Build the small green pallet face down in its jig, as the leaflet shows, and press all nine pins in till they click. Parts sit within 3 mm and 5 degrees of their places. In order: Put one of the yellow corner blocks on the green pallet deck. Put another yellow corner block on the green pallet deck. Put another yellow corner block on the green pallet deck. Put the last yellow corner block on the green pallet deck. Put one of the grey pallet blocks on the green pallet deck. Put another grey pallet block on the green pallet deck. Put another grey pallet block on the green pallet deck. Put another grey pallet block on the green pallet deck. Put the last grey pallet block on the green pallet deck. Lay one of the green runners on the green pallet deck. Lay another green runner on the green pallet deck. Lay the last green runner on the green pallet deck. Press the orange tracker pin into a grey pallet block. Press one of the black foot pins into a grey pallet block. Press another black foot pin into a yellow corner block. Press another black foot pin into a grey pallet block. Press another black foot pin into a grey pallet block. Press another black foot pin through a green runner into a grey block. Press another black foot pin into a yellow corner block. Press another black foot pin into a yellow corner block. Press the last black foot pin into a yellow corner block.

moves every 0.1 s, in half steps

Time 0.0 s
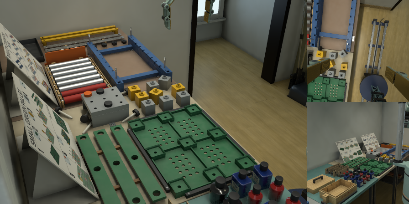C533 R533631613500600500591500541176e603465566

hold
B501500501
B503500505
B507500510
B510500516
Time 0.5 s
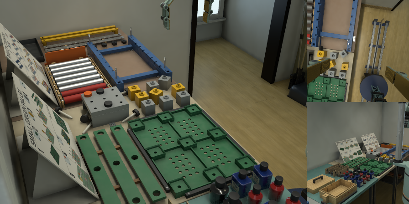C533 R531631613500600500591500542176e602465566

B514500521
B518500526
B522499532
B526498537
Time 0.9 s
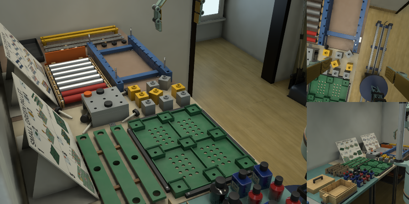C533 R521632608500600500587500549176e595465566

B529497541
B534496545
B538495550
B542493554
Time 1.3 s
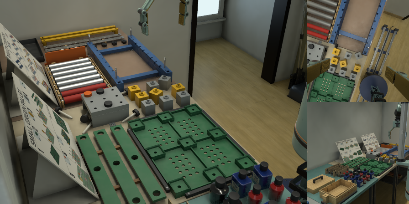C533 R505631600500600501580500559176e584465568

B546490558
B550487562
B554484565
B557481568
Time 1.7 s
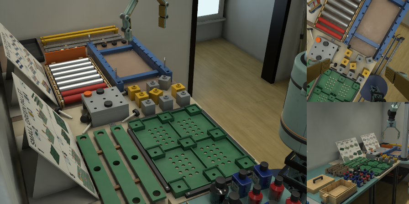C533 R487632589500600501569499572176e569465571

B559476570
B561471573
B563467575
B564463577
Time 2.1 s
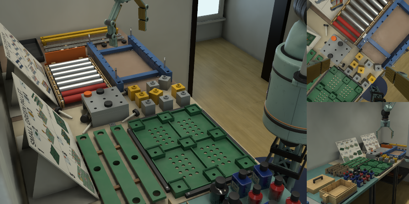C533 R471631576500600501553499585176e555465576

B563458579
B562453580
B560449580
B558445580
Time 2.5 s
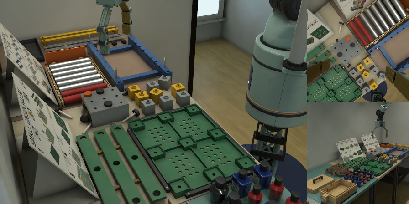C533 R461632564500600501532499595176e544465582

B554442581
B550440580
B546438579
B542436578
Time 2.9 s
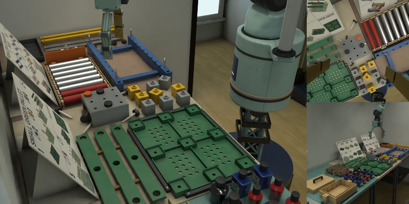C533 R461632554500600501510499600176e537465591

B537436577
B532437575
B527439572
B522441570
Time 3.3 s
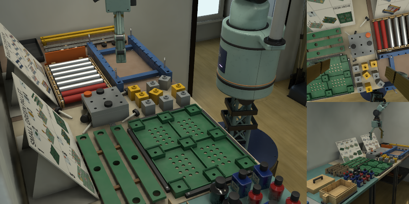C533 R468631547500600501488499599176e535465599

B518443567
B514446564
B511450561
B508454558
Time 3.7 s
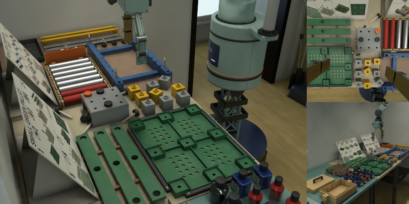C533 R482631544500600501470499595176e537465607

B505458553
B503462549
B501466544
B500470540
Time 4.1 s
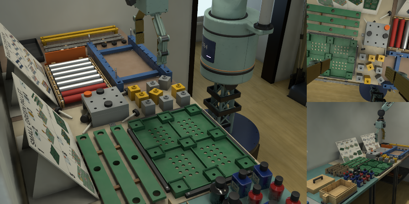C533 R495632542499600501457499590176e542465613

B500475535
B499479530
B498483525
B499486520
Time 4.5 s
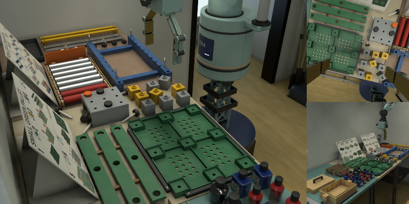C533 R506631542499600500449499586176e545465617

B499490515
B499494509
hold
hold
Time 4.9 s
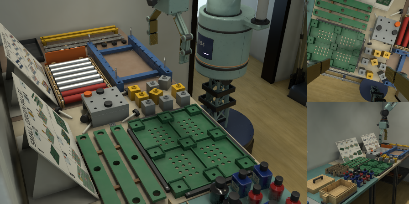C533 R509631542499600500446500584176e546465619

hold
hold
hold
hold
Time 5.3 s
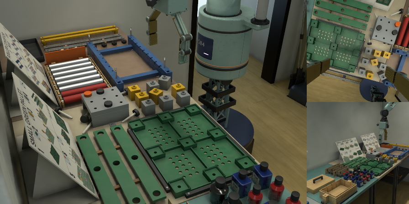C533 R509632542500600500446500584176e546465618

R488502516500484500460
R473508531500466500460
R457528551500448500460
R448550559500438500460
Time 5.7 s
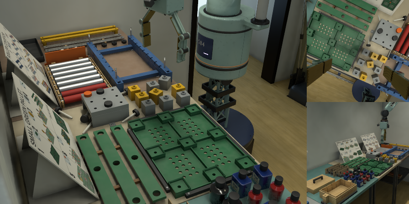C533 R504634548500600500429500571160e543465620

R444570565500434500460
R444576565500434500460
R446578565500436502460
R446580563500436504460
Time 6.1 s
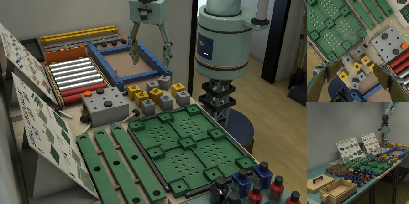C533 R492649561501600499405501530103e531470619

R446578563500436504460
R446580563502436502462
R448578559502438502500
R453576555502442504500
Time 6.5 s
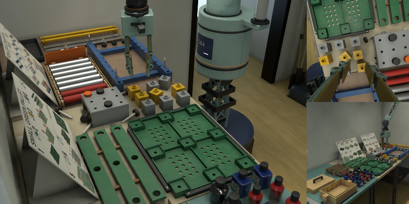C533 R481666573502600500401502485050e517478617

R465564543500454504500
R475548529500468504500
R488526516
R496508506
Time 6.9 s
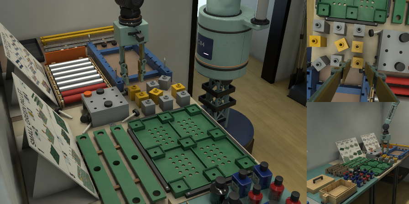C533 R475676580501600499408501461050e508484616

R500500500502500502500
hold
hold
R500516500
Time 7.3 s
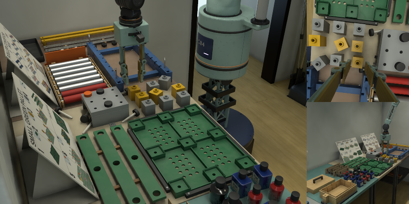C533 R475676580500600500408500461050e508484616

R500532500
R500546500
R502546500
R502540500
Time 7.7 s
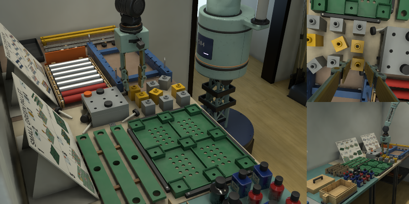C533 R475684580500600501408501461050e505490611

R500528500498500502460
R500514502498500500460
R498508500500500500460
R498504500500500500460
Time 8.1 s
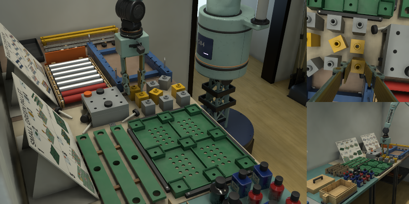C533 R475688580500600500408500461043e503493610

R500504500500500502490
R500504500500500500490
R500504498500500500490
hold
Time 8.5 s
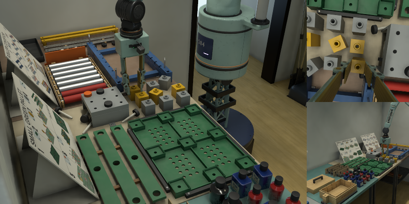C533 R475688580500600500408500461043e503493610

hold
R500504500
hold
hold
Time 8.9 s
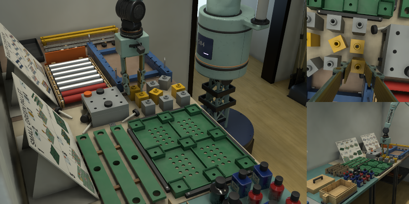C533 R475688580500600500408500461043e503493610

R500480500
R500452500
R502418500
R508406492
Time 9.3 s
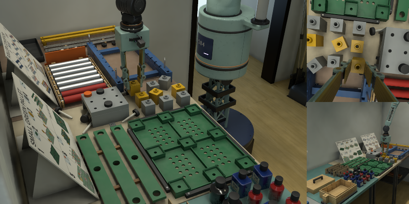C533 R475679580499600499408499461043e507486614

R533430463
R558466431
R572496412
R576500408
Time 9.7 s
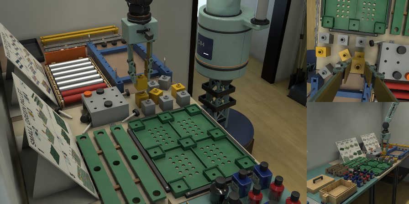C533 R485670569499600501408500461043e519481612

R578500410
R578502410
R576500412
R576500410
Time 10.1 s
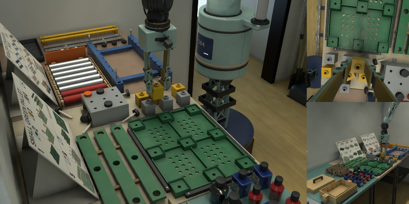C533 R501670551499600501408499461043e531483601

R576500410496498496500
R576500410
R576502410498498498500
R576500410
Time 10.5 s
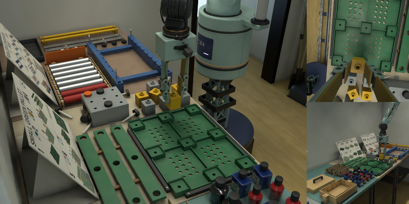C533 R517670533499600501408500460043e542486592

R576500410
R576500410
R576502410
R576500410496498498500
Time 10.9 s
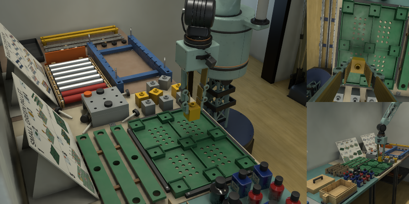C533 R533670515499600502408500460043e553492583

R576502412
R576500410
R576500410
R574500410
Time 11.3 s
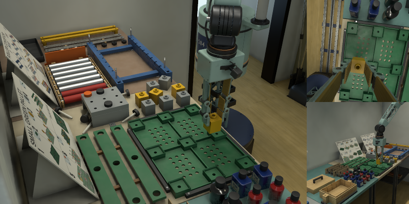C533 R549670497499600502409500459043e564499574

R574500412
R574506412496498498500
R570522418
R562538426
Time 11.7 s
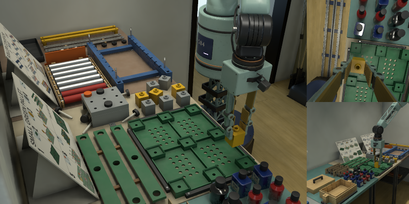C533 R565671480499600502409500459043e573508566

R547546443
R529542463
R514526482
hold
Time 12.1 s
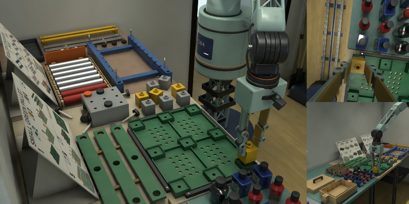C533 R572679471499600501409500459043e578518559

R498498500
hold
hold
hold
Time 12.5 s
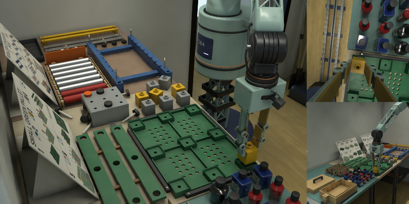C533 R572679471500600500409500459043e577517560

R500512500
R500522500498500500500
R500528500
R500518500
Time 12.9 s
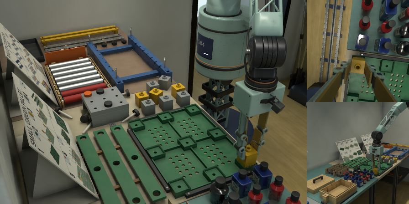C533 R572683471500600500409500459043e577519559

R500510500
hold
hold
R500502500500500500510
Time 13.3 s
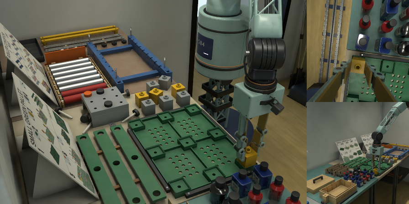C533 R572684471500600499409500459043e577519558

R500502500500500500507
hold
hold
R500496500
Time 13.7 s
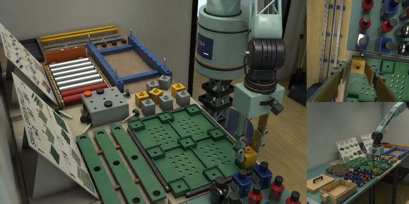C533 R572684471500600499409500459050e577520558

R500476500
R498452504
R487440528502500502500
R475448557504500504500
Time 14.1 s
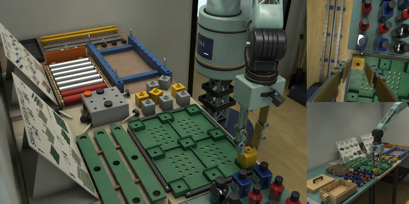C533 R571676473500600499409499459050e577514562

R464470585506500506500
R459488601508500506500
R455500609510500506500
R453500611510500506500
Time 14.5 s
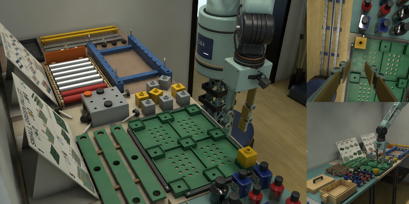C533 R563673492496600502409497459050e574502571

R453500613510500506500
R455500613510500506500
R453500611510500506500
R453500611512500504500
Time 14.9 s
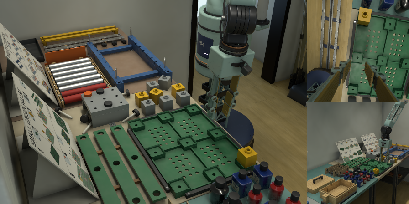C533 R553672514492600505409495458050e569492579

R453500611512498504500
R453502611512498504500
R455500611510498504500
R453502611510498502500
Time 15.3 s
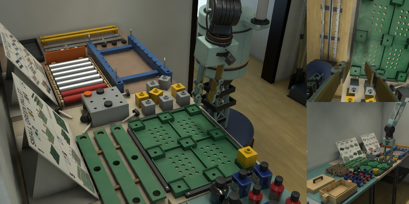C533 R543672537490599509410495457050e563486586

R453500611510498502500
R453500611510500502500
R455500611510500500500
R455500609510498500500
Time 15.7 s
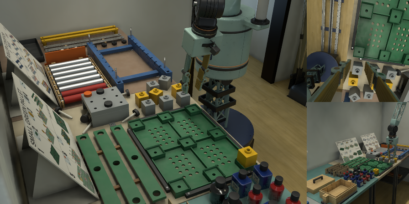C533 R534672559490599513410496456050e555481593

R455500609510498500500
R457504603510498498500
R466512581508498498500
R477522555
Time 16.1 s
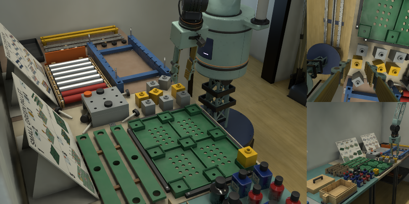C533 R525673579491598516411499454050e546478600

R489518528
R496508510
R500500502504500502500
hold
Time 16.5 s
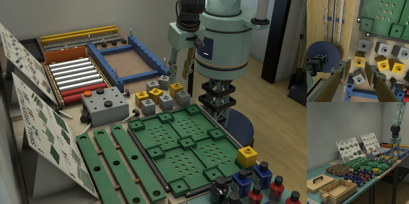C533 R523675583491598518411500454050e544479599

R498500498
hold
R494500502
R480500511500506500500
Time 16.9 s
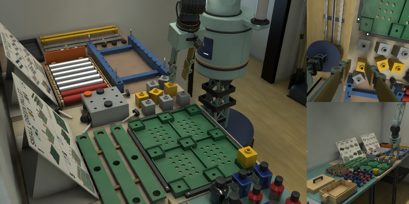C533 R523675583490598518411500454050e544480598

R465500519500510500500
R459500523500510500500
R467500519500508500500
R482500512
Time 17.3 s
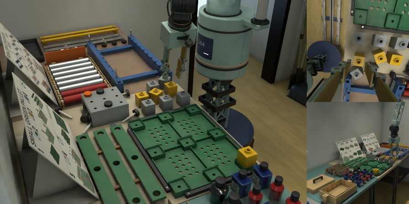C533 R516675586492598519408500460050e538480601

hold
hold
R502518498
R502536498
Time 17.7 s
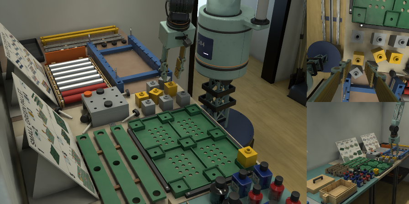C533 R515676587492598519408500460050e537480601

R500550498
R500548500
R500540500
R500530498500498500460
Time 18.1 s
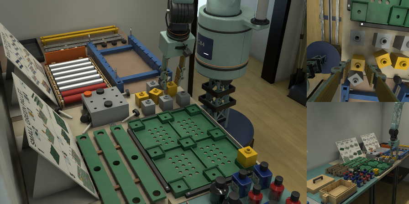C533 R515686587492598519408500460050e534488593

R500516500500498500460
R500508500498500500460
R500502500498500500460
R500502500500500500490
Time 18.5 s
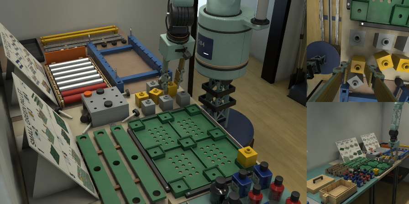C533 R515688587492598519408500460043e533490592

R500502500500500500490
R500502500500500500490
hold
hold
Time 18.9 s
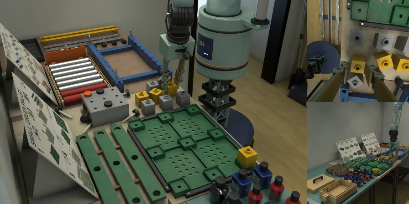C533 R515688587492598520408501460043e533490592

hold
R500482500
R500458500
R500428502
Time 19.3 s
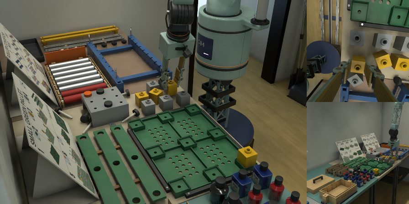C533 R515684586492598519408500460043e534487595

R504418496500500500500
R519434468500500502500
R534460435502500502500
R546484413504500502500
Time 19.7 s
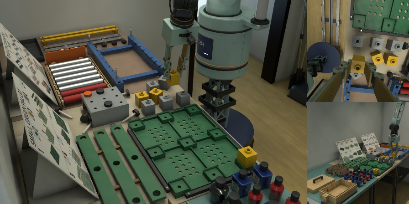C533 R519671581490598518408498460043e543477602

R550496409
R550502407
R548508407
R546522415496498496500
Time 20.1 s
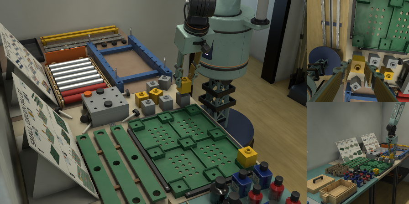C533 R529671562489597521408498460043e553482593

R540538427
R529542445
R521536465
R510522484
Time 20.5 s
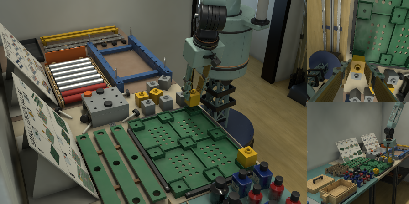C533 R536678551490597521409500459043e557490584

R502508494496500498500
hold
R500500500
R500502500
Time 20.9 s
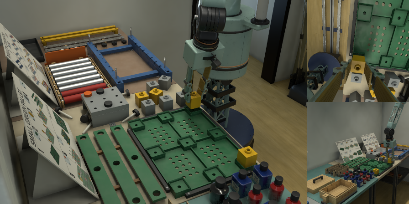C533 R536679550491598519409500459043e556490583

R500512498498498498500
R500522496496498496500
R500526496
R502522498
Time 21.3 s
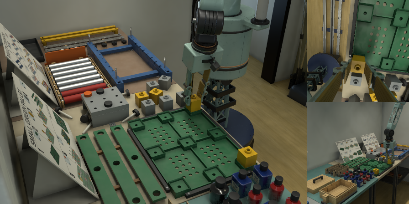C533 R536683550493598518409501458043e555492582

R500514498
hold
R500502500
hold
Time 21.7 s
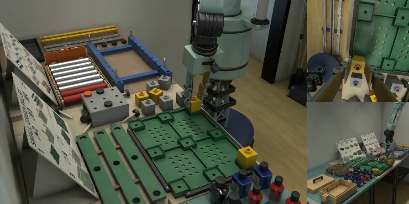C533 R536684549493598518409501458043e555493581

R500500500500500500500
hold
hold
hold
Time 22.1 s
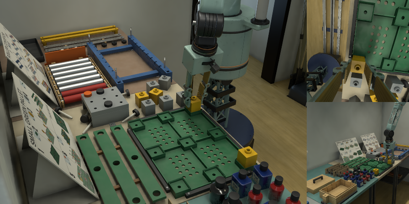C533 R536684549493598518409501458043e555493581

hold
hold
hold
hold
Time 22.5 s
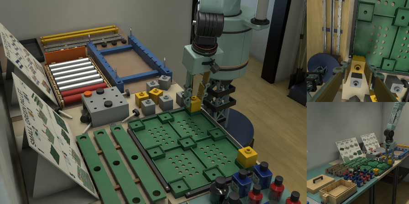C533 R536684549493598518409501458043e555493581

R500500500500500500510
R500500500500500500507
hold
hold
hold
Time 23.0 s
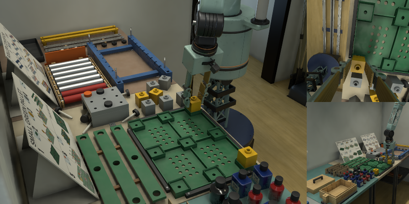C533 R536684549493598518409501458050e555493581

R500488500
R500466500498500500500
R492444506496496498500
R478434515496490496500
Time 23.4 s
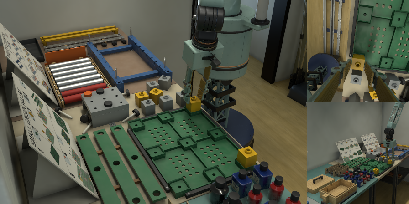C533 R536678550493598516409500457050e555488585

R451448529496482492500
R427474546494470488500
R409496556490462486500
R406502560488462488500
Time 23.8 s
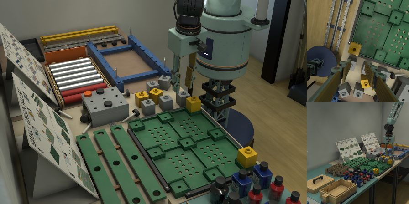C533 R523671558498599511420504441050e544481597

R408502558488462492500
R413508556488464498500
R427518546490470500500
R449526533494478502500
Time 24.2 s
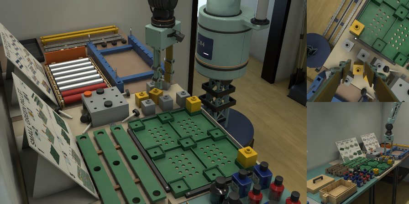C533 R505673569501600501437502422050e528480606

R472526515498488504500
R492514506500496504500
R500502502
hold
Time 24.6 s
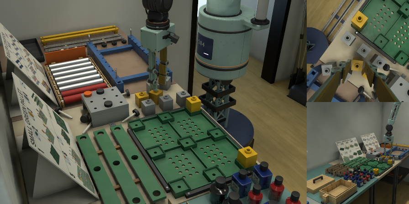C533 R501676571500600500441500419050e524482606

hold
R502514500
R502536500
R502550498
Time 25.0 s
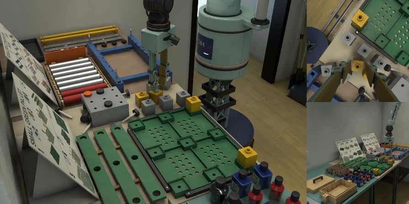C533 R501679571500600500441500419050e524484604

R500546498500500500460
R500530500500500500460
R500516502498500500460
R500506500498500500460
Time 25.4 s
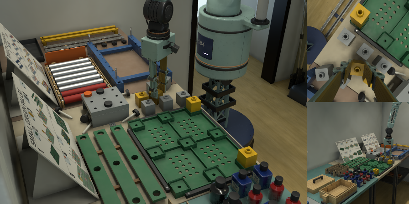C533 R501686570500600500441500419043e521489600

R500504500500500500490
R500504500500500500490
R500504500500500500490
hold
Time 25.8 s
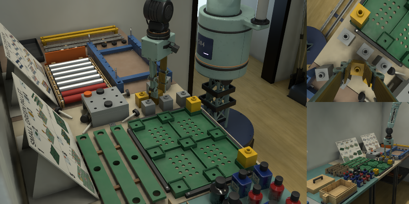C533 R501686571500600500441500419043e521489600

hold
hold
R500482500
R500454500
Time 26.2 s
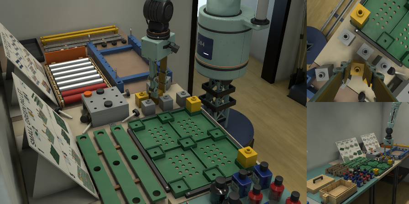C533 R501685570500600500441500419043e521488601

R502420500
R500408492
R505430456500504500500
R508464416502510498500
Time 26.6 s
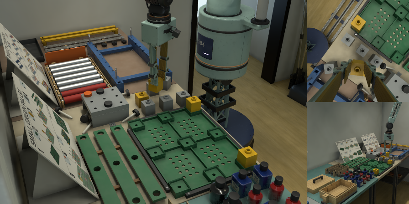C533 R502669568499600499440499420043e529477610

R511492390502512498500
R511500384500514500500
R513500384496512500500
R513502384496512500500
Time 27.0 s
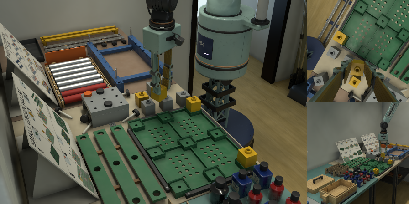C533 R505668545500600502433501426043e534483599

R511500384496512500500
R511500384494514500500
R513502384494514502500
R513502386494512502500
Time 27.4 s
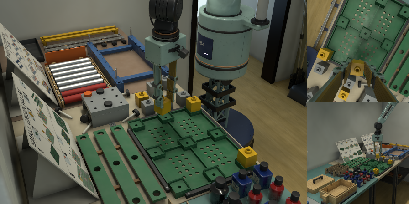C533 R507668522500600502426501433043e537492588

R513502386496512500500
R509500386496512500500
R511502384496514500500
R513502384494514502500
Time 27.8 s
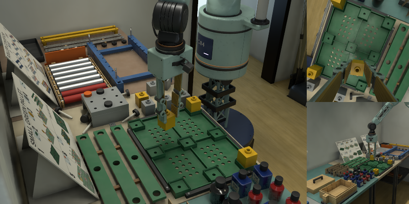C533 R510668498500600503420502440043e540503577

R511502384494512502500
R511502386494512500500
R511502386496512500500
R513502384496512502500
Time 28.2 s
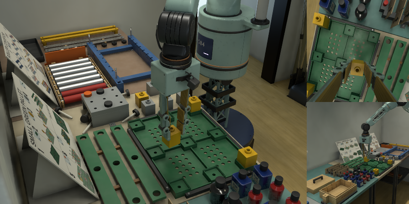C533 R513667475501600502415502447043e543517566

R513502384494512502500
R511506386494514502500
R509522394494512500500
R510540406494510500500
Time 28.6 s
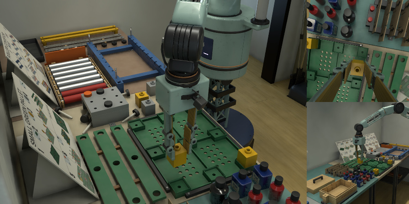C533 R516668453500600503411501455043e545537555

R506550432494508502500
R503546458
R501528480
R500510494496500500500
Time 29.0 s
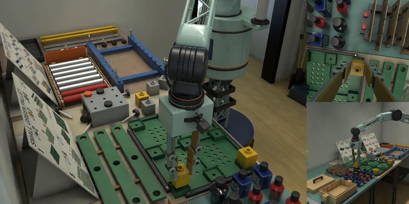C533 R517677443500600501409500459043e546552549

R500498500
hold
hold
hold
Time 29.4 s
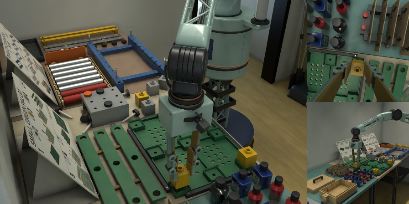C533 R517677443500600500409500459043e546551549

R500510498
R500522498500500498500
R500528498
R500522500
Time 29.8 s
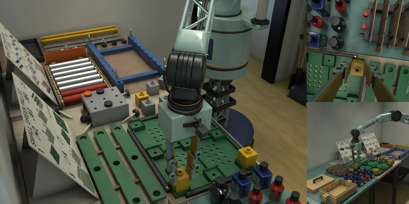C533 R517681442501600501409501459043e545555549

hold
hold
hold
R498502500500500500510
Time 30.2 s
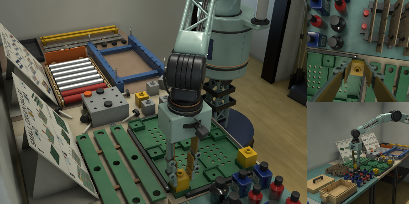C533 R517682442501600500409501459043e545555549

R498502500500500500508
hold
hold
R500486498
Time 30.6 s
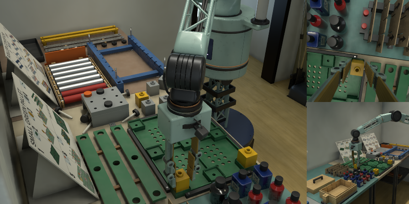C533 R517682442501600500409501459051e545555549

R500466498
R498452518
R489458552
R480474584
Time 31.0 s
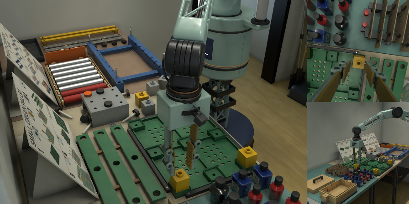C533 R515674448500600500409500459051e545545552

R473486601
R473494607
R475498609
R475498611
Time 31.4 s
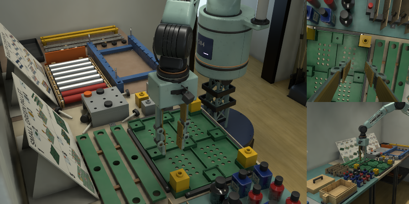C533 R510673470500600498409499459051e541524563

R473498609
R473498609
R473500609
R473500609
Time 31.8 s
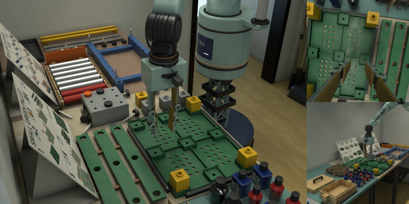C533 R504673493500600498409499459051e536510574

R471498609
R473498607
R473500607
R473500609
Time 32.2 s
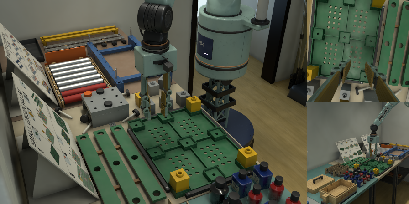C533 R498673515500600498409500459051e531499584

R471500609504500500500
R473500607
R473500607
R473500607
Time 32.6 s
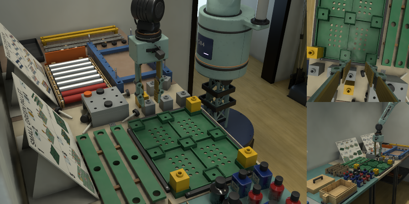C533 R492673538500600498409499458051e526491595

R473500609
R473500607
R473500603
R478508587
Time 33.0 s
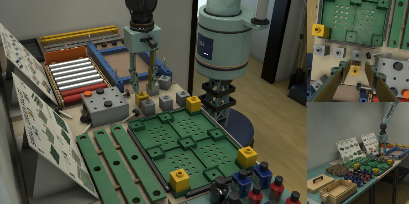C533 R486673559500600498409500459051e519485605

R484518564
R491522536
R496514516
hold
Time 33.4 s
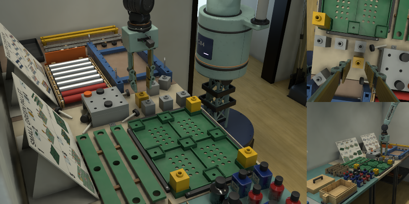C533 R484676566501600499409500459051e515485608

hold
R498500498502500502500
hold
hold
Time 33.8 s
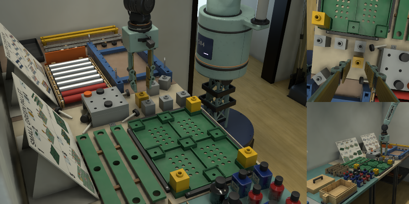C533 R484676566500600500409500458051e516486608

hold
R500516498
R500532498
R500548498
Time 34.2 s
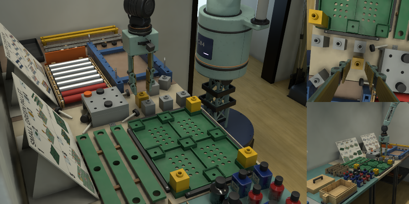C533 R484680566500600500409500459051e515488606

R500548500
R500540500
R500528500500500500460
R500514502500500500460
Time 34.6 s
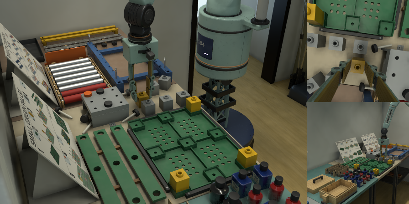C533 R484688566500600501409500459046e511494601

R500506500498500500460
R500504500498500500490
R500504500500500500490
R500504500500500500490
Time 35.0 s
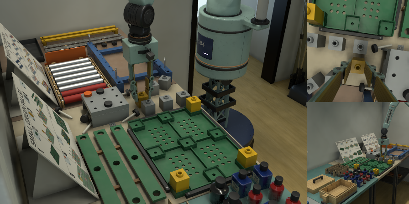C533 R484688566500600501409500458043e511494601

hold
hold
hold
R500482500
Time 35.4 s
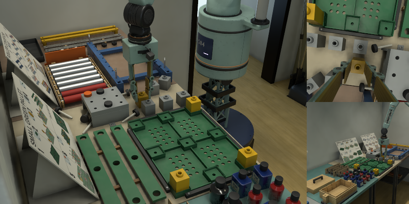C533 R484688566500600500409500459043e511494601

R500456500
R500422500
R500408494
R495422464
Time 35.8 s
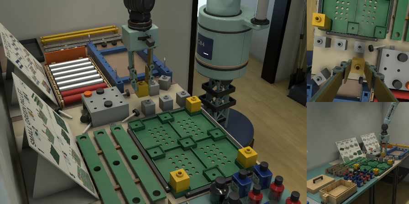C533 R484672565500600499409499459043e516485608

R490448430
R487480402
R487494390502500500500
R487502386
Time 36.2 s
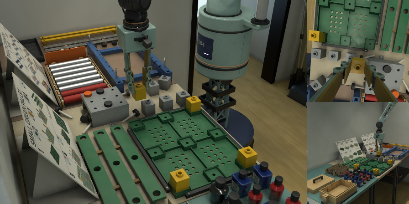C533 R482668545501600502409501459043e520487603

R487506388
R489524402
R490546418
R493558446
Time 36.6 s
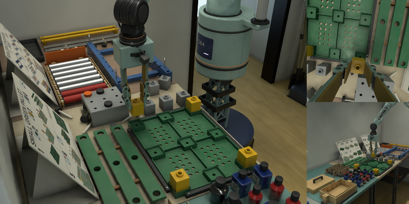C533 R480674526501600503409502459043e520498591

R497550474
R498530492
hold
hold
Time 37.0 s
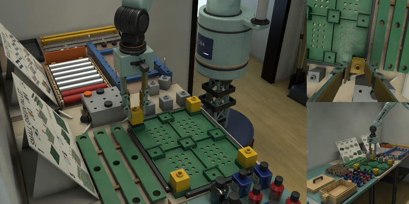C533 R480679524500600500409500459043e518503588

hold
R502514500
R502524498
R502528498
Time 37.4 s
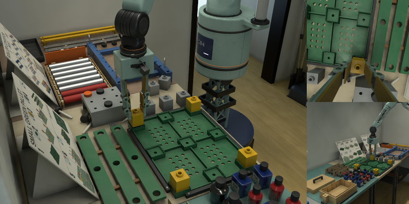C533 R480682524500600500409500459043e518504587

R500520498
hold
hold
R500500500
hold
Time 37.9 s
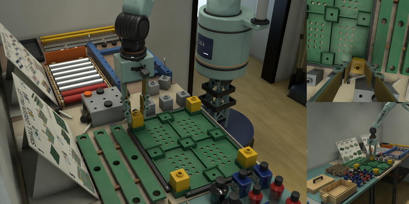C533 R480684524500600500409500459043e517506586

R500500500500500500510
R500500500500500500507
hold
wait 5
R500498500
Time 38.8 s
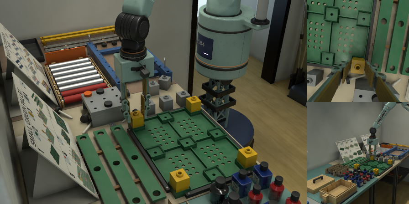C533 R480684524500600500409500459050e517506586

R500480500
R502458504
R508438516
R515440534
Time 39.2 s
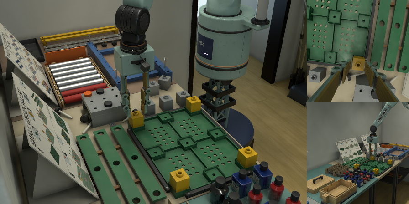C533 R481677525500600500409500459050e519501589

R526460563
R536486585
R540504593
R538510587
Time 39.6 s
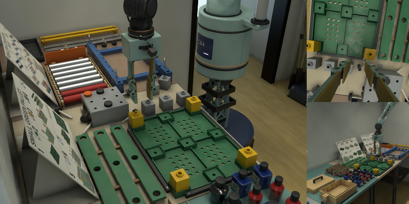C533 R487672541499600499409499459050e522490598

R530518567
R519526542
R507522520
hold
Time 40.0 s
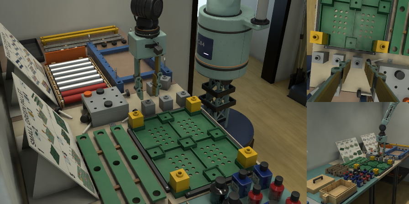C533 R491676551499600499409499459050e522488600

hold
hold
R502518500
R502534500
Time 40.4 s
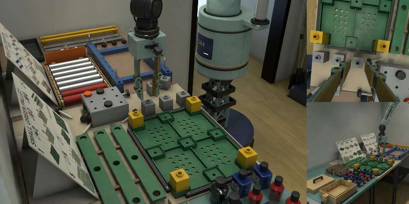C533 R491677551500600500409500459050e522489599

R500548498
R500546500
R500540500
R500528500498500500460
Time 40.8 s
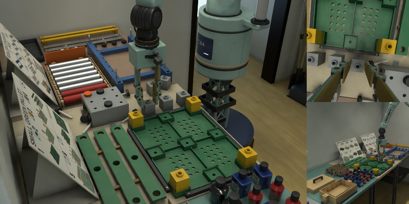C533 R491686551500600501409501459050e519496594

R500516500498500500460
R500508500500500502460
R500502500500500502460
R500502500500500500490
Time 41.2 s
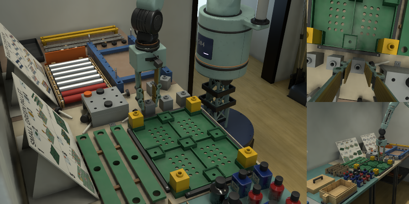C533 R491688551500600500409500459043e518497593

R500502500500500500490
R500502500500500500490
hold
hold
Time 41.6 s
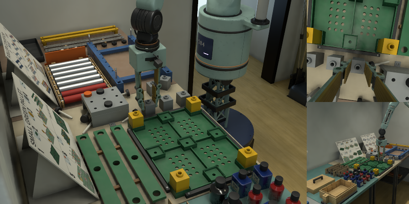C533 R491688551500600500409500459043e518497593

hold
R500478500
R502454496
R513436478
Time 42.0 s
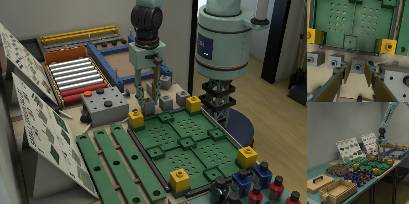C533 R491684551500600500409500459043e520494595

R525442453
R540464425
R550486407
R555502397
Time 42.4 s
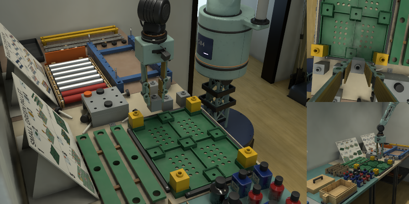C533 R499676537500600501409500459043e529492593

R557502395
R557500395
R557502395
R557502397
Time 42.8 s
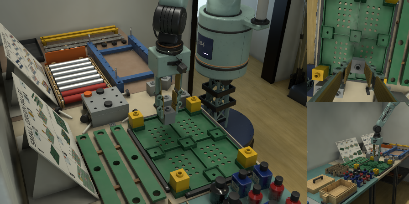C533 R511676516499600502409500459043e538498582

R557500397
R557500397
R555500395
R555502397
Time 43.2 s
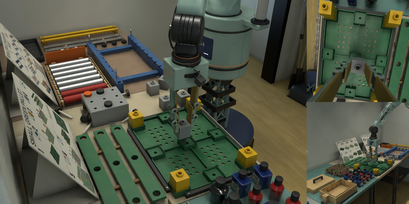C533 R523676495500600502409501459043e547506572

R555502395
R557502397
R557502397
R555500399
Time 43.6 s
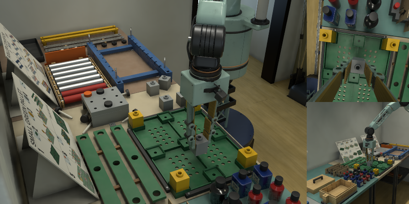C533 R535676475500600502409501459043e555518563

R550504405
R538514425
R527522449
R513518474
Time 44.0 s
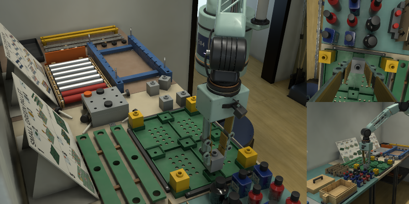C533 R544678459500600502409501459043e561529555

hold
hold
hold
hold
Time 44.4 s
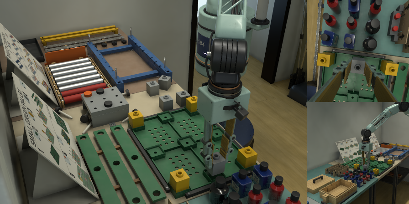C533 R544679458500600500409500459043e561529555

hold
R500514500
R500524498
R500530498498500500500
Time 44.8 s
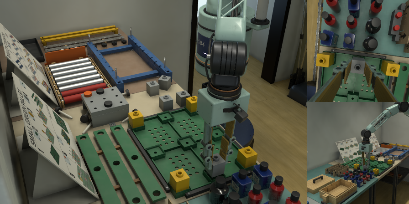C533 R544682458500600500409500459043e561531554

R498520500
hold
R500502500
hold
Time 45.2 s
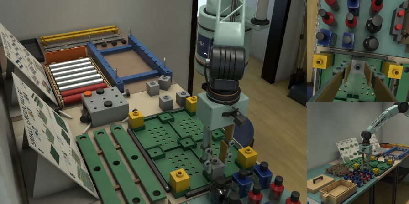C533 R544684458500600499409500459043e560532554

hold
R500502500500500500510
R500502500500500500507
hold
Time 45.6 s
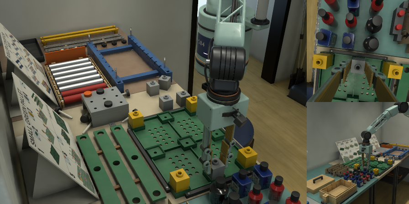C533 R544684458500600500409500459053e560532554

hold
R500486500
R500464500
R496446516
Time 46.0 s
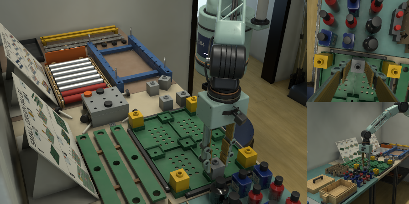C533 R544682458500600499409500459050e561530555

R487444542
R476460571
R468478593
R465494607
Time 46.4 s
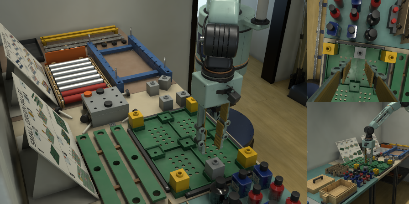C533 R539673470500600498409499459050e558516563

R465500611
R465500613
R465500613
R463500611
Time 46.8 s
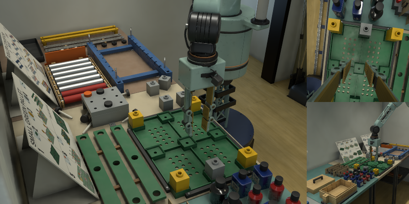C533 R532673493500600497409499459050e553502574

R463498611
R463500611
R465500611506500500500
R465500611
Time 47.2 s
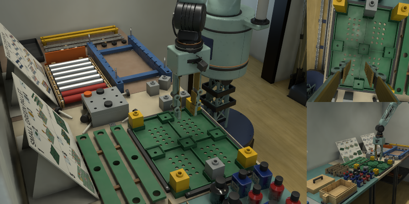C533 R524673516500600497409499459050e546493584

R465500609
R463500611
R463500611
R465500609
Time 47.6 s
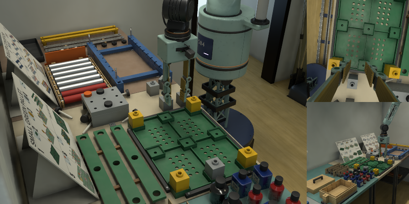C533 R516673539500600498409499459050e539486594

R467502607
R470508591
R478518567
R487520538
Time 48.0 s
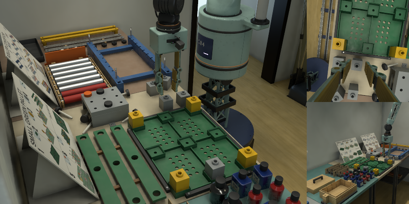C533 R510674557500600498409499459050e533482601

R494514516
hold
hold
hold
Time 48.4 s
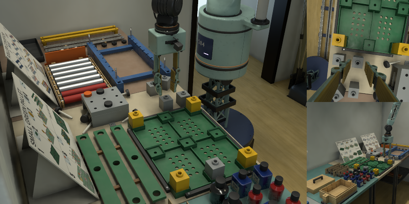C533 R509676559500600499409500459050e531483601

R500516498
R500534498
R500548498
R500546500
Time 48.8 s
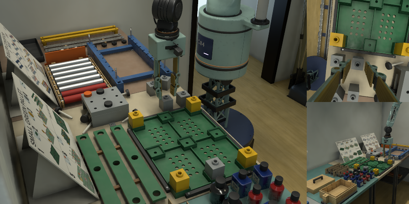C533 R509682559500600500409500459050e530487597

R500538500
R500528500500500500460
R500516500500500500460
R500508500500500500460
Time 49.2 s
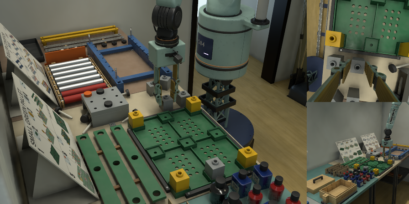C533 R509688559500600501409501459048e528492593

R500502500498500502460
R500502500498500502490
R500502500500500500490
R500502500500500500490
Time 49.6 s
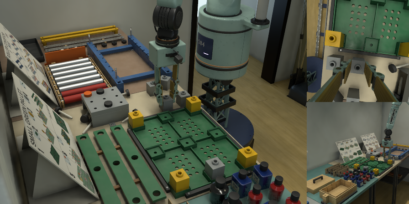C533 R509688559500600500409500459043e528492593

R500502500500500500500
hold
hold
R500480500
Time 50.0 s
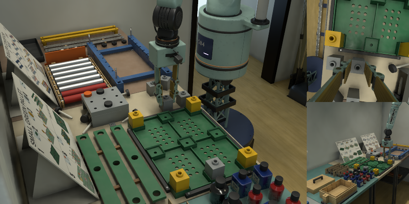C533 R509688559500600500409500459043e528492593

R498458498
R497438480
R491440454
R488462424
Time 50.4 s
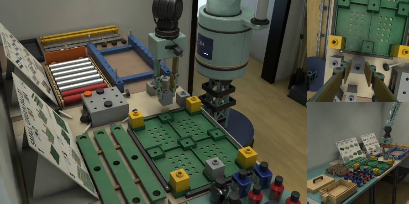C533 R509678555500600499409499459043e531485598

R482486404
R481502391
R483502394
R481500393
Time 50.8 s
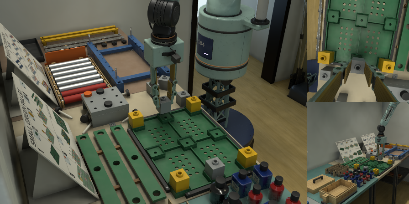C533 R505676534500600502409501459043e533492590

R481500393
R483500394
R483502394
R481502393
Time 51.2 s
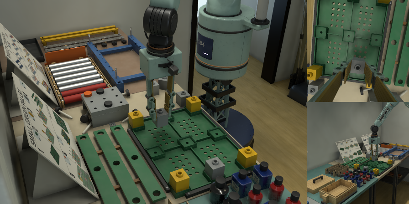C533 R502676512500600502409501459043e533502581

R481502393
R483502398
R484504404
R486514426
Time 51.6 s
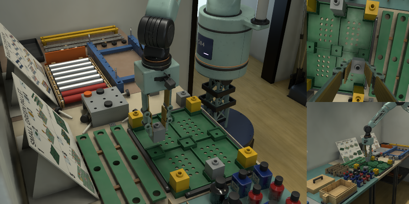C533 R499676491500600502409501459043e533514572

R491522450
R495518476
hold
hold
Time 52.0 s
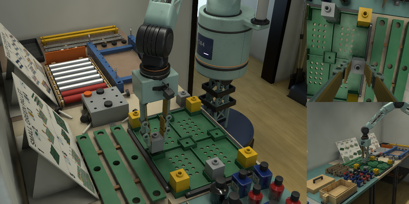C533 R498679485500600501409500459043e532520569

hold
R500514500
R500524498
R500530498
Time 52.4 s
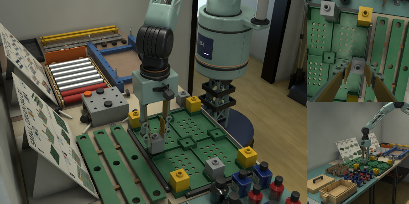C533 R498681485500600500409500459043e532521568

R500522498500500502500
hold
hold
hold
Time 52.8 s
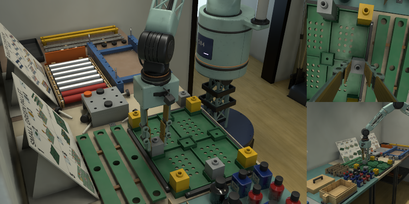C533 R498684484499600500409499459043e532522567

R498502500500500500510
R500500500500500500507
hold
R500500500
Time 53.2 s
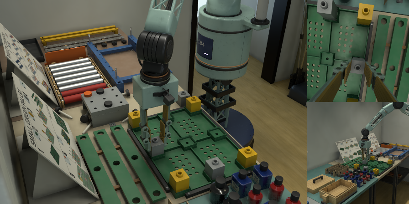C533 R498684484500600500409500459043e532523567

hold
hold
R500496500
R500478500
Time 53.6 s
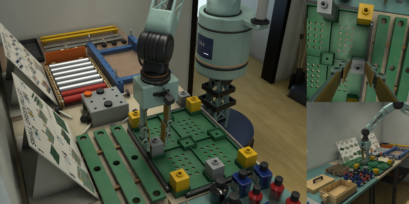C533 R498684484499600500409500459050e532522567

R500456502
R508438518
R515440538504502502500
R526460569506502504500
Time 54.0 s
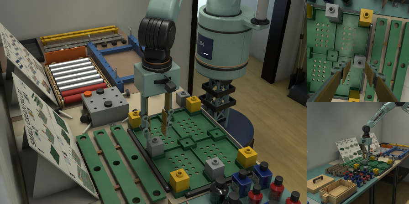C533 R499674488499600500409499459050e534513572

R534484589510502504500
R539500603512502502500
R541500605512502502500
R541500605512500502500
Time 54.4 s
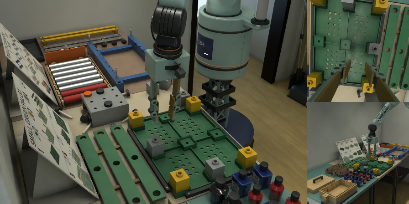C533 R506672508495600505408498460050e539501579

R539500605512500502500
R537500605512500502500
R539500605512502502500
R541500605512502500500
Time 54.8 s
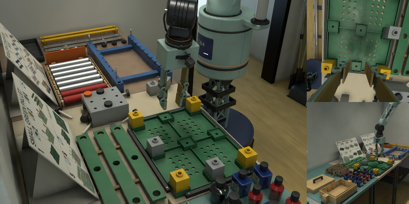C533 R514671529493599509408497460050e544491586

R539500605512500500500
R539500605512500500500
R541500603512500500500
R539504599510500500500
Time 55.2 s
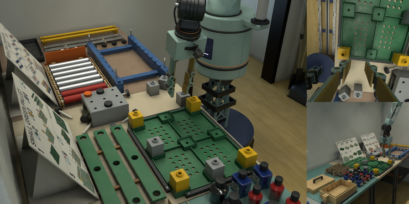C533 R522671551491599514408497460050e548484592

R536506595510500498500
R526516575508500498500
R517524546508500498500
R509520524
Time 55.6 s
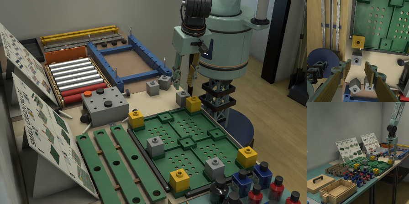C533 R527674566491598517409499459050e549482594

hold
hold
hold
hold
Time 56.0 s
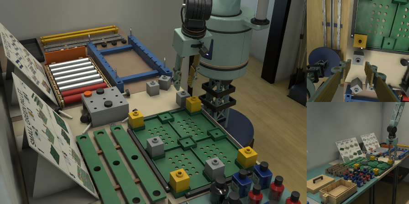C533 R528675567491598519409500460050e549483593

hold
R498518500
R498536500500498500500
R498552500
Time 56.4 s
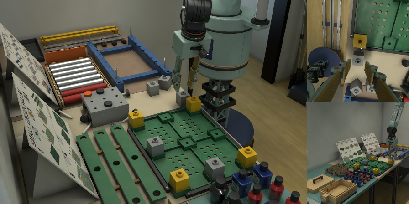C533 R527679567492598519409500459050e548486590

R500550500
R502542500
R500530498498500500460
R500516500498500500460
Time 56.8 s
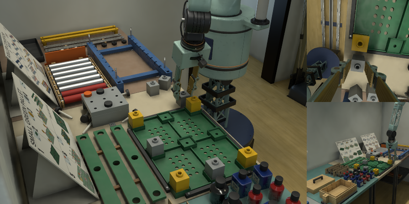C533 R527688567492598519409500459050e546492584

R500508500498500500460
R500502500500500500460
R500502500500500500490
R500502500500500500490
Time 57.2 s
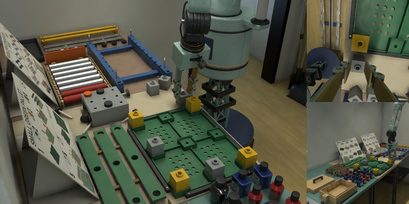C533 R527688567492598520409500459043e546493584

R500502500498500500490
hold
hold
hold
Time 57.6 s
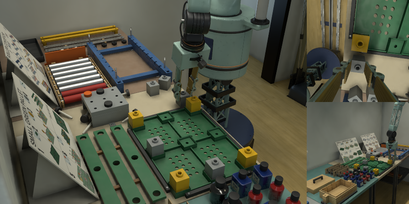C533 R527688567492598519409500459043e546493584

hold
R500482500
R498456498
R492428490
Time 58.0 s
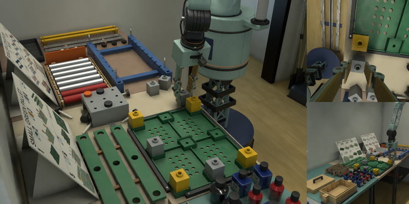C533 R527684567491598518409500459043e547490587

R483418476502500502500
R467432451
R454456427
R442482412
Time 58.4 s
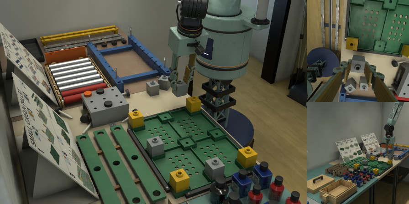C533 R521671558491598519409500459043e547483593

R440498410
R444518417
R452536427
R465546449496498502500
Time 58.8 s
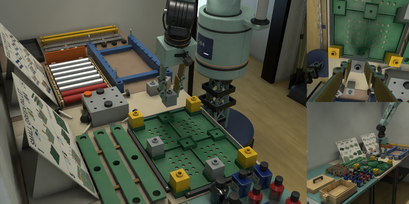C533 R511673541492597521409501459043e542493585

R481546471
R492528488
R498510496
hold
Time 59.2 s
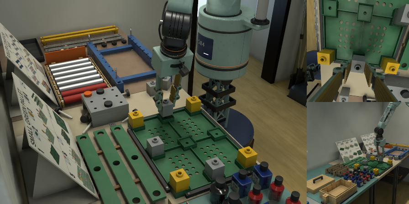C533 R508679537491598519409500459043e539498581

hold
R500514500
R500524500498500498500
R500530498
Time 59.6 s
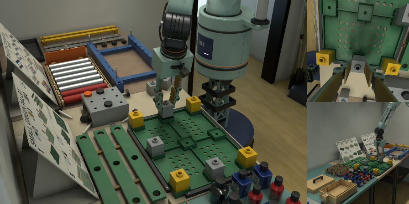C533 R508681537492598519409500458043e539500581

R502522500
hold
R500502500
hold
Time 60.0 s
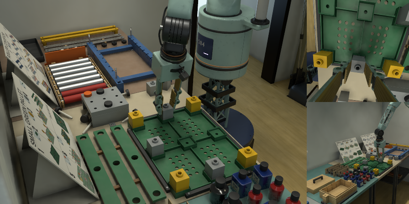C533 R508684537492598518409500458043e538501579

hold
R500502500500500500510
R500502500500500500507
hold
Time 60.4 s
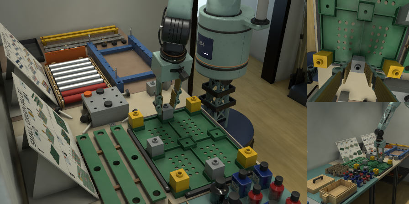C533 R508684537492598519409500459051e538501579

hold
R500488500
R500468500
R498448510
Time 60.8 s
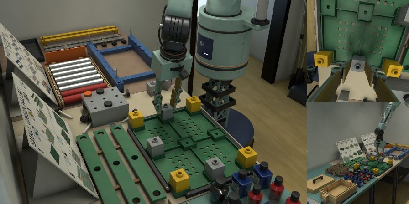C533 R508682537492598518409500458050e539499581

R493440528
R489452554500500502500
R482474582
R479494598
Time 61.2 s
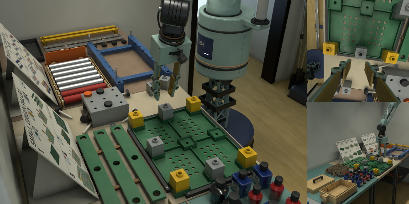C533 R506672547491598517409499458050e539489590

R475500605504502500500
R477500605
R477500605504500500500
R477500603
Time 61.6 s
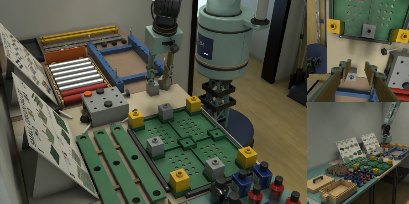C533 R501672568491598517409499459050e533483599

R479500602
R482506586
R486516562
R493520534504500500500
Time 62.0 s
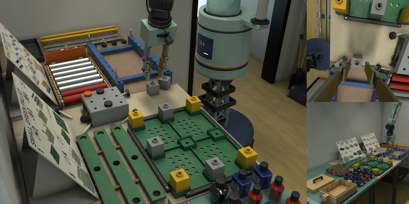C533 R497674586491598517409499458050e527480607

R498514514
hold
hold
hold
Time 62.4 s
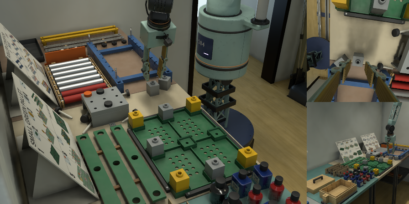C533 R496675587491598518409500458050e526482606

R498516500
R498534500
R498550500
R500550500
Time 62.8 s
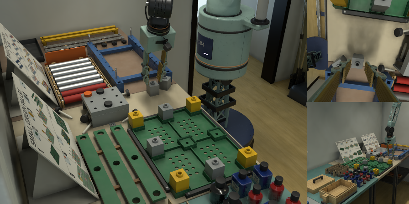C533 R496681588491598519409500458050e523486602

R500542500
R500530500500500500460
R500516498498500500460
R500508500498500500460
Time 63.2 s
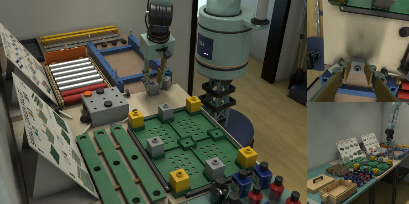C533 R496688587492598519409500459044e520491598

R500504500498500500490
R500504500500500500490
R500504500500500500490
hold
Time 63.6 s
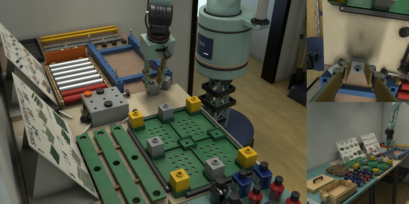C533 R496688587491598520409500459043e520492597

hold
hold
R500480500
R502452498
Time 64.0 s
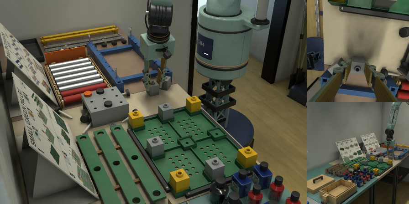C533 R496687587492598519409500459043e521491598

R510420488500500502500
R521408473
R537418449502500502500
R552440427504500502500
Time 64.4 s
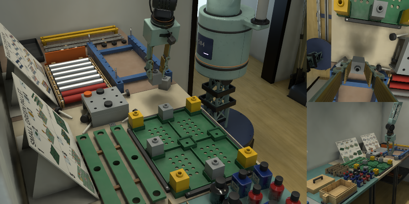C533 R500670582490598518409498458043e532478606

R562470412504502502500
R568490406502502502500
R568502404500500502500
R569502402
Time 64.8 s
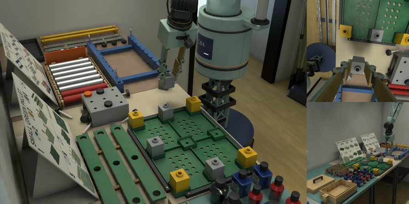C533 R514666564487597521409496459043e545480598

R569500402
R568502404496502498500
R568502404
R568502404
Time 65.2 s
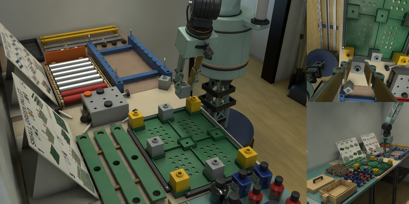C533 R528666545486597521409496460043e556485589

R569502402
R568502404496500496500
R568506404496498494500
R568514406496498494500
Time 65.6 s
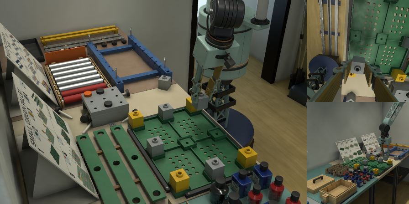C533 R542666525488597521409497459043e565492580

R562534414496498494500
R552554427496500494500
R537562447
R523554467
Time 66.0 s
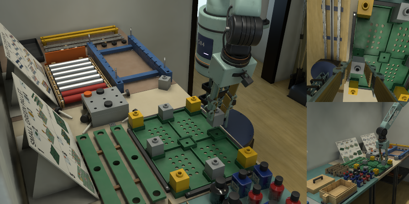C533 R554675511490597521409500459043e571504569

R510530484
hold
R500500500
hold
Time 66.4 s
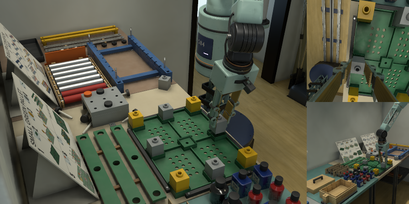C533 R555679509491598519409499459043e571506568

hold
hold
R498510500502500500500
R498522500504500500500
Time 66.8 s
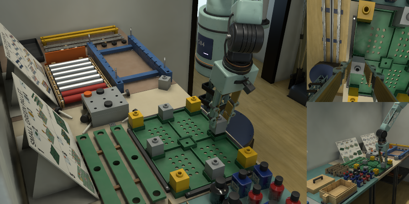C533 R555680509491598519409500459043e571506567

R500526500
R500520500
R500510500
hold
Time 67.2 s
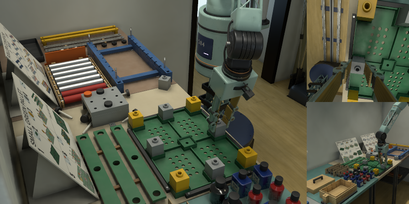C533 R555684509491597521409500459043e571510565

hold
R500502500500500500510
R500502500500500500507
hold
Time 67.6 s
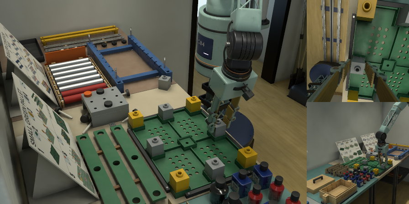C533 R555684508491597521409500459053e571510565

hold
R500496500
R500476500
R498454504
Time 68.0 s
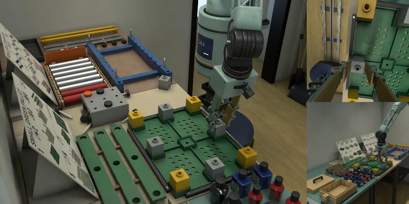C533 R555681508491597521409500459050e571509566

R489442524500506500500
R477448547500512500500
R464466573500518500500
R456486593500522498500
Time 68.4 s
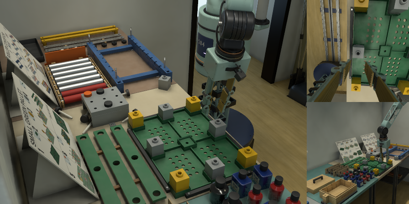C533 R550672519493598520405500468050e568498574

R451500603502526498500
R449500605502526500500
R451498603502526500500
R451498601502526500500
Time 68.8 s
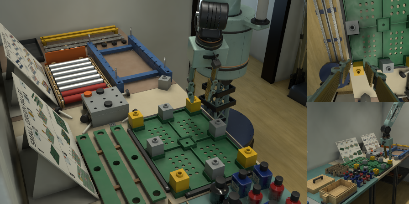C533 R539672541497598520401500486050e558490583

R451500601504526500500
R453500603504526500500
R451500603504526500500
R451500603502524500500
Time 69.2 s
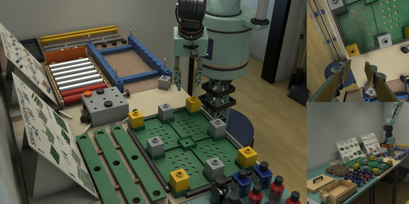C533 R528672561501598520400501504050e547484592

R451500603502524500500
R451500603504526502500
R451498601504526502500
R451500601504526502500
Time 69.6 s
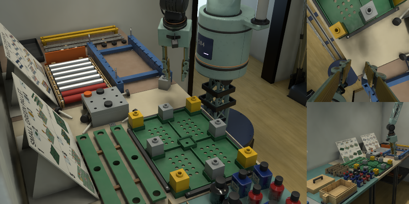C533 R518672582505598519403501523050e536480602

R451500601504524500500
R456502595504524500500
R466512573504518502500
R477520547504512502500
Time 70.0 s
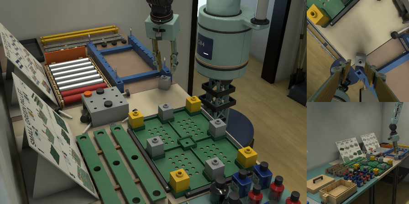C533 R510674600509598518407501537050e524478612

R489518522
hold
R500500500502500502500
hold
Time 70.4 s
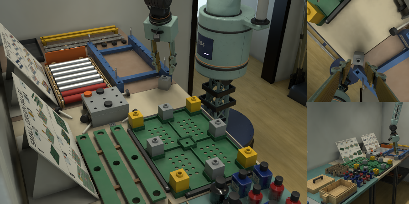C533 R509675601508598519408500539050e521479612

hold
R500518498
R500536498
R500550498
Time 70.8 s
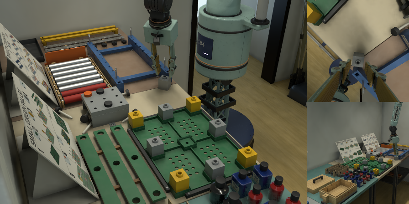C533 R509680601508598519408500539050e519482609

R500550500
R500542500
R498530500500500502460
R500516500498500502460
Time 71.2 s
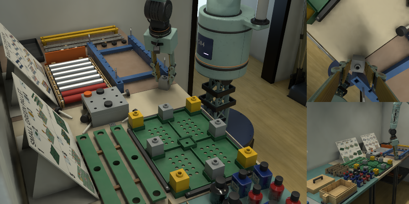C533 R509688601508598520408500539050e515489603

R500508500498500502460
R500502502500500500460
R500500500500500500490
R500500500500500500490
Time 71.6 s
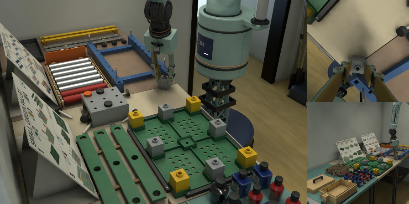C533 R508688601508598519408500539043e515490603

R500500500500500500490
R500500500
hold
hold
hold
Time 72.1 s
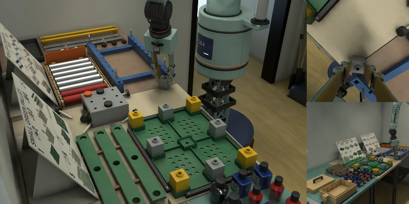C533 R508688601508598519408500539042e515490603

R500476500
R500450500
R502418500
R502406492
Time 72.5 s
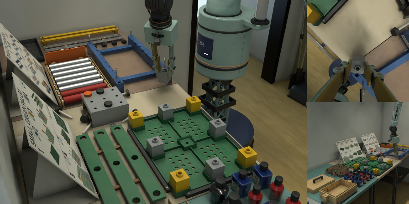C533 R509677601507598518408500539042e520482609

R507420462502508500500
R510448426502516502500
R513480398504522504500
R515494388502524504500
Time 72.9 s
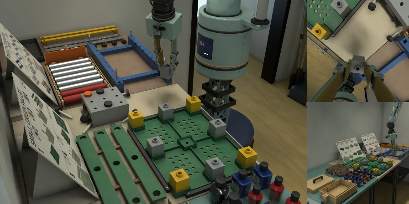C533 R511667586507598520413496549042e529476611

R517502384498524504500
R517502384496524502500
R517502384494526502500
R515502384494526502500
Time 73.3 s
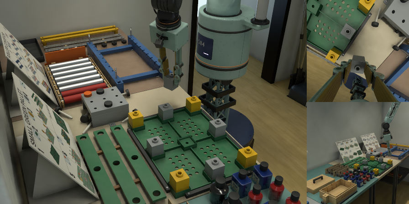C533 R515667563508598519423494564042e535481601

R517502384494524500500
R517502384494524500500
R517502382494524500500
R515502384494524498500
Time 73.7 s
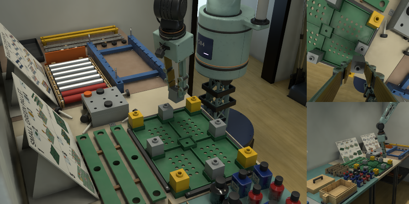C533 R519667539510598517435494576042e538488591

R515502384494524498500
R515504384492524496500
R517508384492524496500
R517516388492522496500
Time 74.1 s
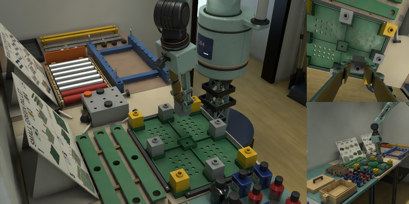C533 R523667516514598513449496586042e540498582

R515536394494520496500
R512552410494516496500
R508558432494512496500
R507548454492510496500
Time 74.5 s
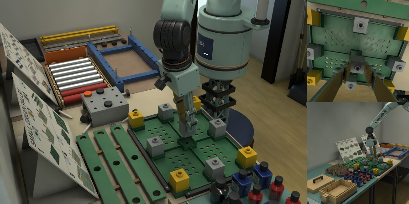C533 R526677499518598512457497590042e539512571

R503528476
hold
hold
hold
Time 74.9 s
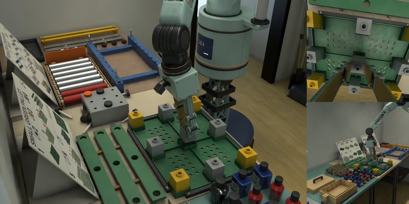C533 R526679498519598508459501591042e538514570

R498512498502500500500
R496524498
R496530498
R498524502
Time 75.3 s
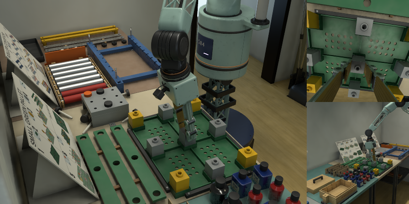C533 R525684497519598510459499591042e538517568

R500512502
R500504500
hold
hold
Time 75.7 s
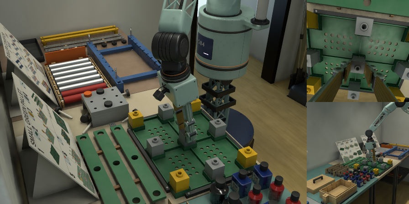C533 R525684497519598509459500591042e538518568

R500502500500500498510
R500502500500500498508
hold
hold
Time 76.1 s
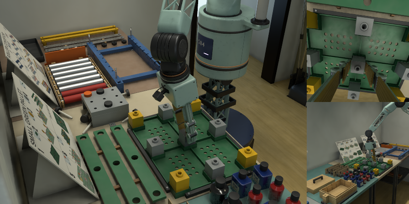C533 R525685497520598509459500591051e537518568

R500494500
R500476500
R498456500500502502500
R484442498502514504500
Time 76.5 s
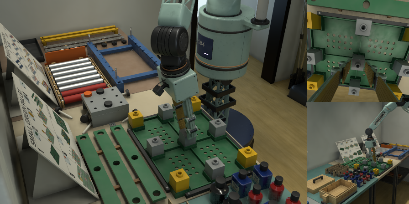C533 R525679497519598508460500592051e538515569

R468442495504528506500
R444462491506548508500
R428484488508564510500
R418502484510572512500
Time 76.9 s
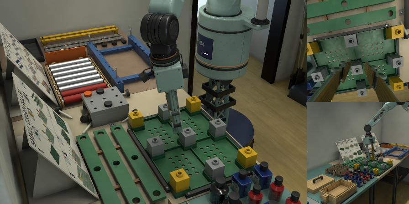C533 R513672495516599506496494600051e535511573

R418502484508572514500
R418502486506572516500
R418502486504572514500
R420500484502574514500
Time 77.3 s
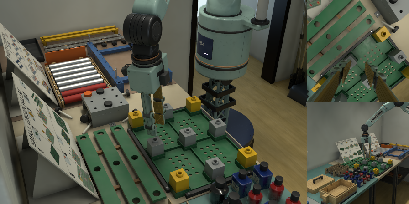C533 R496672491510599504547491588051e528516573

R418502484500574514500
R418502486500572516500
R420506486498570514500
R436528488498558512500
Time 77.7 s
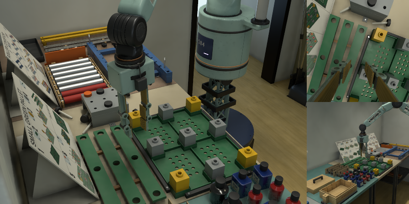C533 R480673488503600501585497553051e522520573

R454556491498542510500
R478568493498520506500
R492556498
R500530500498500504500
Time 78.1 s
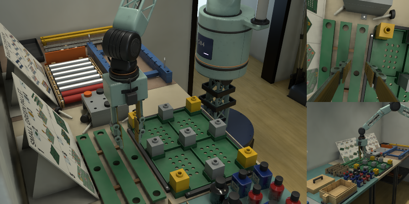C533 R476684487501600501591499541051e518528570

R502512500
hold
R500500500
hold
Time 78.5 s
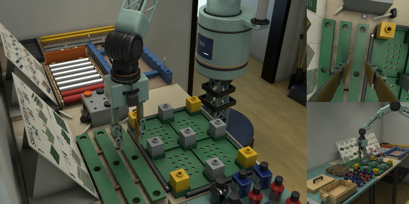C533 R476685487500600500591500541051e519528570

hold
R500518500
R500534500
R500538500
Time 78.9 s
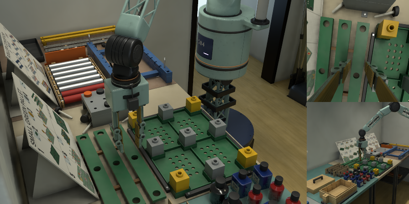C533 R476689487500600501591500541051e518530569

R500524500500500500460
R500510498498500500460
R500506498498500500460
R500502500500500500460
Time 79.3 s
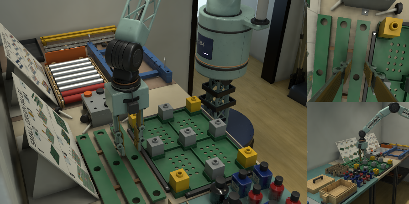C533 R476692487500600500591500541043e518532568

R500500500500500500490
R500500500500500500490
R500500500500500500490
hold
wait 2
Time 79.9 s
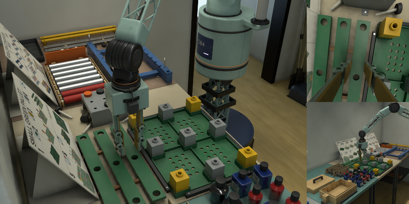C533 R476692487500600500591500541043e518532568

R500478500
R500452500
R502418500
R506404504500500500500
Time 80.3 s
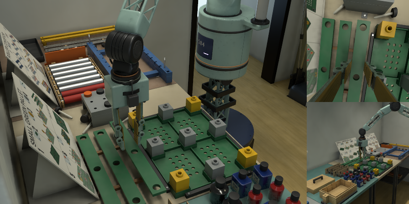C533 R476683487500600500591500541043e519526571

R532416515
R563440526
R589472536
R599488543
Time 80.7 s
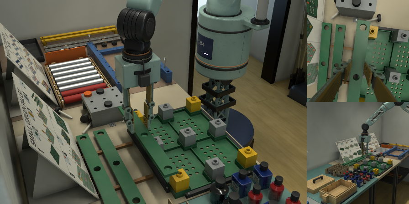C533 R487670492499600499591501541043e527512576

R603498545
R603500545
R603498545
R603498545
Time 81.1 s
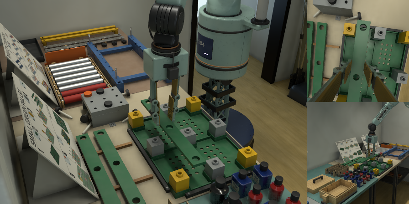C533 R508670502498600499591502541043e539501579

R605498545
R603498543
R601498543
R603500545
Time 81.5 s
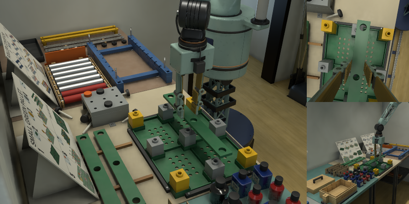C533 R529670511499600499591502541043e551493582

R601500543
R593502538
R569514530
R544522519
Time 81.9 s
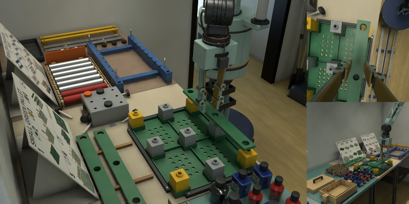C533 R547671519498600499591502541043e562488584

R518520506
R506508502
hold
hold
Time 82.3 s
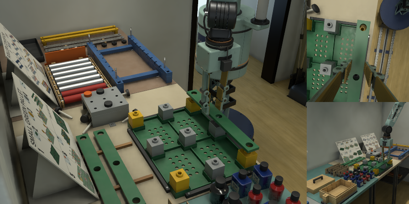C533 R550673521500600500591500541043e562489583

R498512500
R498522500
R498526498
R500518500
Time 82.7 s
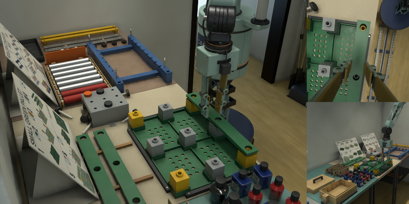C533 R549677520500600500591500541043e562492581

R500510500
hold
hold
hold
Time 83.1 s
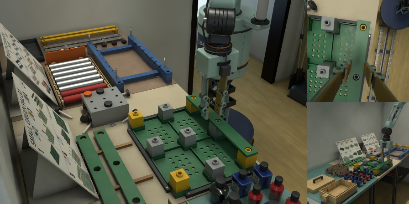C533 R549678520500600500591500541043e561492580

R500502500500500500510
R500502500500502500508
hold
R500498500500500500500
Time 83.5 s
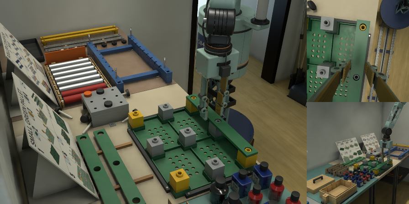C533 R550678520500600500591500540051e561493580

R500496500
R500476500
R492456496
R458458483
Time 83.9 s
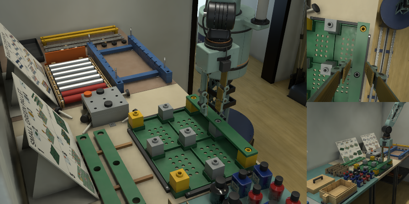C533 R548672520500600500591500541051e562490582

R421478466
R395496455
R389498453
R389502453
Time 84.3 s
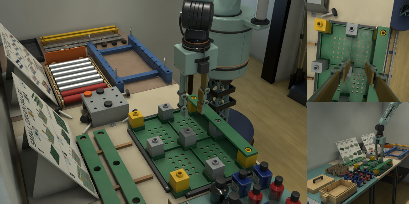C533 R528671511501600501591499541051e551494582

R389502453
R389502453
R389502453
R389502453
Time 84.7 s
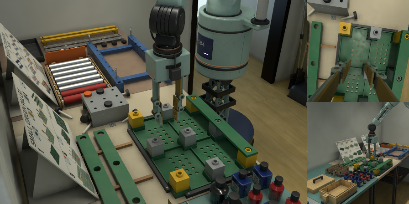C533 R506671501502600501591498541051e538503578

R389502453
R389502453
R391504453
R391510453
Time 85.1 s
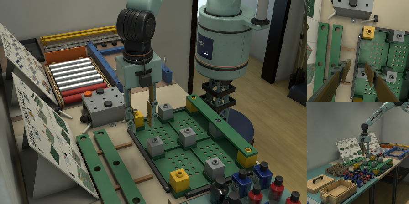C533 R484671491502600502591498541051e526514575

R393524455
R403548459
R417564464
R439564472
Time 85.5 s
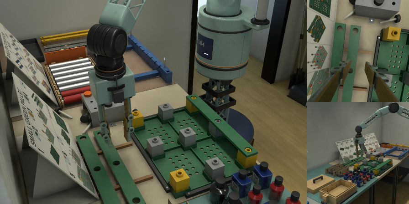C533 R465680482502600502591497541051e514533570

R456550481
R478528491
hold
hold
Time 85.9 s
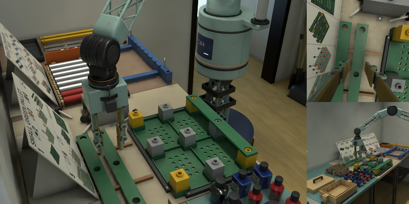C533 R461685481501600501591499541051e511541568

hold
R500518498
R500534498
R500538498
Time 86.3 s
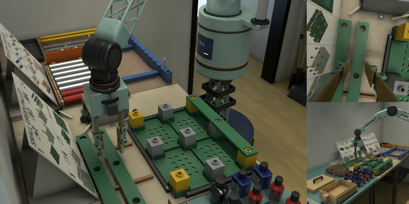C533 R461690481500600501591499541051e511542568

R500522500498498502460
R500510500498498502460
R500506500500500500460
R500504500500500500460
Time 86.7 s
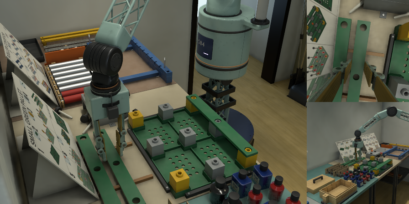C533 R461691480500600500591500541043e510543567

R500502500500500500490
R500502500500500500490
R500502500500500500490
hold
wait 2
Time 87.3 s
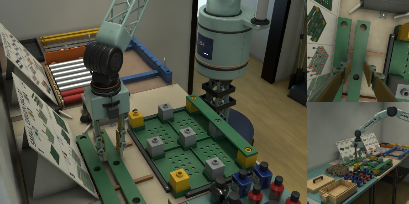C533 R461691481500600500591500542043e511543567

hold
R500480502
R504454502
R520422509
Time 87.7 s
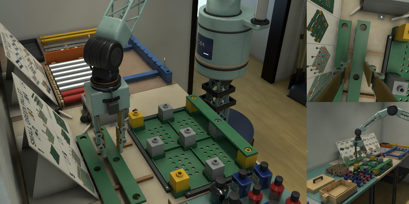C533 R462686481499600499591501542043e511540568

R540408515
R563418528
R583438534
R599468541
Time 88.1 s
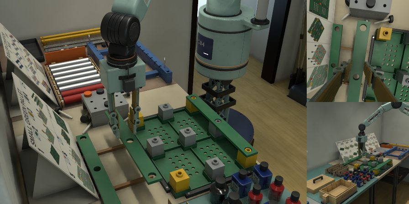C533 R475671487498600498591502541043e520521574

R605484543
R607496545504500496500
R605500545
R605500545
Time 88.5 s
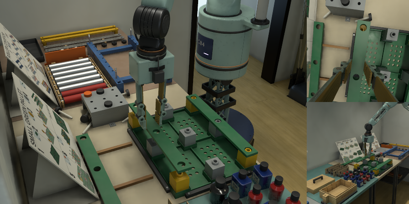C533 R497670497498600499591502541043e531507577

R605498545
R603498545
R597502543
R575512532
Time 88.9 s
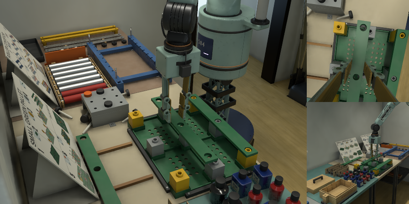C533 R517671506498600499591502541043e543498580

R549520521
R522518509
hold
hold
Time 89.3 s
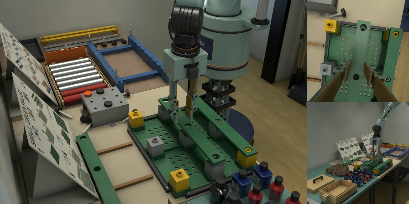C533 R521673508500600500591500541043e546498579

hold
R500510500
R502520500498500500500
R502524500
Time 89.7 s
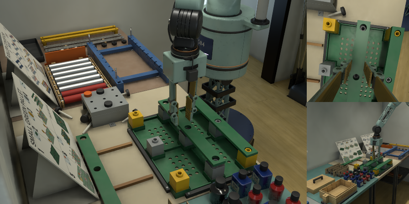C533 R521676508500600500591500541043e545499578

R500518500
hold
R500502500
hold
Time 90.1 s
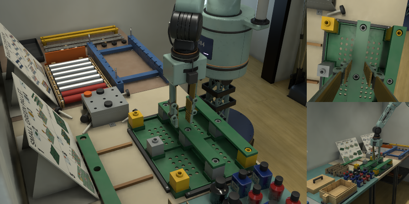C533 R522678508500600500591500541043e545501577

hold
hold
hold
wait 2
R500500500500500500510
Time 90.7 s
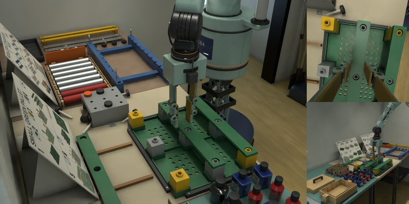C533 R521678508500600500591500541043e545501577

R500500500500500500508
hold
hold
R500498500
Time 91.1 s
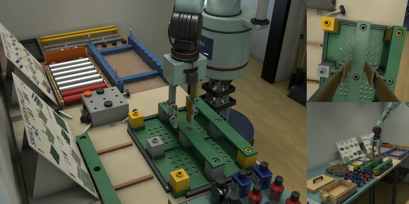C533 R521678508500600500591500541051e545501577

R500482500
R496460498
R466458485
R429474470
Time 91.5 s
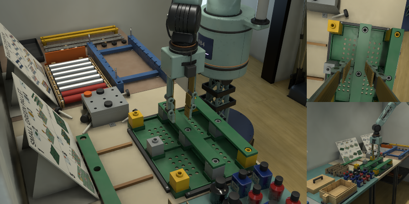C533 R518671506499600499591501542051e545498580

R401494457
R393500455
R391502455
R391504455
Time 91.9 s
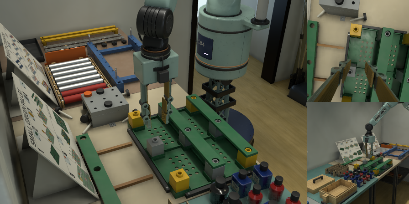C533 R496670496501600501591499541051e533507577

R393502455
R391502455
R391502455
R391502455
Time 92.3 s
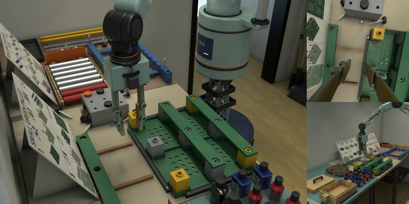C533 R475670487501600501591498541051e521520574

R393514455
R395524455
R405546460
R417562466
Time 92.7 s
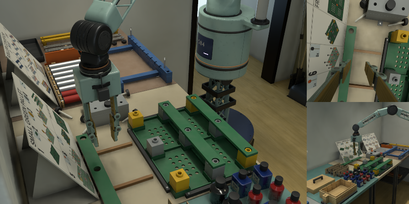C533 R455676478502600502591498541051e509539569

R437566472
R455554479
R474532489
R488514496
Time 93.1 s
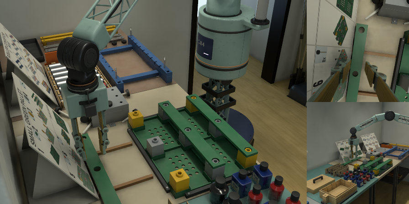C533 R447685474501600501591499541051e503555566

hold
hold
R498514498
R498526498
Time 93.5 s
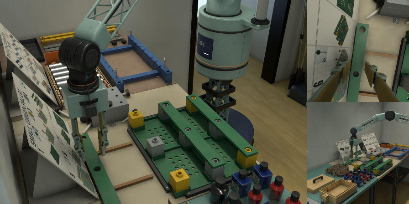C533 R447686474500600500591500541051e504555567

R498532498
R498522500
R500516500
R500514500500500500460
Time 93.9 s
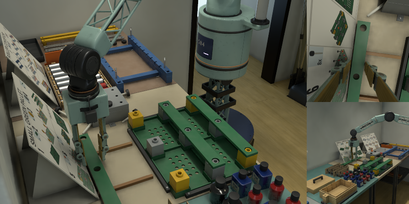C533 R446691474500600500591500541051e503558566

R502508500500500500460
R500508500500500500460
R500506500500500500460
R500504500500500500490
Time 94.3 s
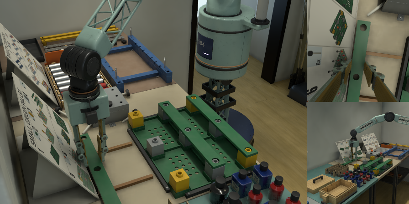C533 R447691474500600500591500541043e503558566

R500504500500500500490
R500504500500500500490
hold
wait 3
R500480500
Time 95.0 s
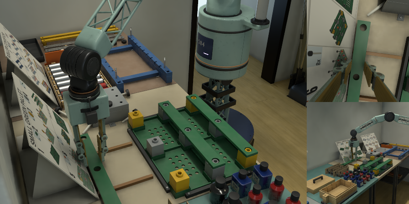C533 R447691474500600500591500541043e503558566

R502452502
R508416504
R520400509
R549412521
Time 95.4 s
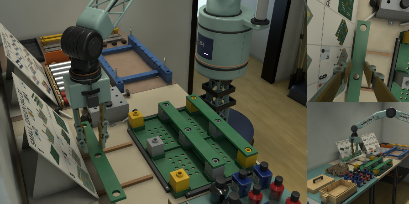C533 R449675475499600499591501541043e506547568

R579438532
R599470541
R607486545
R607496547
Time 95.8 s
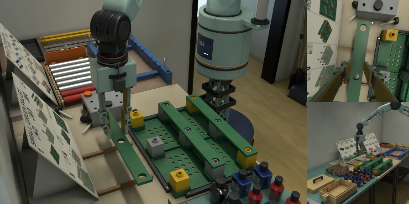C533 R469670484498600498591503541043e517524573

R607498545
R607498545
R599502541
R573512530
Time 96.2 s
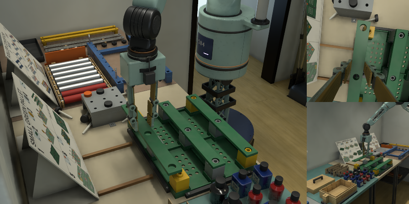C533 R490670493498600498591502541043e528510577

R544526519
R518522508
R504510502
hold
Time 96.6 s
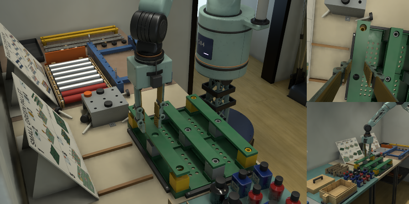C533 R493673495500600500591500541043e530511576

hold
hold
hold
R500510500
R500518500
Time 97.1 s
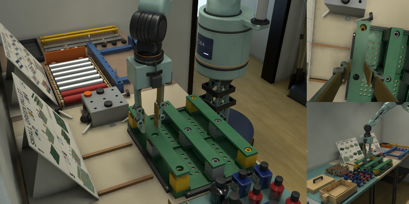C533 R493674495500600500591500541043e530511575

R500524500
R500518500
hold
hold
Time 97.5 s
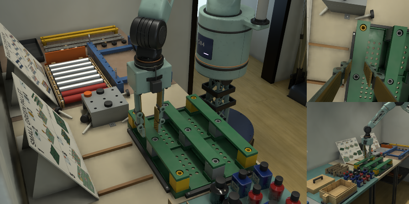C533 R493678495500600500591500541043e529513574

hold
hold
hold
hold
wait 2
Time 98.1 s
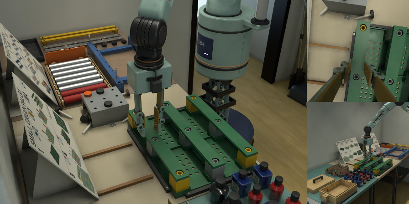C533 R493678495500600500591500541043e529513574

R500500500500500500510
R500500500500500500508
hold
hold
R500498500
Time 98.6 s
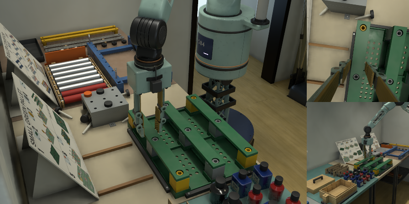C533 R493678495500600500591500541051e529513574

R500480500
R498458502500500500488
R477448523500492500500
R453456551500482500500
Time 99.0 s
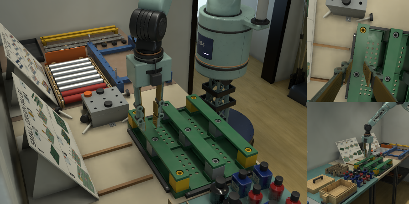C533 R492671496499600500590501543039e529509577

R428474572500474500500
R422488580502472498500
R418500584502470498500
R416502586502470500500
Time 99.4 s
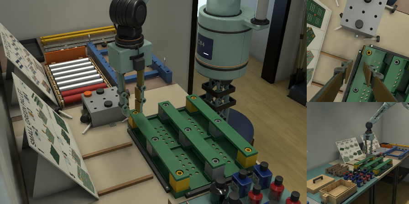C533 R476668512500600499580500560039e520503587

R416500588502470500500
R416500584502470500500
R416500584502470502500
R418498586502470502500
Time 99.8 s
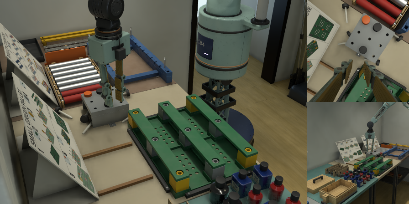C533 R458668529500600499565501576039e509500597

R418500586502470502500
R416500586502470502500
R418500582504472502500
R422500580504472502500
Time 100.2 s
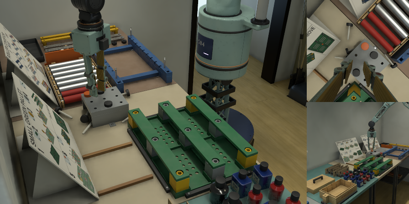C533 R441667546500600499547501588039e498499607

R436510564502478502500
R455520547502484502500
R475520525502492502500
hold
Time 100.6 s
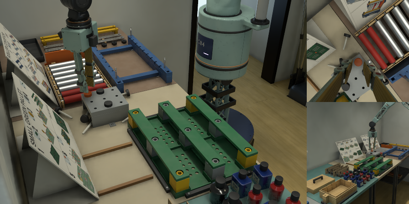C533 R431670556501600499535501594039e491501613

R500500500502500502500
hold
hold
R500514500
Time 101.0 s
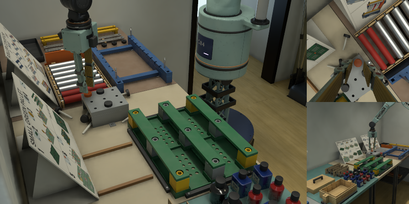C533 R430671556500600500535500594039e491501612

R498530498
R498536498
R500526500500500500461
R502514500
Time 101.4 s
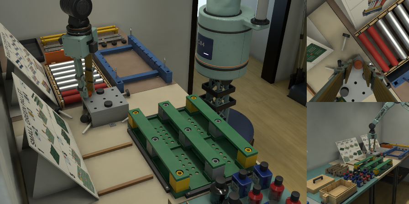C533 R430676556500600500535500594039e489505610

R500508500
hold
hold
hold
hold
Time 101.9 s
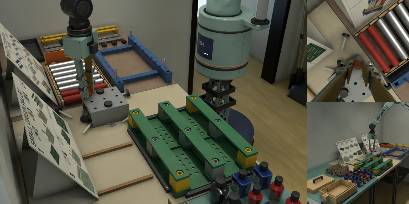C533 R430677556500600500535500594030e489505610

R500478500
R500452500
R500420500
R502406498
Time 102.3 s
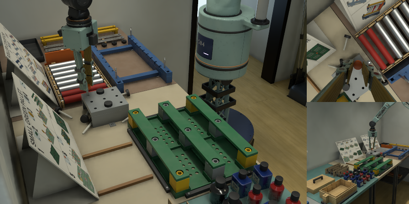C533 R430666556499600499535501594030e492499613

R518406488
R539420475
R565456458
R585484444
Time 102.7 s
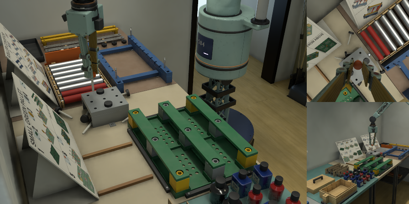C533 R440652551499600499535501594030e501490615

R596502438
R598502438
R594500438
R594500438
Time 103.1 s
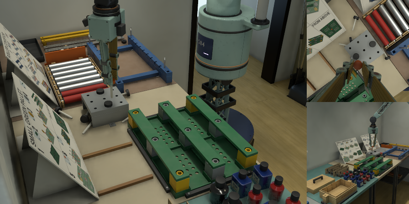C533 R460653538499600500535500594030e512488607

R596500440
R596500440
R596500440
R594500438
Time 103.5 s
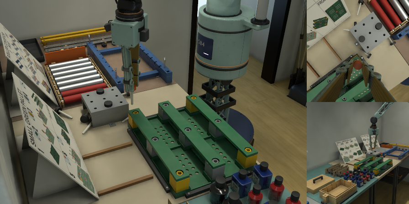C533 R480653526499600501535500594030e524487600

R594500438
R596500438
R596502440
R596500440
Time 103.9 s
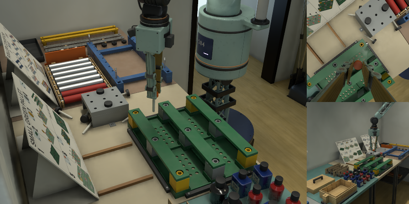C533 R499653514499600501535500594030e535488593

R594500438
R594500438
R592500440
R585502446
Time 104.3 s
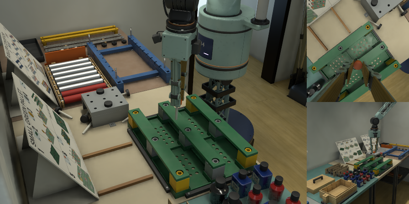C533 R519653502499600501535499594030e546490586

R563514462
R537526475
R514524490
hold
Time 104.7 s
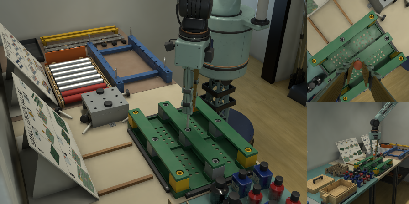C533 R526657498500600501535500594030e551493582

hold
R498498500
R500502498
R498510498500500498500
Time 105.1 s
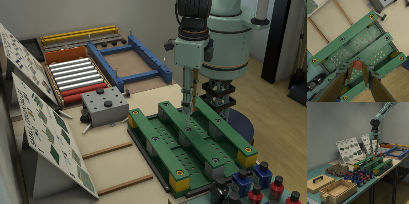C533 R526657498500600500535500594030e551493582

R498522500
R498532500498500498500
R500536500
R500544500
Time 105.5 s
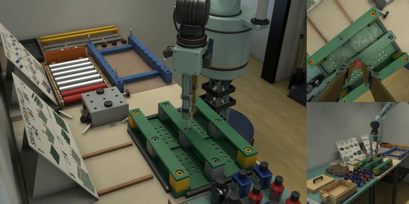C533 R526663498501600500535500594030e549496580

R500552502
R500556500
R500556500
R500556500
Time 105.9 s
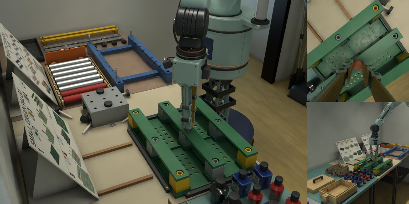C533 R526673498501600499535500594030e548501576

R498546500
R498528500
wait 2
R500506500
R500500500500500500510
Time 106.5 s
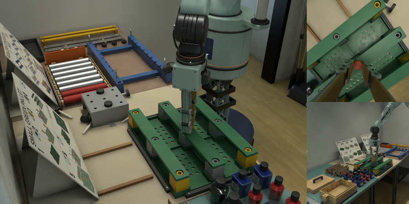C533 R526676498501600499535500594030e548504574

R500498500500500500509
hold
hold
R500496500
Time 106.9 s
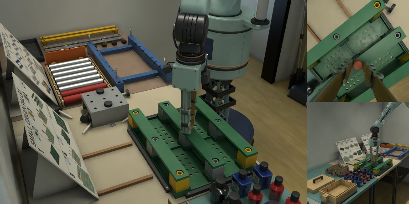C533 R526676498501600499535500594039e548504574

R500478500
R494458504
R467456519
R435468538
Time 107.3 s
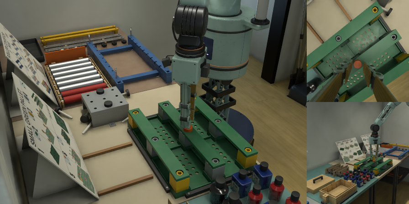C533 R524669499501600499535501594039e547499578

R411486552
R405496556
R403500556
R402500558502500502500
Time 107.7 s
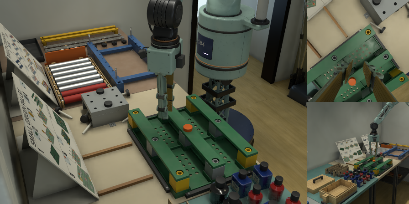C533 R504668509502600499535500594039e535497584

R402498558
R402500558
R400500557
R400500557
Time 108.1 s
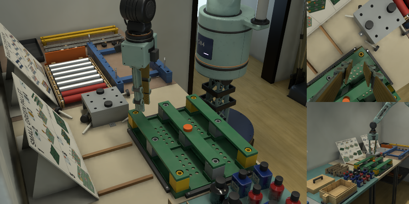C533 R484667521502600499535500594039e523496591

R402500558502500504500
R402502558
R407500556
R411502552
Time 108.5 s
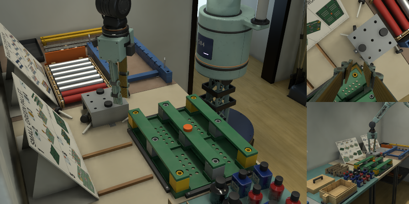C533 R464667532501600499535500594039e511497598

R431512540
R451520527
R476518511
hold
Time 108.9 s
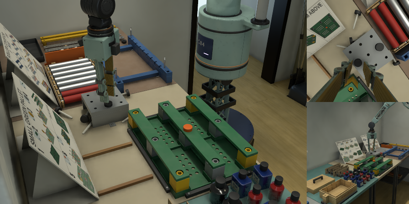C533 R453670538501600499535500594039e504500601

hold
R502500500
R500504500
R502518500
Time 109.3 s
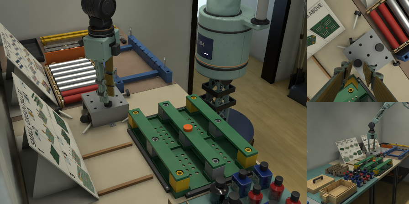C533 R453671538500600500535500594039e504500601

R502532500
R502534500
R500522498500500500461
R500512500
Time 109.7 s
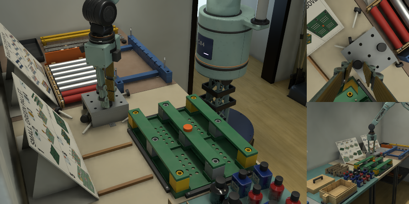C533 R453676538500600500535500594039e502503599

R500506500
hold
hold
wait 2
R500478500
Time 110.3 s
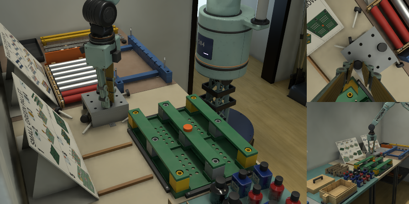C533 R453677538500600500535500594030e502504598

R500450500
R500412500
R504398496
R523406481
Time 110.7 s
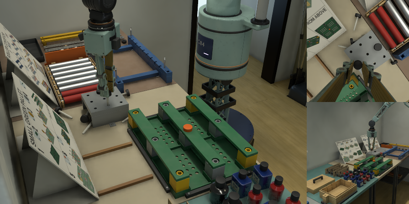C533 R453662538500600499535501594030e507495604

R543430461
R566464438
R582488424
R588502416
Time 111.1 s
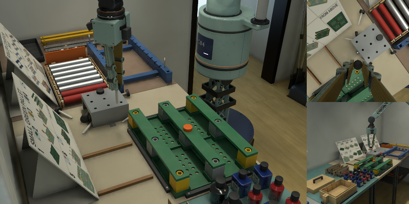C533 R465652527500600500535500594030e517491601

R590502418
R588502420
R588500420
R588500418
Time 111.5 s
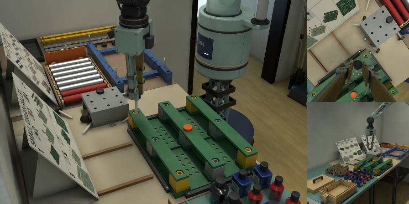C533 R484653511499600501535499594030e528494591

R588500418
R588500418
R588502418
R588500418
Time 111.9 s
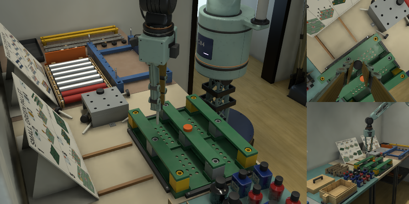C533 R502652494500600501535499594030e538498582

R588500420
R588502420
R588502418
R588500418
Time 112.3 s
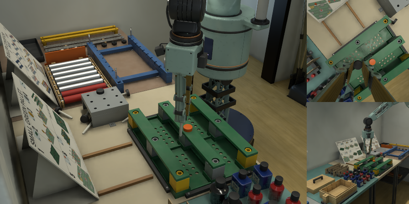C533 R521652478500600501535499594030e549505573

R588502418
R586502420
R580504426
R559516444
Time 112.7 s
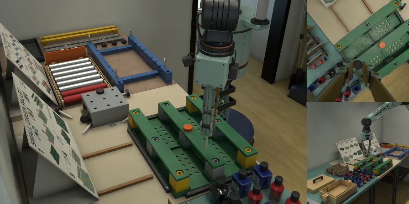C533 R539653462500600502535499594030e559514564

R537528467
R514524486
R502510498
hold
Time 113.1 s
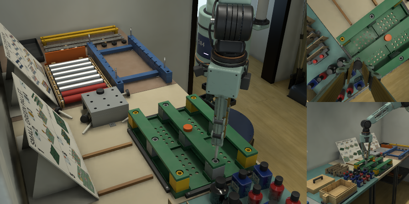C533 R544657458500600500535500594030e562518561

hold
R498510500500502498500
R498520500
R498532500500500498500
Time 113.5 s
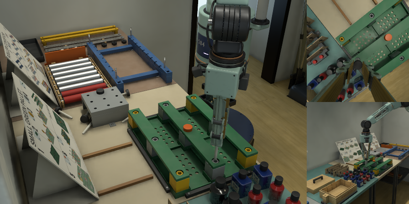C533 R544658458501600500536500593030e561519561

R500536500
R500544500
R500554500
R498556500
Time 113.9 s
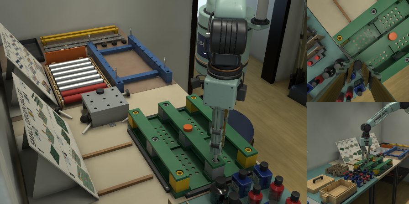C533 R544667458502600500535499594030e560523558

R498556500
R500556500
R500546500
R500528502
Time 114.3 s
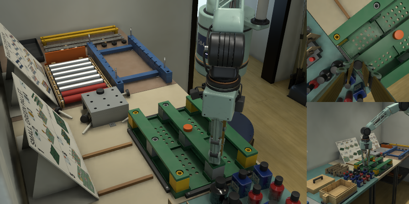C533 R544675458502600500535499594030e560528556

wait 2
R500506500
R500500500500500500510
R500500500500500500509
hold
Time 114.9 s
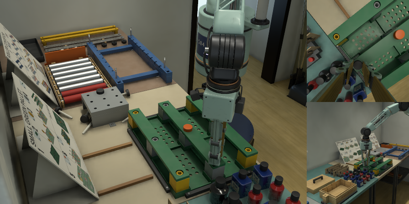C533 R544676458502600500535499594038e560528556

hold
R500494500
R500474500
R496456506
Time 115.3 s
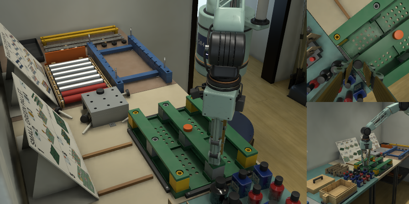C533 R544673458502600500535500594039e560527557

R473454531
R444472559
R426488576
R422494582
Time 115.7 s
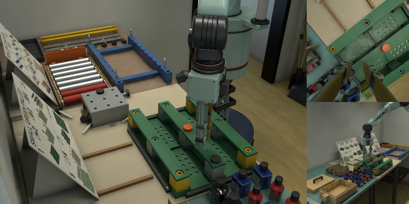C533 R532668470501600499535501594039e555516564

R422498584
R420500584
R422500584
R422500584
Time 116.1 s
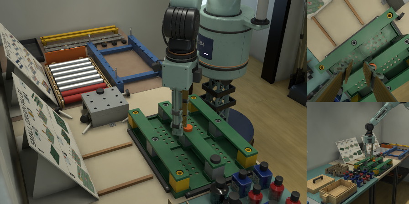C533 R516668487502600498535501594039e544507572

R420498586
R420500584502500502500
R422500582
R422500584504500502500
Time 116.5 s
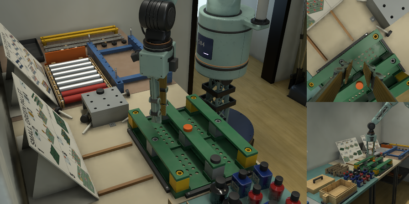C533 R499668504502600498535501594039e534501581

R420500584
R420498586
R422500584
R422500584
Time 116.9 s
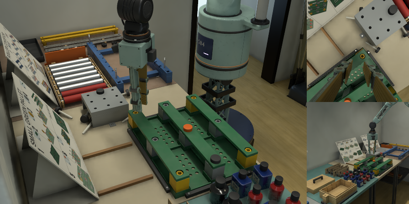C533 R482667521501600498535501594039e523497590

R422500584
R420500582
R420500584
R420500584
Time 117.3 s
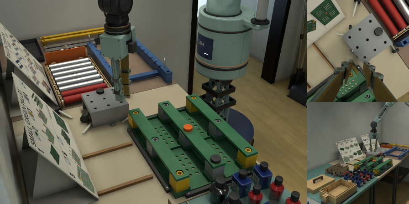C533 R466667538502600499535501594039e513494600

R422500584
R422500584504500504500
R422500582
R426500576
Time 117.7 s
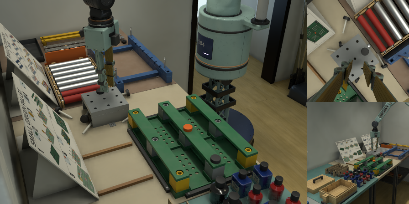C533 R449667555501600499535501594039e503493610

R442512561
R461522541
R482518518
R494506506
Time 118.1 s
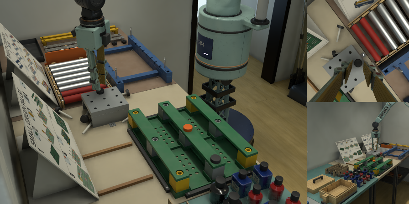C533 R442671562501600499535500594039e496495614

hold
hold
R500520500
R500534500
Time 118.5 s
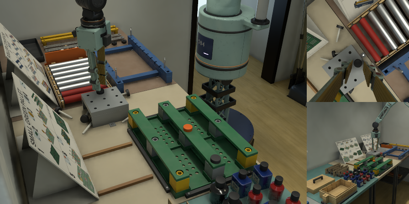C533 R442672562500600500535500594039e496495613

R500538500
R500524500500500500461
R500510500
hold
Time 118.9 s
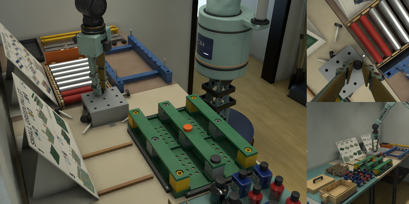C533 R442677562500600500535500594031e494499611

R500502500
hold
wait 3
R500480500
R500452500
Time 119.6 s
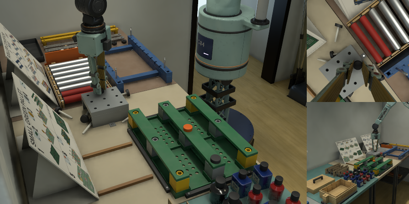C533 R442675562500600500535500594030e494498612

R500418500
R502404496
R513410480
R525428459
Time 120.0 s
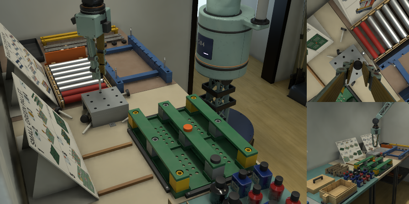C533 R444656560499600499535501594030e501488617

R540460431
R552488411
R559502399
R561502400
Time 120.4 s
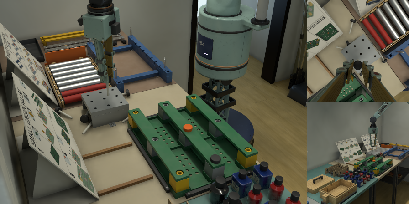C533 R454653542500600502535498594030e509488609

R561500402
R559500401
R559502401
R560502404
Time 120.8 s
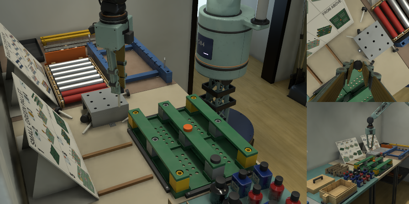C533 R467653522500600502535498594030e517493598

R558502403
R559500401496500500500
R559502401
R559500401
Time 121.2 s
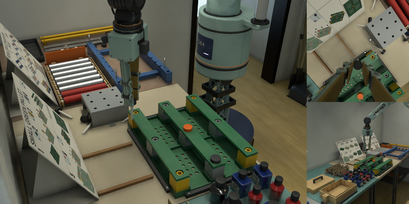C533 R480653502500600502535499594030e524499587

R558500403
R558502403
R558502403
R559502401
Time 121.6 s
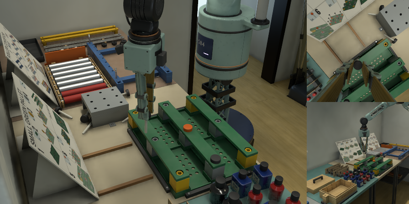C533 R492653483500600502535499594030e532508577

R559502401
R559500401
R558502403
R556502403
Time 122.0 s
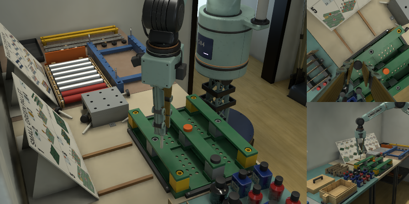C533 R505653463500600502535498594030e539520566

R556502403
R552504409
R540516431
R525524455
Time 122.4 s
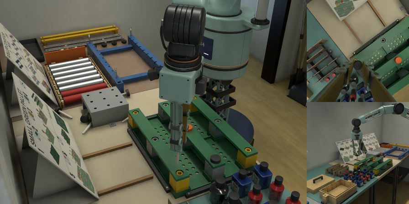C533 R515655447499600502535498594030e545536556

R511520478
hold
hold
hold
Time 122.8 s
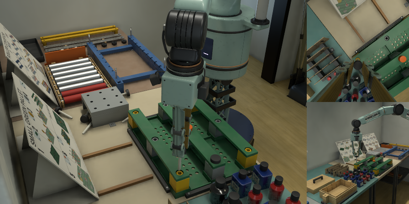C533 R516656445500600500535500594030e546538554

R500512500
R500524500
R500534500
R498536500
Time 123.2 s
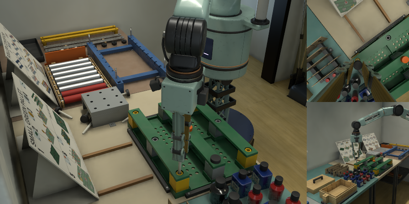C533 R516661445500600500535500594030e546540554

R498542500
R500552500
R500556500
R500556500
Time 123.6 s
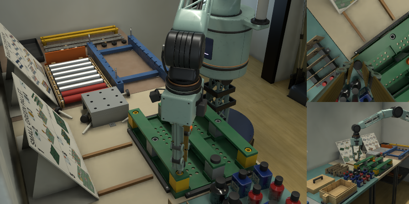C533 R516670445500600500535500594030e545545552

R500558500
R500548500
R500528500
hold
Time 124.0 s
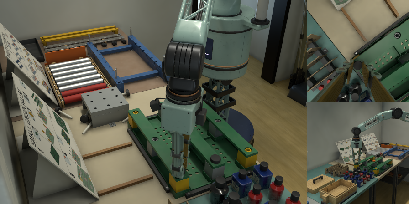C533 R516676445500600500535500594030e545548551

hold
R500506500
R500500500500500500510
R500500500500500500509
hold
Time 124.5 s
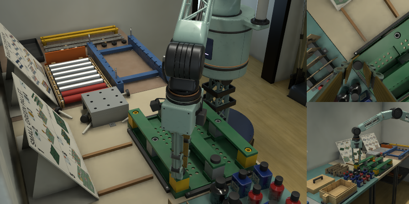C533 R516676445500600500535500594039e545548551

R500498500
R500494500
R500474500
R498456508
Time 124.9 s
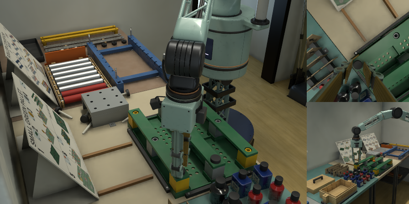C533 R516673445500600500535500594039e545547551

R487454542502498506500
R476470579506496512500
R469488605508494516500
R467494611508494518500
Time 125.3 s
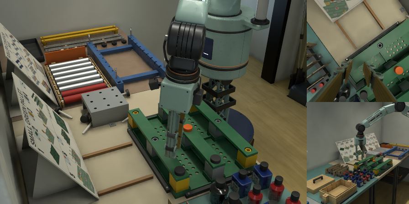C533 R510668461491600502532501595039e546530558

R467498613510492518500
R469496613512490516500
R467498615514488514500
R467498615512488512500
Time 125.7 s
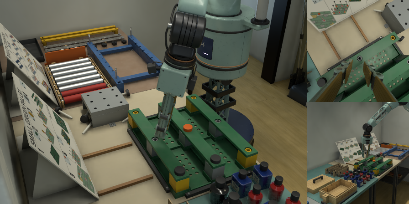C533 R503668485481598505525500597039e546513568

R467500613512488512500
R467498613512488510500
R467500613514486508500
R467500615514484508500
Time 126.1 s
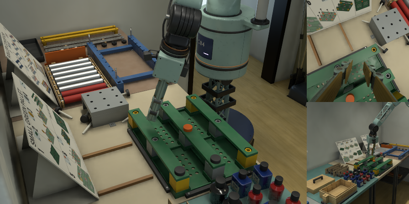C533 R496668508473596507515497599039e545501577

R467500613512484506500
R467500613510484504500
R465498613510484502500
R467500615512482500500
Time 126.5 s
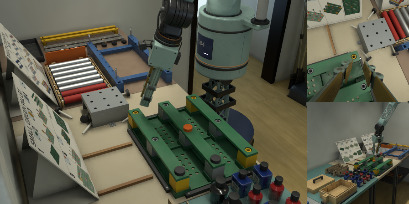C533 R489668531470595508503493600039e541492586

R467500613510482498500
R467502615510482498500
R467500613508482496500
R467500613508482494500
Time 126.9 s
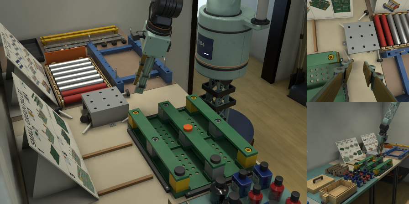C533 R482668554470595507488489599039e534485597

R465506613508482492500
R467520609508482490500
R471542597506484490500
R476558585504488492500
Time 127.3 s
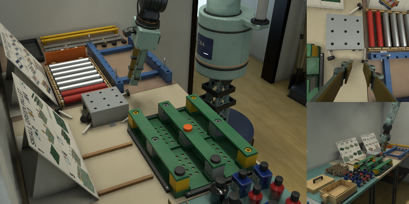C533 R475673575475597507475487596039e523482607

R482558564504492494500
R487546544504494496500
R495526522502496498500
hold
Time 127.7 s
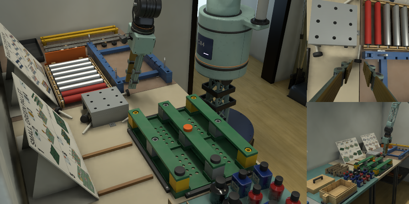C533 R473681583478597507470487595039e514487607

hold
hold
hold
hold
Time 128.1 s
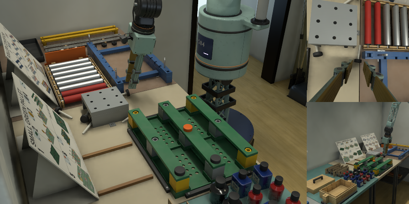C533 R473681583478597507470486595039e514487607

R498522504
R496544506
R496554508
R498544506
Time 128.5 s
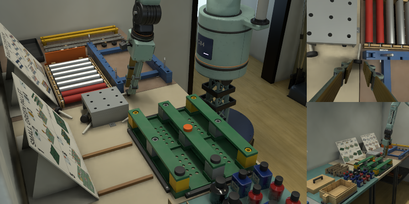C533 R472690584478597507470486595039e511493603

R500530504
R498522500
hold
R500502500
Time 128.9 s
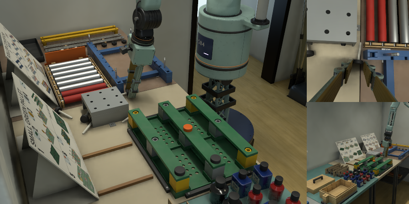C533 R472694585478597507470486595039e508497601

hold
R500500500500500500461
hold
hold
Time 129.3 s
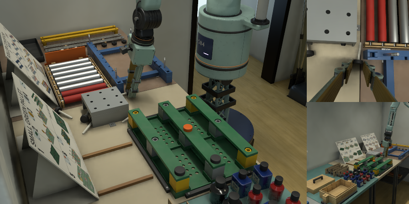C533 R472693585478597507470486595032e508497601

hold
hold
hold
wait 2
R500478500
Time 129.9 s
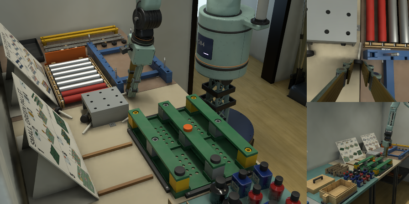C533 R472693585478597507470486595030e508497601

R500450500
R502418502
R500404500
R502396494504504498500
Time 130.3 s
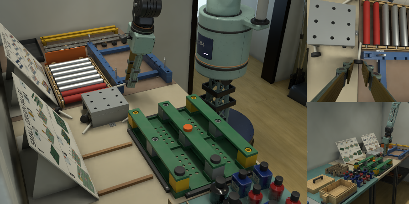C533 R472679584477597506470487595030e515485609

R505394480506512498500
R509404456512524498500
R516418434516536494500
R520444414520546489500
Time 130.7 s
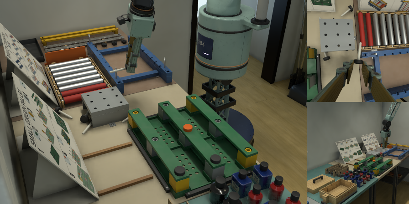C533 R474659577480597515485482597030e525476614

R525466401521552481500
R527488391517556472500
R529500387511558464500
R529504387503558458500
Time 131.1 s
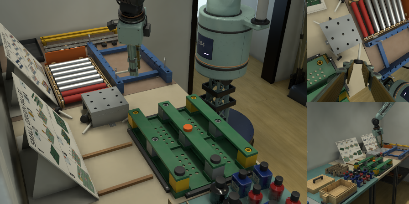C533 R479653556504595531518469593030e521489599

R529506387493558452500
R527504389481558448500
R527504391469558447500
R525502393459558449500
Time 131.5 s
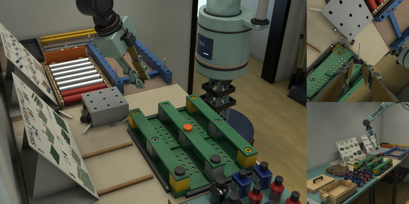C533 R486654533543589517541464584030e506506593

R523502395453556455500
R519500402449554463500
R516498410449550469500
R514498422451548477500
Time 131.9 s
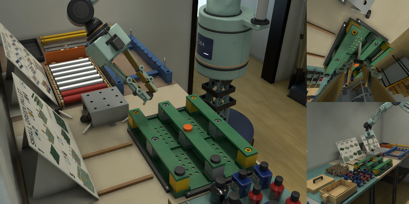C533 R491654513564573474560474575030e495511598

R510500430454544485500
R510500436458542489500
R510500440460540493500
R511502444462538497500
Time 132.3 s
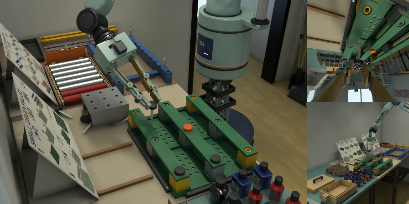C533 R494653499557554439578487562030e493511600

R509502446464536499500
R507512454468532499500
R505524462474528501500
R503524478482520502500
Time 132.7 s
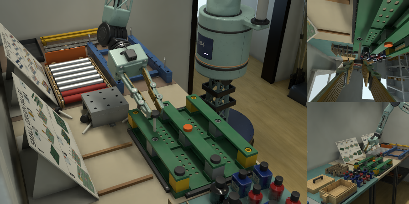C533 R496655489542539418589499545030e494515596

hold
hold
hold
R500512500500498498500
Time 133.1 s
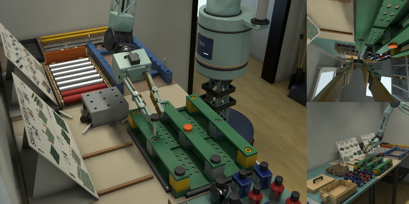C533 R496656488538536415591500541030e494517594

R500522500498500498500
R500532500496500498500
R502536500
R500546500
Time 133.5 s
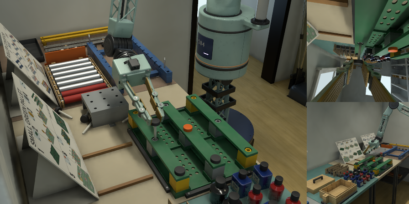C533 R496662488539534414591500541030e491523592

R500552500
R500556500
R500556500
R500554500
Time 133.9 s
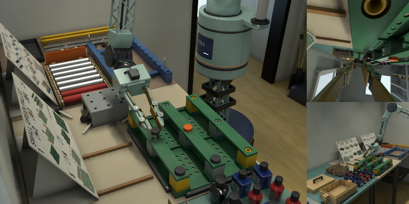C533 R496672488539533414591500542030e488532589

R500544500
R500526500
hold
hold
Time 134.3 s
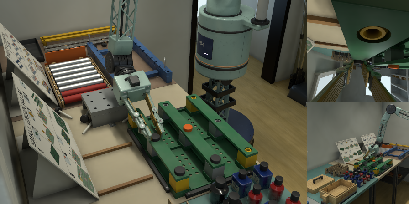C533 R496677488539533414591500541030e487536587

hold
R500502500
R500500500502500502510
R500498500502500502509
hold
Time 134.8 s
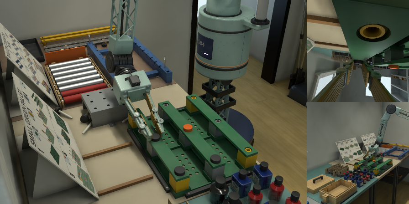C533 R496677488539534414591500541033e487536587

hold
hold
hold
R500496500
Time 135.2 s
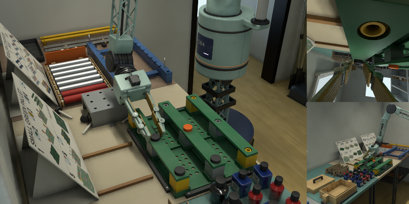C533 R496677488539534414591500541039e487535587

R500478500
R500458502502498500500
R500456514510484502500
R497470528518468504500
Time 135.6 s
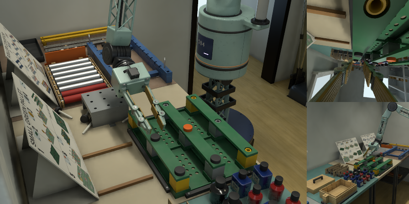C533 R496669490544538418588500547039e489529590

R493482538524458507500
R491492540528454511500
R491498542530452515500
R491504544530452517500
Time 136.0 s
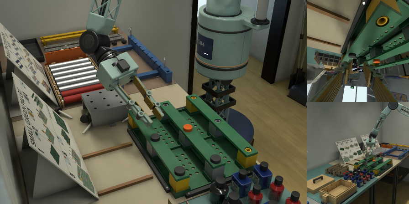C533 R495668498562555443570495571039e488524594

R491504548529450521500
R491504552529448525500
R491502556529444533500
R488502560529440539500
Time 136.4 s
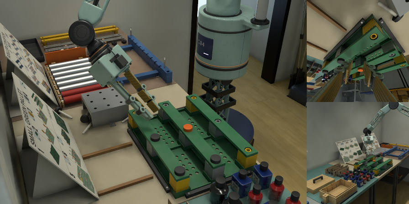C533 R493668509564574478541492591039e492523592

R486502564527436545500
R484504566525436549500
R486502566519436550500
R486500564513436552500
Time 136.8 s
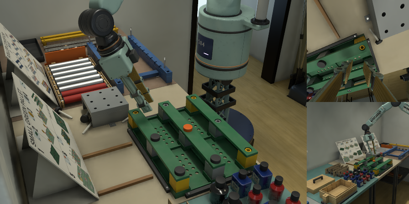C533 R489669522539591509504488599039e505515587

R484500566505434554500
R484500566499434552500
R484498566495434550500
R484504564491434546500
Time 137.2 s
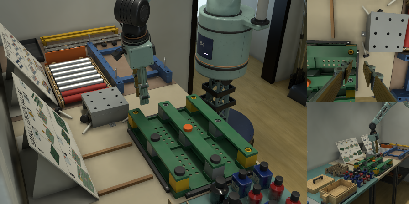C533 R485669535502599514464488592039e521499590

R491516554489440538500
R493532546489450530500
R493544538491456522500
R495546532492464516500
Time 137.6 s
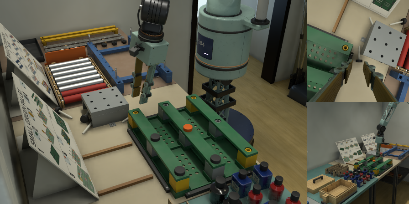C533 R483676544481598501436487576039e528490594

R495546526494472512500
R500532516496482508500
R502514506
hold
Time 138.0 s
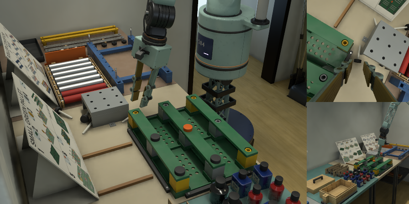C533 R483681547477597495429486569039e527492594

hold
R498524502500502500500
R498544504500504500500
R496556504
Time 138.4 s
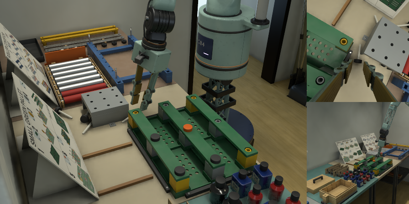C533 R483687547477597496430486570039e525495591

R496546504
R496532504
R498522502
R500510500
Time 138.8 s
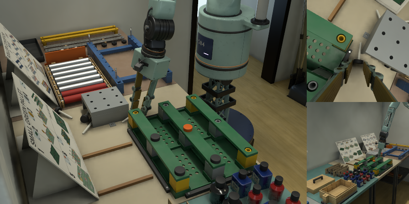C533 R482693548477597496430486571039e522501587

hold
hold
R500498500500500500461
hold
R498500500
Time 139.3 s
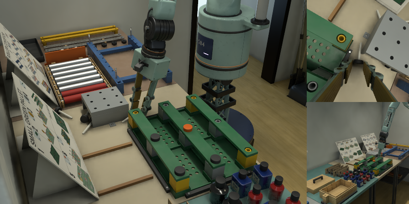C533 R482693548477597496430486570039e522501587

hold
hold
hold
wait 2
R506494496
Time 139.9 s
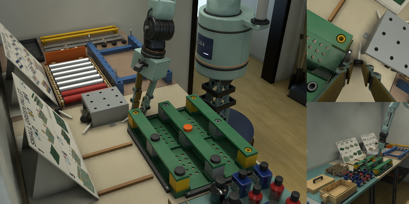C533 R482693547477597496430486570030e522501587

R510484490
R510458492
R504434496
R502408500
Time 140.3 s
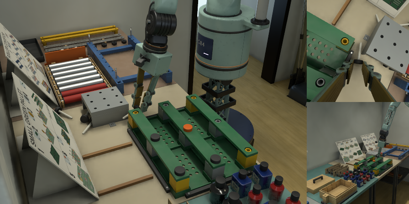C533 R483686546476597496431486571030e526495590

R502392500504502500500
R506386498512514502500
R512390494522528503500
R518414490534540499500
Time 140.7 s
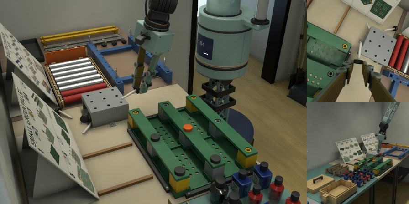C533 R484663546475597503437481576030e535482600

R524440489540544495500
R526464489540546487500
R528482489539548475500
R530496487537548463500
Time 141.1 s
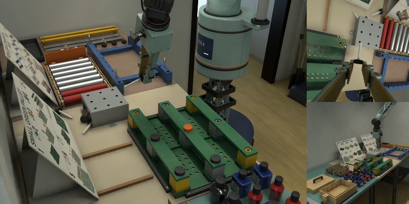C533 R490653544488593534461464585030e535490591

R530506487531548447500
R532504487524546437500
R530504487512542428500
R530504485502540424500
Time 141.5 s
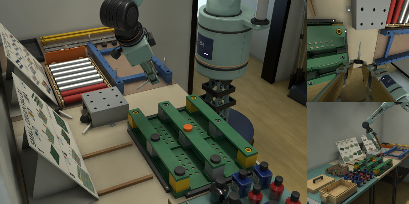C533 R497653541534582547473461588030e516512582

R528502487492536422500
R526502489482534422500
R524502489474530423500
R520506489472528431500
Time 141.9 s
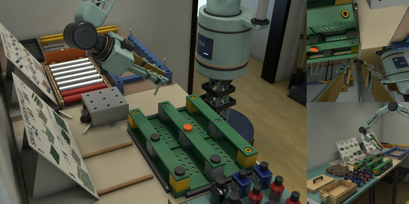C533 R503653538577556529476483596030e494530585

R514518490477520447500
R508526496483514466500
R502522498
hold
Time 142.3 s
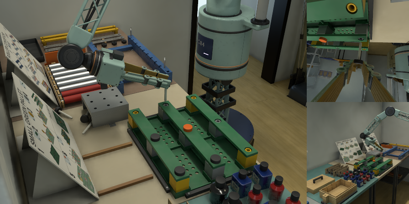C533 R505656537592536515483500599030e483543586

hold
hold
R500512500500500498500
R500522500498500494500
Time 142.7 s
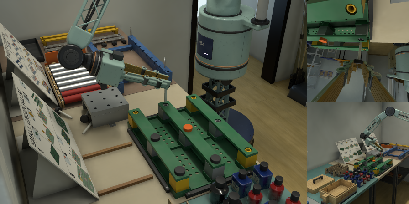C533 R505657537592536515484500599030e483543586

R500532500
R500536500
R500544500
R500554500
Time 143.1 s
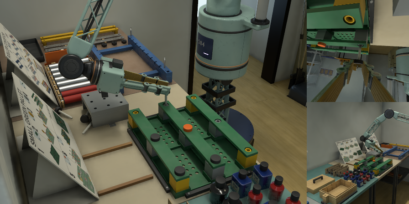C533 R505664537593534515484501599030e481551585

R500556500
R500556502
R500552500
R502542500
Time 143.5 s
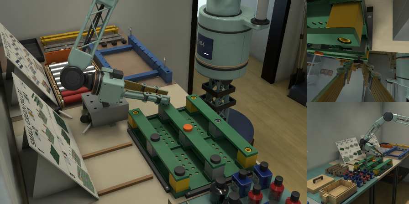C533 R504674537593532515484501599030e479560583

R502526500
hold
hold
R500502500
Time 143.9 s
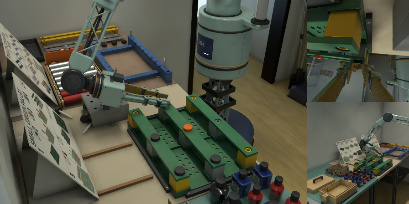C533 R505677537593533515484501599030e479561583

R500500500500500502510
R500498500500500502509
hold
hold
R500496500
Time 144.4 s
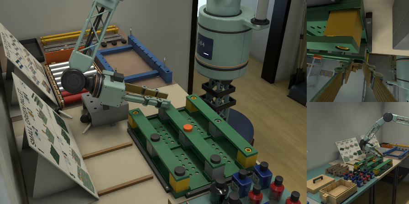C533 R505677537593534515484501599039e479560583

R500478500
R494458500498498502478
R466454503480490509500
R436466508460482517500
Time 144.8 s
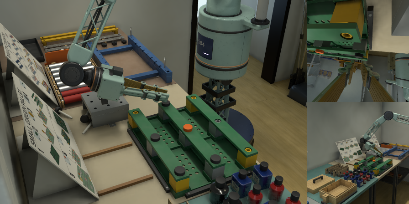C533 R502670537592537515481506598017e480554584

R414482512447474523500
R406494512441468527500
R402502509441462529500
R400502511443458531500
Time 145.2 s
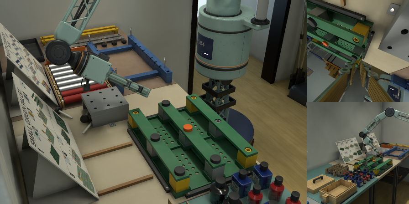C533 R483668539581556514459539583017e478544591

R400502511445454531500
R402500511447450531500
R402502511451448531500
R404502512453446531500
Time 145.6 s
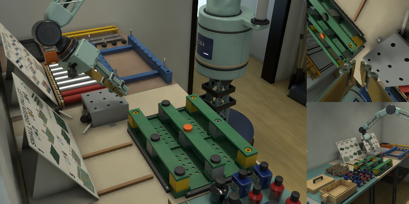C533 R463668541565575513429554545017e477536596

R402502511455444531500
R404500512459442533500
R404502510463440533500
R406500510467438533500
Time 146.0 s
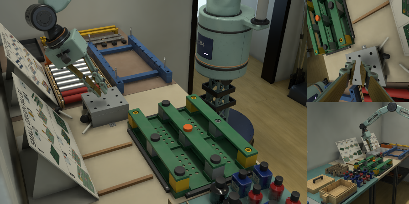C533 R443668543545589510411546496017e478529601

R404502510469436533500
R406502512471434533500
R406510512475434533500
R408524510479434533500
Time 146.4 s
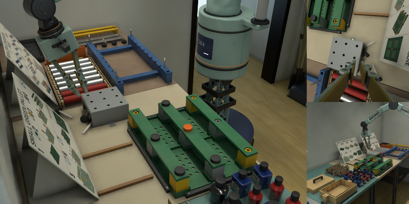C533 R423669545524597506418523448017e478523605

R416546508483438534500
R424560508487444532500
R442562507491456526500
R460548503494470518500
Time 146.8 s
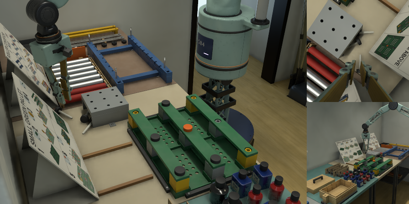C533 R408680546505600502443504418017e476525606

R482526502496486512500
hold
R500502500
hold
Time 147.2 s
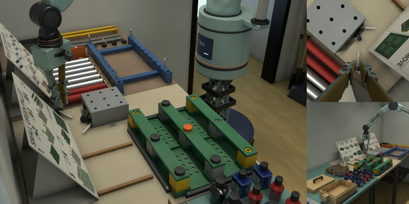C533 R405683546500600500448500415017e476525606

R500498500500502502522
R500476500502514500500
R498448500502532498500
R496420500504552496500
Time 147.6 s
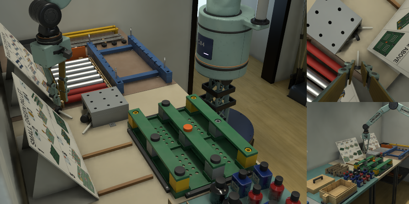C533 R405678546500600501439501421029e477522607

R494402500504568496500
R494394498506578496500
R494394500506580494500
R494394500508580494500
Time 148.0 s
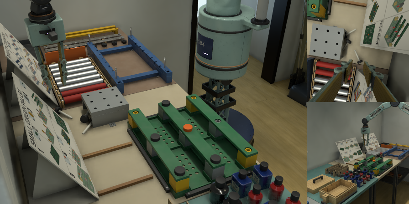C533 R404657546503600502408504462039e480514610

R492394500510580494500
R494392500510580496500
R494394500510580496500
R494394500512580496500
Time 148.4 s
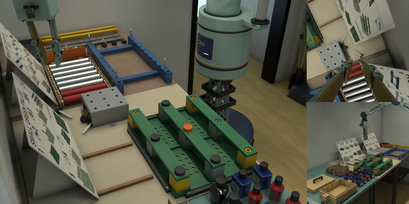C533 R403635546507600505402506518039e482509613

R494394498512580496500
R494396498514580498500
R494394500514580498500
R494396500514580498500
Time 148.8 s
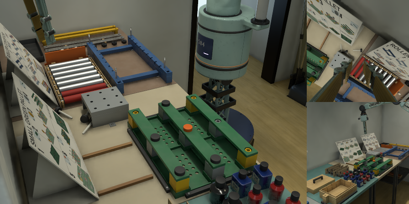C533 R401613546510599508428502569039e482508614

R494400500516580498500
R496416500516578498500
R494442498518578498500
R496470502518578500500
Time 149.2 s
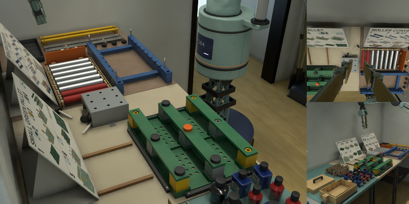C533 R400595546514598510477493597039e479513612

R494492500520580501500
R496502500520578501500
R492512498520576503500
R496532500516564502500
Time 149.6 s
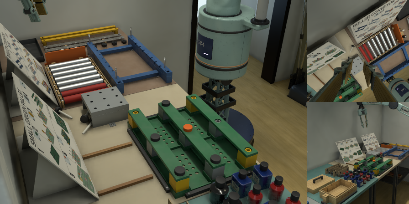C533 R399594546519597513532481593039e474523609

R498558502512548500500
R500594502508526498500
R498612500
R500618500
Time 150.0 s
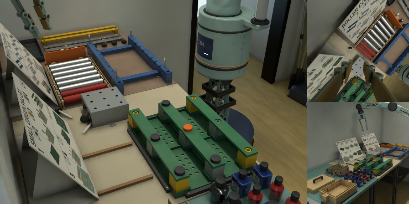C533 R399611546522596515552475582039e472529608

R500618500
R500620498
R500618498
R498618500
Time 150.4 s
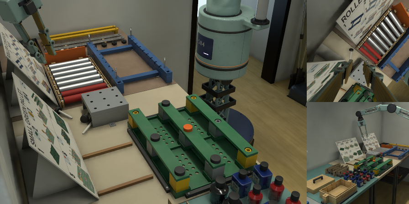C533 R399635546523596516552474582039e470534606

R498618500
R498620500
R500618500498500504500
R500616500
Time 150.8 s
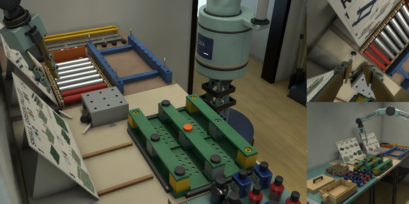C533 R398660546522596516552474582039e467543604

R500610498
R498592498
R498566500
R500534500
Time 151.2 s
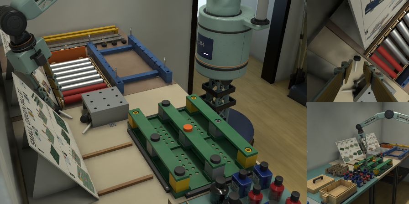C533 R398679546522596516552475582039e465553602

hold
hold
hold
R500522506
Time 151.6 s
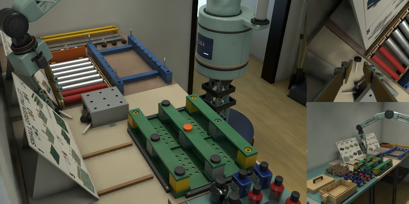C533 R398681546521597515552476582039e465552602

R504542510
R506554512
R506546510
R504532508
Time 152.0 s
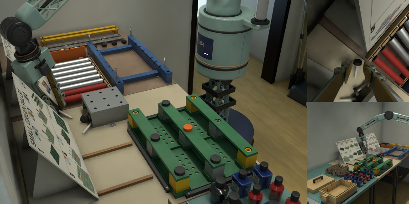C533 R399690548521597515552476582039e464555602

R502520504
R500508502
hold
hold
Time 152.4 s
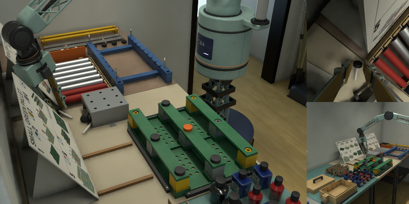C533 R400693549521597515552476582039e463556602

R500498500500500500461
hold
R500500500
hold
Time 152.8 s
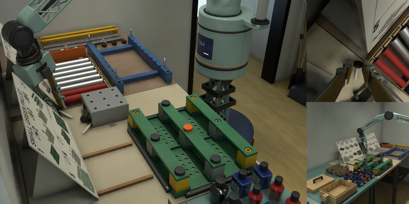C533 R400693549521597515552476582031e463556602

hold
hold
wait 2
R500478500
R502450500
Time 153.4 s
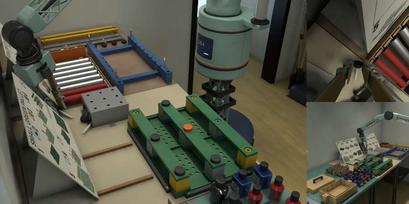C533 R400692549521597515552476582030e464555602

R510418498502498500500
R522404495506498500500
R544402487512498500500
R564408482518498500500
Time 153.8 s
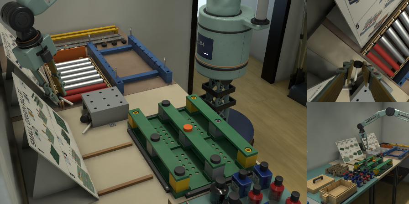C533 R404674548520597517552475582030e469541602

R583422476524496503500
R591434474528494503500
R601456473530494505500
R607476471530494507500
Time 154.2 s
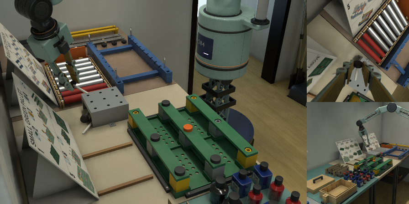C533 R422660544515594532551465579030e484531594

R611492471532494511500
R613498469530492513500
R613502469528492515500
R615500469528492517500
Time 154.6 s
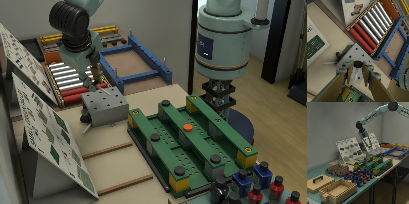C533 R444659538504587549551456574030e501528581

R613500467525490521500
R613502469523490523500
R615500469521490525500
R613500469519490525500
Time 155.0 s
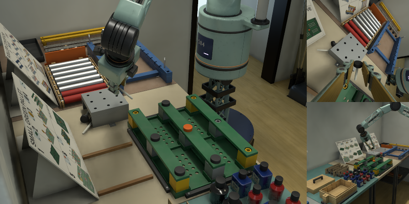C533 R467659533486578561554454571030e522527569

R613500467517488524500
R611500469515488526500
R613500469511486528500
R611500469509486530500
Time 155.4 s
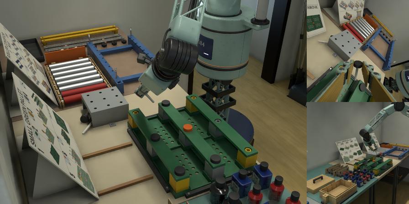C533 R490658527466567566556458571030e545528559

R611500469507484530500
R611500469507484530500
R611500471505484532500
R611500469501482532500
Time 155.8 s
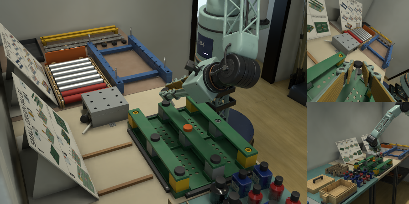C533 R513658521444554563556468577030e569531553

R611500469499480532500
R611498469497480532500
R609500469493480532500
R609500469493478530500
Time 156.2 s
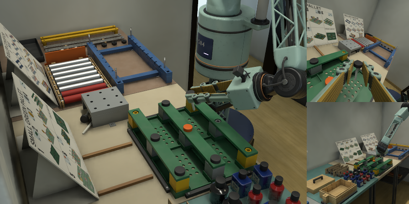C533 R536658515425541552550483585030e594536550

R607500469491476530500
R601502471489476528500
R577514480491482520500
R548524487494488512500
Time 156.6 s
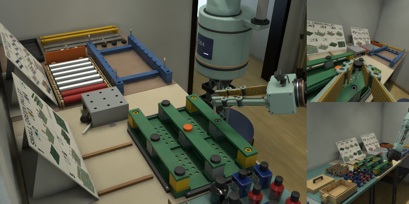C533 R556659510411529536537498593030e616541551

R518520492
hold
hold
hold
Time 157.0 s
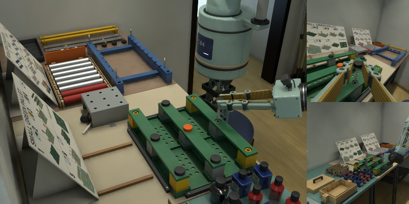C533 R558661509410528534535500594030e619544550

R502512500500500496500
R502522502502500494500
R500532502
R500534500
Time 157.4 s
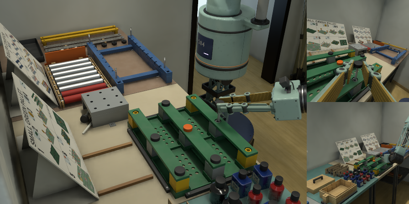C533 R559665509411530534535498594030e619546550

R500542500
R500548500
R498544500
R500536500
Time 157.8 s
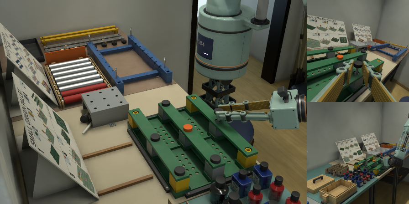C533 R559673509411529535536498593030e619553547

R500526500
hold
R500506502
hold
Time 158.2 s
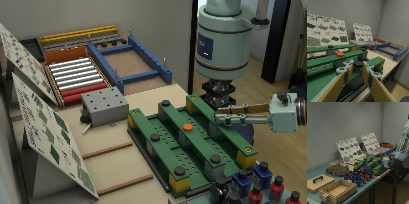C533 R559676509411529534535498594030e619555547

hold
R500500500
R500498500500500498510
R500498500500500498509
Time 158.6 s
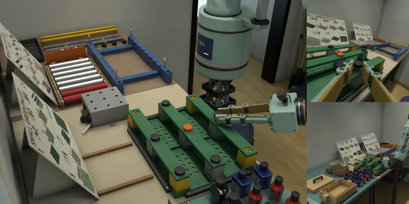C533 R559676509411529534535499594030e619555547

hold
hold
R500496500
R500482500
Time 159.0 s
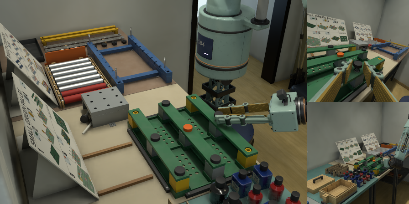C533 R559676509411530534535498594039e619554547

R500466500
R500458500
R500464500500500500461
R496478500
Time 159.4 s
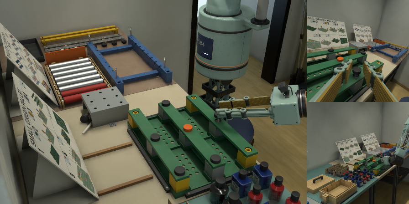C533 R559668509411530534535498594039e619548549

R494494500
R494502500
hold
R500508500
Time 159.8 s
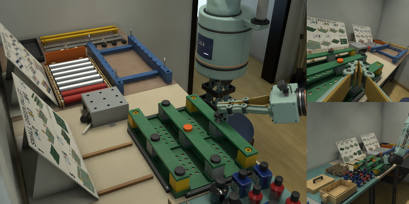C533 R558668509411530534535498594000e618547549

R500516500
R500522500
R500520500
R500522502
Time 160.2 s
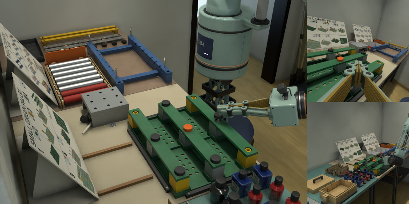C533 R558671509411530534535499594000e619550548

R498524502
R498524502
R500524500
R500518502
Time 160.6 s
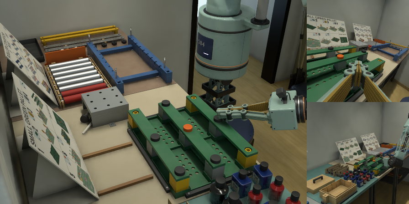C533 R558674509411529534535499594000e619553547

hold
R498510502
hold
R498508502
R498502502
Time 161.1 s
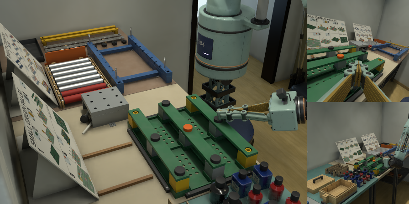C533 R558674509410529534535499594000e619554547

R500490500
R500470502
R494452504506498498521
R473456519526488497500
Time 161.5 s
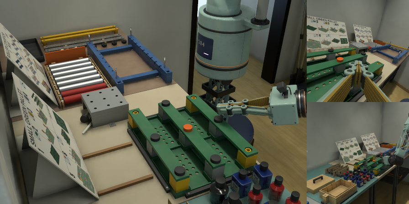C533 R557668509410529533533495594000e618549549

R451470535550478493500
R437488546564470494500
R433494548570470492500
R433500550572470492500
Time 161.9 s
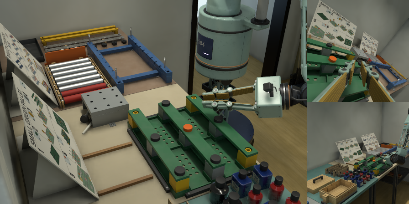C533 R544665518405521525512452587021e615543550

R435500548572472492500
R437498548572474492500
R437500546572474492500
R435500548574476492500
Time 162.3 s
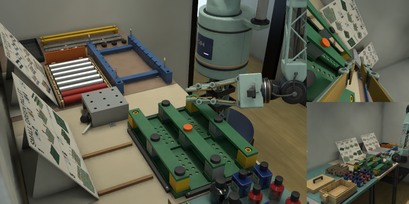C533 R530665528402515514495415552021e609540550

R437500546572476492500
R437500546572476492500
R437500546572476492500
R439500546574476492500
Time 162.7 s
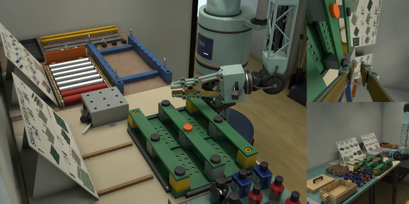C533 R517665537401514504486401501021e601536550

R437500544572476494500
R439500546572476494500
R439502546572476492500
R439500546572476492500
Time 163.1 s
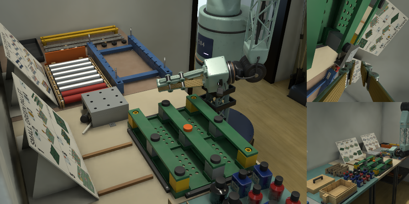C533 R504665546402519494487415449021e589532552

R439500544570476492500
R439500544570474492500
R437502546570472492500
R437508546570470492500
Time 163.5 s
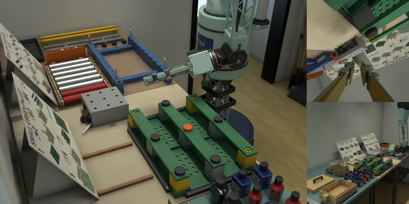C533 R491665555405528486499452412021e573525556

R437516546568470492500
R439534546568468492500
R439552546566466490500
R445574541558468489500
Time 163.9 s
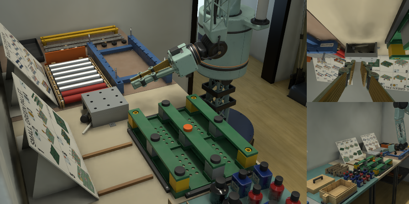C533 R478674564410540481520498402021e552523560

R451582535548472491500
R469576523532480493500
R484558514518488494500
R496532506
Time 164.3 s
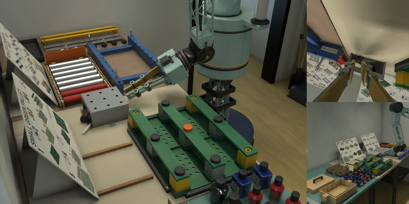C533 R473688568414547480532518407021e537532560

hold
hold
R502498500
R498502500
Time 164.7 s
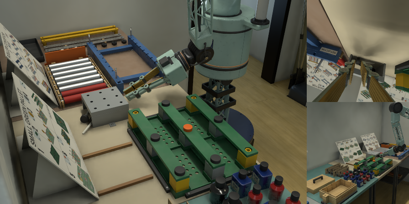C533 R473688568414548480532517407021e536533560

R488508496
R474516493
R470518493
R472514495
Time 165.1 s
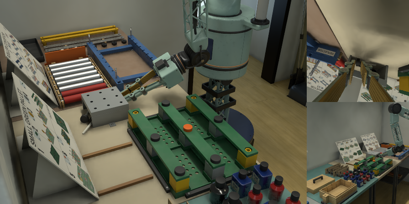C533 R468691567414548480531518407021e532535560

R478512495
R482510496
R486506496
R490504498
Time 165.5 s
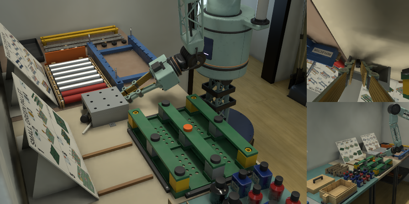C533 R464693566414548480532518407021e528537561

R494504500
R498502500
hold
R502500500500500500479
R500500500
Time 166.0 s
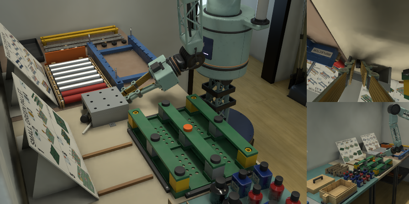C533 R464693566414548480532517407021e527537561

hold
hold
hold
hold
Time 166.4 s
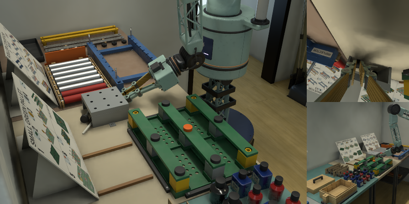C533 R464693566414548480532517407010e527537561

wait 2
R512498504
R524494509
R532492513
R530494513
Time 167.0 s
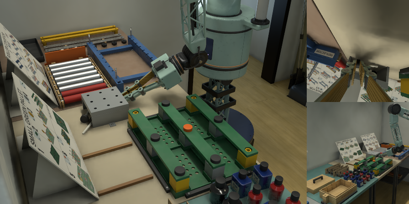C533 R468692568415548479532517407010e530537560

R530496513
R528492513
R520476511
R512454506
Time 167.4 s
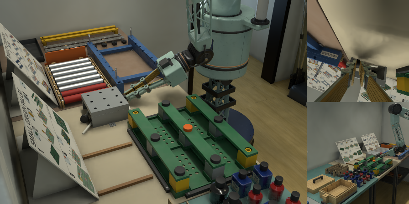C533 R473690570414547479532517407010e535536559

R506424502
R500406496502502500500
R495412472510510506500
R492434440520518513500
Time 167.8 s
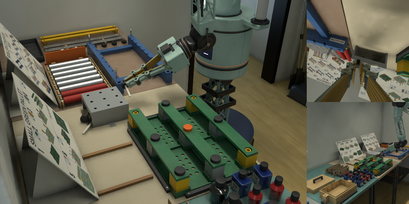C533 R473673569414548481531519407010e540516568

R490466414526526515500
R493488402528530511500
R491500392528530503500
R491502388526530495500
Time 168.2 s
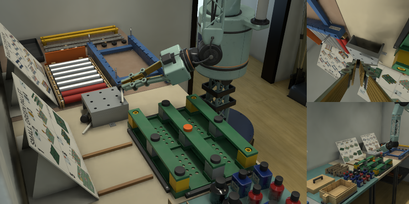C533 R472669550410542509510540409010e553517564

R491502388518526486500
R489502388513522478500
R489500388507516472500
R485500384499510464500
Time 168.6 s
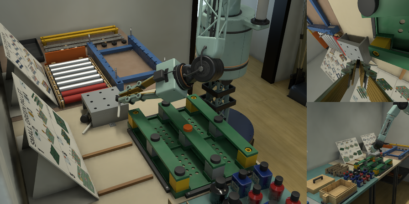C533 R471669527421551533498551414010e552525559

R485502384493506460500
R483502384485500458500
R483504382479494457500
R483504382471488457500
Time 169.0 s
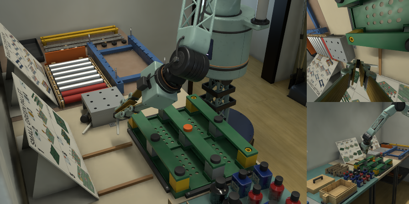C533 R469669503440573533509547412010e544529559

R485520386465482461500
R485544398463480467500
R488570420467480475500
R489584450474484483500
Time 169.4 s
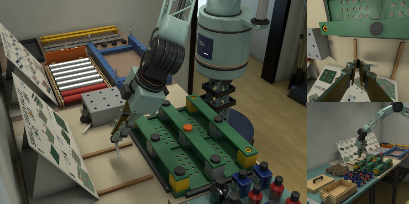C533 R467677481458590513527526407010e535532561

R495576476482490492500
R496558494
R498538504
hold
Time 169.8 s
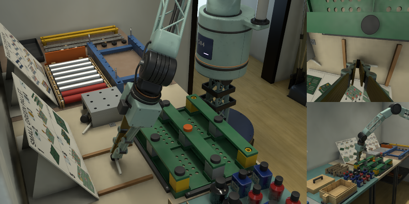C533 R467690478461592504532518407010e532537559

hold
hold
hold
hold
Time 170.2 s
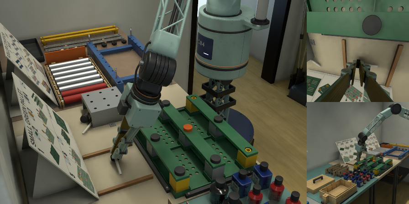C533 R467690478461592504532517407010e532536560

R500502500
hold
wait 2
R498502502500500500513
hold
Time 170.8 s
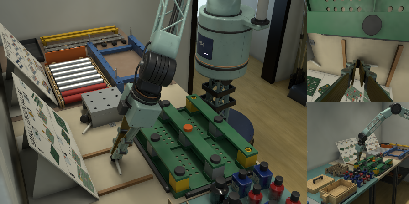C533 R467690479461592504532517407013e532536560

hold
hold
hold
hold
R502486500
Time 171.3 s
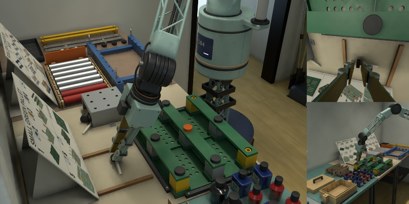C533 R466690479461592504532517407024e532536560

R502464500
R500446500496512496515
R496448504488532488500
R494464506481550479500
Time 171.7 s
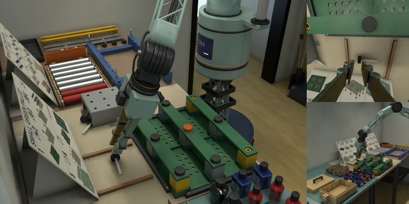C533 R466682479464593504523513404033e531531563

R494482508477562475500
R494496508475568473500
R492504508475570471500
R492502508475570471500
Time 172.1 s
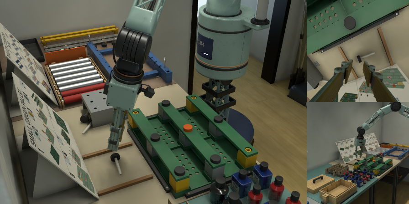C533 R465679481481598500478496402039e523529568

R492502508475572471500
R494502508477572471500
R494498508479572471500
R492500506479570471500
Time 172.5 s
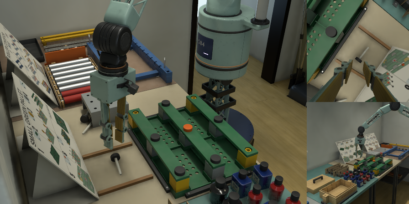C533 R464679482497599490432491427039e514526573

R492500508479568471500
R494506508481560475500
R496518506487546480500
R498522504490530486500
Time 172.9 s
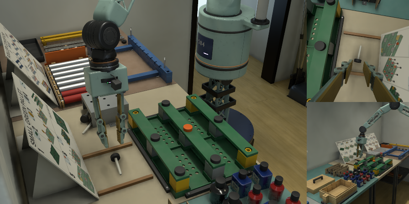C533 R463680483506597478407497462039e507524579

R498514502
hold
hold
hold
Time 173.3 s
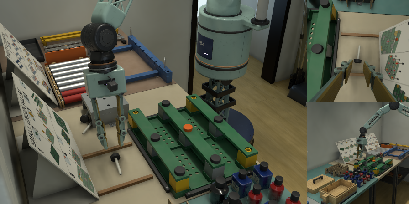C533 R462682483508597475405499468039e506524580

R500522498
R500544496500498500500
R500556496
R500544498
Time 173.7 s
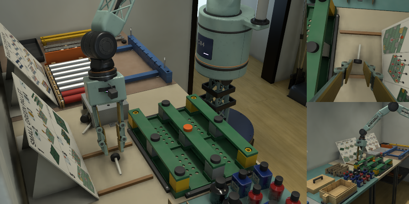C533 R462689483508597476406500467039e504530577

R500530502
R500522502500500500500
R500510500
hold
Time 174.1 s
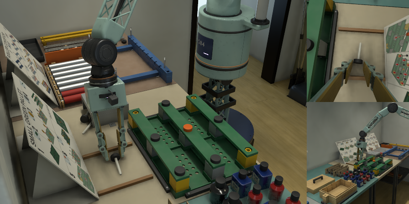C533 R462694483509597476406500467039e504533576

hold
R500500502500500500461
hold
hold
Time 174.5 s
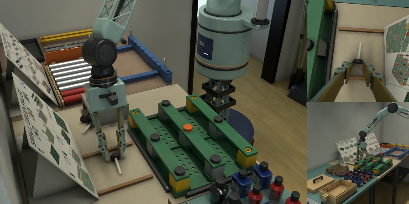C533 R462694483509597476406500467031e504533576

hold
hold
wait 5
R500500498
hold
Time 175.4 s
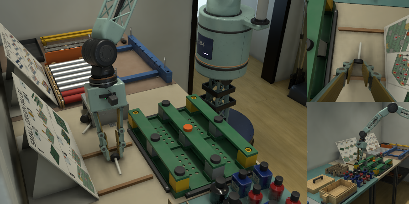C533 R462694483509597476406500467030e504533576

hold
hold
R500476500
R502448502502498500500
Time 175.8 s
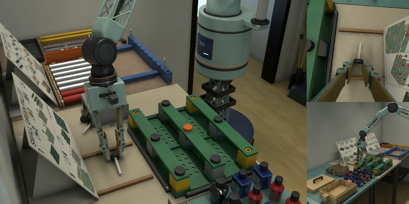C533 R462692483508597476406500467030e504532576

R508416514510492496500
R515406526522486493500
R521408539538482491500
R525414549550478493500
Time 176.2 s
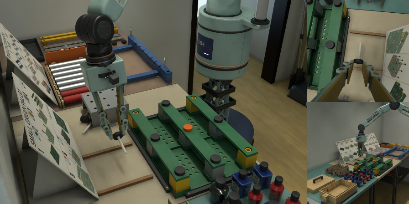C533 R465673489513599492410508458030e507524579

R529420557560478498500
R532418563568480504500
R532426567574482514500
R534444569579484524500
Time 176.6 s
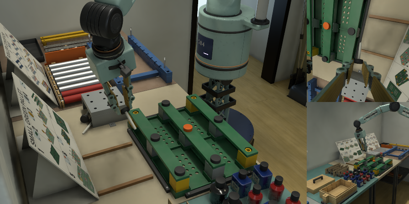C533 R471657502506594533414522453030e515529571

R534466569579488536500
R534486567579492546500
R534496565573494552500
R532500559565494558500
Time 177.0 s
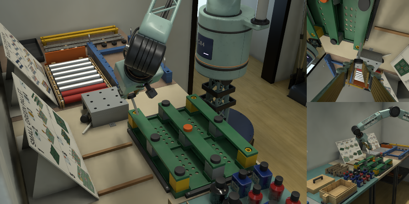C533 R477653516479567571410515459030e531543557

R527506549551496553500
R519518535537496543500
R511522520523500525500
R506512510512500512500
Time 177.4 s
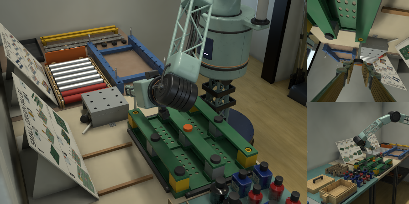C533 R481656522463543582409500458030e541556549

R502502502
R502500500500500500500
hold
R500502500
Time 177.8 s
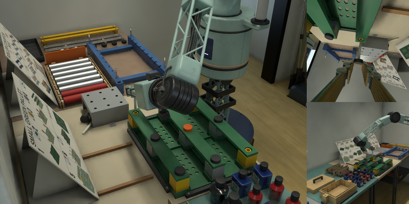C533 R481656522462542582409500458030e541558549

R500508500502500500500
R500518500506500502500
R500528500508500504500
R500532500
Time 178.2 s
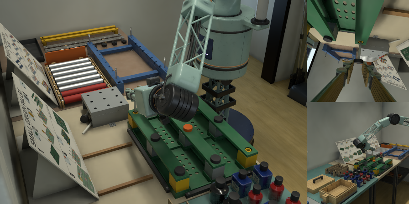C533 R481660522462539584409500459030e541563547

R500538500
R500548500
R500556500
R500556500
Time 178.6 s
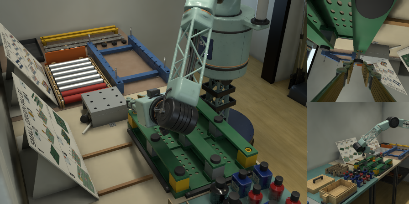C533 R481670522462538584409500459030e541571546

R500548500
R500546500
R500532500
hold
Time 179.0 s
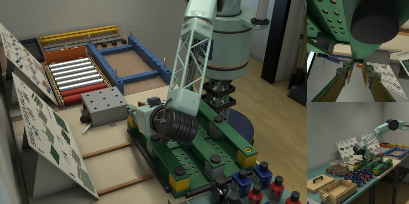C533 R481676522462538584409500459030e541578545

hold
hold
R500500500
R500498500498500498510
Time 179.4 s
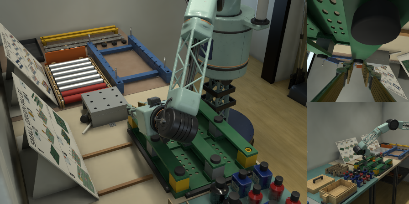C533 R481676522461538584409500458030e541578545

R500498500498500498509
hold
hold
R500496500
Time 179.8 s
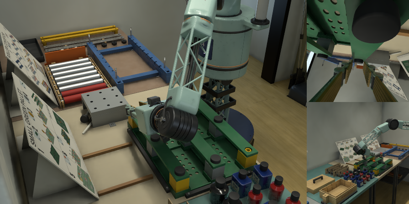C533 R481676522462539584409500458039e541577545

R500478500
R496458502498504500482
R476452507484518500500
R450464515472534499500
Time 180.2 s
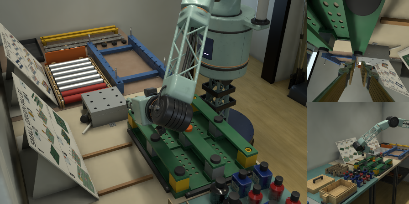C533 R478669523467544583406497465021e539570547

R429478522462550499500
R423494526456560499500
R419500526456564501500
R419502524456566503500
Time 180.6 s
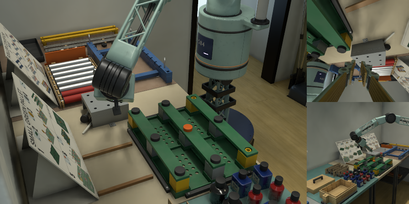C533 R463667527499567574400492506021e516562558

R425504522460568505500
R425500522462570507500
R427502520464572507500
R427500520466572505500
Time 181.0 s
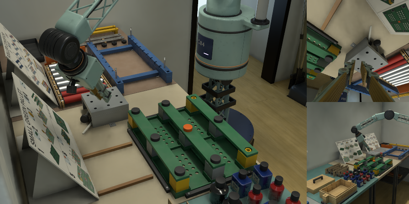C533 R448667531526583550415494553021e494553573

R429498522468572505500
R429500520470572507500
R431498520472574507500
R430500518474574505500
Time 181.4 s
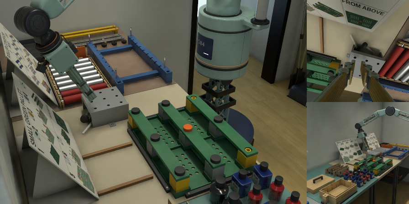C533 R434668535539590518452503587021e479541592

R430500518476576505500
R434506518478574505500
R446532517480562503500
R460562511484546504500
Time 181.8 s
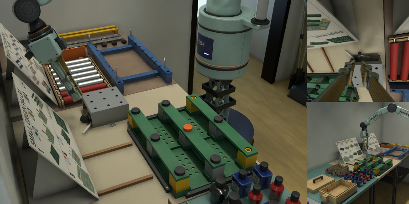C533 R422672538539591488495515599021e470532608

R476574505492526502500
R492556502496510502500
R498532500
R500512500
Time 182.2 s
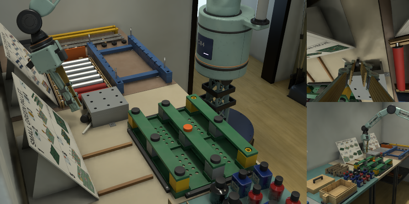C533 R420682538538591483502517598021e466537610

hold
hold
R506520496500502502500
R512536494
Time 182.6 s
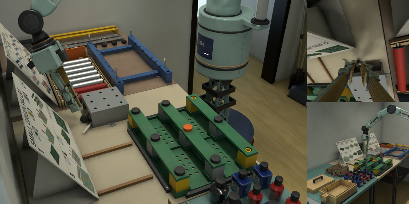C533 R421684538537591483503517598021e466536610

R516544492500502500500
R512536492
R510526494
R508520496
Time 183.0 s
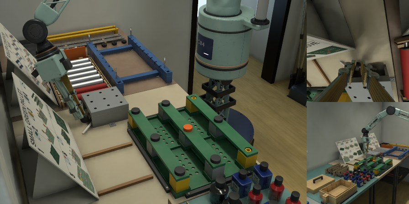C533 R423691536537591483504517598021e466540608

hold
hold
hold
R500500500500500500479
hold
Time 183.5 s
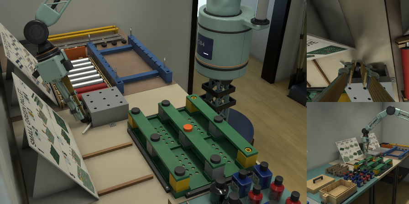C533 R424691536537591482504517598021e466540607

hold
hold
hold
hold
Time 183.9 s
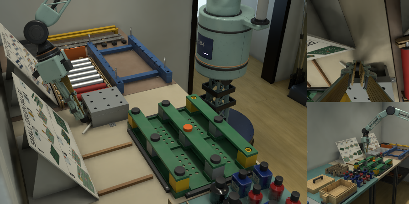C533 R424691536537591482504518598011e466540607

hold
hold
R490496496
R478492491
R470490487
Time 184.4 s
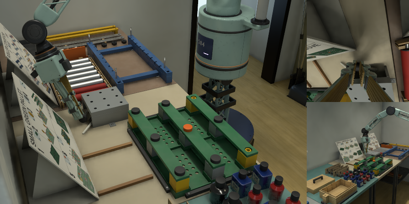C533 R422690535537591483504517598011e465541607

R472488487
R482468492
R494440498
R500408500
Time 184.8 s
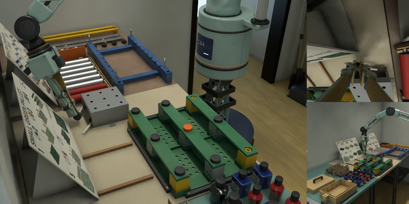C533 R418684534537591482504517598011e465541608

R506396502500498502500
R538418515500492502500
R573452526498486504500
R601482535496480508500
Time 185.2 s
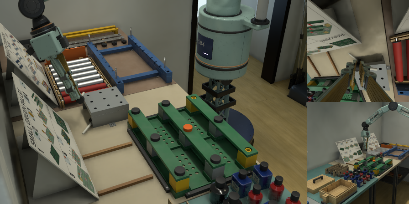C533 R425668536535592482499520598011e473523612

R611492539498478510500
R613498541500476510500
R613498541502476510500
R613498539502476510500
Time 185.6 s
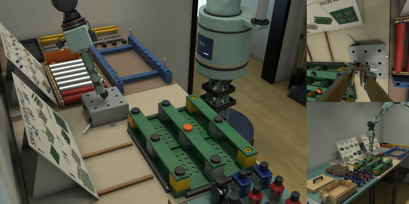C533 R447667545529594483482523596010e486504614

R611500539502476510500
R611510537504474508500
R609522537504474508500
R597546533504476508500
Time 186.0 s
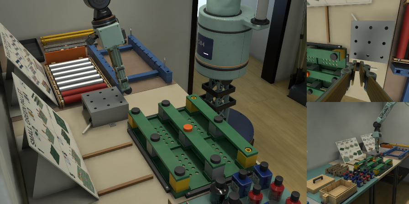C533 R470669553523596487465521591010e499492613

R583568530504480508500
R561584522504486506500
R542582515502490504500
R520562507
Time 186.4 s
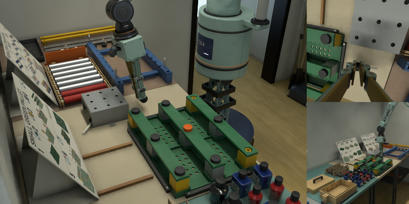C533 R483684558519598491454517587010e502496606

R508544502500498500500
R500522500
hold
hold
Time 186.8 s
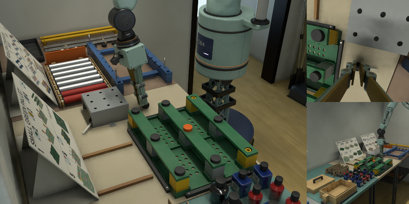C533 R484690559520598491453517587010e500500603

hold
R500500500500500500513
hold
hold
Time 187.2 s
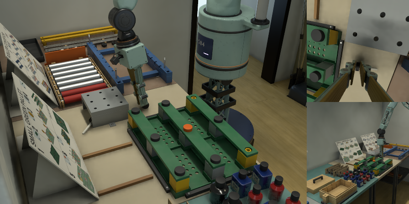C533 R484690559520598491453517586021e500500603

hold
R500496500
R500476500
R502454500502504500515
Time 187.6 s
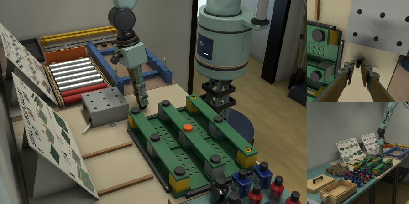C533 R484689559520598491453517586024e501499604

R502446498508518500500
R504454496516534498500
R506470496522544499500
R508486496524548501500
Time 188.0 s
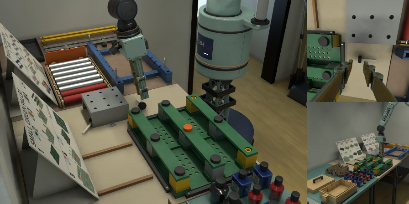C533 R485679558518598496472509595039e507493606

R508498496524548505500
R506502494524550507500
R506502496522550511500
R506502496522550513500
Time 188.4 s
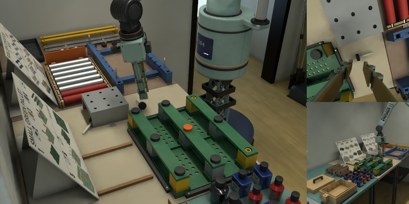C533 R486679558514599506507493600039e511494601

R508500494520552515500
R506500494518552518500
R508500496515552520500
R506500496513550522500
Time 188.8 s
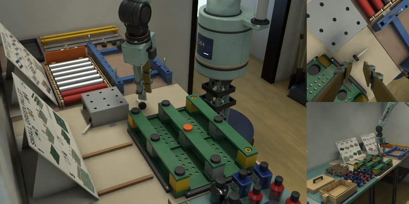C533 R488679557506599514544485588039e517495596

R506502494513550522500
R506500494511550524500
R508500494507548526500
R506504496505546528500
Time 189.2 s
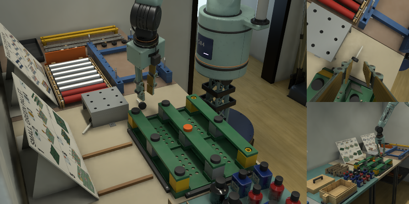C533 R489679556496598520575489566039e523495592

R506514496503540524500
R504522498501530520500
R502514500
R502504500500504504500
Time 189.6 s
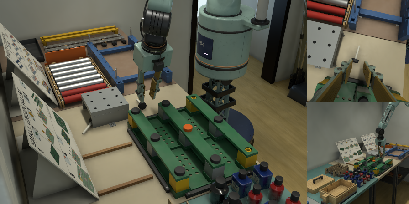C533 R490682555488597523588500548039e527498587

hold
hold
R492502496500508500500
R484504494500514500500
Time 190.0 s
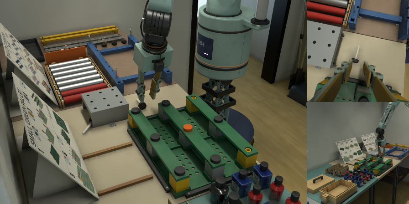C533 R490682555488597523589500546039e527498587

R482506494500516500500
R486506498500514500500
R490506498
R494510500500504500500
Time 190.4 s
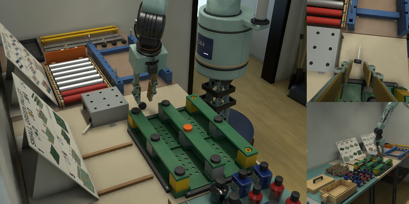C533 R486683554491597524593500537039e524500587

R500522500
R500536498
R500542498
R500538500
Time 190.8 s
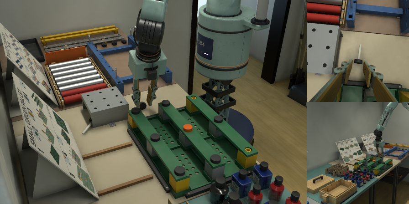C533 R486690554491596525593499537039e522505584

R500526500
R500518500
hold
hold
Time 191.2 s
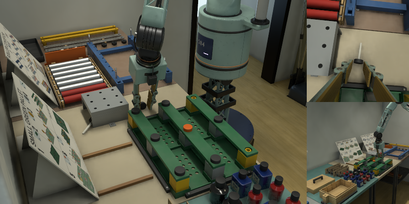C533 R486694554491596525593500537039e521508582

hold
R500500500498500500461
hold
hold
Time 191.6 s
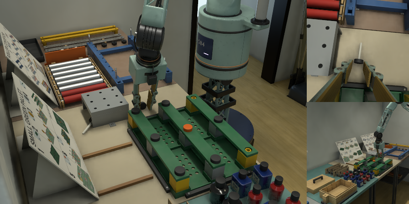C533 R486694554491597524593500537039e521508582

hold
hold
hold
hold
hold
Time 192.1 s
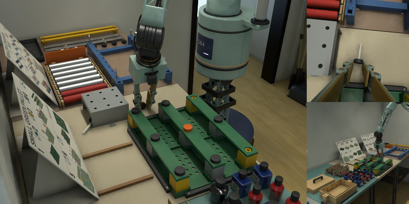C533 R486694554491597524593500537030e521508582

R502478498
R504454496502500498500
R516426484502498494500
R529416469504496488500
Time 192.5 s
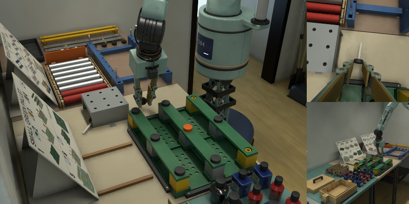C533 R488686552492597523593499537030e524502585

R545414455506494482500
R553420443505494476500
R558426439503492472500
R560426438501492468500
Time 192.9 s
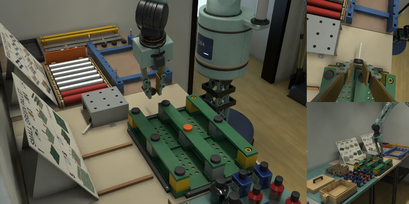C533 R498669542502596526590486542030e530496588

R562428436497490466500
R564436434495490464500
R570452430491490462500
R574470424487488460500
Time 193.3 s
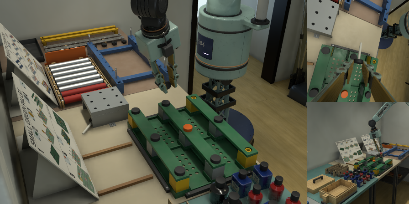C533 R511655529521595525581469550030e532496587

R578488420483488456500
R580496418477488453500
R580502416471488455500
R580502416465488455500
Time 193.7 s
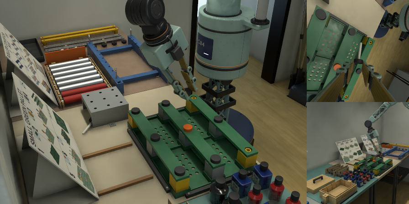C533 R528653513544588518564455562030e530504581

R580500416461490457500
R580500416457492457500
R580500416453494461500
R578500416449494463500
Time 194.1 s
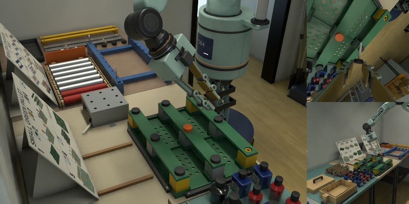C533 R545653497565576502546459579030e528511576

R578500416445496465500
R576500416443498467500
R576500418443500471500
R570502424443502475500
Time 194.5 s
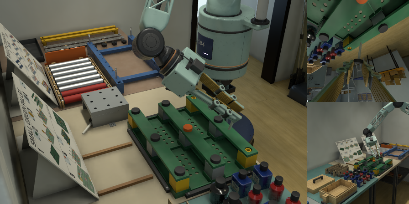C533 R561653480580557481535482592030e527520571

R551512443454504481500
R531522463468506487500
R514518482484504492500
R506510494
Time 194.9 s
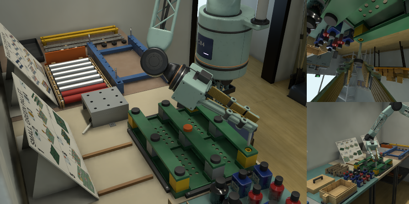C533 R569656472585543469535500594030e527528566

hold
hold
R500512500496500500500
R498522502494500498500
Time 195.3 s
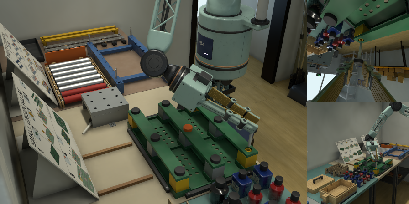C533 R569657472585542468535501594030e527528566

R498530502494500496500
R498534502
R500544500
R500552500
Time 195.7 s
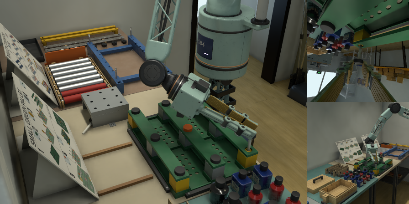C533 R569664472586540467535502594030e525535563

R500556500500502500500
R500556500
R500552500
R500544500
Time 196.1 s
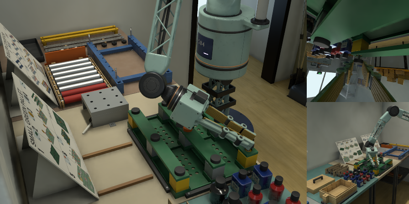C533 R569674472586539467535502593030e523543560

R500526500
hold
hold
R500502500
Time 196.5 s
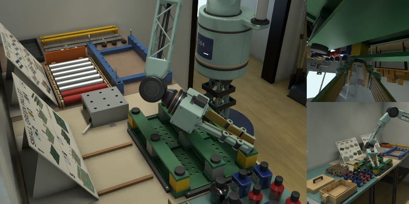C533 R569676472586539467535502593030e523545560

R500500500500500502510
R500498500500500502509
hold
hold
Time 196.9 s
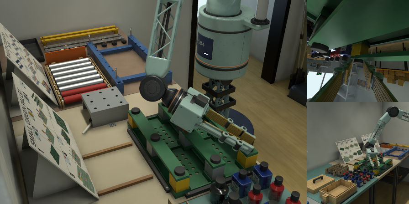C533 R569676472585540466536503593039e524544560

R500496500
R500478502
R494456504500498502478
R464452513496492510500
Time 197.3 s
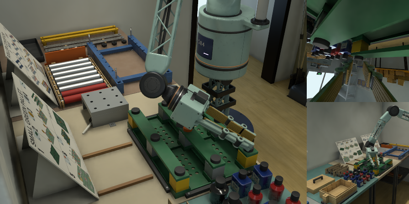C533 R569672473585540467535503594030e524540561

R431464524491484520500
R403482536489478526500
R395492539487476530500
R391500541487474532500
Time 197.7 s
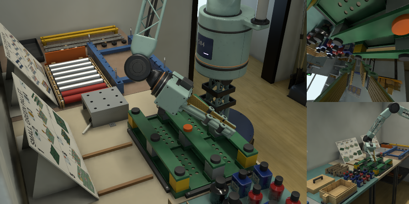C533 R552667478582551473522515596017e517533568

R393502541489474532500
R391502541489472534500
R391502541489472534500
R391502541489472534500
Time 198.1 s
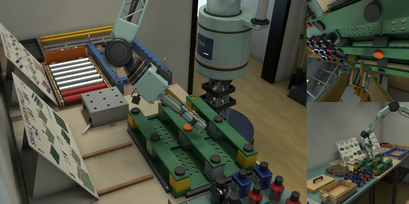C533 R529667487573565482500527596017e510529574

R391502539489472534500
R391502541491470534500
R391500541491470534500
R391502541491470534500
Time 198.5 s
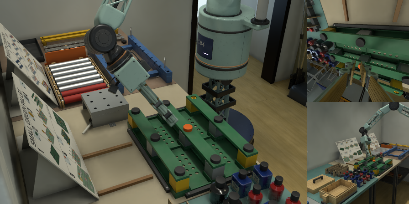C533 R507667494561578488475533591017e506525580

R391502541493470534500
R391502539493470534500
R391502539495470534500
R389500541495470534500
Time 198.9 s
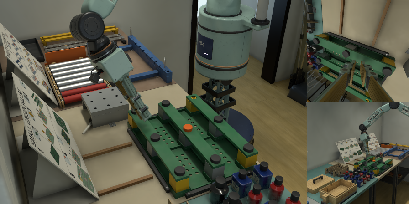C533 R485667502546589493450532581017e502522584

R391500541495468534500
R391500541495468534500
R391500541497468534500
R389502541499468534500
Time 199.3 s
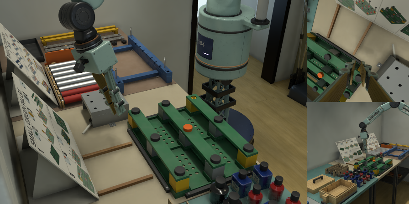C533 R462667510528596497428523566017e498518589

R391500539499468534500
R389502539501466534500
R395508539501468532500
R419540530501476526500
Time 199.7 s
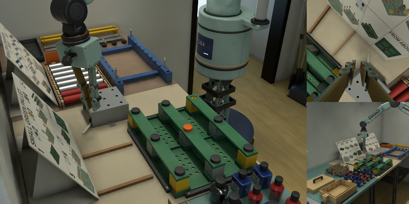C533 R440668518509600499412508547017e495517593

R447570521501484520500
R474578509
R490562504
R500534500
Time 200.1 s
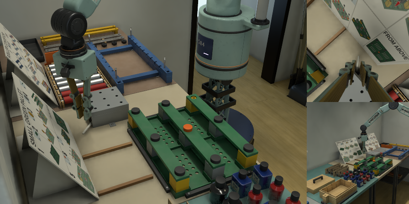C533 R432681521502600500409502541017e492524591

hold
hold
hold
R498524500
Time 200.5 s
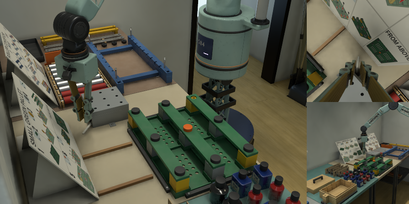C533 R433683520500600500409500541017e492524590

R498546500
R498558500
R500550500
R500532500
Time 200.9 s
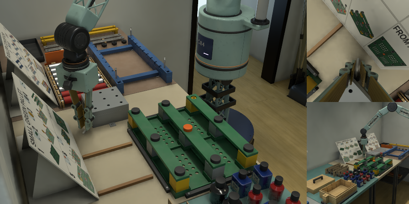C533 R432692520501600500409501541017e490530588

R500524500
R500510500
hold
hold
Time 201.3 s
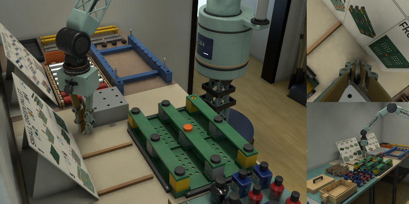C533 R432696520500600500409500541017e489532587

R500500502500500502483
hold
hold
hold
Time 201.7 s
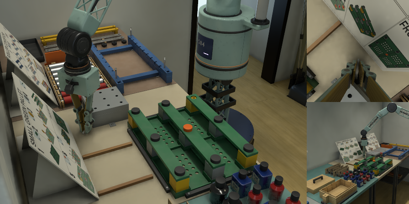C533 R432696521500600500409500541008e490532587

hold
hold
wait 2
R494496498
R486492498
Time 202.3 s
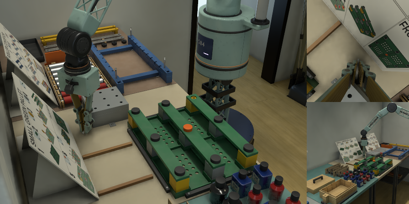C533 R432695520499600500409499541007e490532587

R478492493
R474496491
R476492489
R482482494
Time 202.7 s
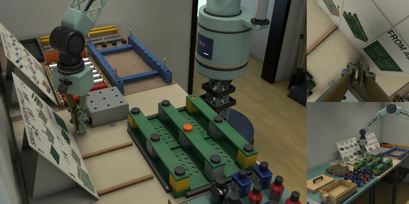C533 R427694519500600500409500541007e488535587

R490454496
R496428498
R504404496500502500500
R512406490500510498500
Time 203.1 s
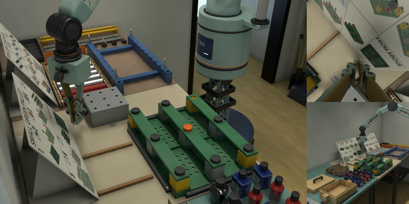C533 R426680518499600499409499541007e490526591

R533452467502532498500
R553506445502554498500
R560556438504560500500
R553574445500552500500
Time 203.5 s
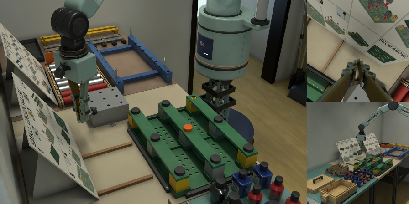C533 R435678509500600501426499568007e496527585

R537580463498538500500
R523576479496524500500
R510558490
R504540496
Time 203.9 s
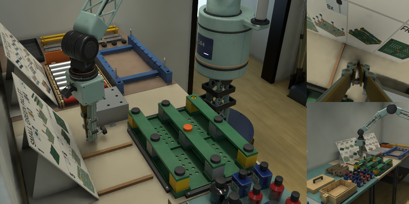C533 R441693504500600501441499581007e497537579

R500518498498500500500
R500506500
hold
hold
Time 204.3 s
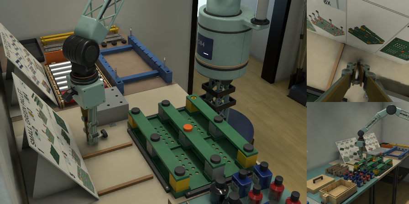C533 R441695504500600500441500581007e496538578

R500500500500500500513
hold
hold
hold
hold
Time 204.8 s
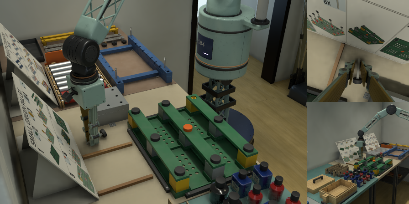C533 R441695504500600500441500581020e496538578

hold
R500496500
R500478500
R502454502500500500519
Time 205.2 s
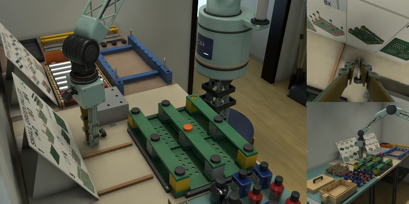C533 R441694504500600500441500581020e497537579

R508426506500500504500
R516416512498502508500
R531440523492502516500
R545474533487502524500
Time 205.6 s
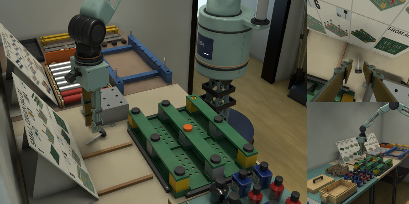C533 R444680506494600496442499581039e503521584

R555500537485500526500
R549510531485498520500
R537518525490496512500
R520516515496498506500
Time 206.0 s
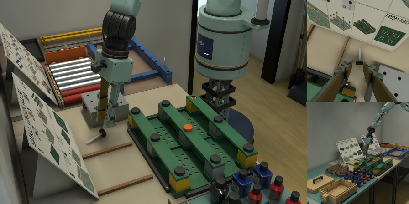C533 R453681513479597485441500581039e512508588

hold
hold
hold
R496504502500488498500
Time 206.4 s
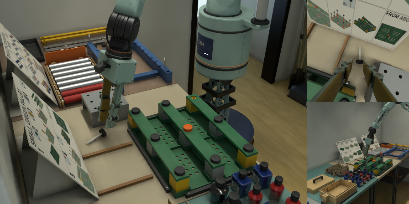C533 R454682514478596485441500581039e513507588

R494508506500476498500
R494510508500478498500
R498512504500486500500
R500524502500492500500
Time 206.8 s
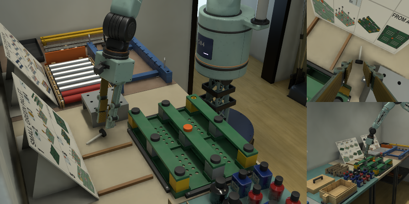C533 R453684515481597482431500572039e510508589

R500538500
R500542500
R500536500
R500526500
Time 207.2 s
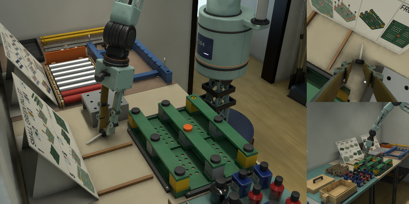C533 R453691515482597482430500571039e508513586

R500520500
hold
hold
hold
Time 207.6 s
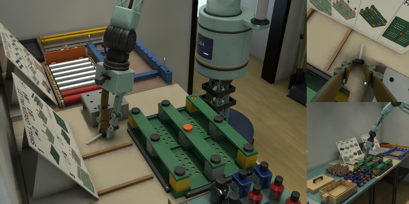C533 R453694515482597482430500571039e507515585

R500500500500500500461
hold
hold
hold
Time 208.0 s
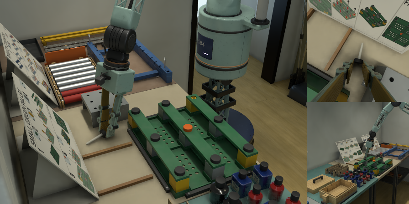C533 R453694515482597482430500571031e507515585

hold
hold
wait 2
R500476500
R504448500
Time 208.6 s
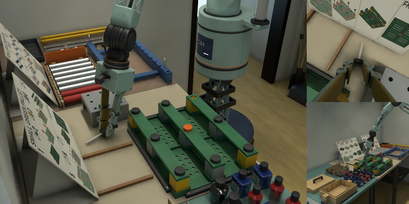C533 R453691515481597482430500571030e507514586

R520418509506506494500
R538408515512512486500
R557408523521518479500
R573412530525520473500
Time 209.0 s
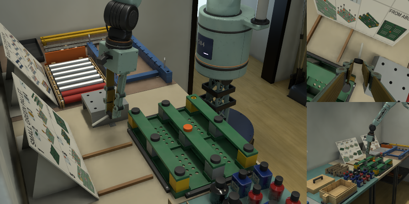C533 R462673519488599491437500577030e514502591

R581420534529522467500
R585422536529522463500
R589430536527524459500
R595440538527524455500
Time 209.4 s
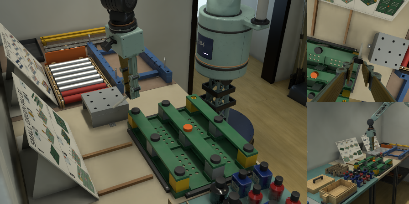C533 R479657526510599508450498587030e519496594

R603462543527524449500
R609482545527524443500
R611496545526526441500
R613498547524526439500
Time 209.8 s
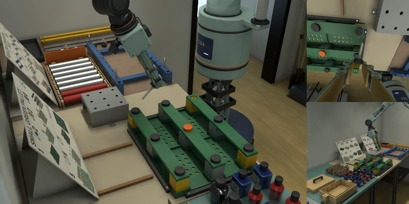C533 R501653536544587520465497594030e515500593

R613500549520524436500
R613500547516522434500
R609500545512520434500
R603502541508520436500
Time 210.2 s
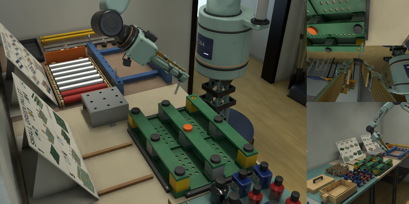C533 R524653546577561519477498597030e506509591

R579512532505516448500
R551524523503512464500
R524520513503506480500
R510510504
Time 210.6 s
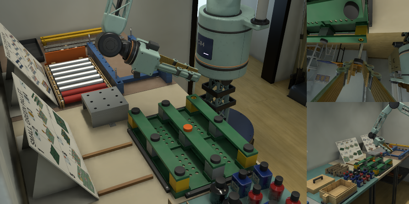C533 R533656550590542514484500599030e498521588

hold
hold
R498508502490498496500
R498518504484500492500
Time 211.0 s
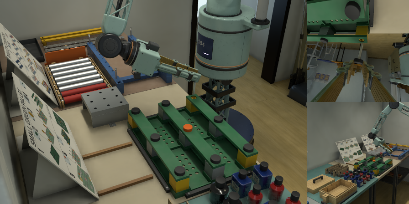C533 R533657550590541514483504598030e497522588

R498526502488500492500
R498532502
R500542500498500500500
R500552500
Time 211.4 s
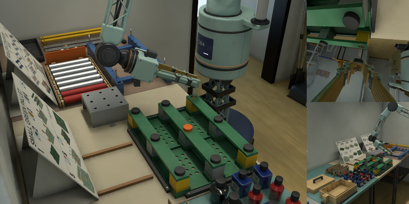C533 R533665550591539512483509598030e494528586

R500558500
R500558500
R500554500
R500544500
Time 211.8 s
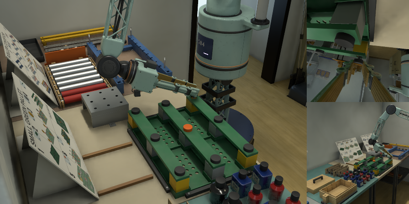C533 R533674550592538512484509598030e491538583

R500526500
hold
hold
R500502500
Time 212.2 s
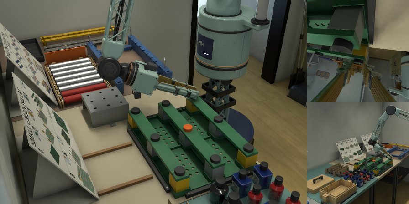C533 R533676550592538512484509598030e490539583

R500500500500500502510
R500498500500500502509
hold
hold
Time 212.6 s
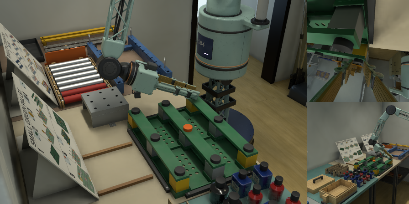C533 R533676550591539512484509598039e490539583

R500496500500500502540
R498476500500500502540
R498454498500500506540
R494442488497500520540
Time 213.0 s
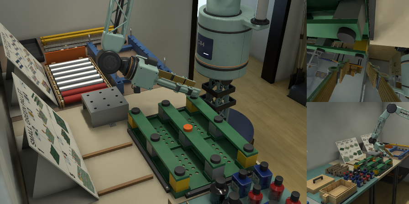C533 R533670550590542511484508598070e492534584

R491442478497500534540
R489444474495500544540
R485448472495498548540
R487448470495498550531
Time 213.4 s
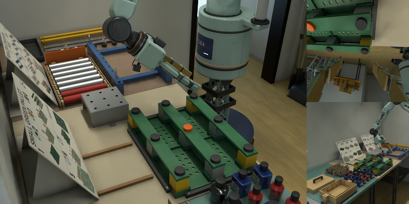C533 R530659544574566509482507598114e505509591

R485448468497498554500
R485446468497500558500
R483442466494500562500
R485440468495498556500
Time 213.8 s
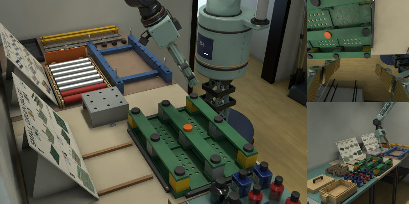C533 R527648538544590505480504598123e526486600

R489440474495498544500
R490454482497498528500
R496476494
R500496498500500504500
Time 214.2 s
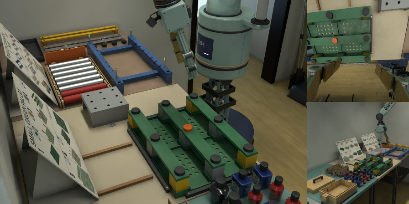C533 R526640535529596503479503598123e539475606

hold
hold
hold
hold
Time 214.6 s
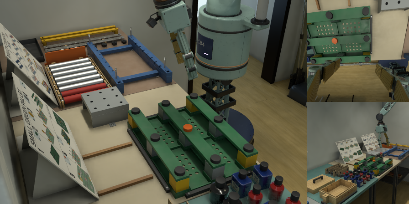C533 R526640535528596503479503598123e539475606

hold
hold
hold
hold
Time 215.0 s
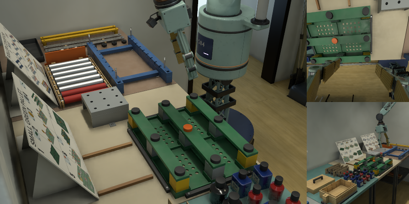C533 R526640535528596503479503598123e539475606

hold
hold
hold
hold
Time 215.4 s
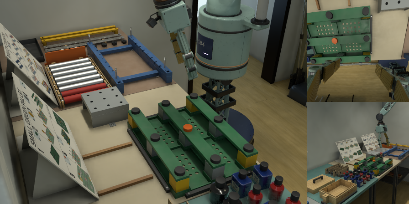C533 R526640535528596503479503598123e539475606

done
